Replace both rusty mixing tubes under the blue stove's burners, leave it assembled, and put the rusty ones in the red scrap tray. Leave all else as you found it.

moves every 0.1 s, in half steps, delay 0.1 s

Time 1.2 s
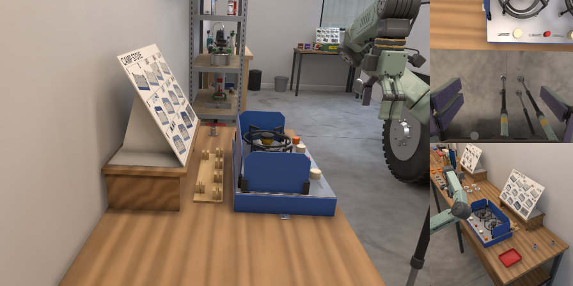C520 R600547451500600500502500600120e616516535

hold
B502498500
B505494500
B511488500
B517481499
B523475499
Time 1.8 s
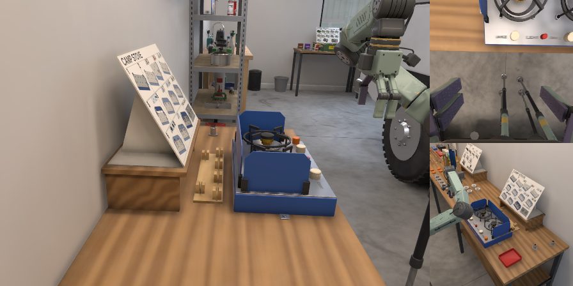C520 R597547454500600500502500600120e614516537

B527470499
B531465500
B534461500
B536459499
B537459499
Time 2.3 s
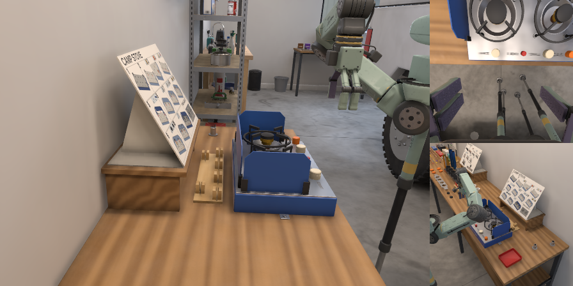C520 R581547473500600500503500600120e600516554

B538458499
B537458499
B537459499
B534462499
B532464499
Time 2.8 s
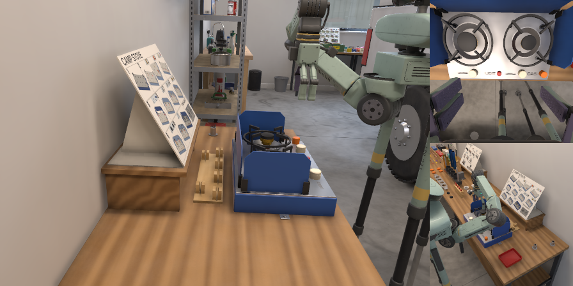C520 R562547496500600500503500600120e581516577

B528468499
B523475500
B518480500
B512486500
B507492499
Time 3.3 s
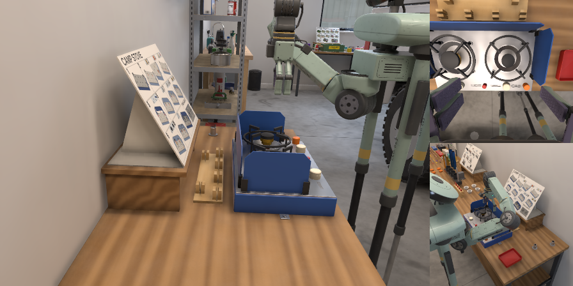C520 R550548510500600500503500600120e568516593

hold
hold
hold
hold
hold
hold
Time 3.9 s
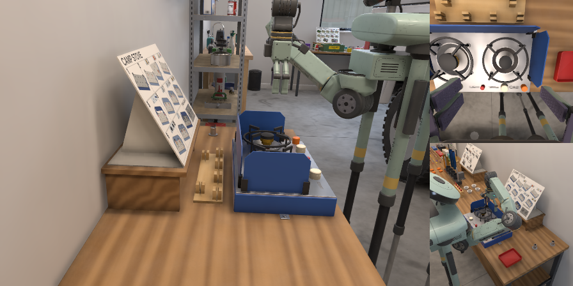C520 R549547512500600500503500600120e566516595

E507506
E528523
E556546
E576562
E574561
E552542
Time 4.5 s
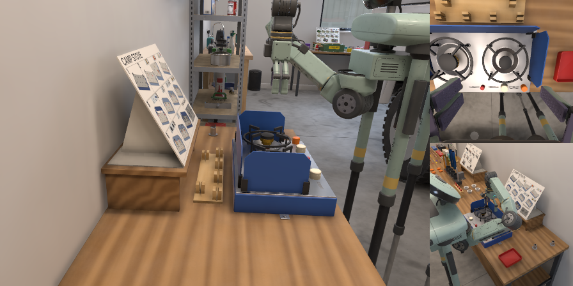C520 R549547512500600500503500600120e566516595

hold
hold
hold
hold
hold
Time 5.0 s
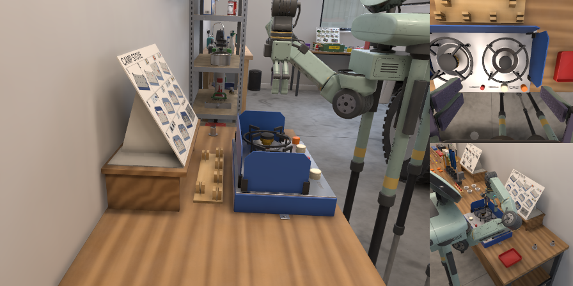C520 R549547512500600500503500600120e566516595

hold
R504512507500496500500
R510526517500488500470
R513534522500478500500
R511532521500468500460
R510532519500462500460
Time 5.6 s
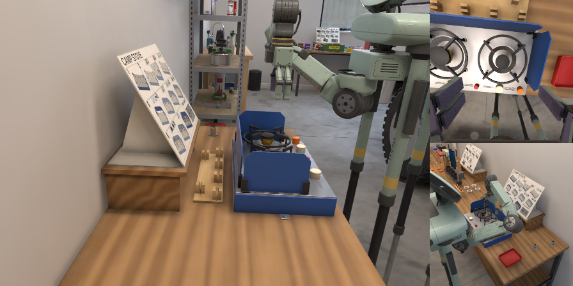C520 R551554516500600500488500599109e565523600

R510530517500462500460
R511528515500462500460e498528516
R509526515500462500460e514508520
R508526516500462500460e514510520
R508528516502462500460e512512519
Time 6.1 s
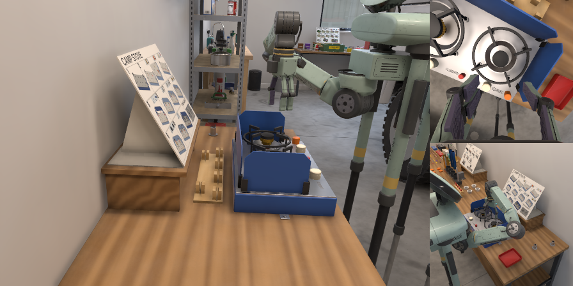C520 R554561520500600499454500589064e565530605

R510532517502462500464e514512520
R510534517500464498500e511520521
R510534517500474498500e507526520
R508532516500486500500e516514520
R506518510500494500500e515500514
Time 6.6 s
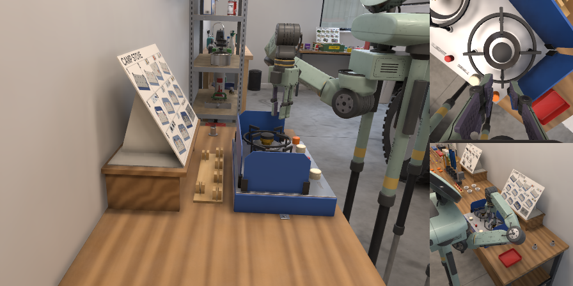C520 R556570524500600500432500574028e568534610

hold
R500500500
hold
R500502500
R500514500
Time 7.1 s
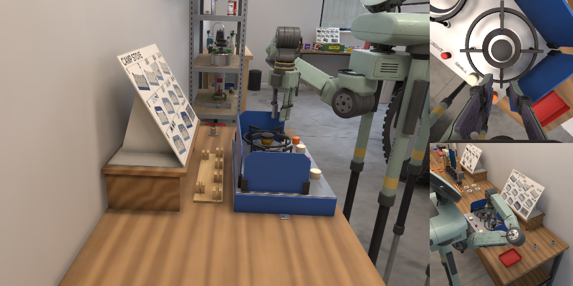C520 R557571525500600500432500573028e569534611

R500530502
R501540502
R500542500
R500538500
R500530500
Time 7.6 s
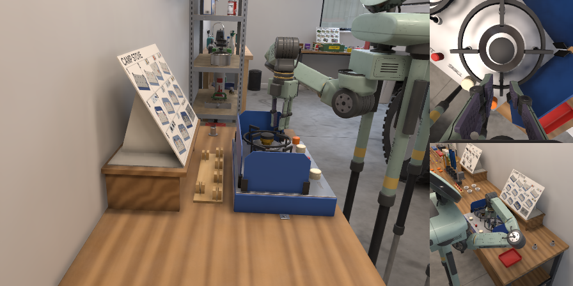C520 R557579525500600500432500573028e569538612

R502516500
hold
hold
R500500500500502500472
hold
hold
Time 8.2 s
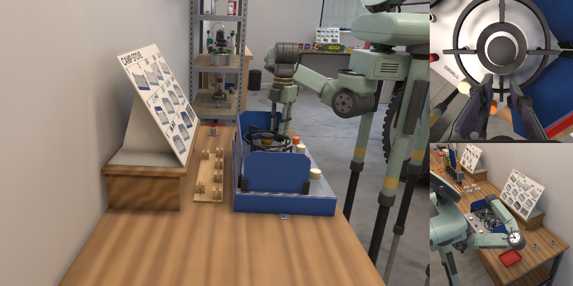C520 R557582525500600500432500574026e569540613

hold
hold
hold
hold
hold
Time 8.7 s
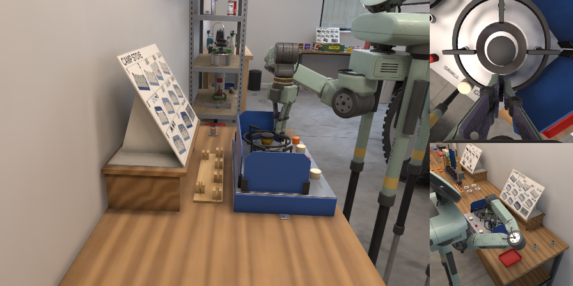C520 R557582525500600500432500574005e569540613

hold
hold
R498478500
R498452500
R500424500e508460492
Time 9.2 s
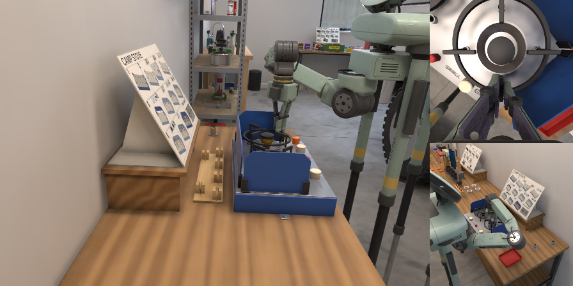C520 R556579525500600500432500574005e569539612

R499404496e508450485
R493398478e495442468
R484404455e482436448
R476424430e468438428
R469446410e459446414
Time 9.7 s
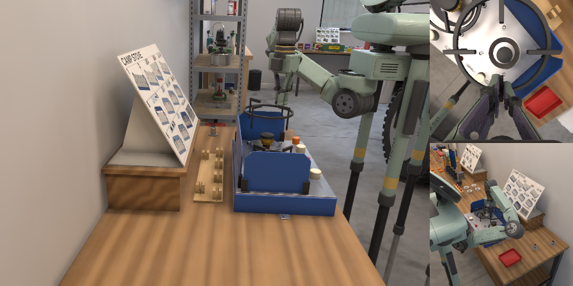C520 R554554517501600501432500574005e566523601

R464470396e457456407
R462488394497498503500e447484405
R461498392e440506399
R461502392
R461500390
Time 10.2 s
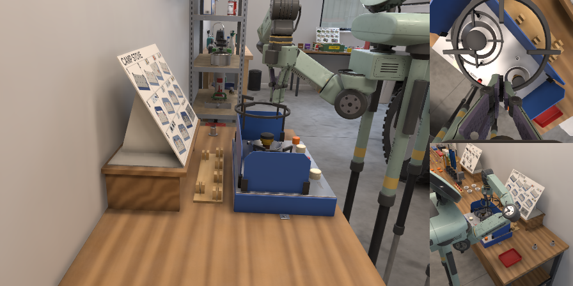C520 R544550489501600501432500573005e552518573

R463500392
R461500390
R459502389
R461502392
R461500392
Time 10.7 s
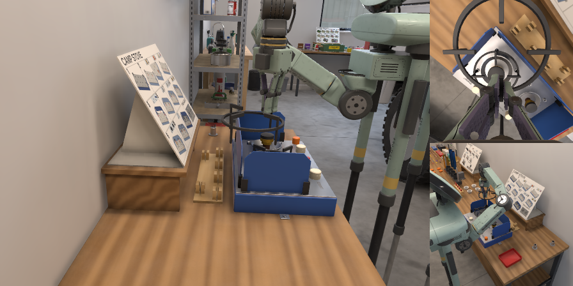C520 R535550463501600501432500573005e548517550

R461500392
R459504389
R460514393
R462528396
R468554412
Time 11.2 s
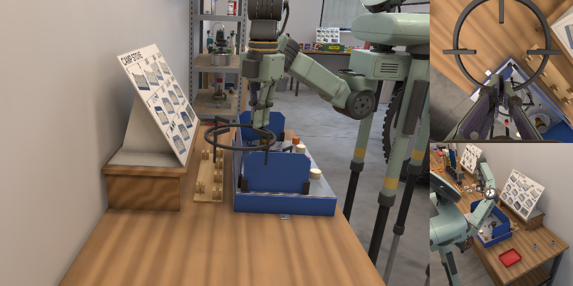C520 R525551434501600500432501573005e551521518

R474580430
R480602456
R489612479
R493614494
R496608499
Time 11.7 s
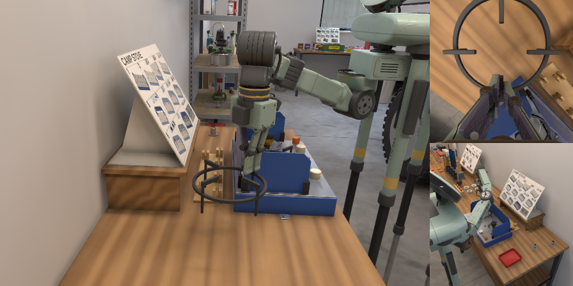C520 R520574421500600500432500573005e552532503

R498588500
R500560500
R500528500
hold
R502500500
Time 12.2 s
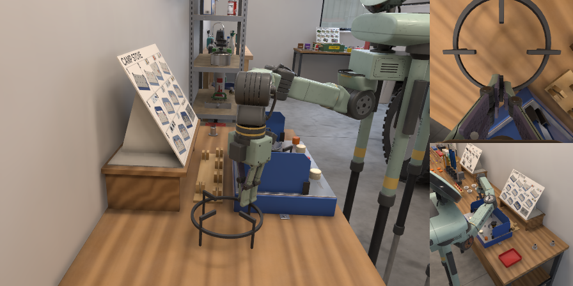C520 R520591421500600500432500573005e547541506

hold
hold
R498510501498500500500e497500505
R497524503497502497500e492506508
R497528503
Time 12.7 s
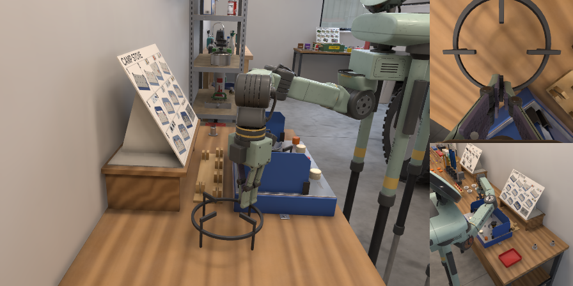C520 R520594421501600499432501573005e547542508

R500522502
R500510500
hold
hold
R500502500500500500522
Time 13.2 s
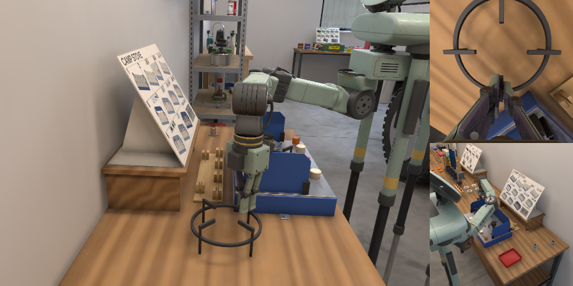C520 R520597421501600499432502574005e546543508

hold
hold
hold
hold
hold
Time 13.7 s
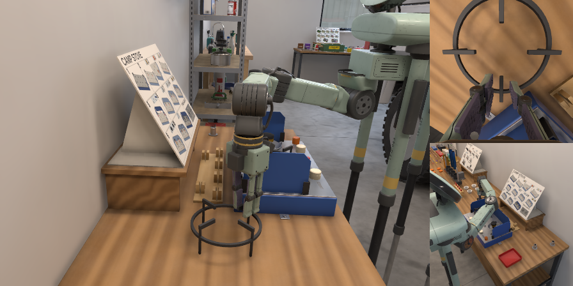C520 R520597421501600499432502574028e546543508

R500488500
R500468500
R503442505
R504420516
R507404529500500500503
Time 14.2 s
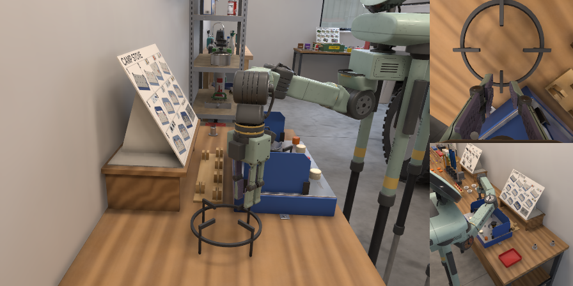C520 R520589422501600499432502574028e547540508

R511404540
R514410551500500500510
R517418564502500500500
R520434577502500500512
R524450588
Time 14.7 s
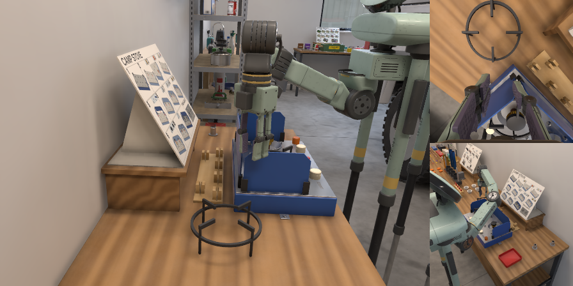C520 R524565435500600498432501574040e547528519

R527468599502500499511
R528484604e496478608
R530498606502498499510
R530508606
R530514606500500498508
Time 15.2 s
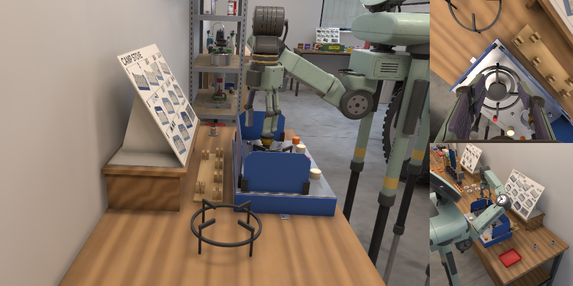C520 R531559461499600499432500573059e545521545

R528520604
R529524602502500499500
R528530604
R527534599e526522597
R528538597e532524596
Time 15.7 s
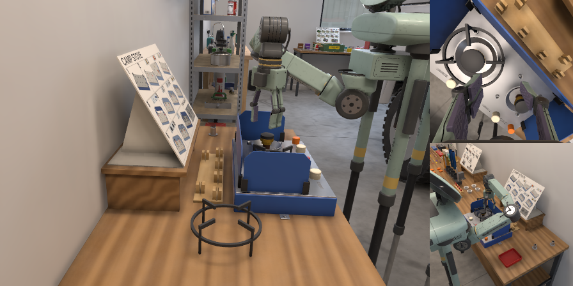C520 R538565489499600499432500573064e549524574

R526540595e535528591
R526540595
R523534584
R516524560
R511516538
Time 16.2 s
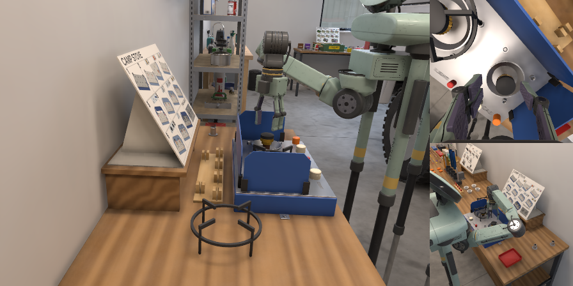C520 R545574512499600499432500573064e558532598

hold
hold
hold
hold
R502516500
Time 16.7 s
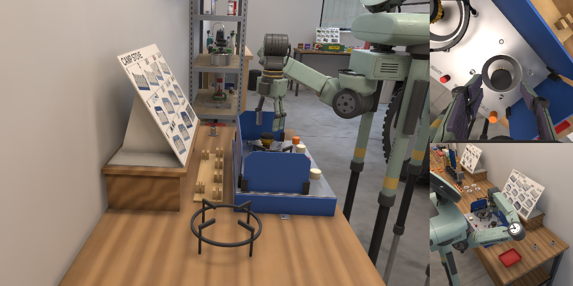C520 R546576515500600500432500573064e561534602

R502534500
R502544500
R502544500
R500538500
R500530500
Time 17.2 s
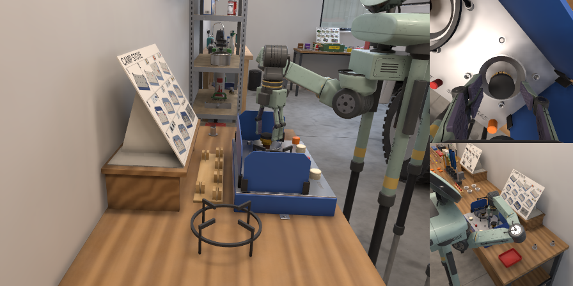C520 R546585515500600500432500573064e560538603

R500516502
hold
R500500500
R500500498500500498460
R500500500500500498460
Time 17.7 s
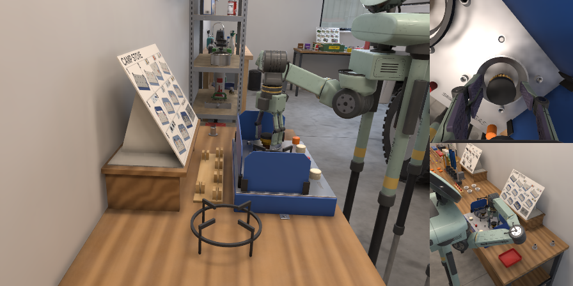C520 R546588515500600500432500573064e560540604

R500500500500500500460
R500500500500500500460
R500500500500500500460
R500500500500500500460
R500500500500500500490
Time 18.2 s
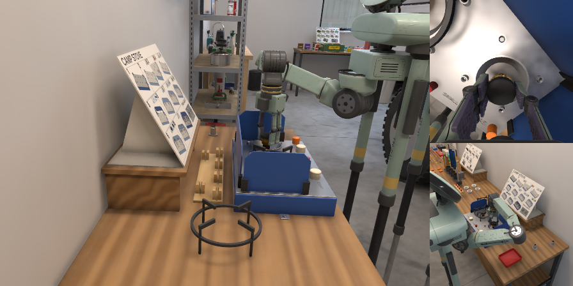C520 R546588515501600500432500573043e560540604

R500500500500500500490
R500500500500500500490
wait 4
R500480500
R499460504e509474498
R493440521
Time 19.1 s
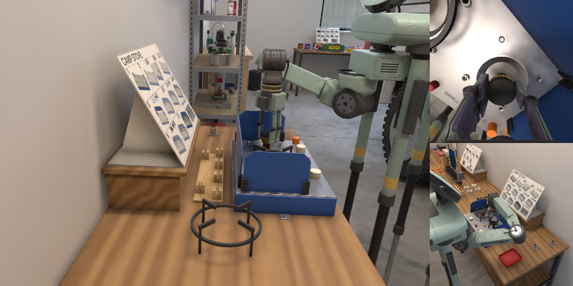C520 R546584515501600500432500573042e560538604

R484430541502502500500
R477424558500504500500
R476426566500506500500
R473430578500508500500
R469442583502510500500e548484532
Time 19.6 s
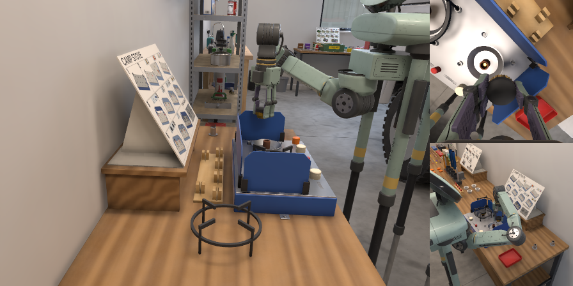C520 R541567529500600499434501575042e568534609

R468464589502512500500e565472537
R465488590502514500500e563484538
R469524585502516500500e548516539
R471556577502514500500e536540538
R477582560502512500500e537530532
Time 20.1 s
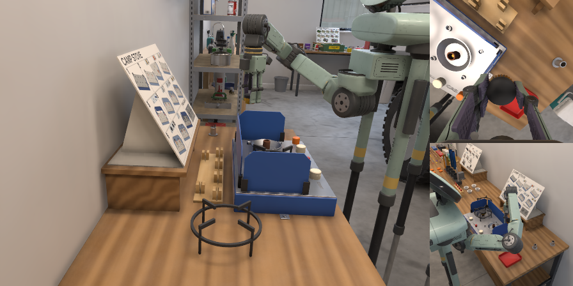C520 R533564551500600500444500583042e582532619

R483592543501512502500e539516526
R488598534501510502500e531526524
R489602528500508502500e519544521
R490600524500506500500
R492594525500504500500
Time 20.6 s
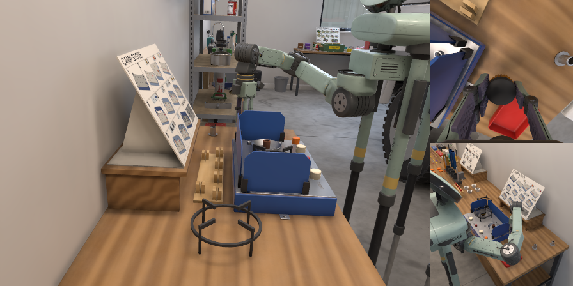C520 R529589562500600500452500588042e590541626

R493574519
R495550513500502502500
R499524506
R501508502500500500500
hold
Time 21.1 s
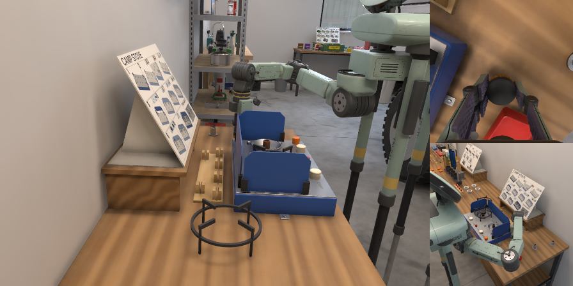C520 R527604566500600500453499588042e592551629

R500498500
R498500500
R500510500
R500522500498500500500
R500524500
R500520502
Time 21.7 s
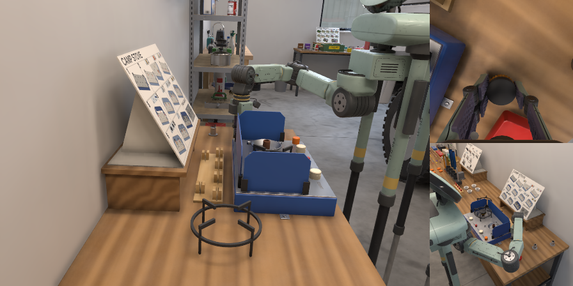C520 R527607566500600499453501588042e592552629

R500512500
R500504500
hold
hold
R500502500500500500522
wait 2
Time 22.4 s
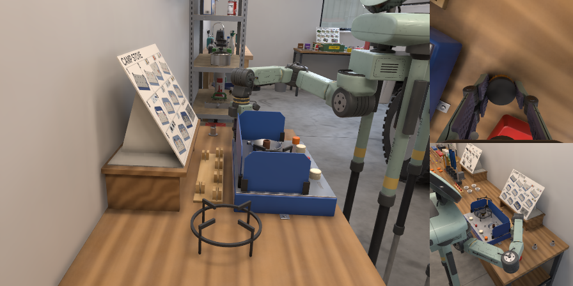C520 R527609566500600500453500588043e592554630

hold
hold
hold
R500488500
R500466500
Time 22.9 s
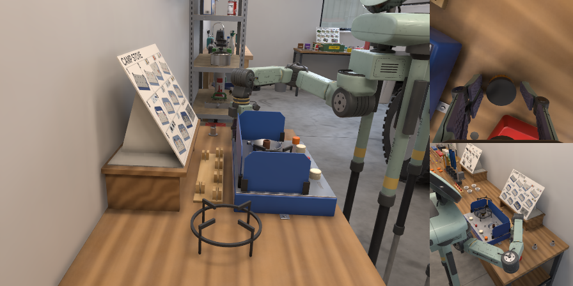C520 R527609566500600500453500588064e592554630

R500440500
R500416500
R500400500500498500504
R500392500500496500500
R505394489500494498520
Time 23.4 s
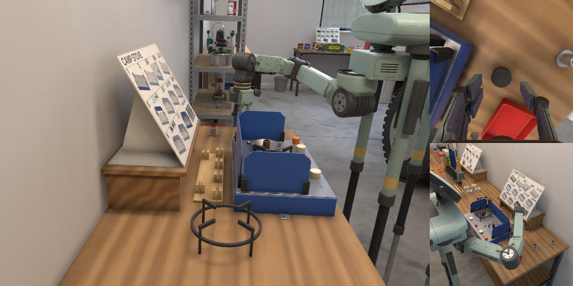C520 R527589566500600500452500588066e592543628

R509394473500490498500
R516410452500488500528
R525430430500486500500e475450469
R532454411502486500525e466452463
R536476402502486499500e460462461
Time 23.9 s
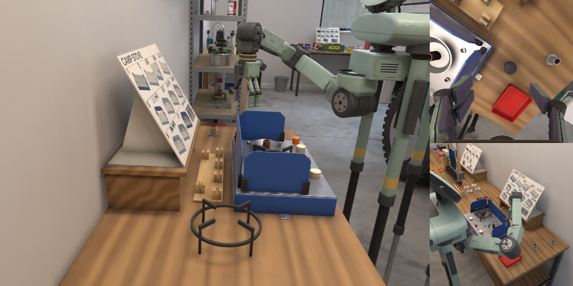C520 R531567557500600499445500583097e588532622

R537496398500488498513e456472460
R538510396498488500500e453476458
R537524400498488500500e449488457
R535538408498490500500e432520457
R528556420498492500500e433534461
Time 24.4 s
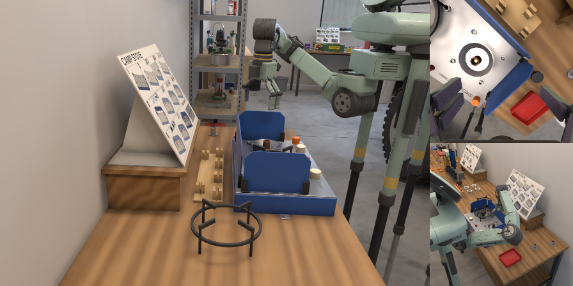C520 R542567528500600501435499576119e572526608

R521570441498494500500
R516572459
R511560474498498500500
R505540487
R501518496
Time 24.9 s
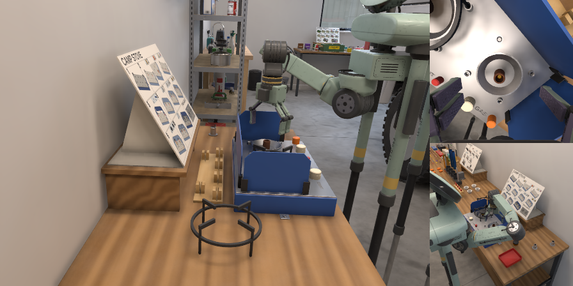C520 R546583515500600501432500573119e563531603

hold
R500500500
hold
R500506500
R498520500
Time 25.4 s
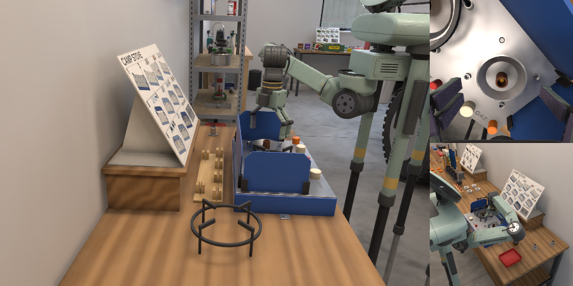C520 R546585515500600500432500573119e563532604

R498534500
R500540500
R500538500
R500532500
R500522500
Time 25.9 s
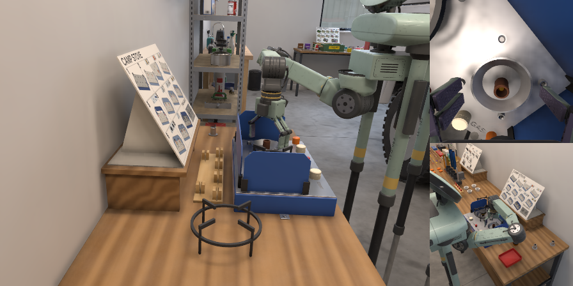C520 R546593515500600500432500573119e562535604

hold
hold
R500500500500500500460
R500500500500500500460
R500500500500500500460
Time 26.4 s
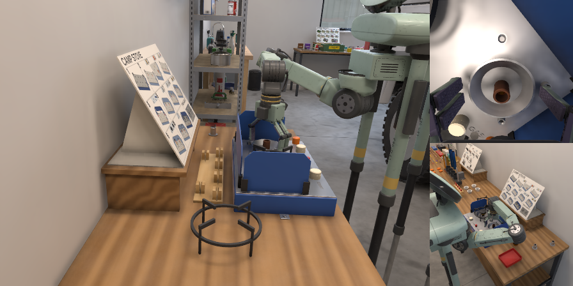C520 R546595515500600500432500573113e561537604

R500500500500500500460
R500500500500500500460
R500500500500500500490
R500500500500500500490
R500500500500500500490
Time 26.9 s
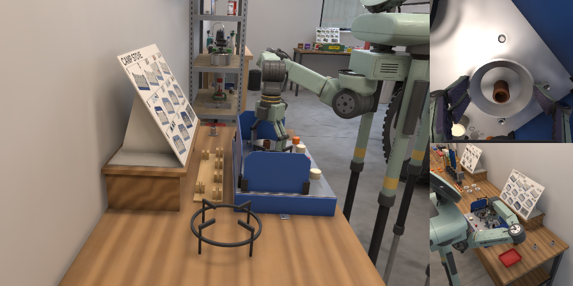C520 R546595515500600500432500573100e561536604

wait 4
R500480500
R500458500
R500440500e511470498
R500432500e512466495
R497422503e512466495
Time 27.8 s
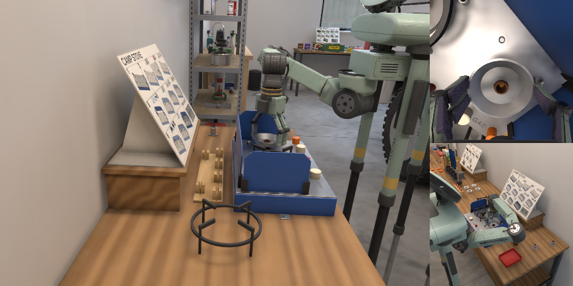C520 R546588515500600500432500573100e563533604

R489414510500504500500e515468498
R472422530500512500500e522476510
R456440553500518500500e528486519
R440460570500524498500e532496528
R431476578502528500500
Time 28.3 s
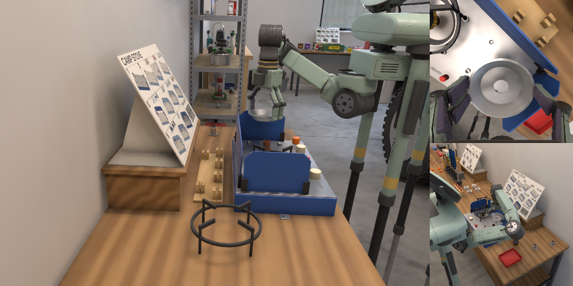C520 R539567523500600499439501579100e570526607

R428488583502530500500
R428496585501530502500
R427502587502530500500
R426502585502532500500
R426500585501534502500e512500509
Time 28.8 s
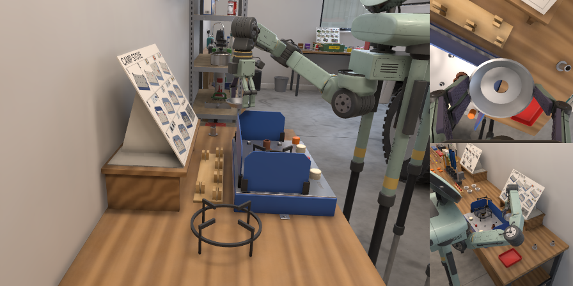C520 R522565543501600499460501592100e574529612

R428500583501534502500e509498506
R425502587501534502500e502498500
R426504585502534500500
R426508585502534500500
R426514585501534502500
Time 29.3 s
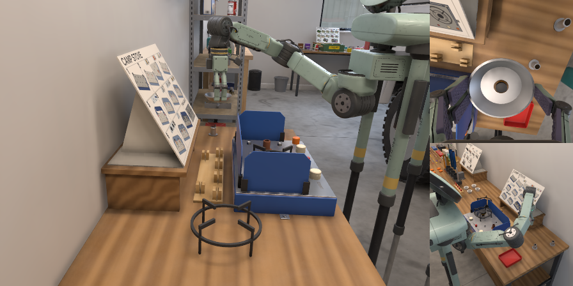C520 R503565565501600499490501599100e575529613

R426526583501534502500
R430538577501532502500
R435554573503530503500
R440564570503528503500
R444576562501524502500
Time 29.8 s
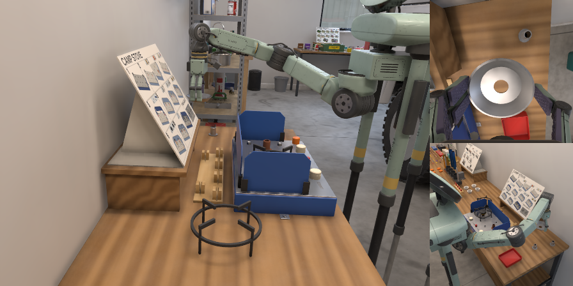C520 R485572587501600499520501598100e569534610

R446584559502520500500
R449586556502514500500
R454580553501508502500
R463564540
R473544526
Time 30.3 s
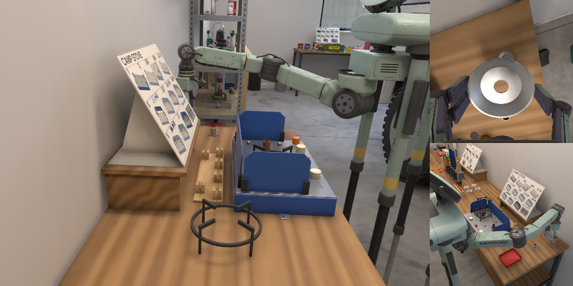C520 R471593602501600499535501594100e560545606

R485524513
R493510504
R500502502502500500500
R500500500
R498500500
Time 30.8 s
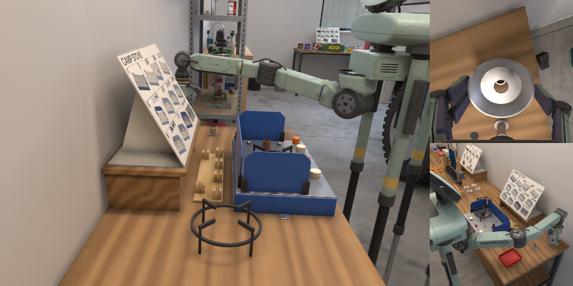C520 R468599606500600500535500594100e558548604

R492506500
R487516501
R489522502
R496524501
R500528500
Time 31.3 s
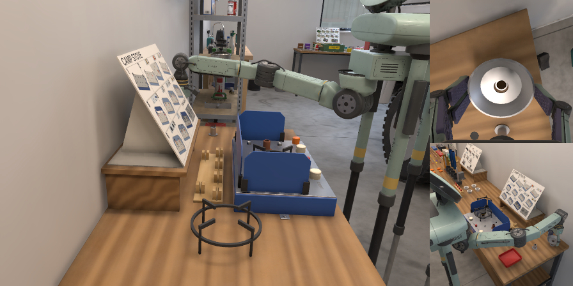C520 R466602606500600500535500594100e556550602

R502530500
R500530502
R500526500500500502500
R500518498
hold
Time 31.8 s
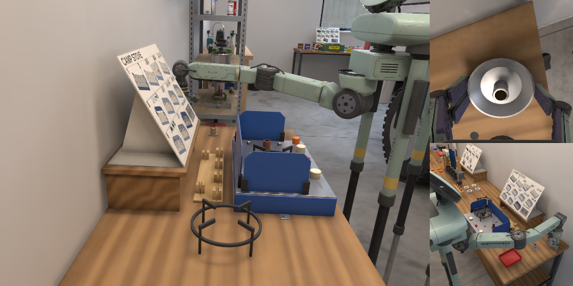C520 R466610606499600500535500594100e557554604

hold
R500504500500500500519
hold
hold
hold
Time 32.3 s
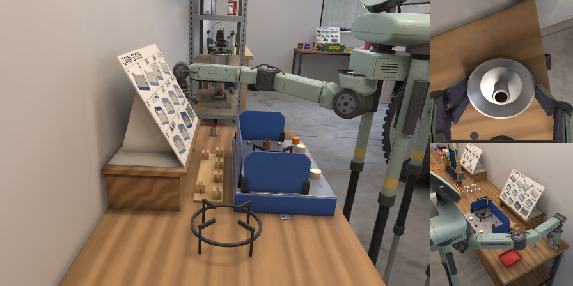C520 R466610606499600500535500594105e557554604

hold
hold
R500488500
R500468500
R509446490
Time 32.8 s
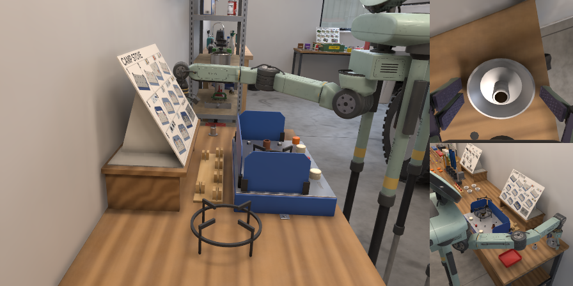C520 R466610606499600500535500594119e557554604

R524430471
R541424452500496498500
R554428441500490498500
R556434438500484500487
R560434432499480498500
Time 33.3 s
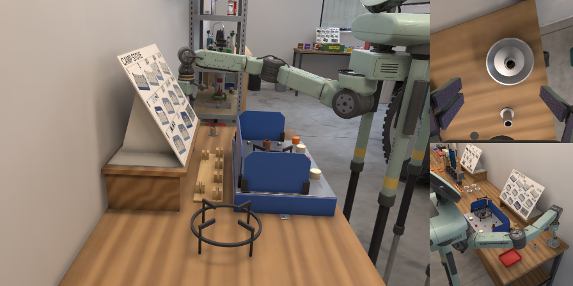C520 R475591596499600501531499595119e565542610

R560436432499476498476
R558436432499474498500
R560436430499470498477
R560436430499468498500
R561442428499466498481
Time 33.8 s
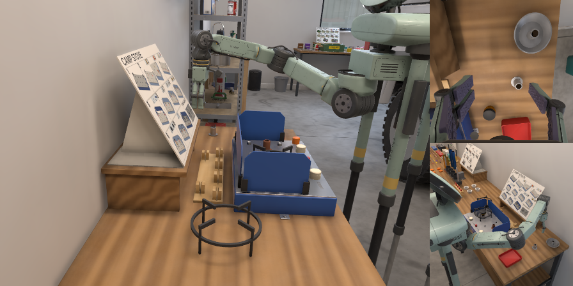C520 R491574578499600501508499600083e572533613

R566448425499464498500
R566460424499464498477
R569468420499462498500
R571478419499462498479
R572486417499464498500
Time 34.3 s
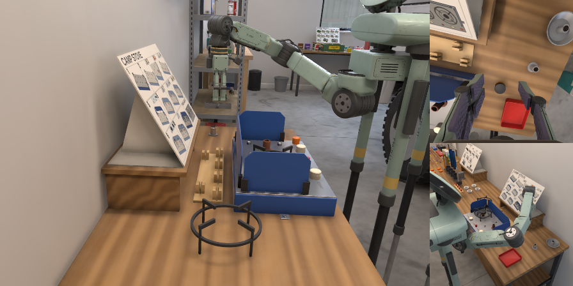C520 R506563560499600500479499598055e575529613

R572494417499466498489e496488491
R572500415499466498500
R572506417499468498500
R572516417499468498500
R571528419499470498500
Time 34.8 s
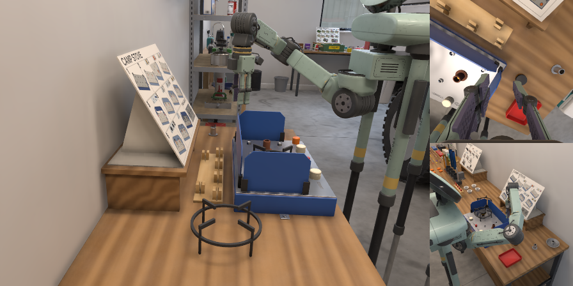C520 R527562537500600501447499585040e572526609

R566540424499474498500
R560554430499480498500e472508479
R555568437498486500500e474510481
R542568453
R529554466
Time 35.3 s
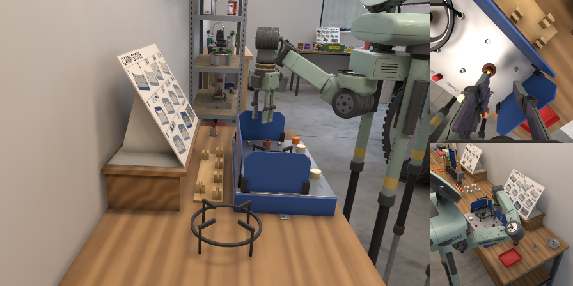C520 R542573520500600501433499574040e566528605

R515536481
R506514491
hold
hold
hold
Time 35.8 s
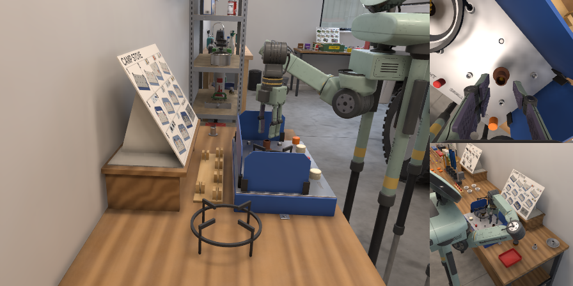C520 R546581515500600500432500574040e563530603

R500514500500498500500
R502528500
R502536500
R502538500
R500534500
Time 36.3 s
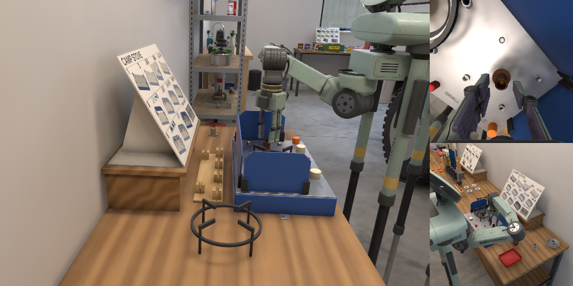C520 R546587515500600500432500573040e563532604

R500528500
R500514500
hold
hold
R500500500500500500460
hold
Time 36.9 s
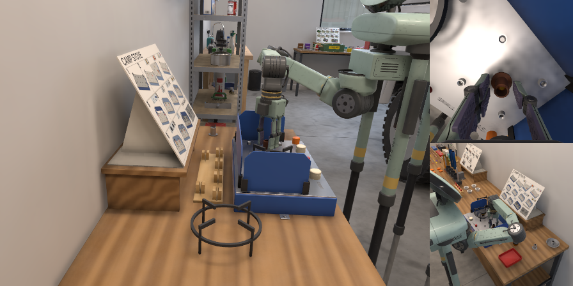C520 R546592515500600500432500573040e562535604

hold
hold
hold
hold
hold
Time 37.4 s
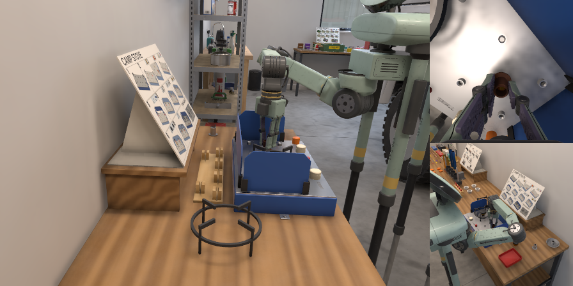C520 R546592515500600500432500573022e562535604

hold
hold
hold
R500480500
R500458500
R501438504e515470499
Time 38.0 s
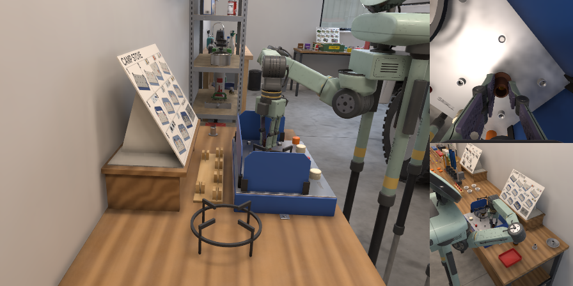C520 R546591515500600500432500573022e562534604

R501426513
R500414525500506498500
R503408540500512498500
R504414561500518500500
R506426578500526500500e566480543
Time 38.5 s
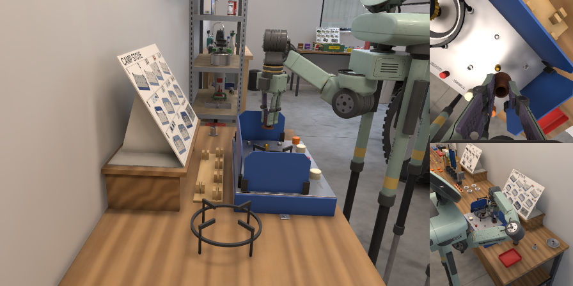C520 R546570520500600500435501576022e568527606

R506448594500532498500e576490552
R508468603502534499500e579504554
R507496607502534499500e581522557
R507518607502536499500e583530555
R507540605502536499500e588536554
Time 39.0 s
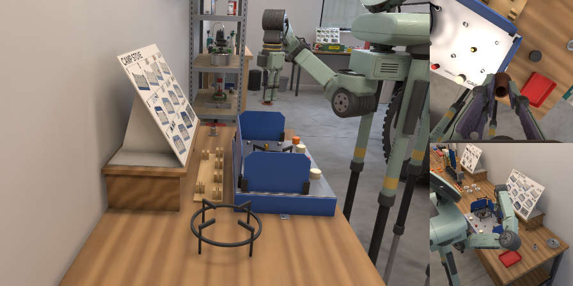C520 R548559547500600499461501592022e593529623

R508552595502534500500e599516541
R507566590502532500500e599518534
R507570582500528500500e579536530
R506580576500526500500e566550526
R505582573500522500500e560554523
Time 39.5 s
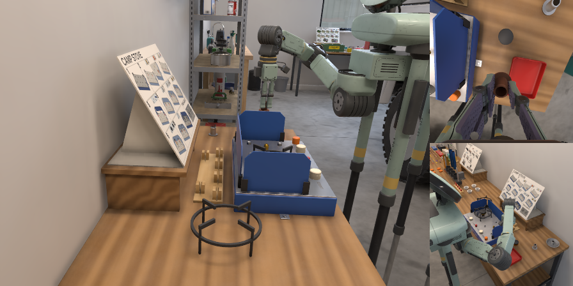C520 R550573569500600499486501599022e611535631

R506580569502518500500e555550518
R506576567502512500500
R504560550
R504542536
R502522519
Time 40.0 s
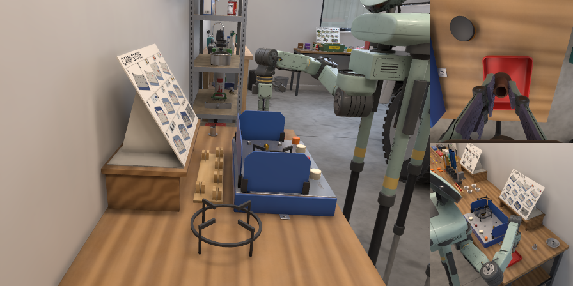C520 R551593586501600499500501600022e625548635

R501506506
hold
hold
R500512500500502500500
R500524500
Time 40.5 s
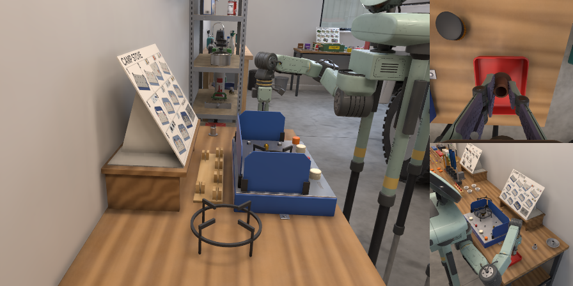C520 R551596589500600500500500600022e627551636

R500530498
R500532500
R500534500
R500530500
R502518500
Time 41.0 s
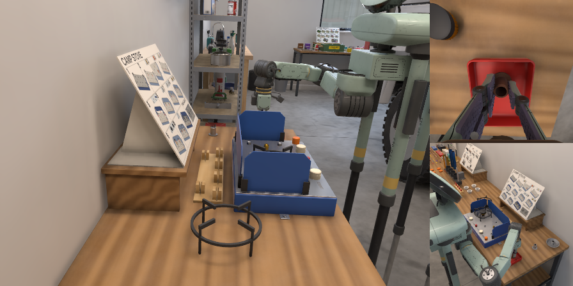C520 R552605588501600500501500600022e627555636

hold
R500502500
hold
R500502500500500500518
hold
hold
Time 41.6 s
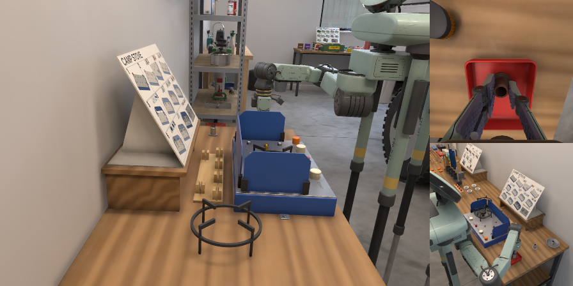C520 R552606589500600500501500600022e628555636

hold
hold
hold
R500496498
R500478498
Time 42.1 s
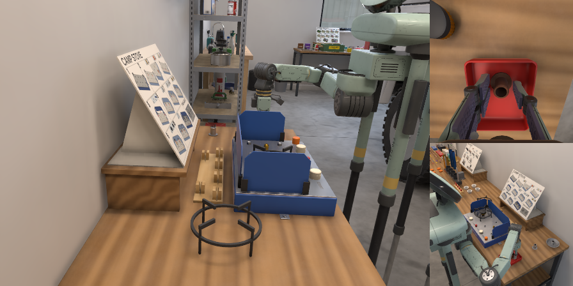C520 R552606589500600500501500600040e628555636

R496456501
R478442505
R456440510
R426454515500504500500
R405470520500510500500
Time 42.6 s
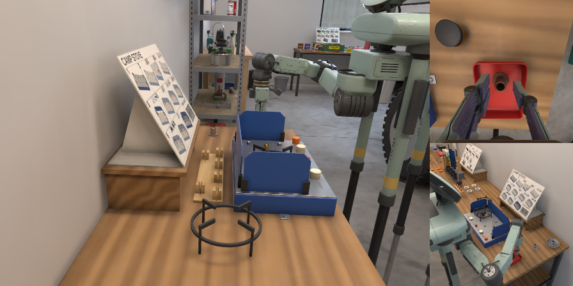C520 R547595589500600500501500600040e623550636

R391482523500512500500
R391488523500514502500
R389492522501516502500
R388496522501516502500
R388500522501516502500
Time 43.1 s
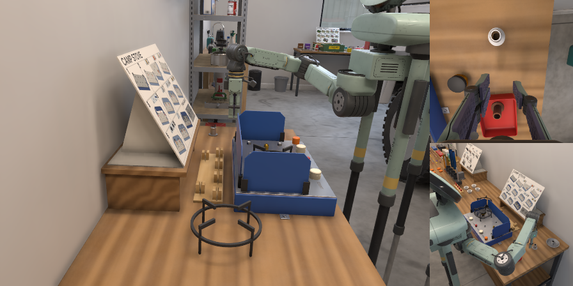C520 R517589596501600499513501599040e596545630

R387502524501518502500
R389502524501518502500
R389502524501516502500
R387506524503516503500
R389510522503514503500
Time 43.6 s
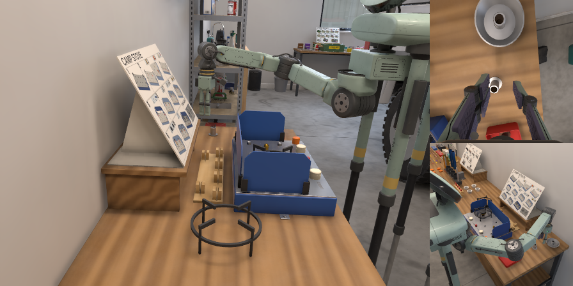C520 R488589601501600499528501596040e572544617

R396510522503512503500
R409514519501508502500
R441526512
R469536507
R490528506
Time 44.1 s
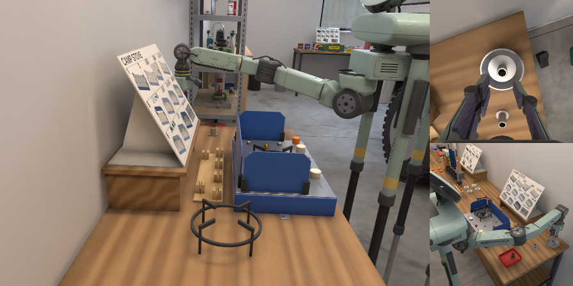C520 R467592605501600499535501594040e556546601

hold
hold
hold
R498512501
R500526502502502500500
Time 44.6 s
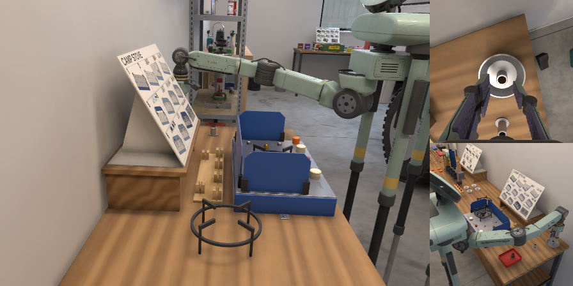C520 R466596606500600500535500594040e555548601

R500536500
R500538500
R500532502
R500526502
hold
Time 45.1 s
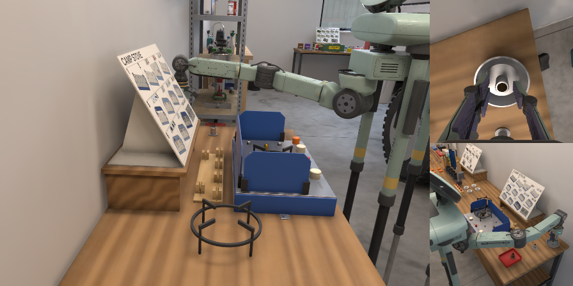C520 R466604606500600501536500593040e556552603

hold
R500500500
R500500500500500500460
hold
hold
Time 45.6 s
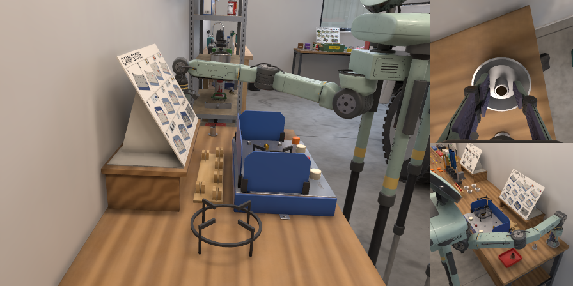C520 R466606606500600501536500593035e556553603

hold
hold
hold
hold
hold
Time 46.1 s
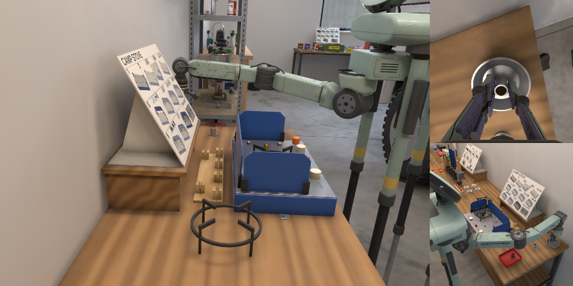C520 R466606606500600501536499593022e556553603

hold
hold
R503478495
R511456488
R528438470500498500500
R545430451500496500500
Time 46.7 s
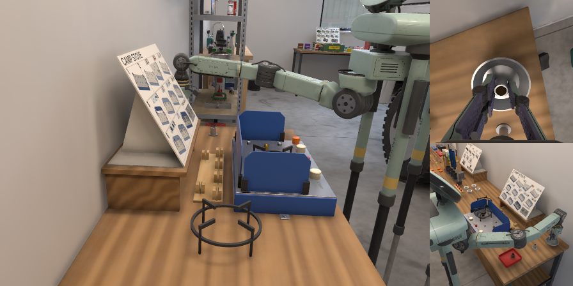C520 R467600604500600501536499593022e557550604

R554426439498490500500
R557424436499484498500
R557426436499478498500
R557424436499476498500
R559424434499474498500
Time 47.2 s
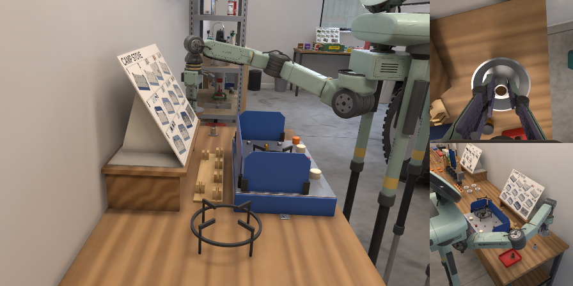C520 R481581589499600501523499597022e566540611

R559424434499472498500
R559430434499470498500
R560432430499466498500
R566440425499464498500
R566450424498464500500
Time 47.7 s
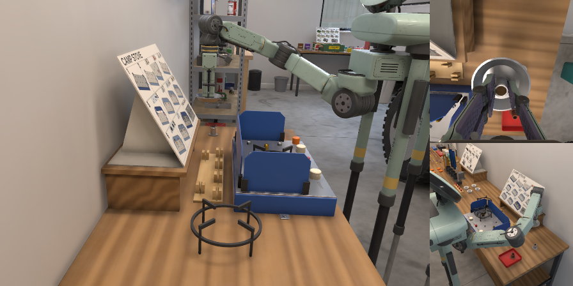C520 R497562571499600501495499600022e572531612

R569462422498464500500
R574472417500464498500
R574484415500466498500
R575492413499466498500e496490491
R577498414497466497500e492492490
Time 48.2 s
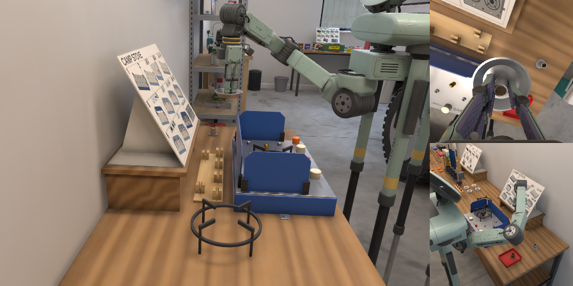C520 R516554550499600501465499594022e574527611

R577506414499468498500e487496486
R574520415499468498500e480502483
R570536416499468498500e475508484
R564552423499472498500
R560568432498476500500
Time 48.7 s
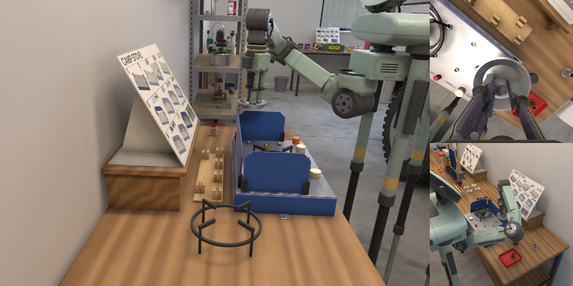C520 R537561526500600501438499578022e569526606

R548580446498484500500
R538586456498492500500
R527574467499496498500
R518550478e487514495
R511524488e496504499
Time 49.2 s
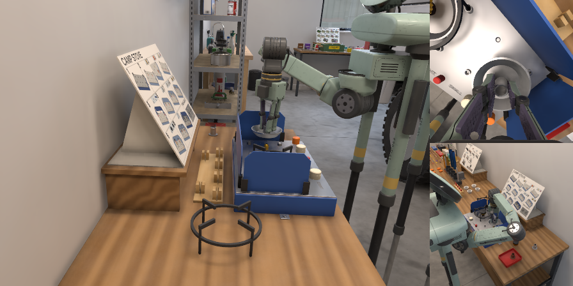C520 R546579516500600501432500573022e563532604

hold
R500500500
hold
R498502500
R496512499498500501500
R494522499
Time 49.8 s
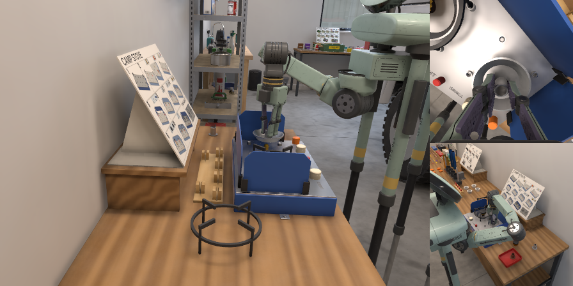C520 R547582515500600500432500573022e562532603

R496528501
R498530500
R500532500
R500530500
R500518500
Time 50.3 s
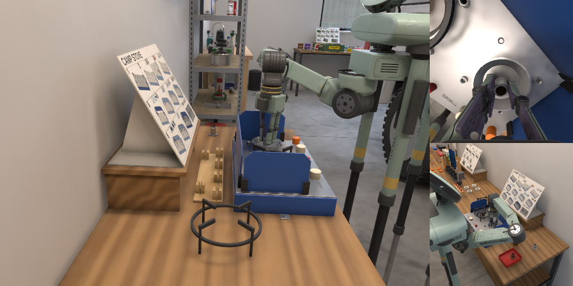C520 R546589515500600499432500573022e562536604

hold
hold
R500504500500500500518
hold
hold
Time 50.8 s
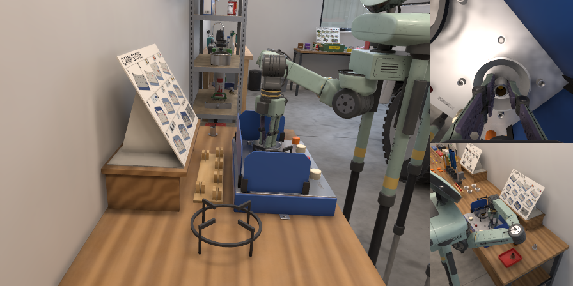C520 R546591515500600499432500573025e561537604

hold
hold
hold
R500488500
R500470500
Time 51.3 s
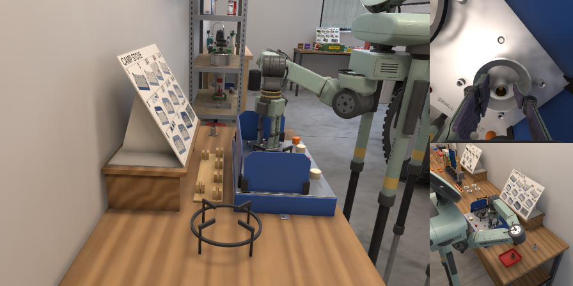C520 R546591515500600499432500573040e561537604

R496446507
R493426521
R486416540500502500503e534472521
R480420555500506500500e540478528
R474428572500508500508e545488536
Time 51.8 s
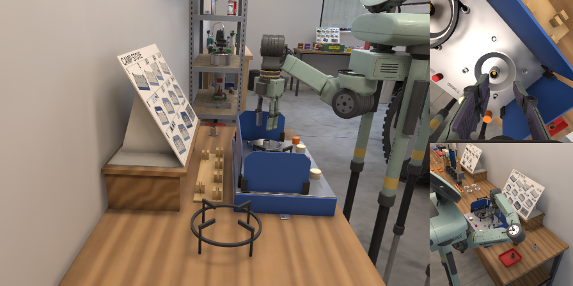C520 R543572522499600499433500574043e568531608

R469440583500510500500e546496538
R468456589500510498508e546504538
R464470596502512499500
R463488600502512500509
R464506598502514500500e553508538
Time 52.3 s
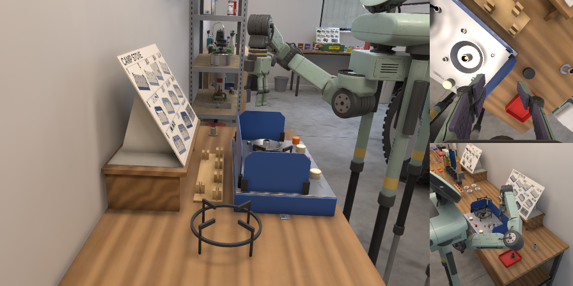C520 R534562546500600498441501580058e580534618

R467530593502514500506e560498533
R469554583502514500500e550512531
R476578564502514500500
R484592539502512500500
R493602519502508500500
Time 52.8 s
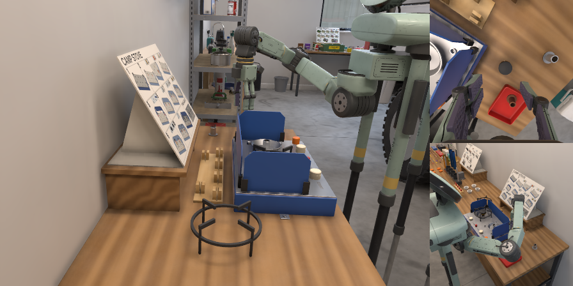C520 R528575564500600499450501587064e589537625

R499600506500506500500
R500588502
R500566500
R500538498
R500516498
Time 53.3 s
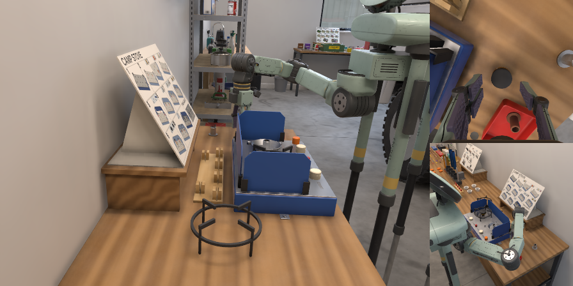C520 R527597566500600499453501588064e591549629

hold
R500500500
hold
R500508500
R500522500502500500500
R501534502
R501540502
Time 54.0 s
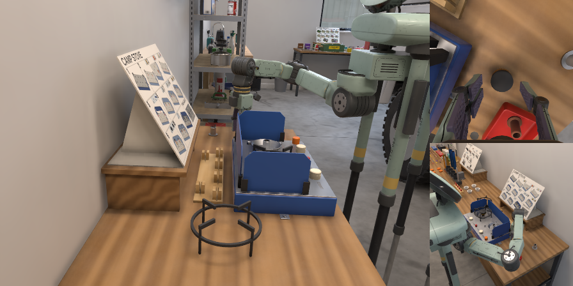C520 R527600566500600500453500588064e591551629

R500538500
R500532500
R500522500
hold
hold
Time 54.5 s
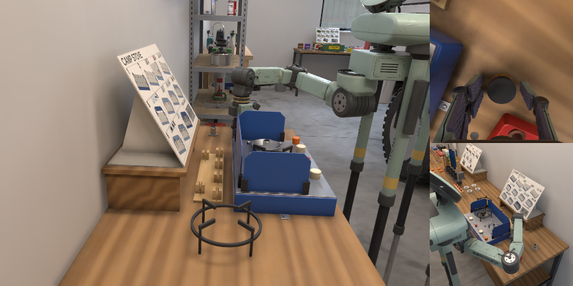C520 R527608566500600500453500588064e591556630

hold
R500500500500500500460
R500500500500500500460
R500500500500500500460
R500500500500500500460
R500500500500500500460
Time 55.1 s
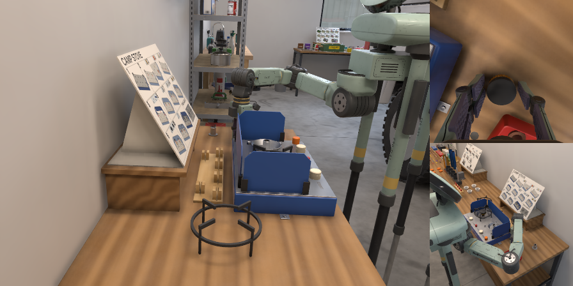C520 R527609566500600500453500588053e591556630

R500500500500500500460
R500500500500500500490
R500500500500500500490
R500500500500500500490
hold
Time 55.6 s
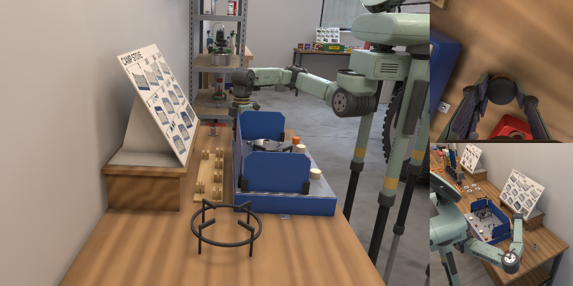C520 R527609566500600500453500588042e591556630

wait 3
R500480498
R500456498
R501426494500498500500
R505406489
R506398485500496500500
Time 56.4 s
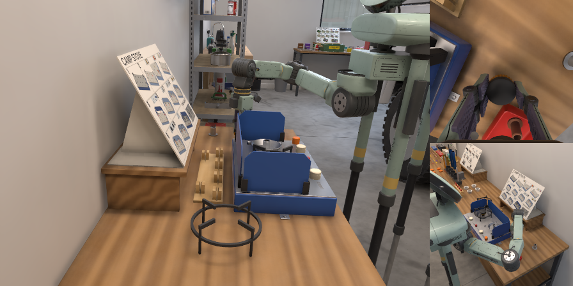C520 R528598565500600500453500588042e591551629

R506394483500494500500
R508398477500490498500
R512398468500488498500e483440475
R519414447500488500500e479442470
R525430430500488500500
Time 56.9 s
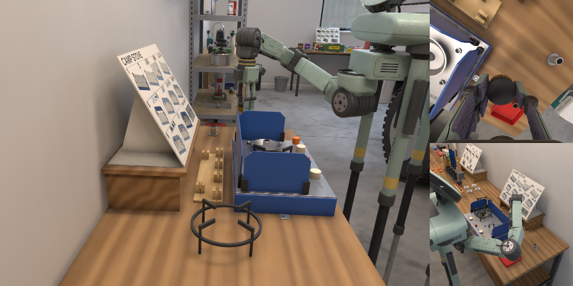C520 R530570558500600500446500584042e588537624

R531450415500486500500
R534470405500486500500
R536494402500488500500e457470457
R536514402499490498500e457476457
R535532406499490498500e457484457
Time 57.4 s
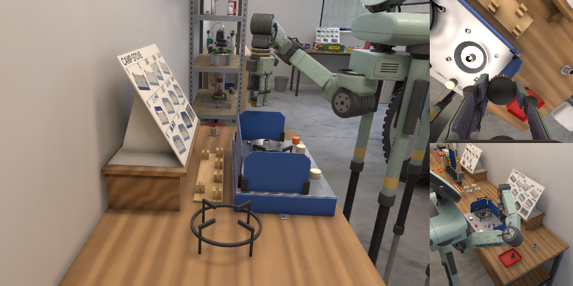C520 R539562535499600501437499577042e578526614

R531544415498490500500e452500459
R524562434e442536469
R519574449498496500500e446550478
R512568470
R509550482498498500500
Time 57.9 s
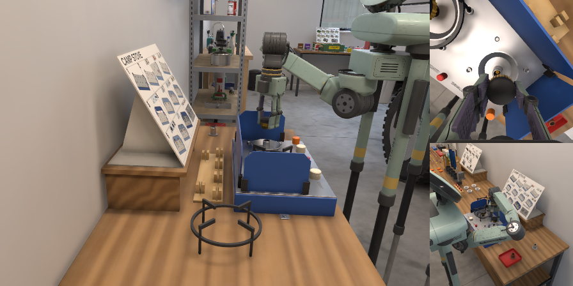C520 R546578516500600501432500573042e563531603

R504526493
hold
hold
hold
R500506500
R500516502
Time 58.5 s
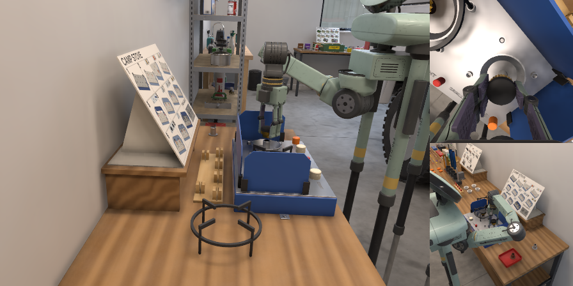C520 R546582515500600500432500573042e563532603

R500520502
R500518500
R500518500
R500518500
hold
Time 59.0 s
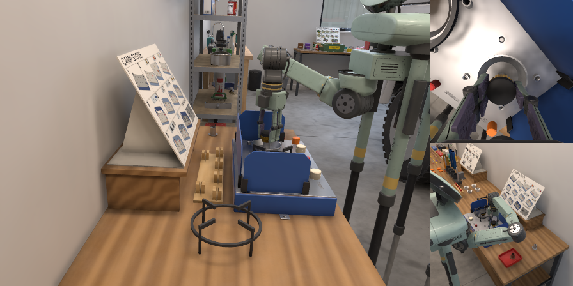C520 R546587515500600500432500573042e562535604

R500502500
hold
hold
R500500500500502500522
hold
hold
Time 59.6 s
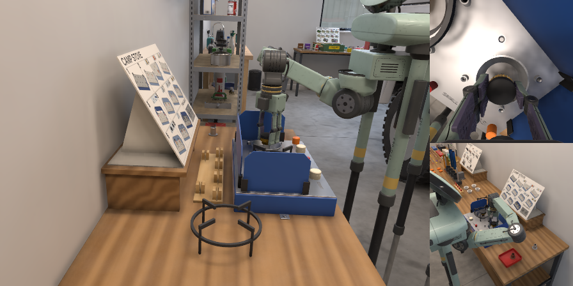C520 R546588515500600500432500573043e562535604

hold
hold
hold
R500490500
R500468500
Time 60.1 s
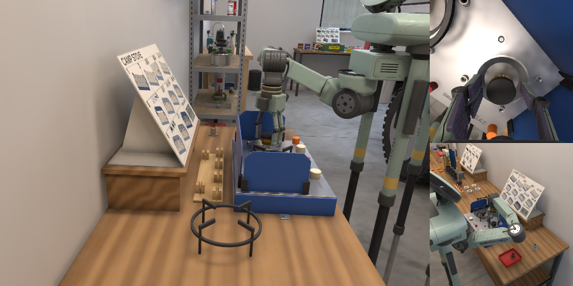C520 R546588515500600500432500574064e562535604

R501450496
R501444486
R507448465502498500484e488460464
R514454435e476452438
R519462412500500500465e456472419
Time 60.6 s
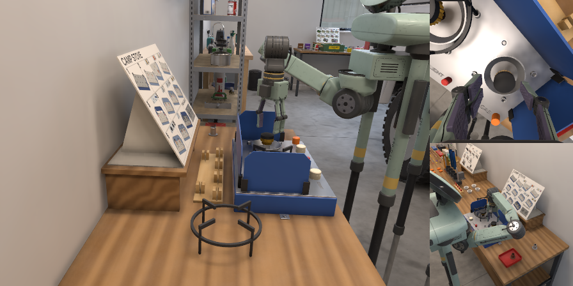C520 R547576512500600500432500573064e561529600

R522474400e445492406
R522486400500500500477e452490404
R522496400e454500400
R522502411e458514409
R517508432e470516429
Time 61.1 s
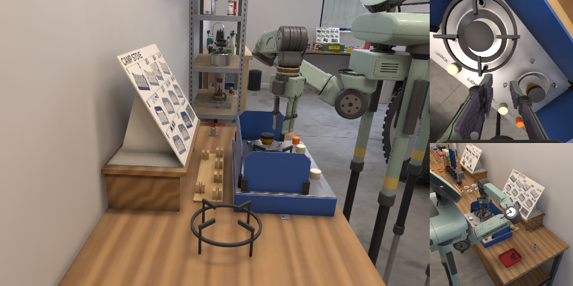C520 R552570487500600501432499573028e549524576

R508506461
hold
R500500498
hold
hold
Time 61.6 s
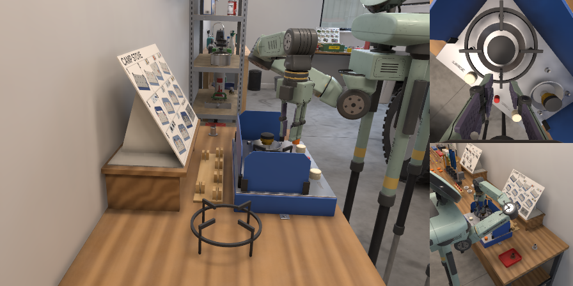C520 R555571477500600501432499573028e545526565

R502514500498502500500
R502530500
R500540500498500500500
R500544500
R502538500
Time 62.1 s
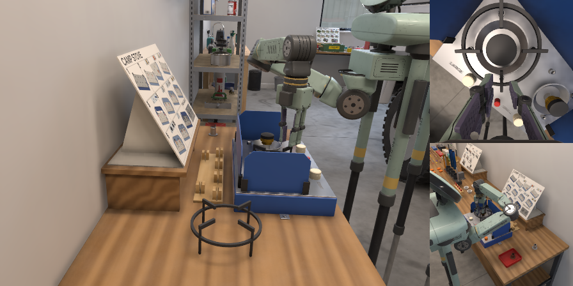C520 R555576477500600500432500574028e544528566

R502528500
R500516500
hold
hold
R500498500500500500472
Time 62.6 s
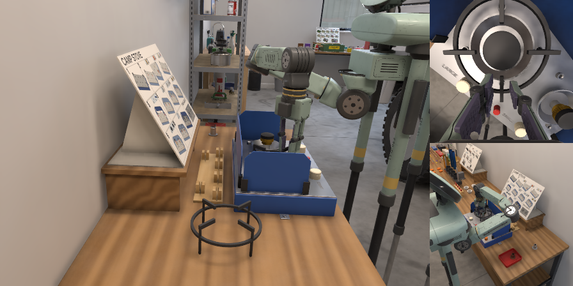C520 R555582477500600499432501574028e543531567

hold
R500500500
hold
hold
hold
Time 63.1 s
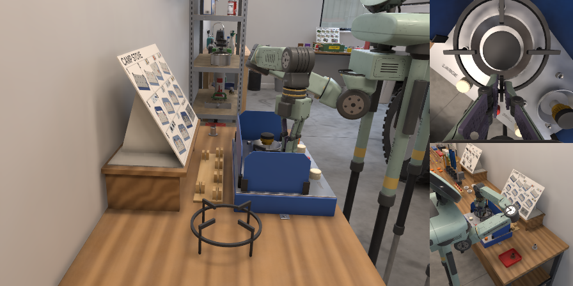C520 R555582477500600499432501574006e543531567

hold
hold
hold
hold
R500478500
R500454500
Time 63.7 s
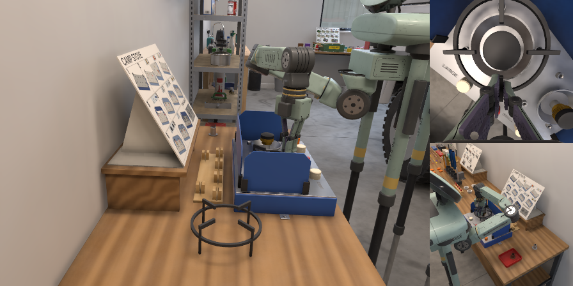C520 R555582477500600499432501574005e543531567

R500424498
R500402498
R503394486e520448476
R506394468e521444458
R512412443e513454431
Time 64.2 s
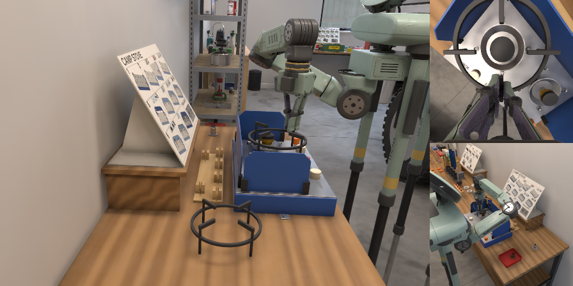C520 R555562476501600499432501574005e547523564

R518430418e500480401
R522460400e497494386
R523482390
R523498390
R523506390
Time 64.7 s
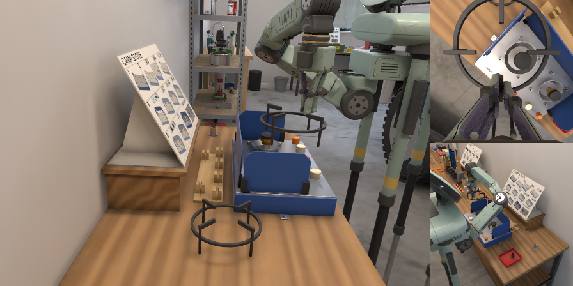C520 R560547452501600501432500574005e549516533

R522524394
R520546400
R516572419500500502500
R511590437
R507604456498500501500
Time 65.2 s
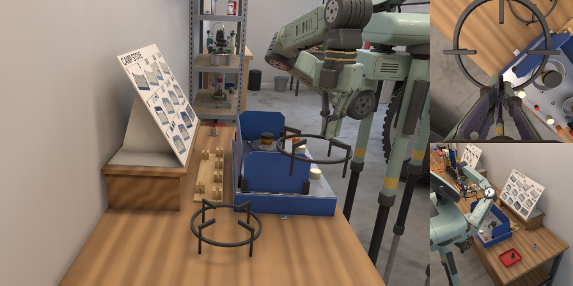C520 R566558427501600501432499573005e553522511

R505612472
R502614482
R501606486
R502584490e489532495
R502560492
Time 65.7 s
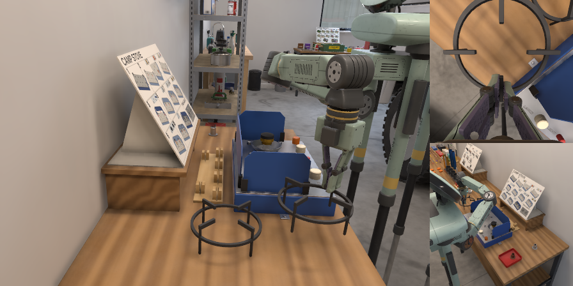C520 R567586420500600501432500573005e549534508

R501528496
hold
hold
hold
hold
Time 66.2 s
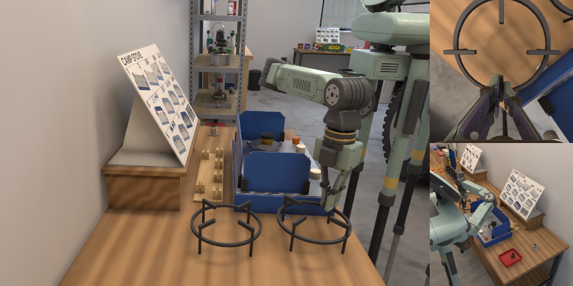C520 R567592420500600500432500573005e548536508

R500510500498500501500
R500520500496500501500
R500524500496500499500
R498520500
R500512500
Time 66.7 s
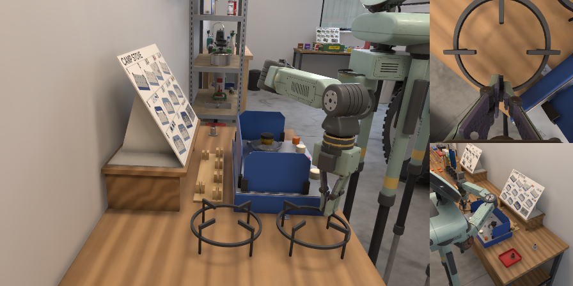C520 R567596419501600498432502574005e547538509

hold
hold
R500502500500500500522
hold
hold
hold
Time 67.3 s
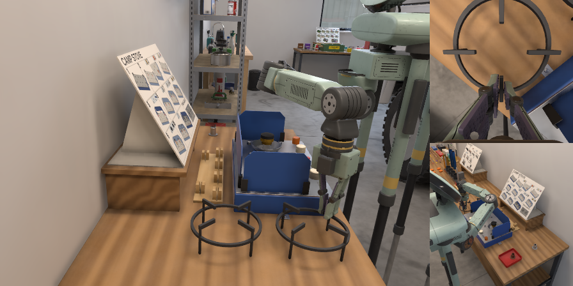C520 R567597419501600498432502574012e547539509

hold
hold
R500490500
R500470500
R500442500
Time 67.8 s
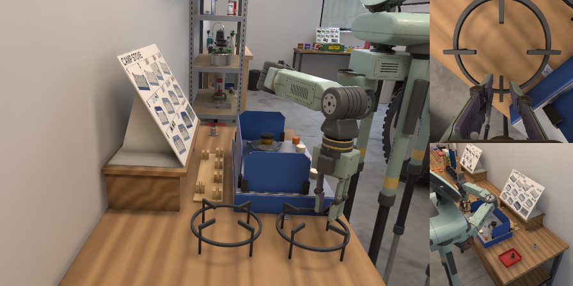C520 R567596419501600498432502574028e547538509

R502416500
R499406506500500500509
R495410513
R484418531502500500526
R475424552
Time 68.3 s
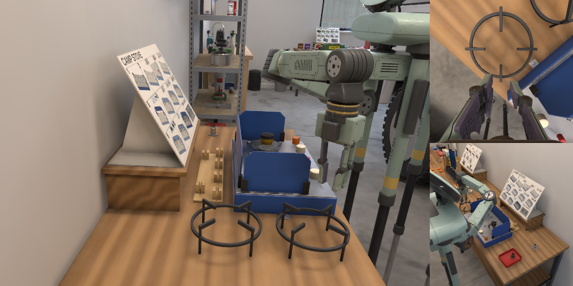C520 R566574421501600498432502573035e550527511

R466440570502500500529
R459462585
R454482594502498500522
R453498598e481496596
R454512596
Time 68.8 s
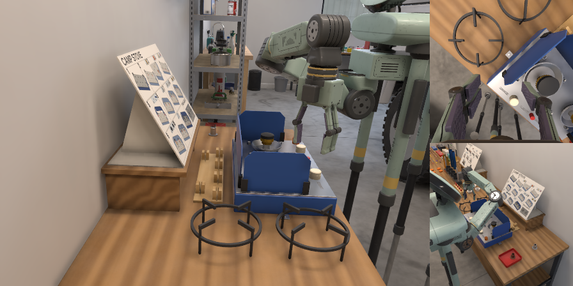C520 R557563442500600499432501573078e545523533

R454522594
R458534588
R465544574
R474550555
R484546533
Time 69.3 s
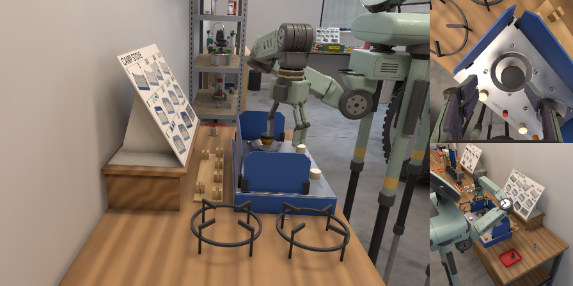C520 R547569463500600499431501573078e542528552

R492534517502500500500
R498516508
hold
R500500500
hold
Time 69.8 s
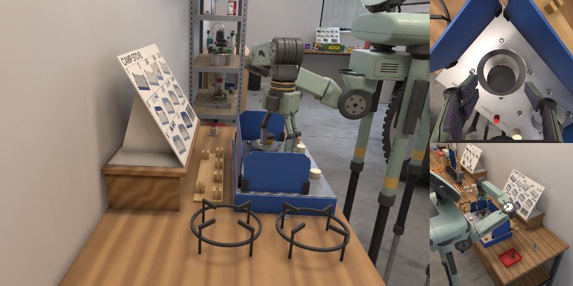C520 R544576468500600500432500573078e541531557

hold
R500514498
R500530498500502500500
R500542498
R500546500
R500540500
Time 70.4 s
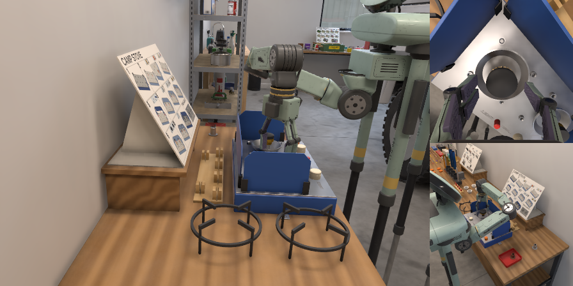C520 R545583467500600500432500573078e540535557

R500530500
R500514500
hold
R500500500
R500500500500500500460
R500500500500500500460
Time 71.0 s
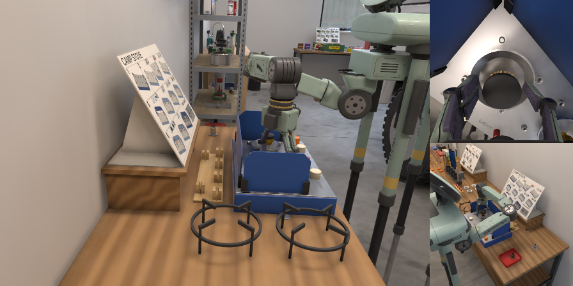C520 R544588467500600500432500573078e540537557

R500500500500500500460
R500500500500500500460
R500500500500500500460
R500500500500500500460
R500500500500500500490
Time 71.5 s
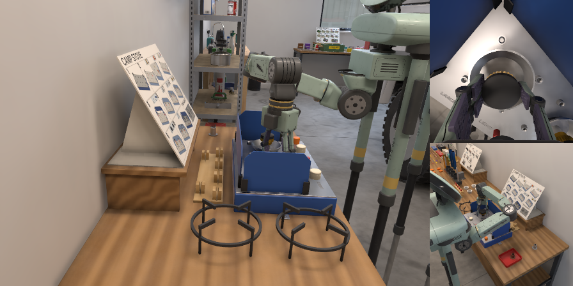C520 R544588468500600500432500573057e540537557

R500500500500500498490
R500500500500500498490
R500500500500500500500
hold
hold
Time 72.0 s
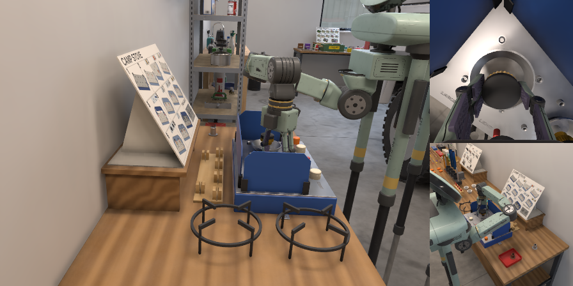C520 R544588468500600500432500573056e540537557

hold
hold
R500480500
R499460506
R494446532
R490444559
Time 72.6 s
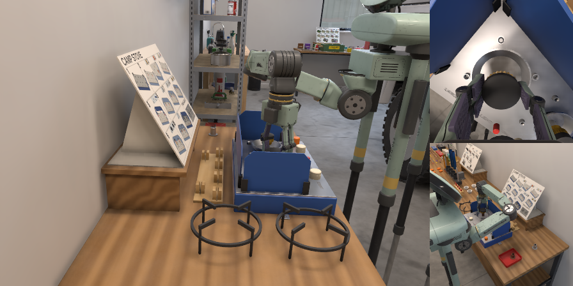C520 R544581470500600500432500573056e541534559

R486444583500502500500
R483448593
R483454595502504499500
R482454597502506499500e536488581
R483456601502506500500
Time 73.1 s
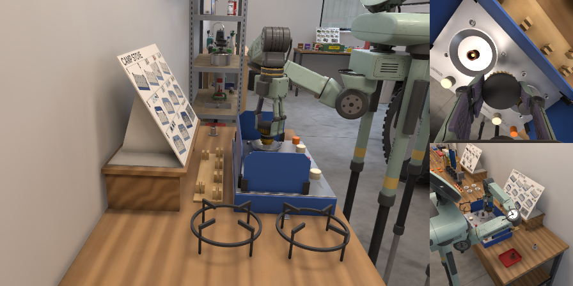C520 R540568494500600500434500575056e548531581

R483462601502506500500
R483470603502506499500e545504577
R480474606500508498500e564484582
R480480608500508500500e569486579
R482484609502508500500e560504573
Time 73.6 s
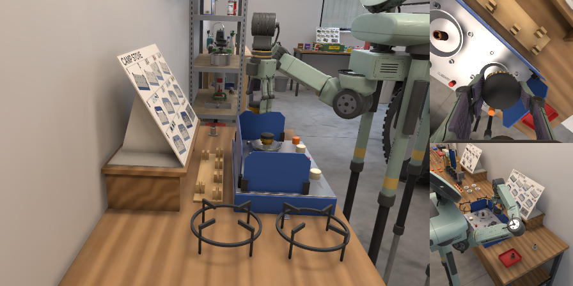C520 R536561518500600500439501579056e558530597

R482492609502508500500e566504568
R480498606502508500500e574492561
R482502607500508500500e569504556
R482506607500510500500e556524551
R482526599502510500500e559518545
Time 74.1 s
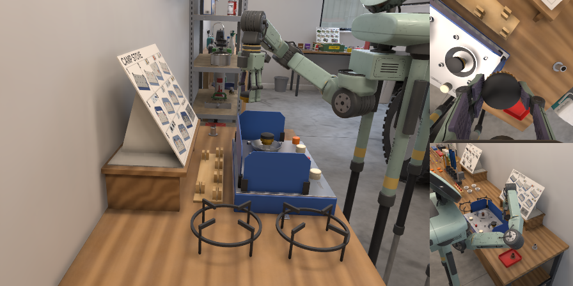C520 R531560547500600499444501583056e577531615

R484546589502508499500e561506538
R489570569502508500500e547524534
R492588548500508500500e530546530
R494602525500506500500e517554525
R498602510500504500500e508550516
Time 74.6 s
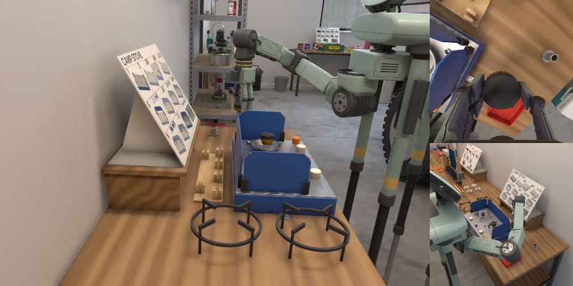C520 R527580566501600500451500587056e590541626

R500602502
R500598500500502502500
R500576498
R502552499
R502526500
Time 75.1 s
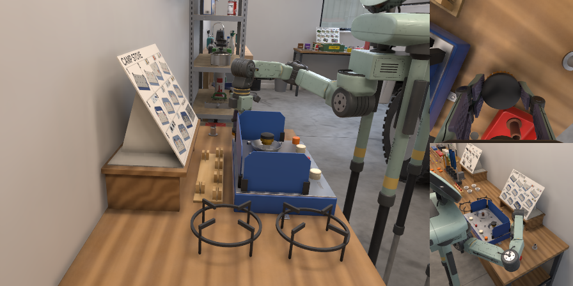C520 R527603566500600500453500588056e591553629

R500506500
hold
hold
R500510500
R502522500500502498500
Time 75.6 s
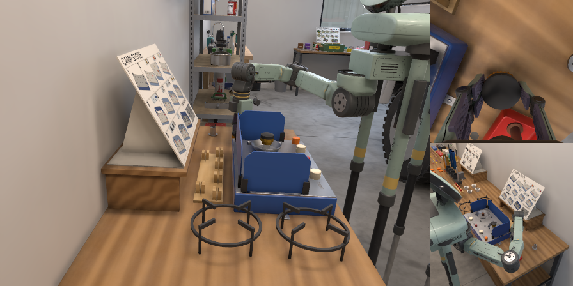C520 R527604566500600500453500588056e591553629

R501526502
R500520500
R500510500
hold
hold
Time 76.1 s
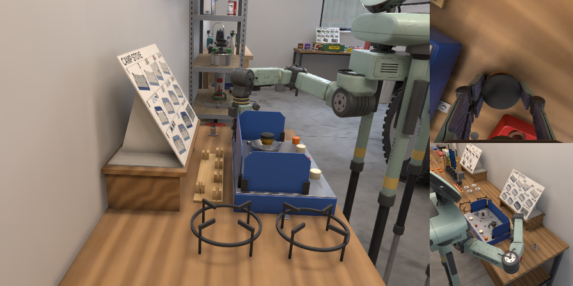C520 R527609566501600500453500588056e591556629

R500500500500500500522
hold
hold
hold
hold
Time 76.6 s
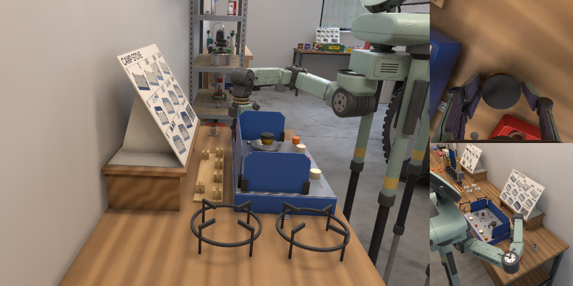C520 R527609566501600500453500588078e591556629

hold
R500490500
R500470500
R500444500
R502420500
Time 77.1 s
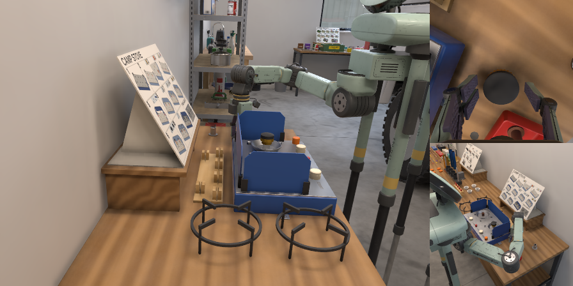C520 R527603566501600500453500588079e591553629

R500402500498502500500
R500396500494504499500
R502394492488508497486
R504396483483512496500
R509404465477516494473
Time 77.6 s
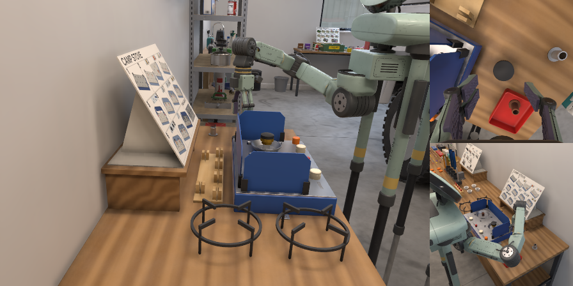C520 R528579565501600494457506590075e591544628

R514418444473520493500
R519440422471522493475e490480489
R521464406471522493500e489492493
R523486399471520493481e487502495
R524500393473520493500
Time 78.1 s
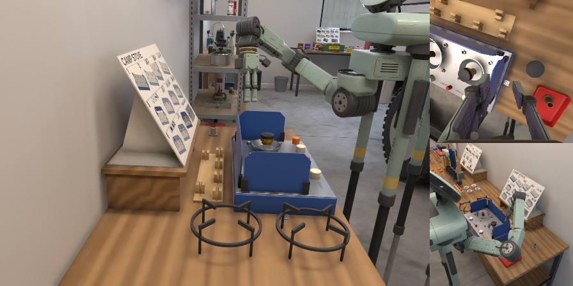C520 R532562547503595470475530592037e589538625

R526512393473520493485
R526522393473520493500
R523532397473518493500e482524498
R523538399474518496500
R524546401476516496500
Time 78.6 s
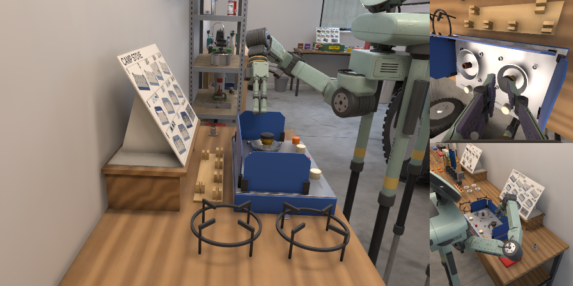C520 R538567520501586449492550586020e584541624

R523554407478514497500
R520558412483510496500
R520560416488508497500e464498477
R520552427e462490472
R515538446496502501500e469494476
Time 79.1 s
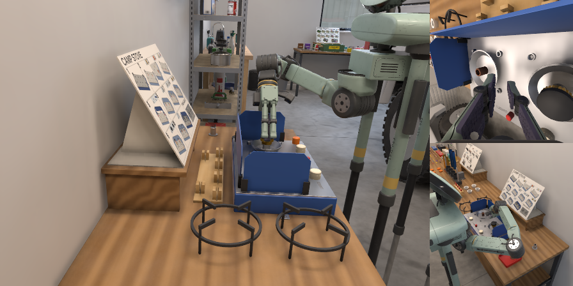C520 R544582495498579438502562579020e574544618

R508526467e480496483
R503512486e493498494
hold
hold
hold
R498510491
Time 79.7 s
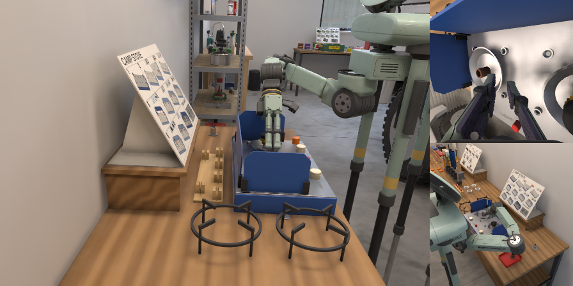C520 R546585490497578437502563578020e571543616

R496520483500500498500
R497528477
R497528477
R499526479
R500518484
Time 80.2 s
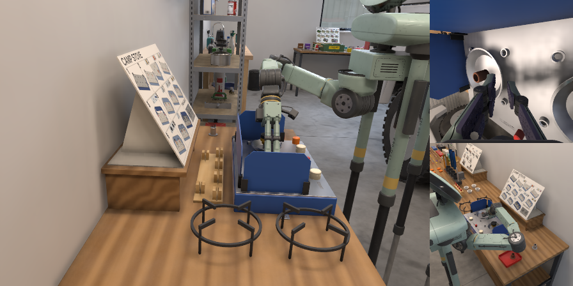C520 R545591485498578437503563578020e566544611

R500510492
R500504498
hold
R502500500500500500480
hold
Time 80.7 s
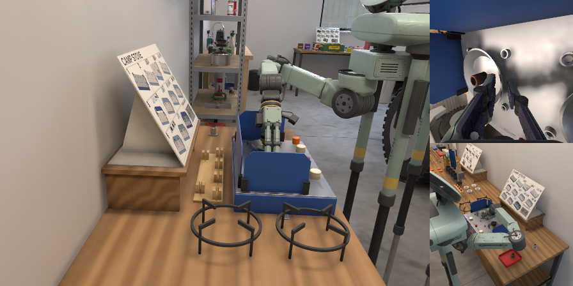C520 R545593484498578437503563578020e565544611

hold
hold
hold
hold
hold
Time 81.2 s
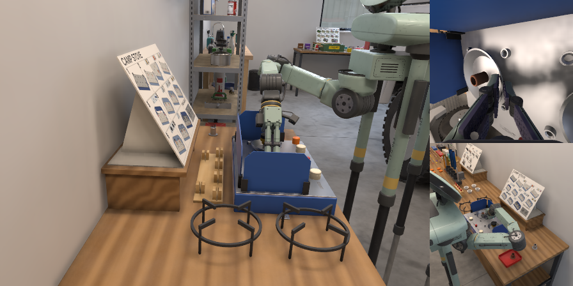C520 R545593484498578437503563578007e565544611

hold
R498480500
R498458500
R500440502502500500500
R499434506504500501500
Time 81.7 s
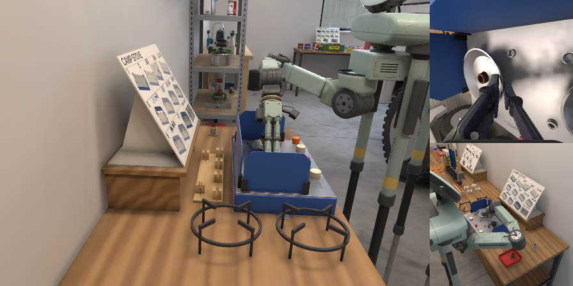C520 R545585484498578438503562578007e566541610

R494422523508500500500
R487410544513502499500
R483412562513506499500
R480420573511508498500e544470523
R477434587509510498500e552480531
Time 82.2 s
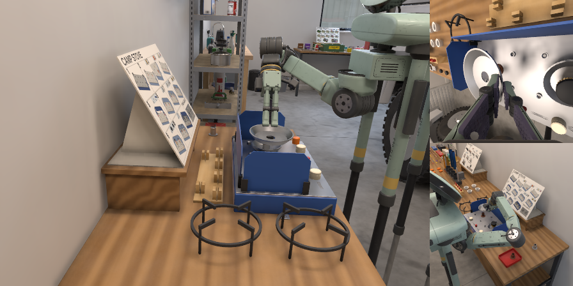C520 R542566494496583445505555583007e570534612

R473450594509512498500
R471466602506514499500
R470480606506516499500
R469492608504516499500
R467498609504516499500e557520535
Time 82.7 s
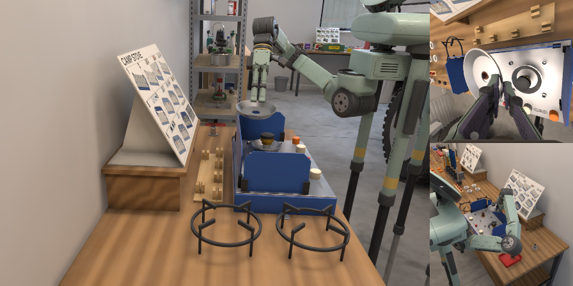C520 R535555523490587451517550585007e587535623

R468502612504516499500e558520533
R469502610502516499500e555518528
R468502612500518500500
R468502612500518500500
R468504612500516502500
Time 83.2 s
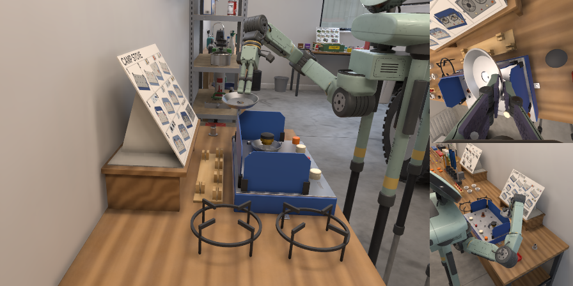C520 R527555549484587454529549582007e599539629

R469510608500516502500
R467520609498516501500e537528515
R470530606496516501500e536528513
R471542600495516503500
R473552594495514505500
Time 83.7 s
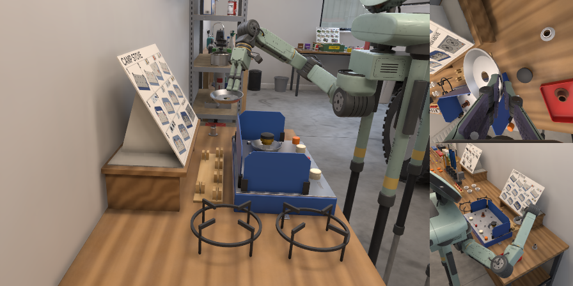C520 R519561579476585454540552575007e610549634

R474562590495512505500
R475570585493510504500
R477574579492508506500
R480568571492504506500
R485554560492502506500
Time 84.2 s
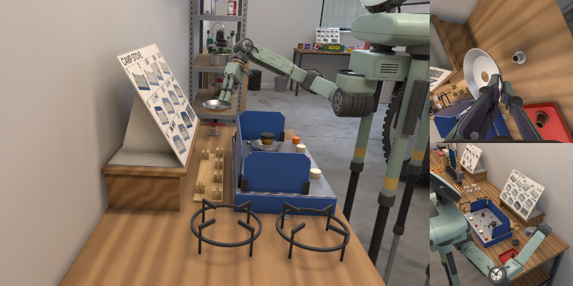C520 R513577599469581450543558569007e614562636

R488540542492502506500
R493520521
hold
R500498500500500500500
hold
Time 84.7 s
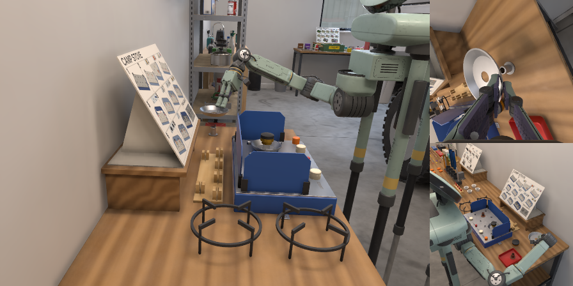C520 R511584607466578447542563566007e616570636

R500502500
R500516500
R500534500498498500500
R498550500e507524498
R498556500499500498500
R500550500
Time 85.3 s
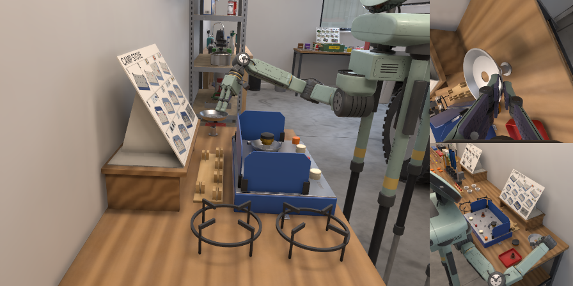C520 R510591607467577446541563566007e616573636

R500540500498500500500
R500528500
R500526500
R500526500
R500530500
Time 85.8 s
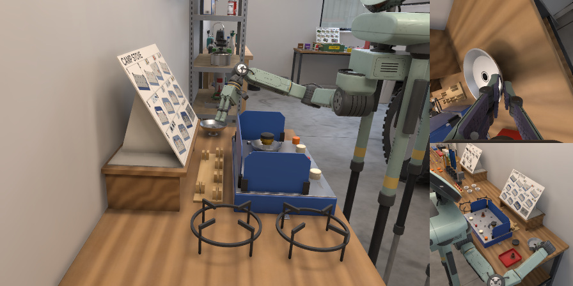C520 R510602607467577446542563565007e617580635

R500532500
R500526498
R500514498
hold
hold
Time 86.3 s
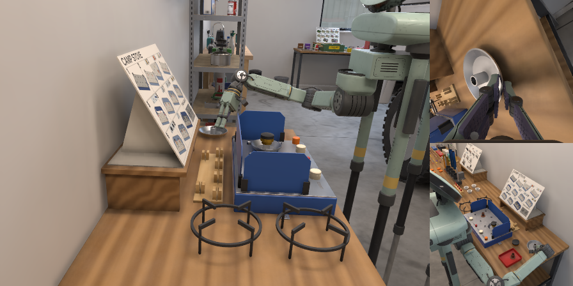C520 R510608607467577446542564565007e618583634

R500502500500500498513
hold
R500502500
hold
hold
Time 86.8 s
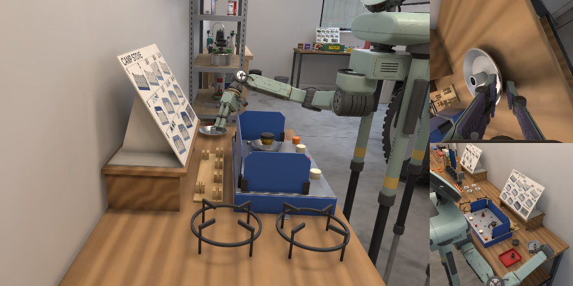C520 R510608607468577446542563565019e618582634

hold
R504490507
R510474519
R517456508
R522440477
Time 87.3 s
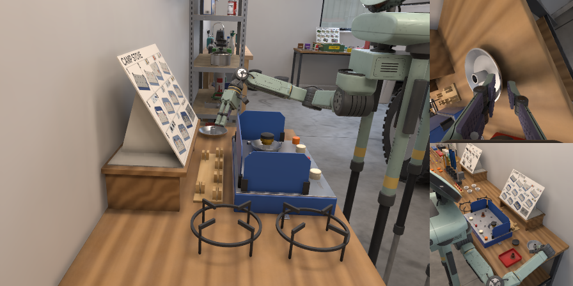C520 R512603609467577446542563565020e619580635

R524434444502496500500
R523432423506490501500
R521436413510484500503
R520440408510478500500e474446504
R519440408512476501504e467446500
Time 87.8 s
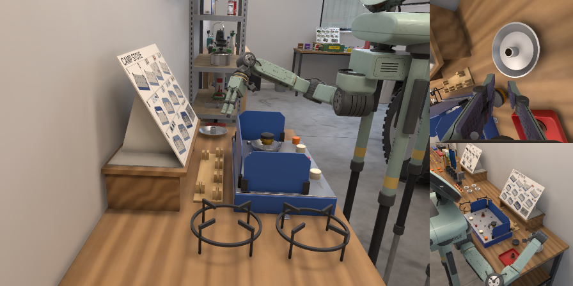C520 R518586589472581448534559573023e618570636

R519438406514472501500e455446497
R520438408516470502503e449438491
R520446410516470502500e447442489
R518442410516468502503e440438483
R520444410518468502500e436432476
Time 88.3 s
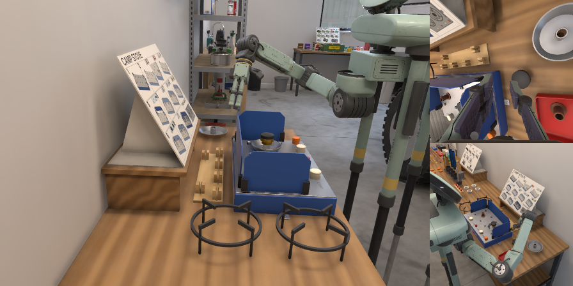C520 R523570565484588455512547588031e604553634

R520454410518466500500e431436469
R520458410518466500500
R520470410516468502505
R521480406518466502500
R521492404518466502504
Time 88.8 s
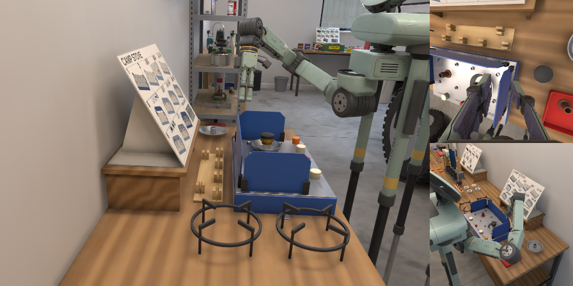C520 R528561543493594466486533594036e590540626

R521504404518466502500e432454442
R522516402518466502500e432454434
R521526398518466502500
R521532396518468502500
R523536399518470502500e413500411
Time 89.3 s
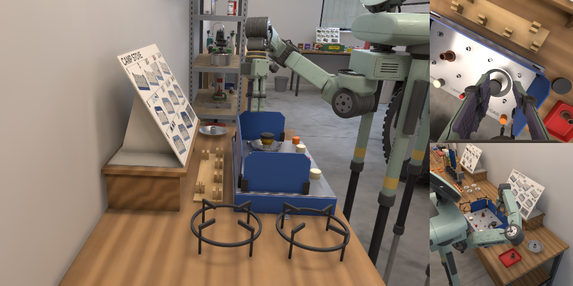C520 R534565515500599484455514588039e567527605

R523536397516472502500e415508403
R521538398514474501500
R523538397514476501500
R523538399512478503500
R520538400508484502500e452514395
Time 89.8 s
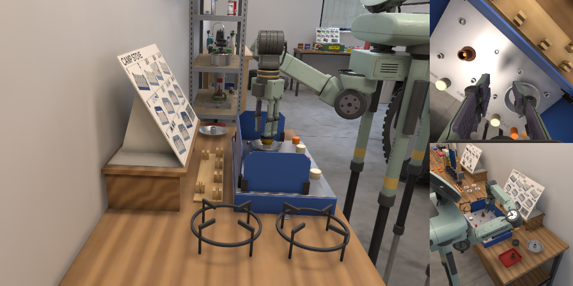C520 R541575488501600499435502576039e549526578

R520536400504490501500e453532396
R519532414500496500500
R514524435
R508514461
R502506484
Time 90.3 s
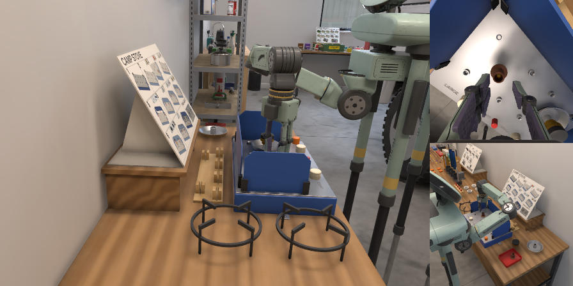C520 R545582468501600501432500573039e542531559

hold
hold
hold
R500522500
R498542501498500501500
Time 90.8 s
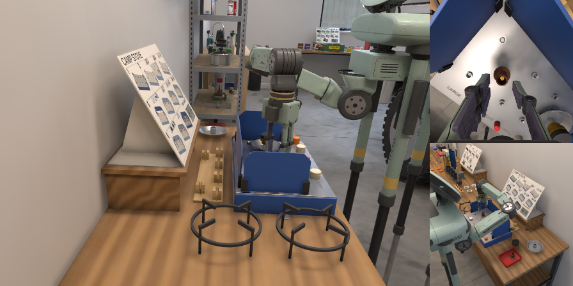C520 R545584467501600500432500573039e541532557

R498548501
R500538502
R500520500
R500508500
hold
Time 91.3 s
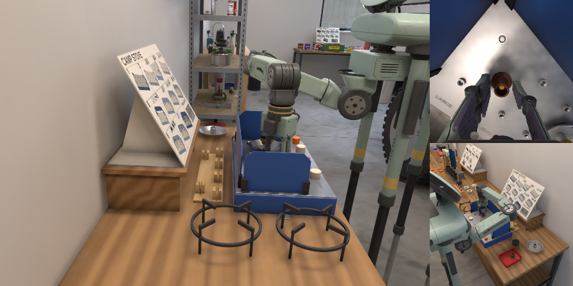C520 R544592468500600500432500573039e540535558

R500500500500500500461
hold
hold
hold
hold
hold
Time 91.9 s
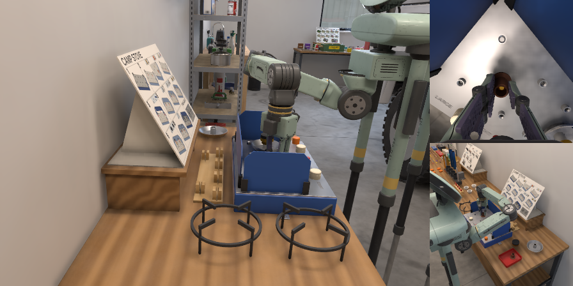C520 R544592468500600500432500573022e540536558

hold
hold
hold
hold
R500480500
R501458502
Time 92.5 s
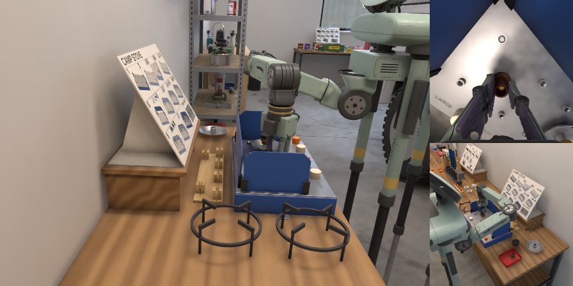C520 R544592468500600500432500573022e540535558

R504442517
R505438536
R510444566500502500500
R513450590500506500500
R516452603502512499500
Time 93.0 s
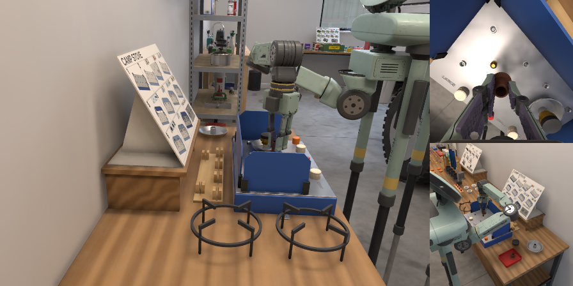C520 R546577478499600499433500574022e544530565

R516452603502514499500
R516454601502516499500
R517454605502520499500e554488590
R517458605502522499500e561492589
R517462607502522499500e565500588
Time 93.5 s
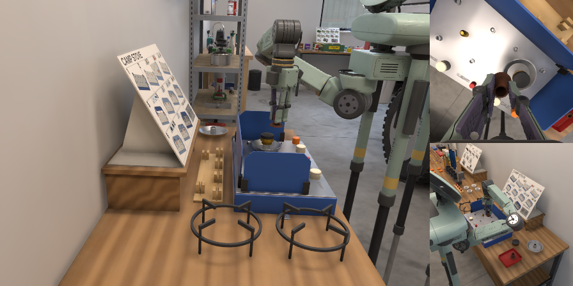C520 R551563508499600499446500584022e558527595

R516468609502524499500e569508587
R516474611500526498500e572518584
R518482611500526498500e592506580
R519488614502526499500e610500581
R519500614502526499500e624498574
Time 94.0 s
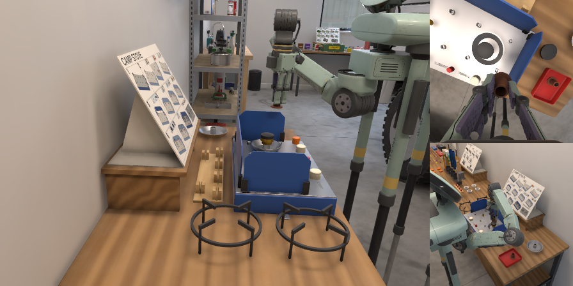C520 R555558534499600499464501593022e575529613

R518516611502526499500e630504565
R515534607500524498500e636506552
R516548603500524500500e639506538
R514560592502522500500e624516531
R514572586502522500500e603532523
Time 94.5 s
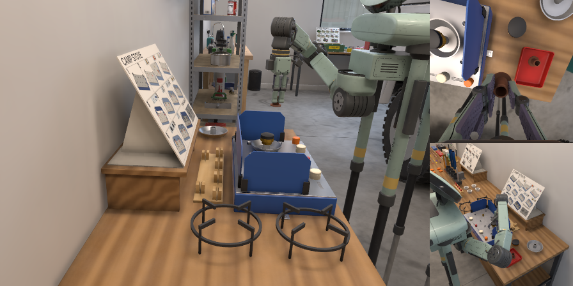C520 R560567564500600500487500599022e616532631

R511580579500518500500e596528513
R511586575500516500500e586532509
R512584569502510500500e570544509
R511582563502506500500
R508566551
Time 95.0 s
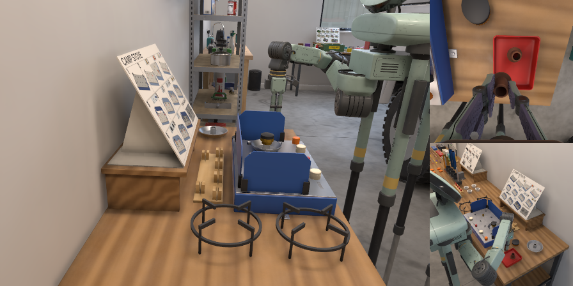C520 R563587582500600500499500600022e634540633

R504544536
R502522517
R501508506
R500500500
hold
hold
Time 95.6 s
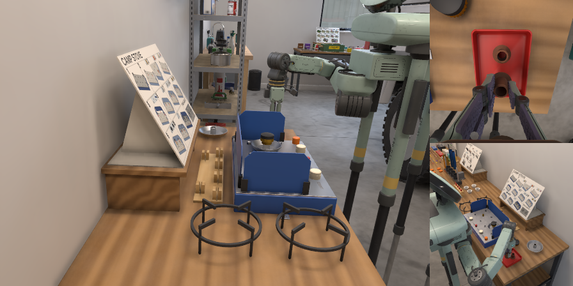C520 R564595588500600500500500600022e640548634

hold
R502508500
R504518501
R504524501
R502522500500500502500
R500524500
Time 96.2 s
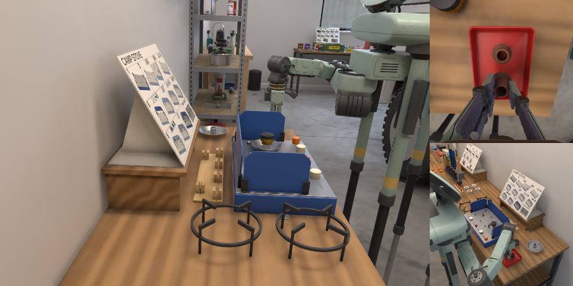C520 R564599588500600500500500600022e641550634

R500526500
R500526500
R500524500
R500514500
hold
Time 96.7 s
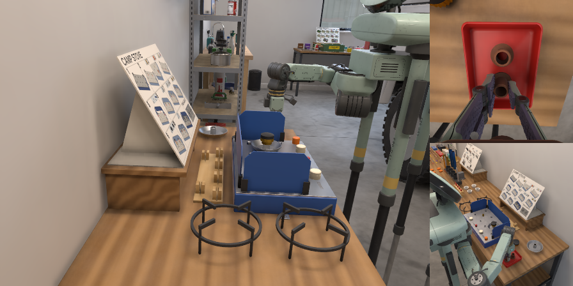C520 R564605588499600500500500600022e642554635

hold
R500504500500500500518
hold
hold
hold
R500498500
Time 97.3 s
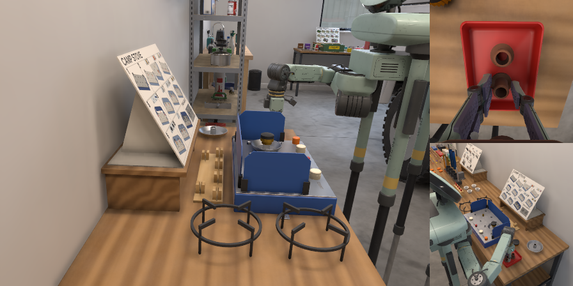C520 R564606588499600500500500600037e642555635

hold
R500488500
R500470500
R491450502
R479440503
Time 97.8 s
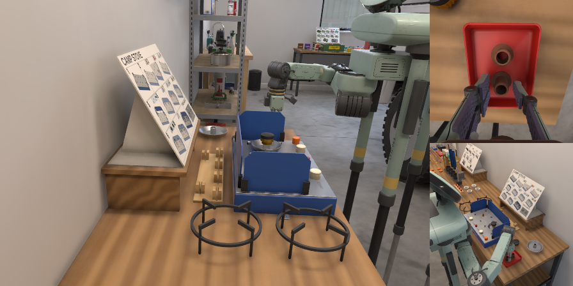C520 R564603588499600500500500600040e642553635

R454444503
R424462506e425466502
R401478509e405472499
R393486509500498498500e400478496
R393490509e400482490
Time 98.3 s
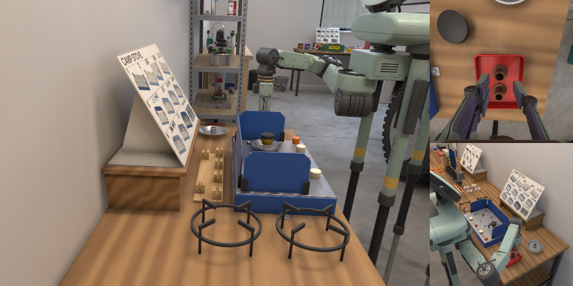C520 R547591590500600499500501600040e621544634

R391496508502498500500
R390502510501498502500
R392508511501496502500
R392512511
R397518508
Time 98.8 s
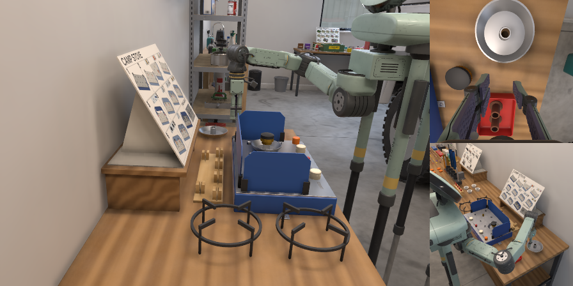C520 R518590592501600500497500600040e596543629

R416524508
R439530506
R468524505
R487512503
hold
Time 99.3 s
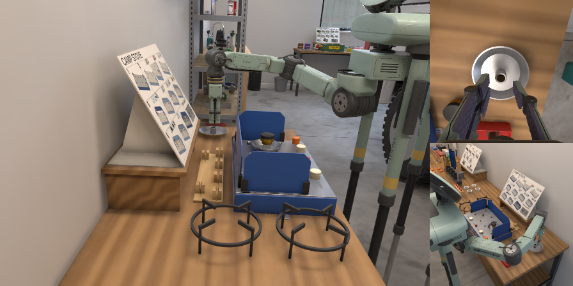C520 R502596594501600500497500600040e585546625

hold
hold
R501522496500498500500
R501542494500496502500
R501546496
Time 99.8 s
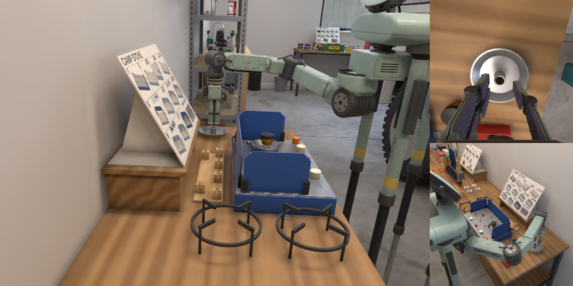C520 R502598594500600500496500600040e585547626

R500536498
R500522498
R500508500
hold
R500500502500500500460
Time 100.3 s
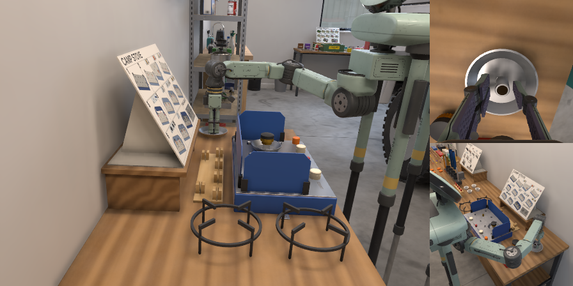C520 R502606593500600500495500600040e586551626

hold
R500500500
hold
hold
hold
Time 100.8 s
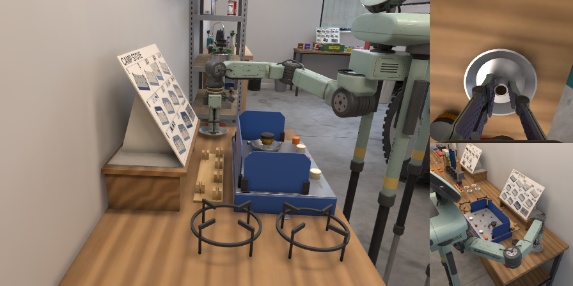C520 R502606593500600500495500600022e586551627

hold
hold
hold
hold
R501478496
R502454490
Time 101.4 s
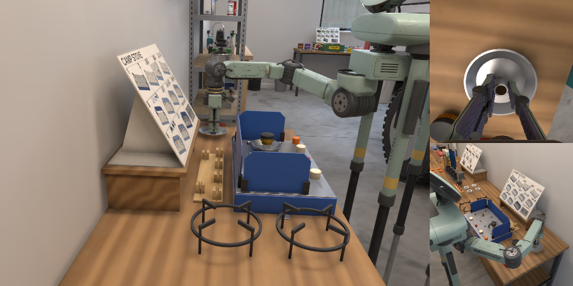C520 R502604593500600500495500600022e586550626

R510430469
R517418449
R522410437500494498500
R522410435499490498500
R522410435498488500500
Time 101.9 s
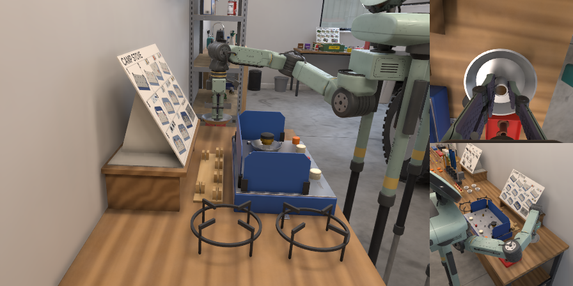C520 R506583580500600500492500600022e584539623

R522412435500486500500
R524418428500484500500
R526426420500484498500
R527440414500482498500
R531452409498480500500e476466465
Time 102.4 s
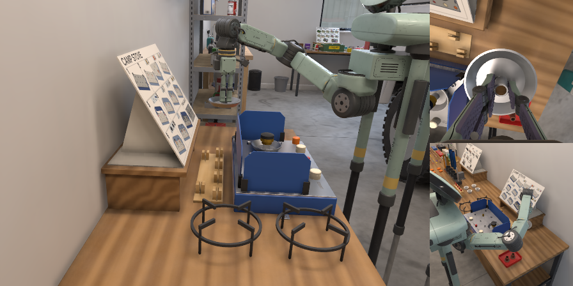C520 R513563560500600501477499597022e579528615

R533466401498480500500e474470465
R534478397498480500500e468478463
R536490394500480500500e463482458
R536498394500480500500e461484456
R536500394498480500500e460484451
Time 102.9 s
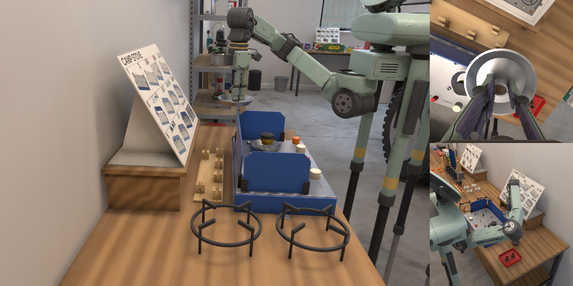C520 R521558536500600501462499592022e573522607

R536500394498480500500e456488446
R534500395498482500500e441512440
R536498394498482500500e439512431
R534502395500482500500e452498428
R536504394500482500500e461488423
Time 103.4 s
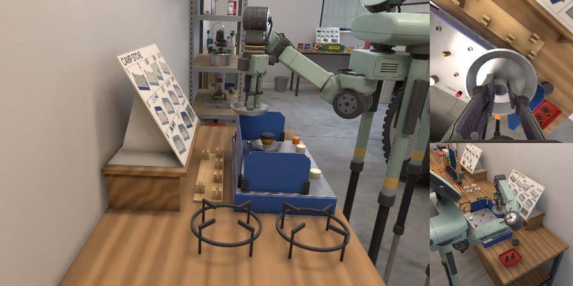C520 R531558508500600500446500584022e560522592

R536514396498484500500e461498423
R534528397498484500500e450526418
R532544405498486500500e451536422
R530558411498488500500
R527568424498492500500
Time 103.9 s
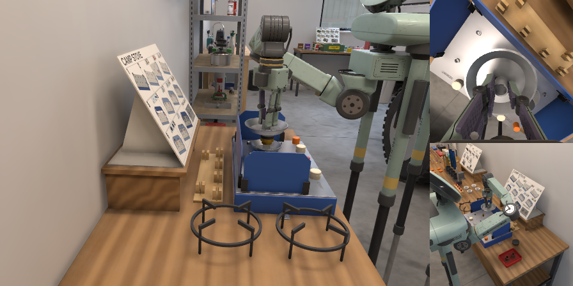C520 R540565481501600500435500576022e548524570

R522576437
R515568454498498500500
R509548471
R503524486
R501508496
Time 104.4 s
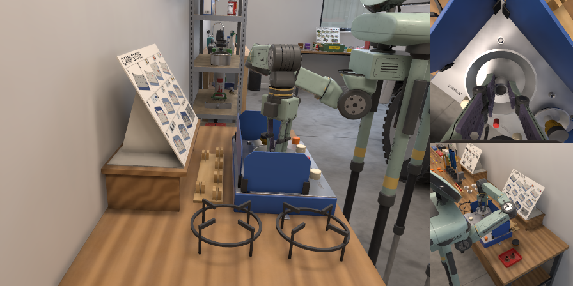C520 R544581468501600500432501573022e542531558

hold
hold
R500512502501500502500
R499526504501498504500
R500532502
R500530502
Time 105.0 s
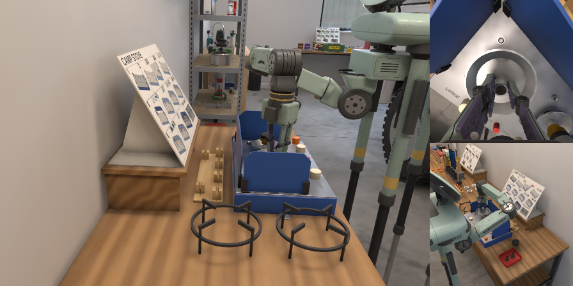C520 R544585468499600500432499573022e541532558

R498532501
R500530502
R500520502
hold
hold
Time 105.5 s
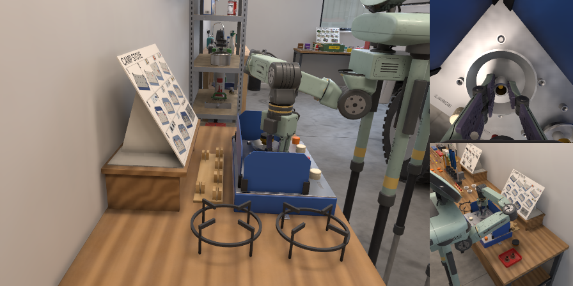C520 R544591468499600500431500573022e540535558

R498504500500502500518
hold
hold
R502498500
hold
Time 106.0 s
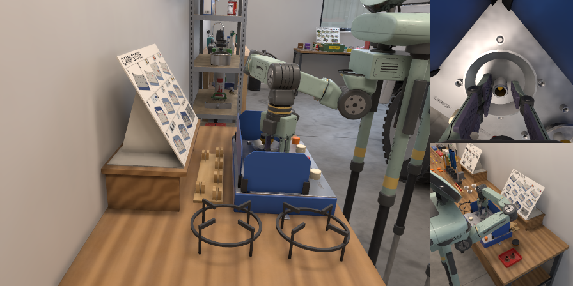C520 R544592468499600500432500573037e540535558

hold
R500488500
R500468500
R496448516
R491440545
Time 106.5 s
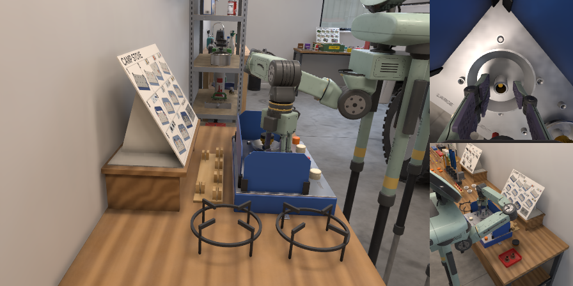C520 R544589468499600500432500573040e541534558

R487438571
R486444589500502500500
R485452595502504500507e535484585
R483454601502506499500e539488586
R484456599500506498512e540496582
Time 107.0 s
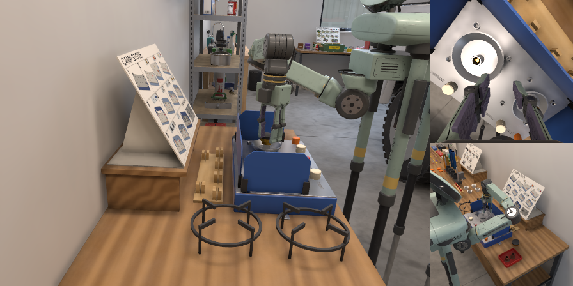C520 R541573487498600499433499574041e547529576

R483460601500506498500
R482466607502508499509
R482472609502508499500
R482478609502508499510
R481486611502510500500e559510572
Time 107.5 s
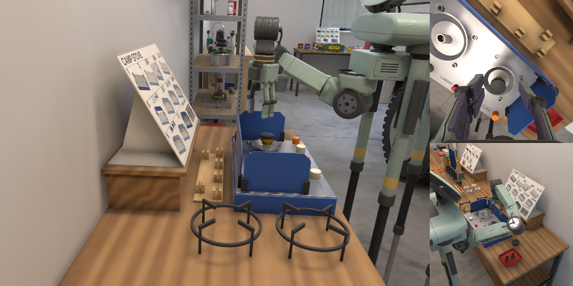C520 R537563513499600499438500578061e559530597

R481492611502510500509e567504570
R482496609500510498500e569504564
R482502609500508498508e567506555
R481508611502510499500e567510554
R483524601502510500500e570500544
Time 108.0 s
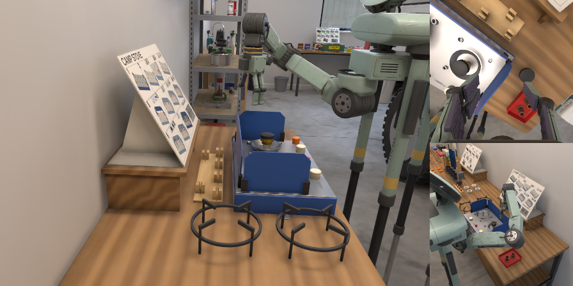C520 R532561543500600499445501583076e576533615

R483546593502510500500e564510540
R487570577502508500500e547534536
R492590550500506500500e528550529
R495604528502506500500
R497608512502504500500
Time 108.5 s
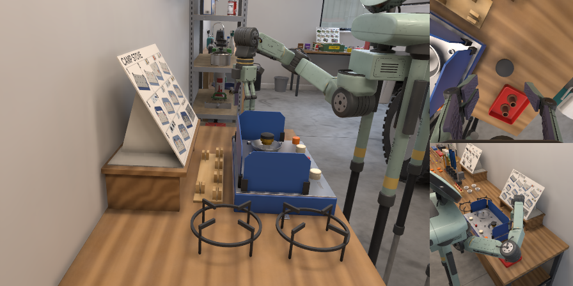C520 R528575564500600499451501587078e590539626

R500592502
R500566498
R500540498
R500518500
hold
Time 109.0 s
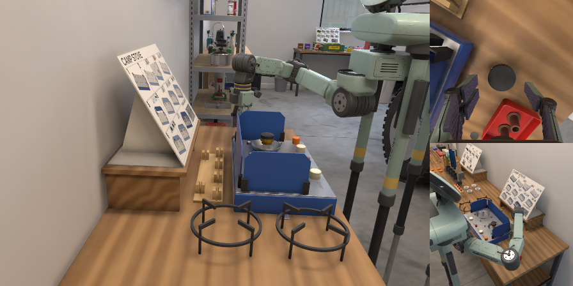C520 R528597566500600500453500588078e591550629

hold
hold
R500516500
R500532500
R500542498
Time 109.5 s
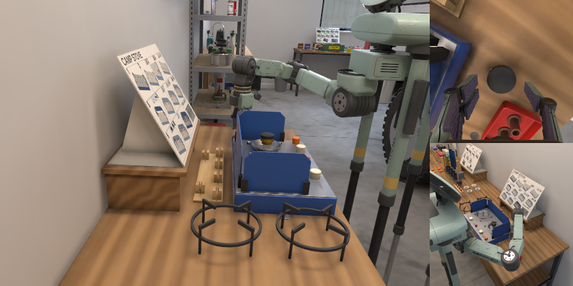C520 R528600566500600500453500588078e591552629

R500542500
R500536500
R500530500
R500516500
hold
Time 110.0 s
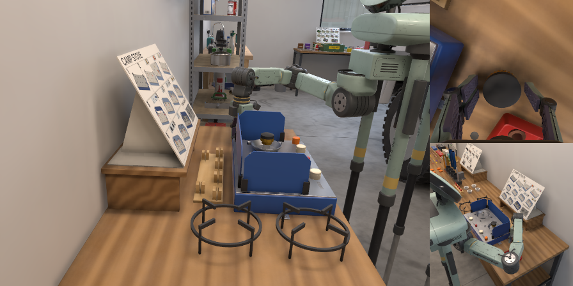C520 R528609566500600500453500588078e591556630

hold
R500500500498500500460
R500500500498500500460
R500500500500500500460
R500500500500500500460
R500500500500500500460
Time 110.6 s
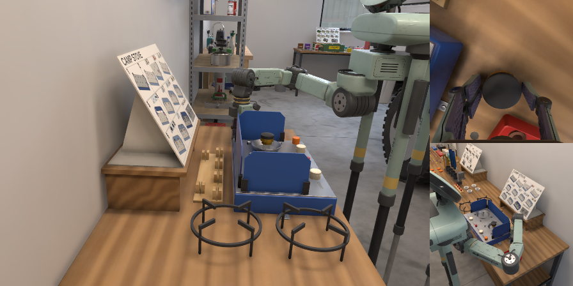C520 R528609566500600500453500588065e591557630

R500500500500500500460
R500500500500500500490
R500500500500500500490
R500500500500500500490
hold
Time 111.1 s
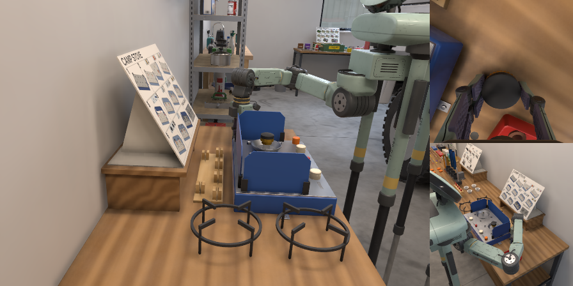C520 R528609566500600499453500588056e591557630

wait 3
R500478500
R500452500
R500420500
R500398498
R499384498500498500500
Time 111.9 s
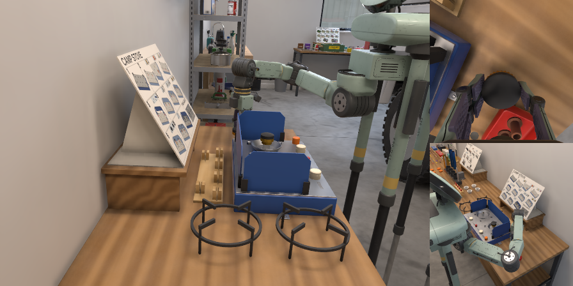C520 R528597566500600500453500588056e591552629

R499388496500496498500
R502388484500494498500
R506396467502492500500
R511412439502490500500
R514436417500490500500e461446457
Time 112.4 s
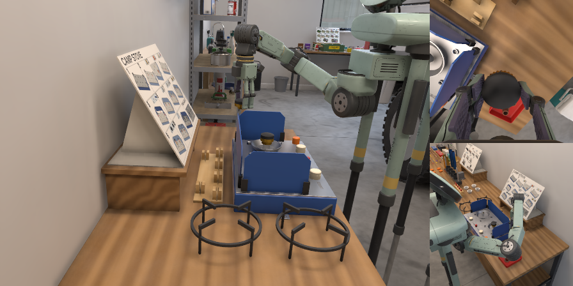C520 R528568561500600500449500586056e588537624

R515462399500490500500e454454454
R517482391500492500500e448464450
R519496387500492500500e445470445
R520502385498492500500e446472442
R519506389498492500500e445476437
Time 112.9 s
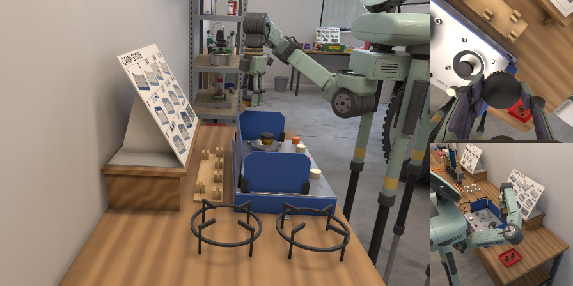C520 R533561533500600501442499581056e575526611

R519510387498492500500e432496432
R517518389498492500500e427514427
R517526391498492500500e435510422
R518532393500492500500
R517536397500492502500
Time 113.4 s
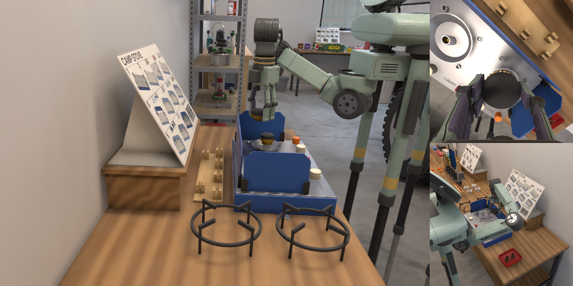C520 R538567501501600501435500576056e555523588

R517542395498494501500e443530414
R517546399498496501500e445538412
R517548399498496500500e458526409
R516544403
R513534423
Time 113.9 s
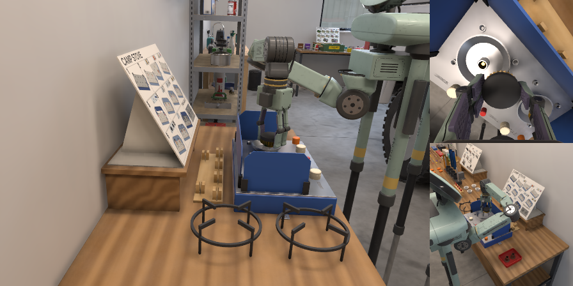C520 R543578475501600501432500573056e544529564

R507524448
R502514474
hold
hold
hold
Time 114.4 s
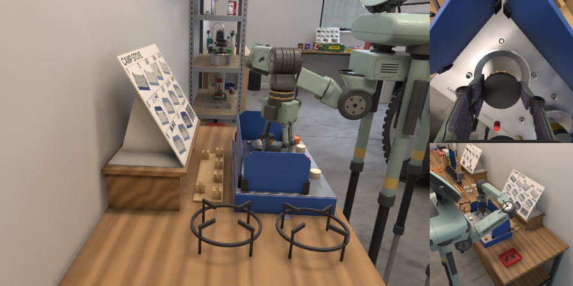C520 R544582467500600500432500574056e542530557

R500510502
R501522502500498502500
R501528502
R500526502
hold
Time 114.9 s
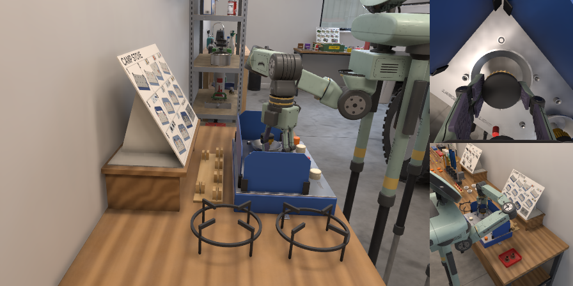C520 R544587468500600500432500573056e541532558

R500504500
hold
hold
R500500500500500500522
hold
hold
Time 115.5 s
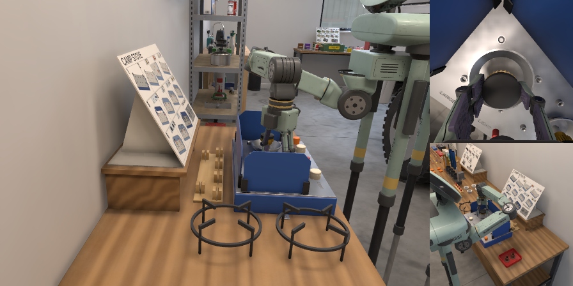C520 R544588468500600500432500573058e541533558

hold
hold
hold
R500498500
R500480500
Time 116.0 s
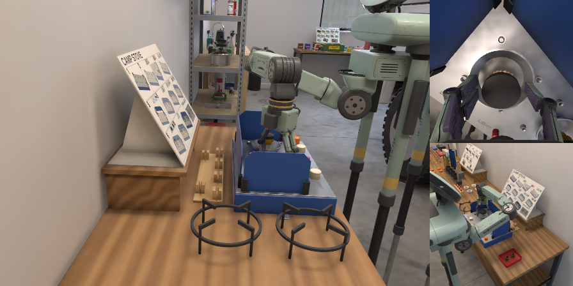C520 R544588468500600500432500573079e541533558

R500458500
R509448496
R525454490500500500492
R552470474
R576488459500500500475e492506447
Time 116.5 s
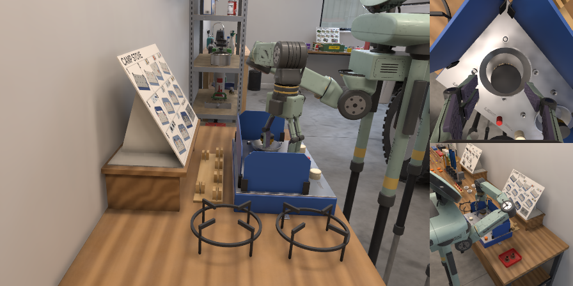C520 R550577465499600500432500573073e543527555

R586498443e491512428
R584500434500502498469
R575502420
R559508411500500498480
R539516400
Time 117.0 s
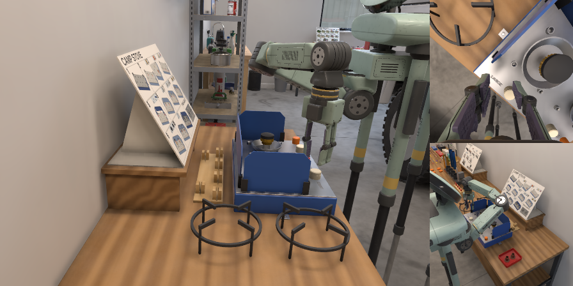C520 R569577449500600500432500574034e543527538

R517520397498500500500
R491526401
R475530407
R470528429
R477520453
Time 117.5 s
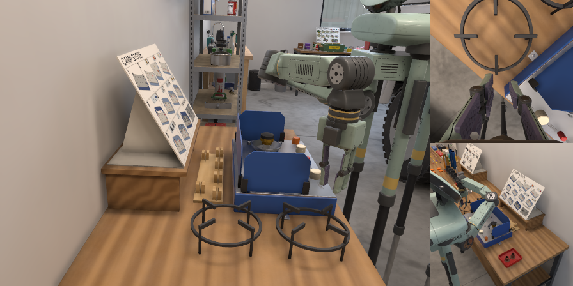C520 R569583424501600501432500573028e548531513

R485510476
hold
hold
hold
R498514500
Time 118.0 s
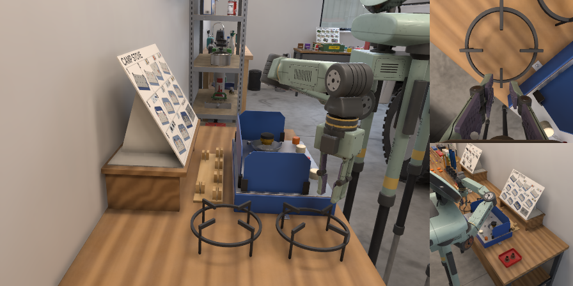C520 R567585419500600500432500573028e549534508

R500530500500500502500
R500542500
R500544500
R500538500
R500528500
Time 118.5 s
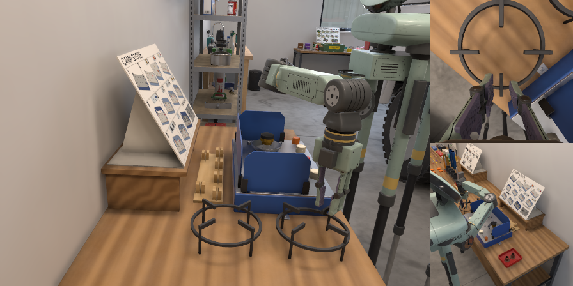C520 R567595419499600500432500573028e548538508

R500516500
hold
hold
R500500500500500500472
hold
hold
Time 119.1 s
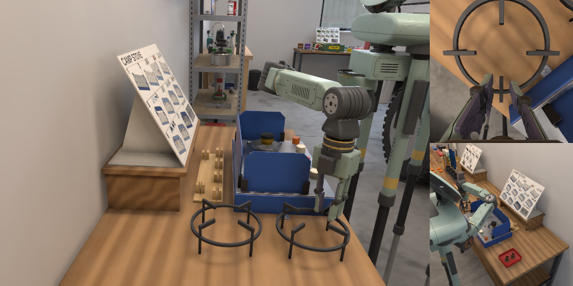C520 R567597419500600500432500573026e547539508

hold
hold
hold
hold
hold
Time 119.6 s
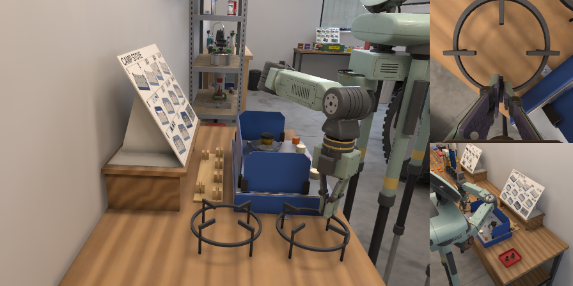C520 R567597419500600500432500573005e547539508

hold
hold
R500476502
R499450504
R498418508
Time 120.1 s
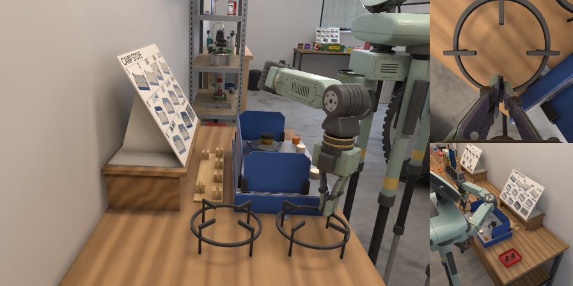C520 R567592420500600500432500573005e548537508

R497396512
R496382516
R498384518
R496388524
R493392535
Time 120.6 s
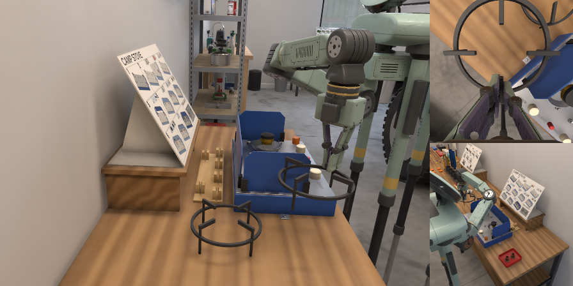C520 R566564424500600500432500573005e552524511

R489404555e508450543
R484420574e499458564
R479446594e488472583
R478468606e480488598
R477488612e479498604
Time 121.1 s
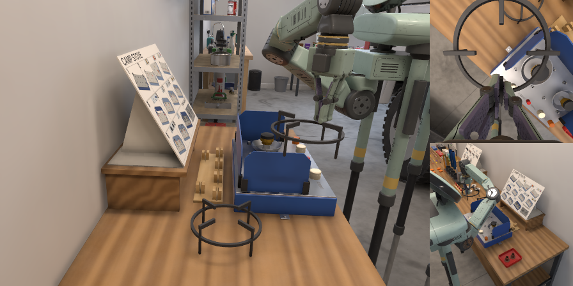C520 R562546442499600499432500573005e552516524

R476500614502500499500e482506607
R476516614
R478532606
R480560590
R485584570
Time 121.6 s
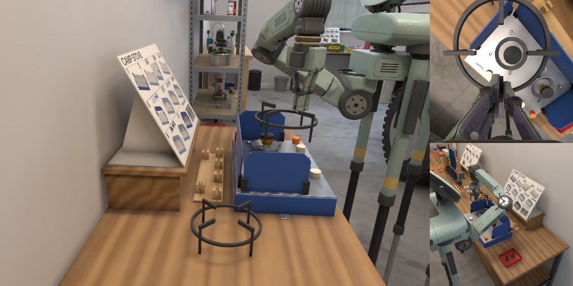C520 R556552472500600500432500573005e546521557

R492602539
R496602516
R500582502
R500560500e493524511
R500530500e498508508
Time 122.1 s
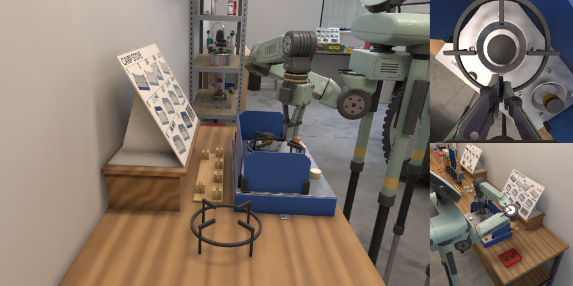C520 R555575477500600500432500573005e542533564

hold
hold
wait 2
R500508500498500501500
R500516500496500501500
R500520500
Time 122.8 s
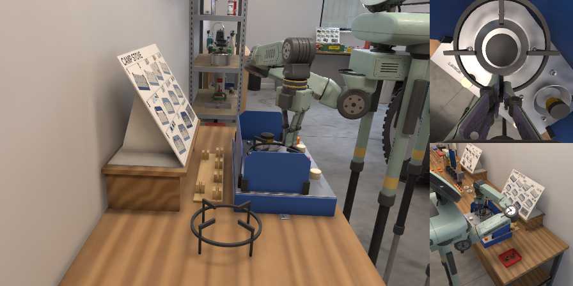C520 R555577477500600500432500573005e542533565

R500518500
R502518500
R500516500
R500510502
hold
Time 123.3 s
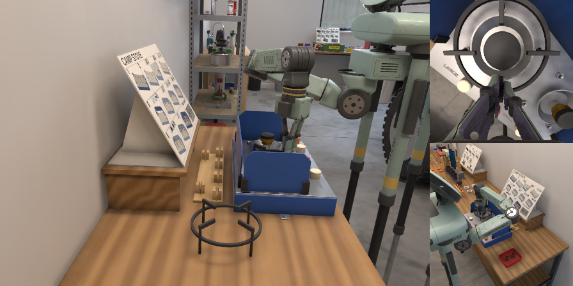C520 R555582477500600499432501573005e541536566

hold
R500502500
R500502500500500500522
hold
hold
hold
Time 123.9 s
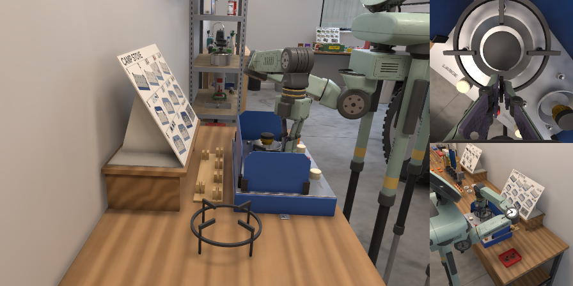C520 R555583477500600499432501573011e541537566

R500500500
hold
R500496500
R500478500
R497456495
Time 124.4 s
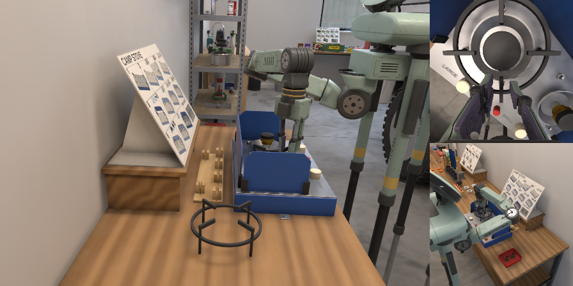C520 R555582477500600498432501573028e541537567

R485448476
R471450452
R456456427
R447462413
R441468405
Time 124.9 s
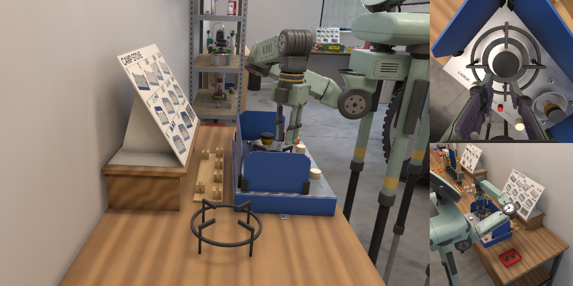C520 R548569466501600499432502573028e541530552

R441474405
R439480403501500502500
R439488403
R439498403
R439512403
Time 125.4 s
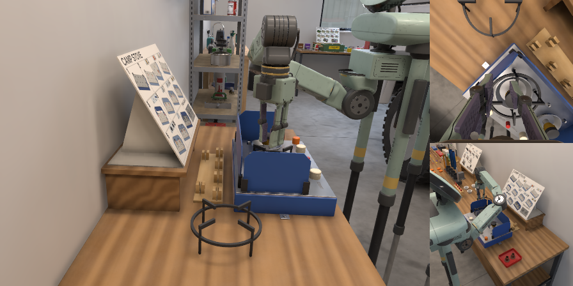C520 R534564443501600500432501573028e544529529

R444534410
R453552425499498504500
R467570449
R480580472499500504500
R490576489
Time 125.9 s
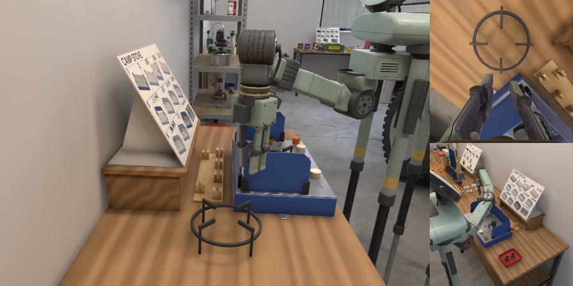C520 R521573423501600500432500573028e550535505

R497558497
R500530498
R500512500
hold
hold
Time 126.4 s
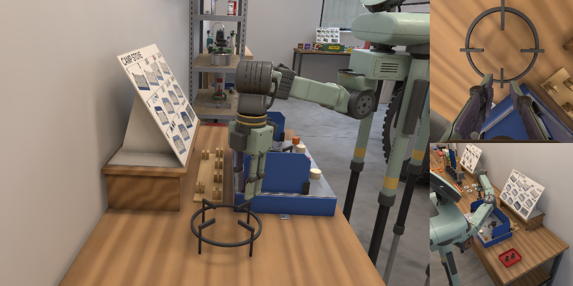C520 R520585421500600500432500573028e548541506

R500514500
R498528501
R498540501500502498500
R500542500
R502536499500500500500
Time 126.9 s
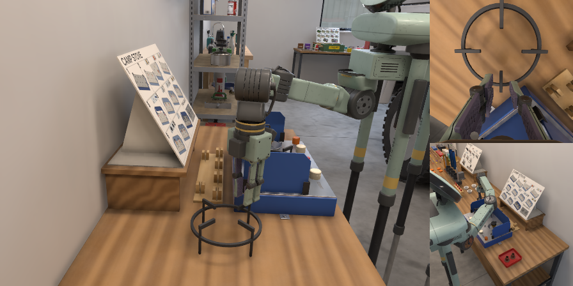C520 R519590421500600500432500573028e547543506

R500528500
R500516502
hold
hold
R500498500500500500472
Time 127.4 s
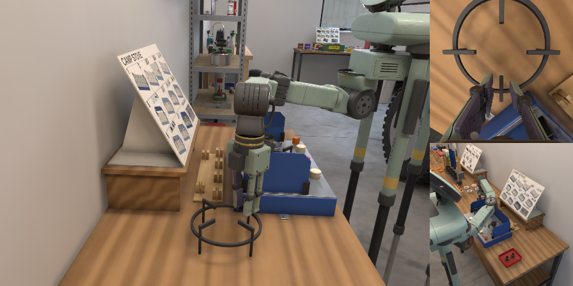C520 R520597421500600500432500574028e546546507

hold
hold
hold
hold
hold
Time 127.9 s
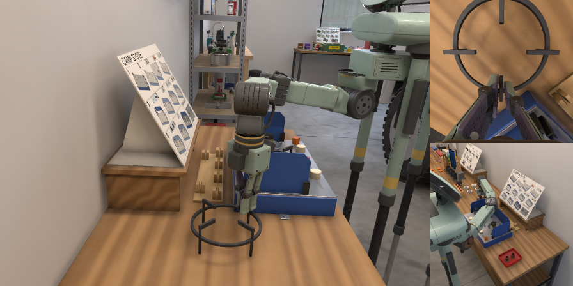C520 R520597421500600500432500574006e546546507

hold
hold
hold
hold
R502480500
R503456503
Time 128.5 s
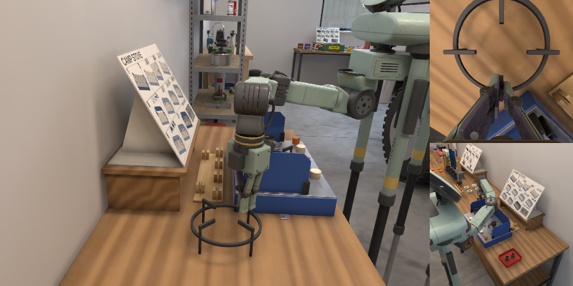C520 R520596421500600500432500574005e546546507

R514424512
R524404520
R531394526
R531398526
R530398528
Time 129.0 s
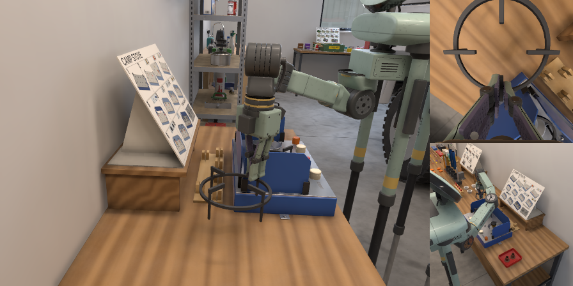C520 R525575426500600500432500574005e547537510

R533400533
R537404544
R540414557
R540432574
R541452586
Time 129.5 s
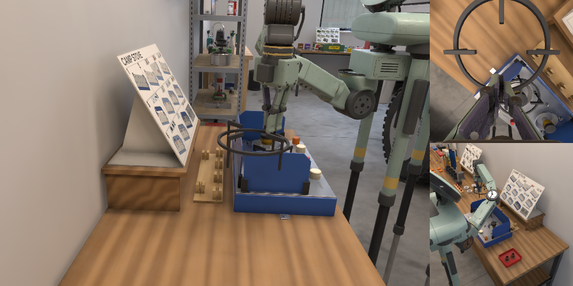C520 R534551437500600500432500573005e549524519

R540470598
R539484602
R538494604e495494606
R538500604e501498605
R536500604
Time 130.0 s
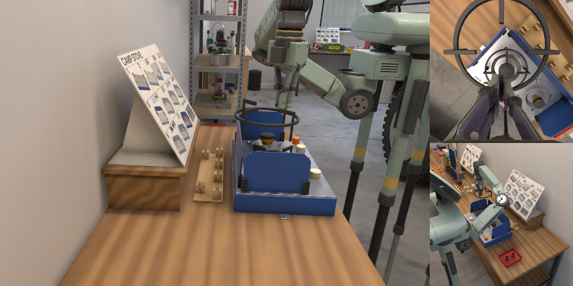C520 R545545463499600500432500573005e546519544

R536500606
R536498606
R538500606
R536506606
R532514607e536512606
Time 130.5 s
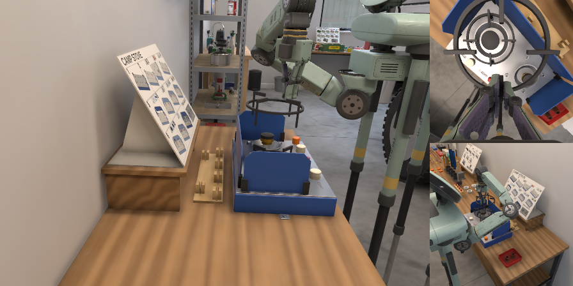C520 R555546494499600500432500573005e550524575

R525528599e548510608
R520544595e557514611
R509564582e554528600
R497580569e554530590
R491590555e550530574
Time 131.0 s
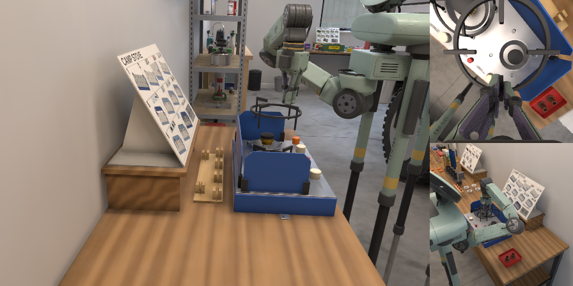C520 R559557515500600500432500573005e560527598

R487588546e535542558
R488570532e519544540
R491550520e510534525
R496524509e503518511
R499506504e503506505
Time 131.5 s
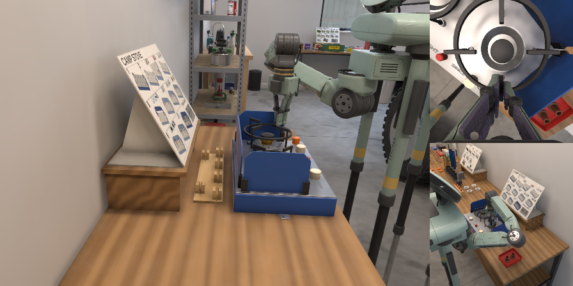C520 R557576525501600500432500573005e568537611

Re501502502
hold
R500500500
R500510500496498499500
R502520500
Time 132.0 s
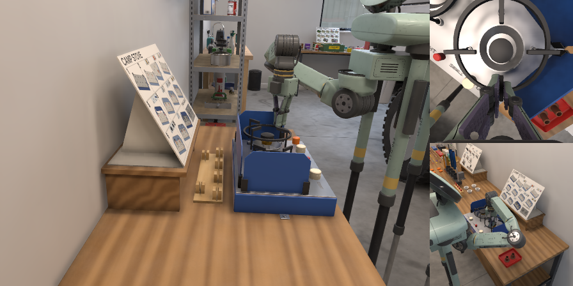C520 R557577525500600500432500573005e568538612

R502526500496500501500
R500524500
R500514500
R500504500
hold
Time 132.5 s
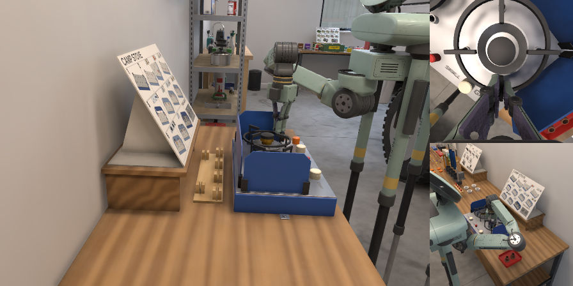C520 R557582525500600498432502573005e568542613

hold
R500502500500500500522
hold
hold
hold
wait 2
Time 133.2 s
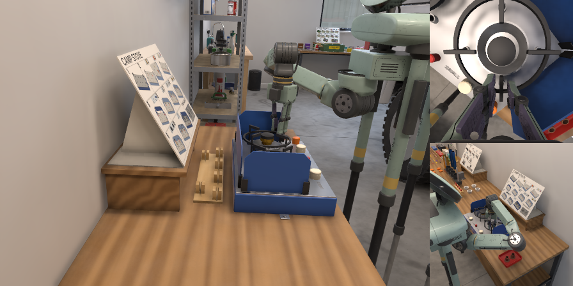C520 R557582525500600498432502573025e568542613

R500488500
R500468500e505478497
R502444499500500500540
R507424496500500500540
R515414487500500500540
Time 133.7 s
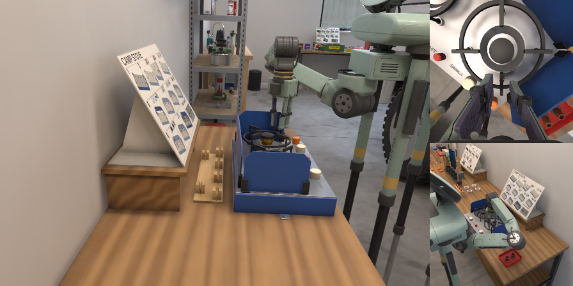C520 R557576525500600498432502573028e569539613

R526410480500500498540e499440471
R529420476500500498540e501440469
R524438479500500500540
R515464487500500500540
R505484495500500498540
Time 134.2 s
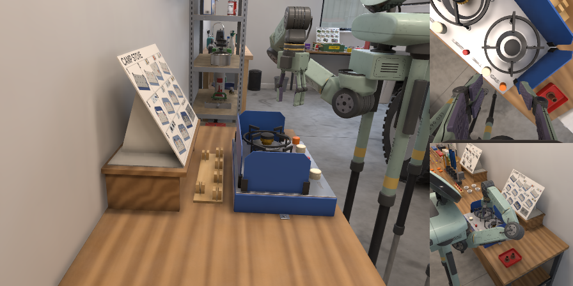C520 R563554520500600498432502573071e569524606

R500496498500500498540
R500500500500500500535
hold
hold
hold
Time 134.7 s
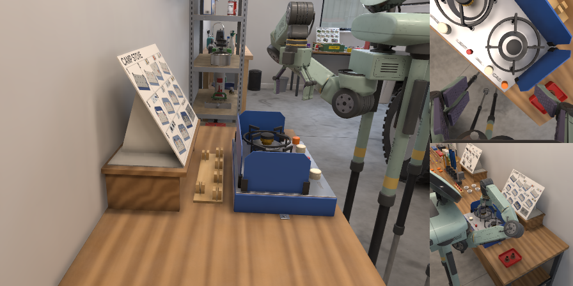C520 R563553520501600498432502573111e569524605

hold
hold
hold
hold
hold
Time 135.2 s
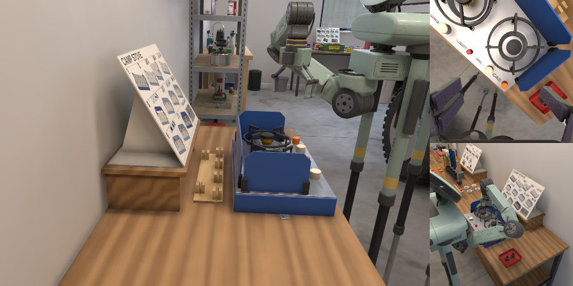C520 R563553520501600498432502573120e569524605

hold
hold
hold
hold
hold
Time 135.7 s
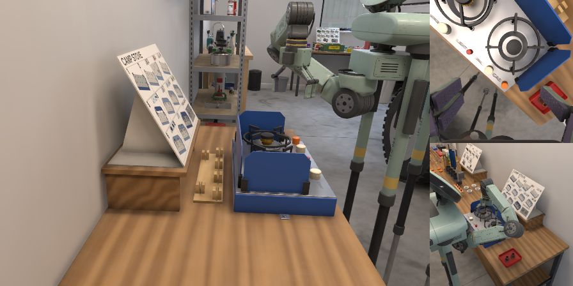C520 R563553520501600498432502573120e569524605

done
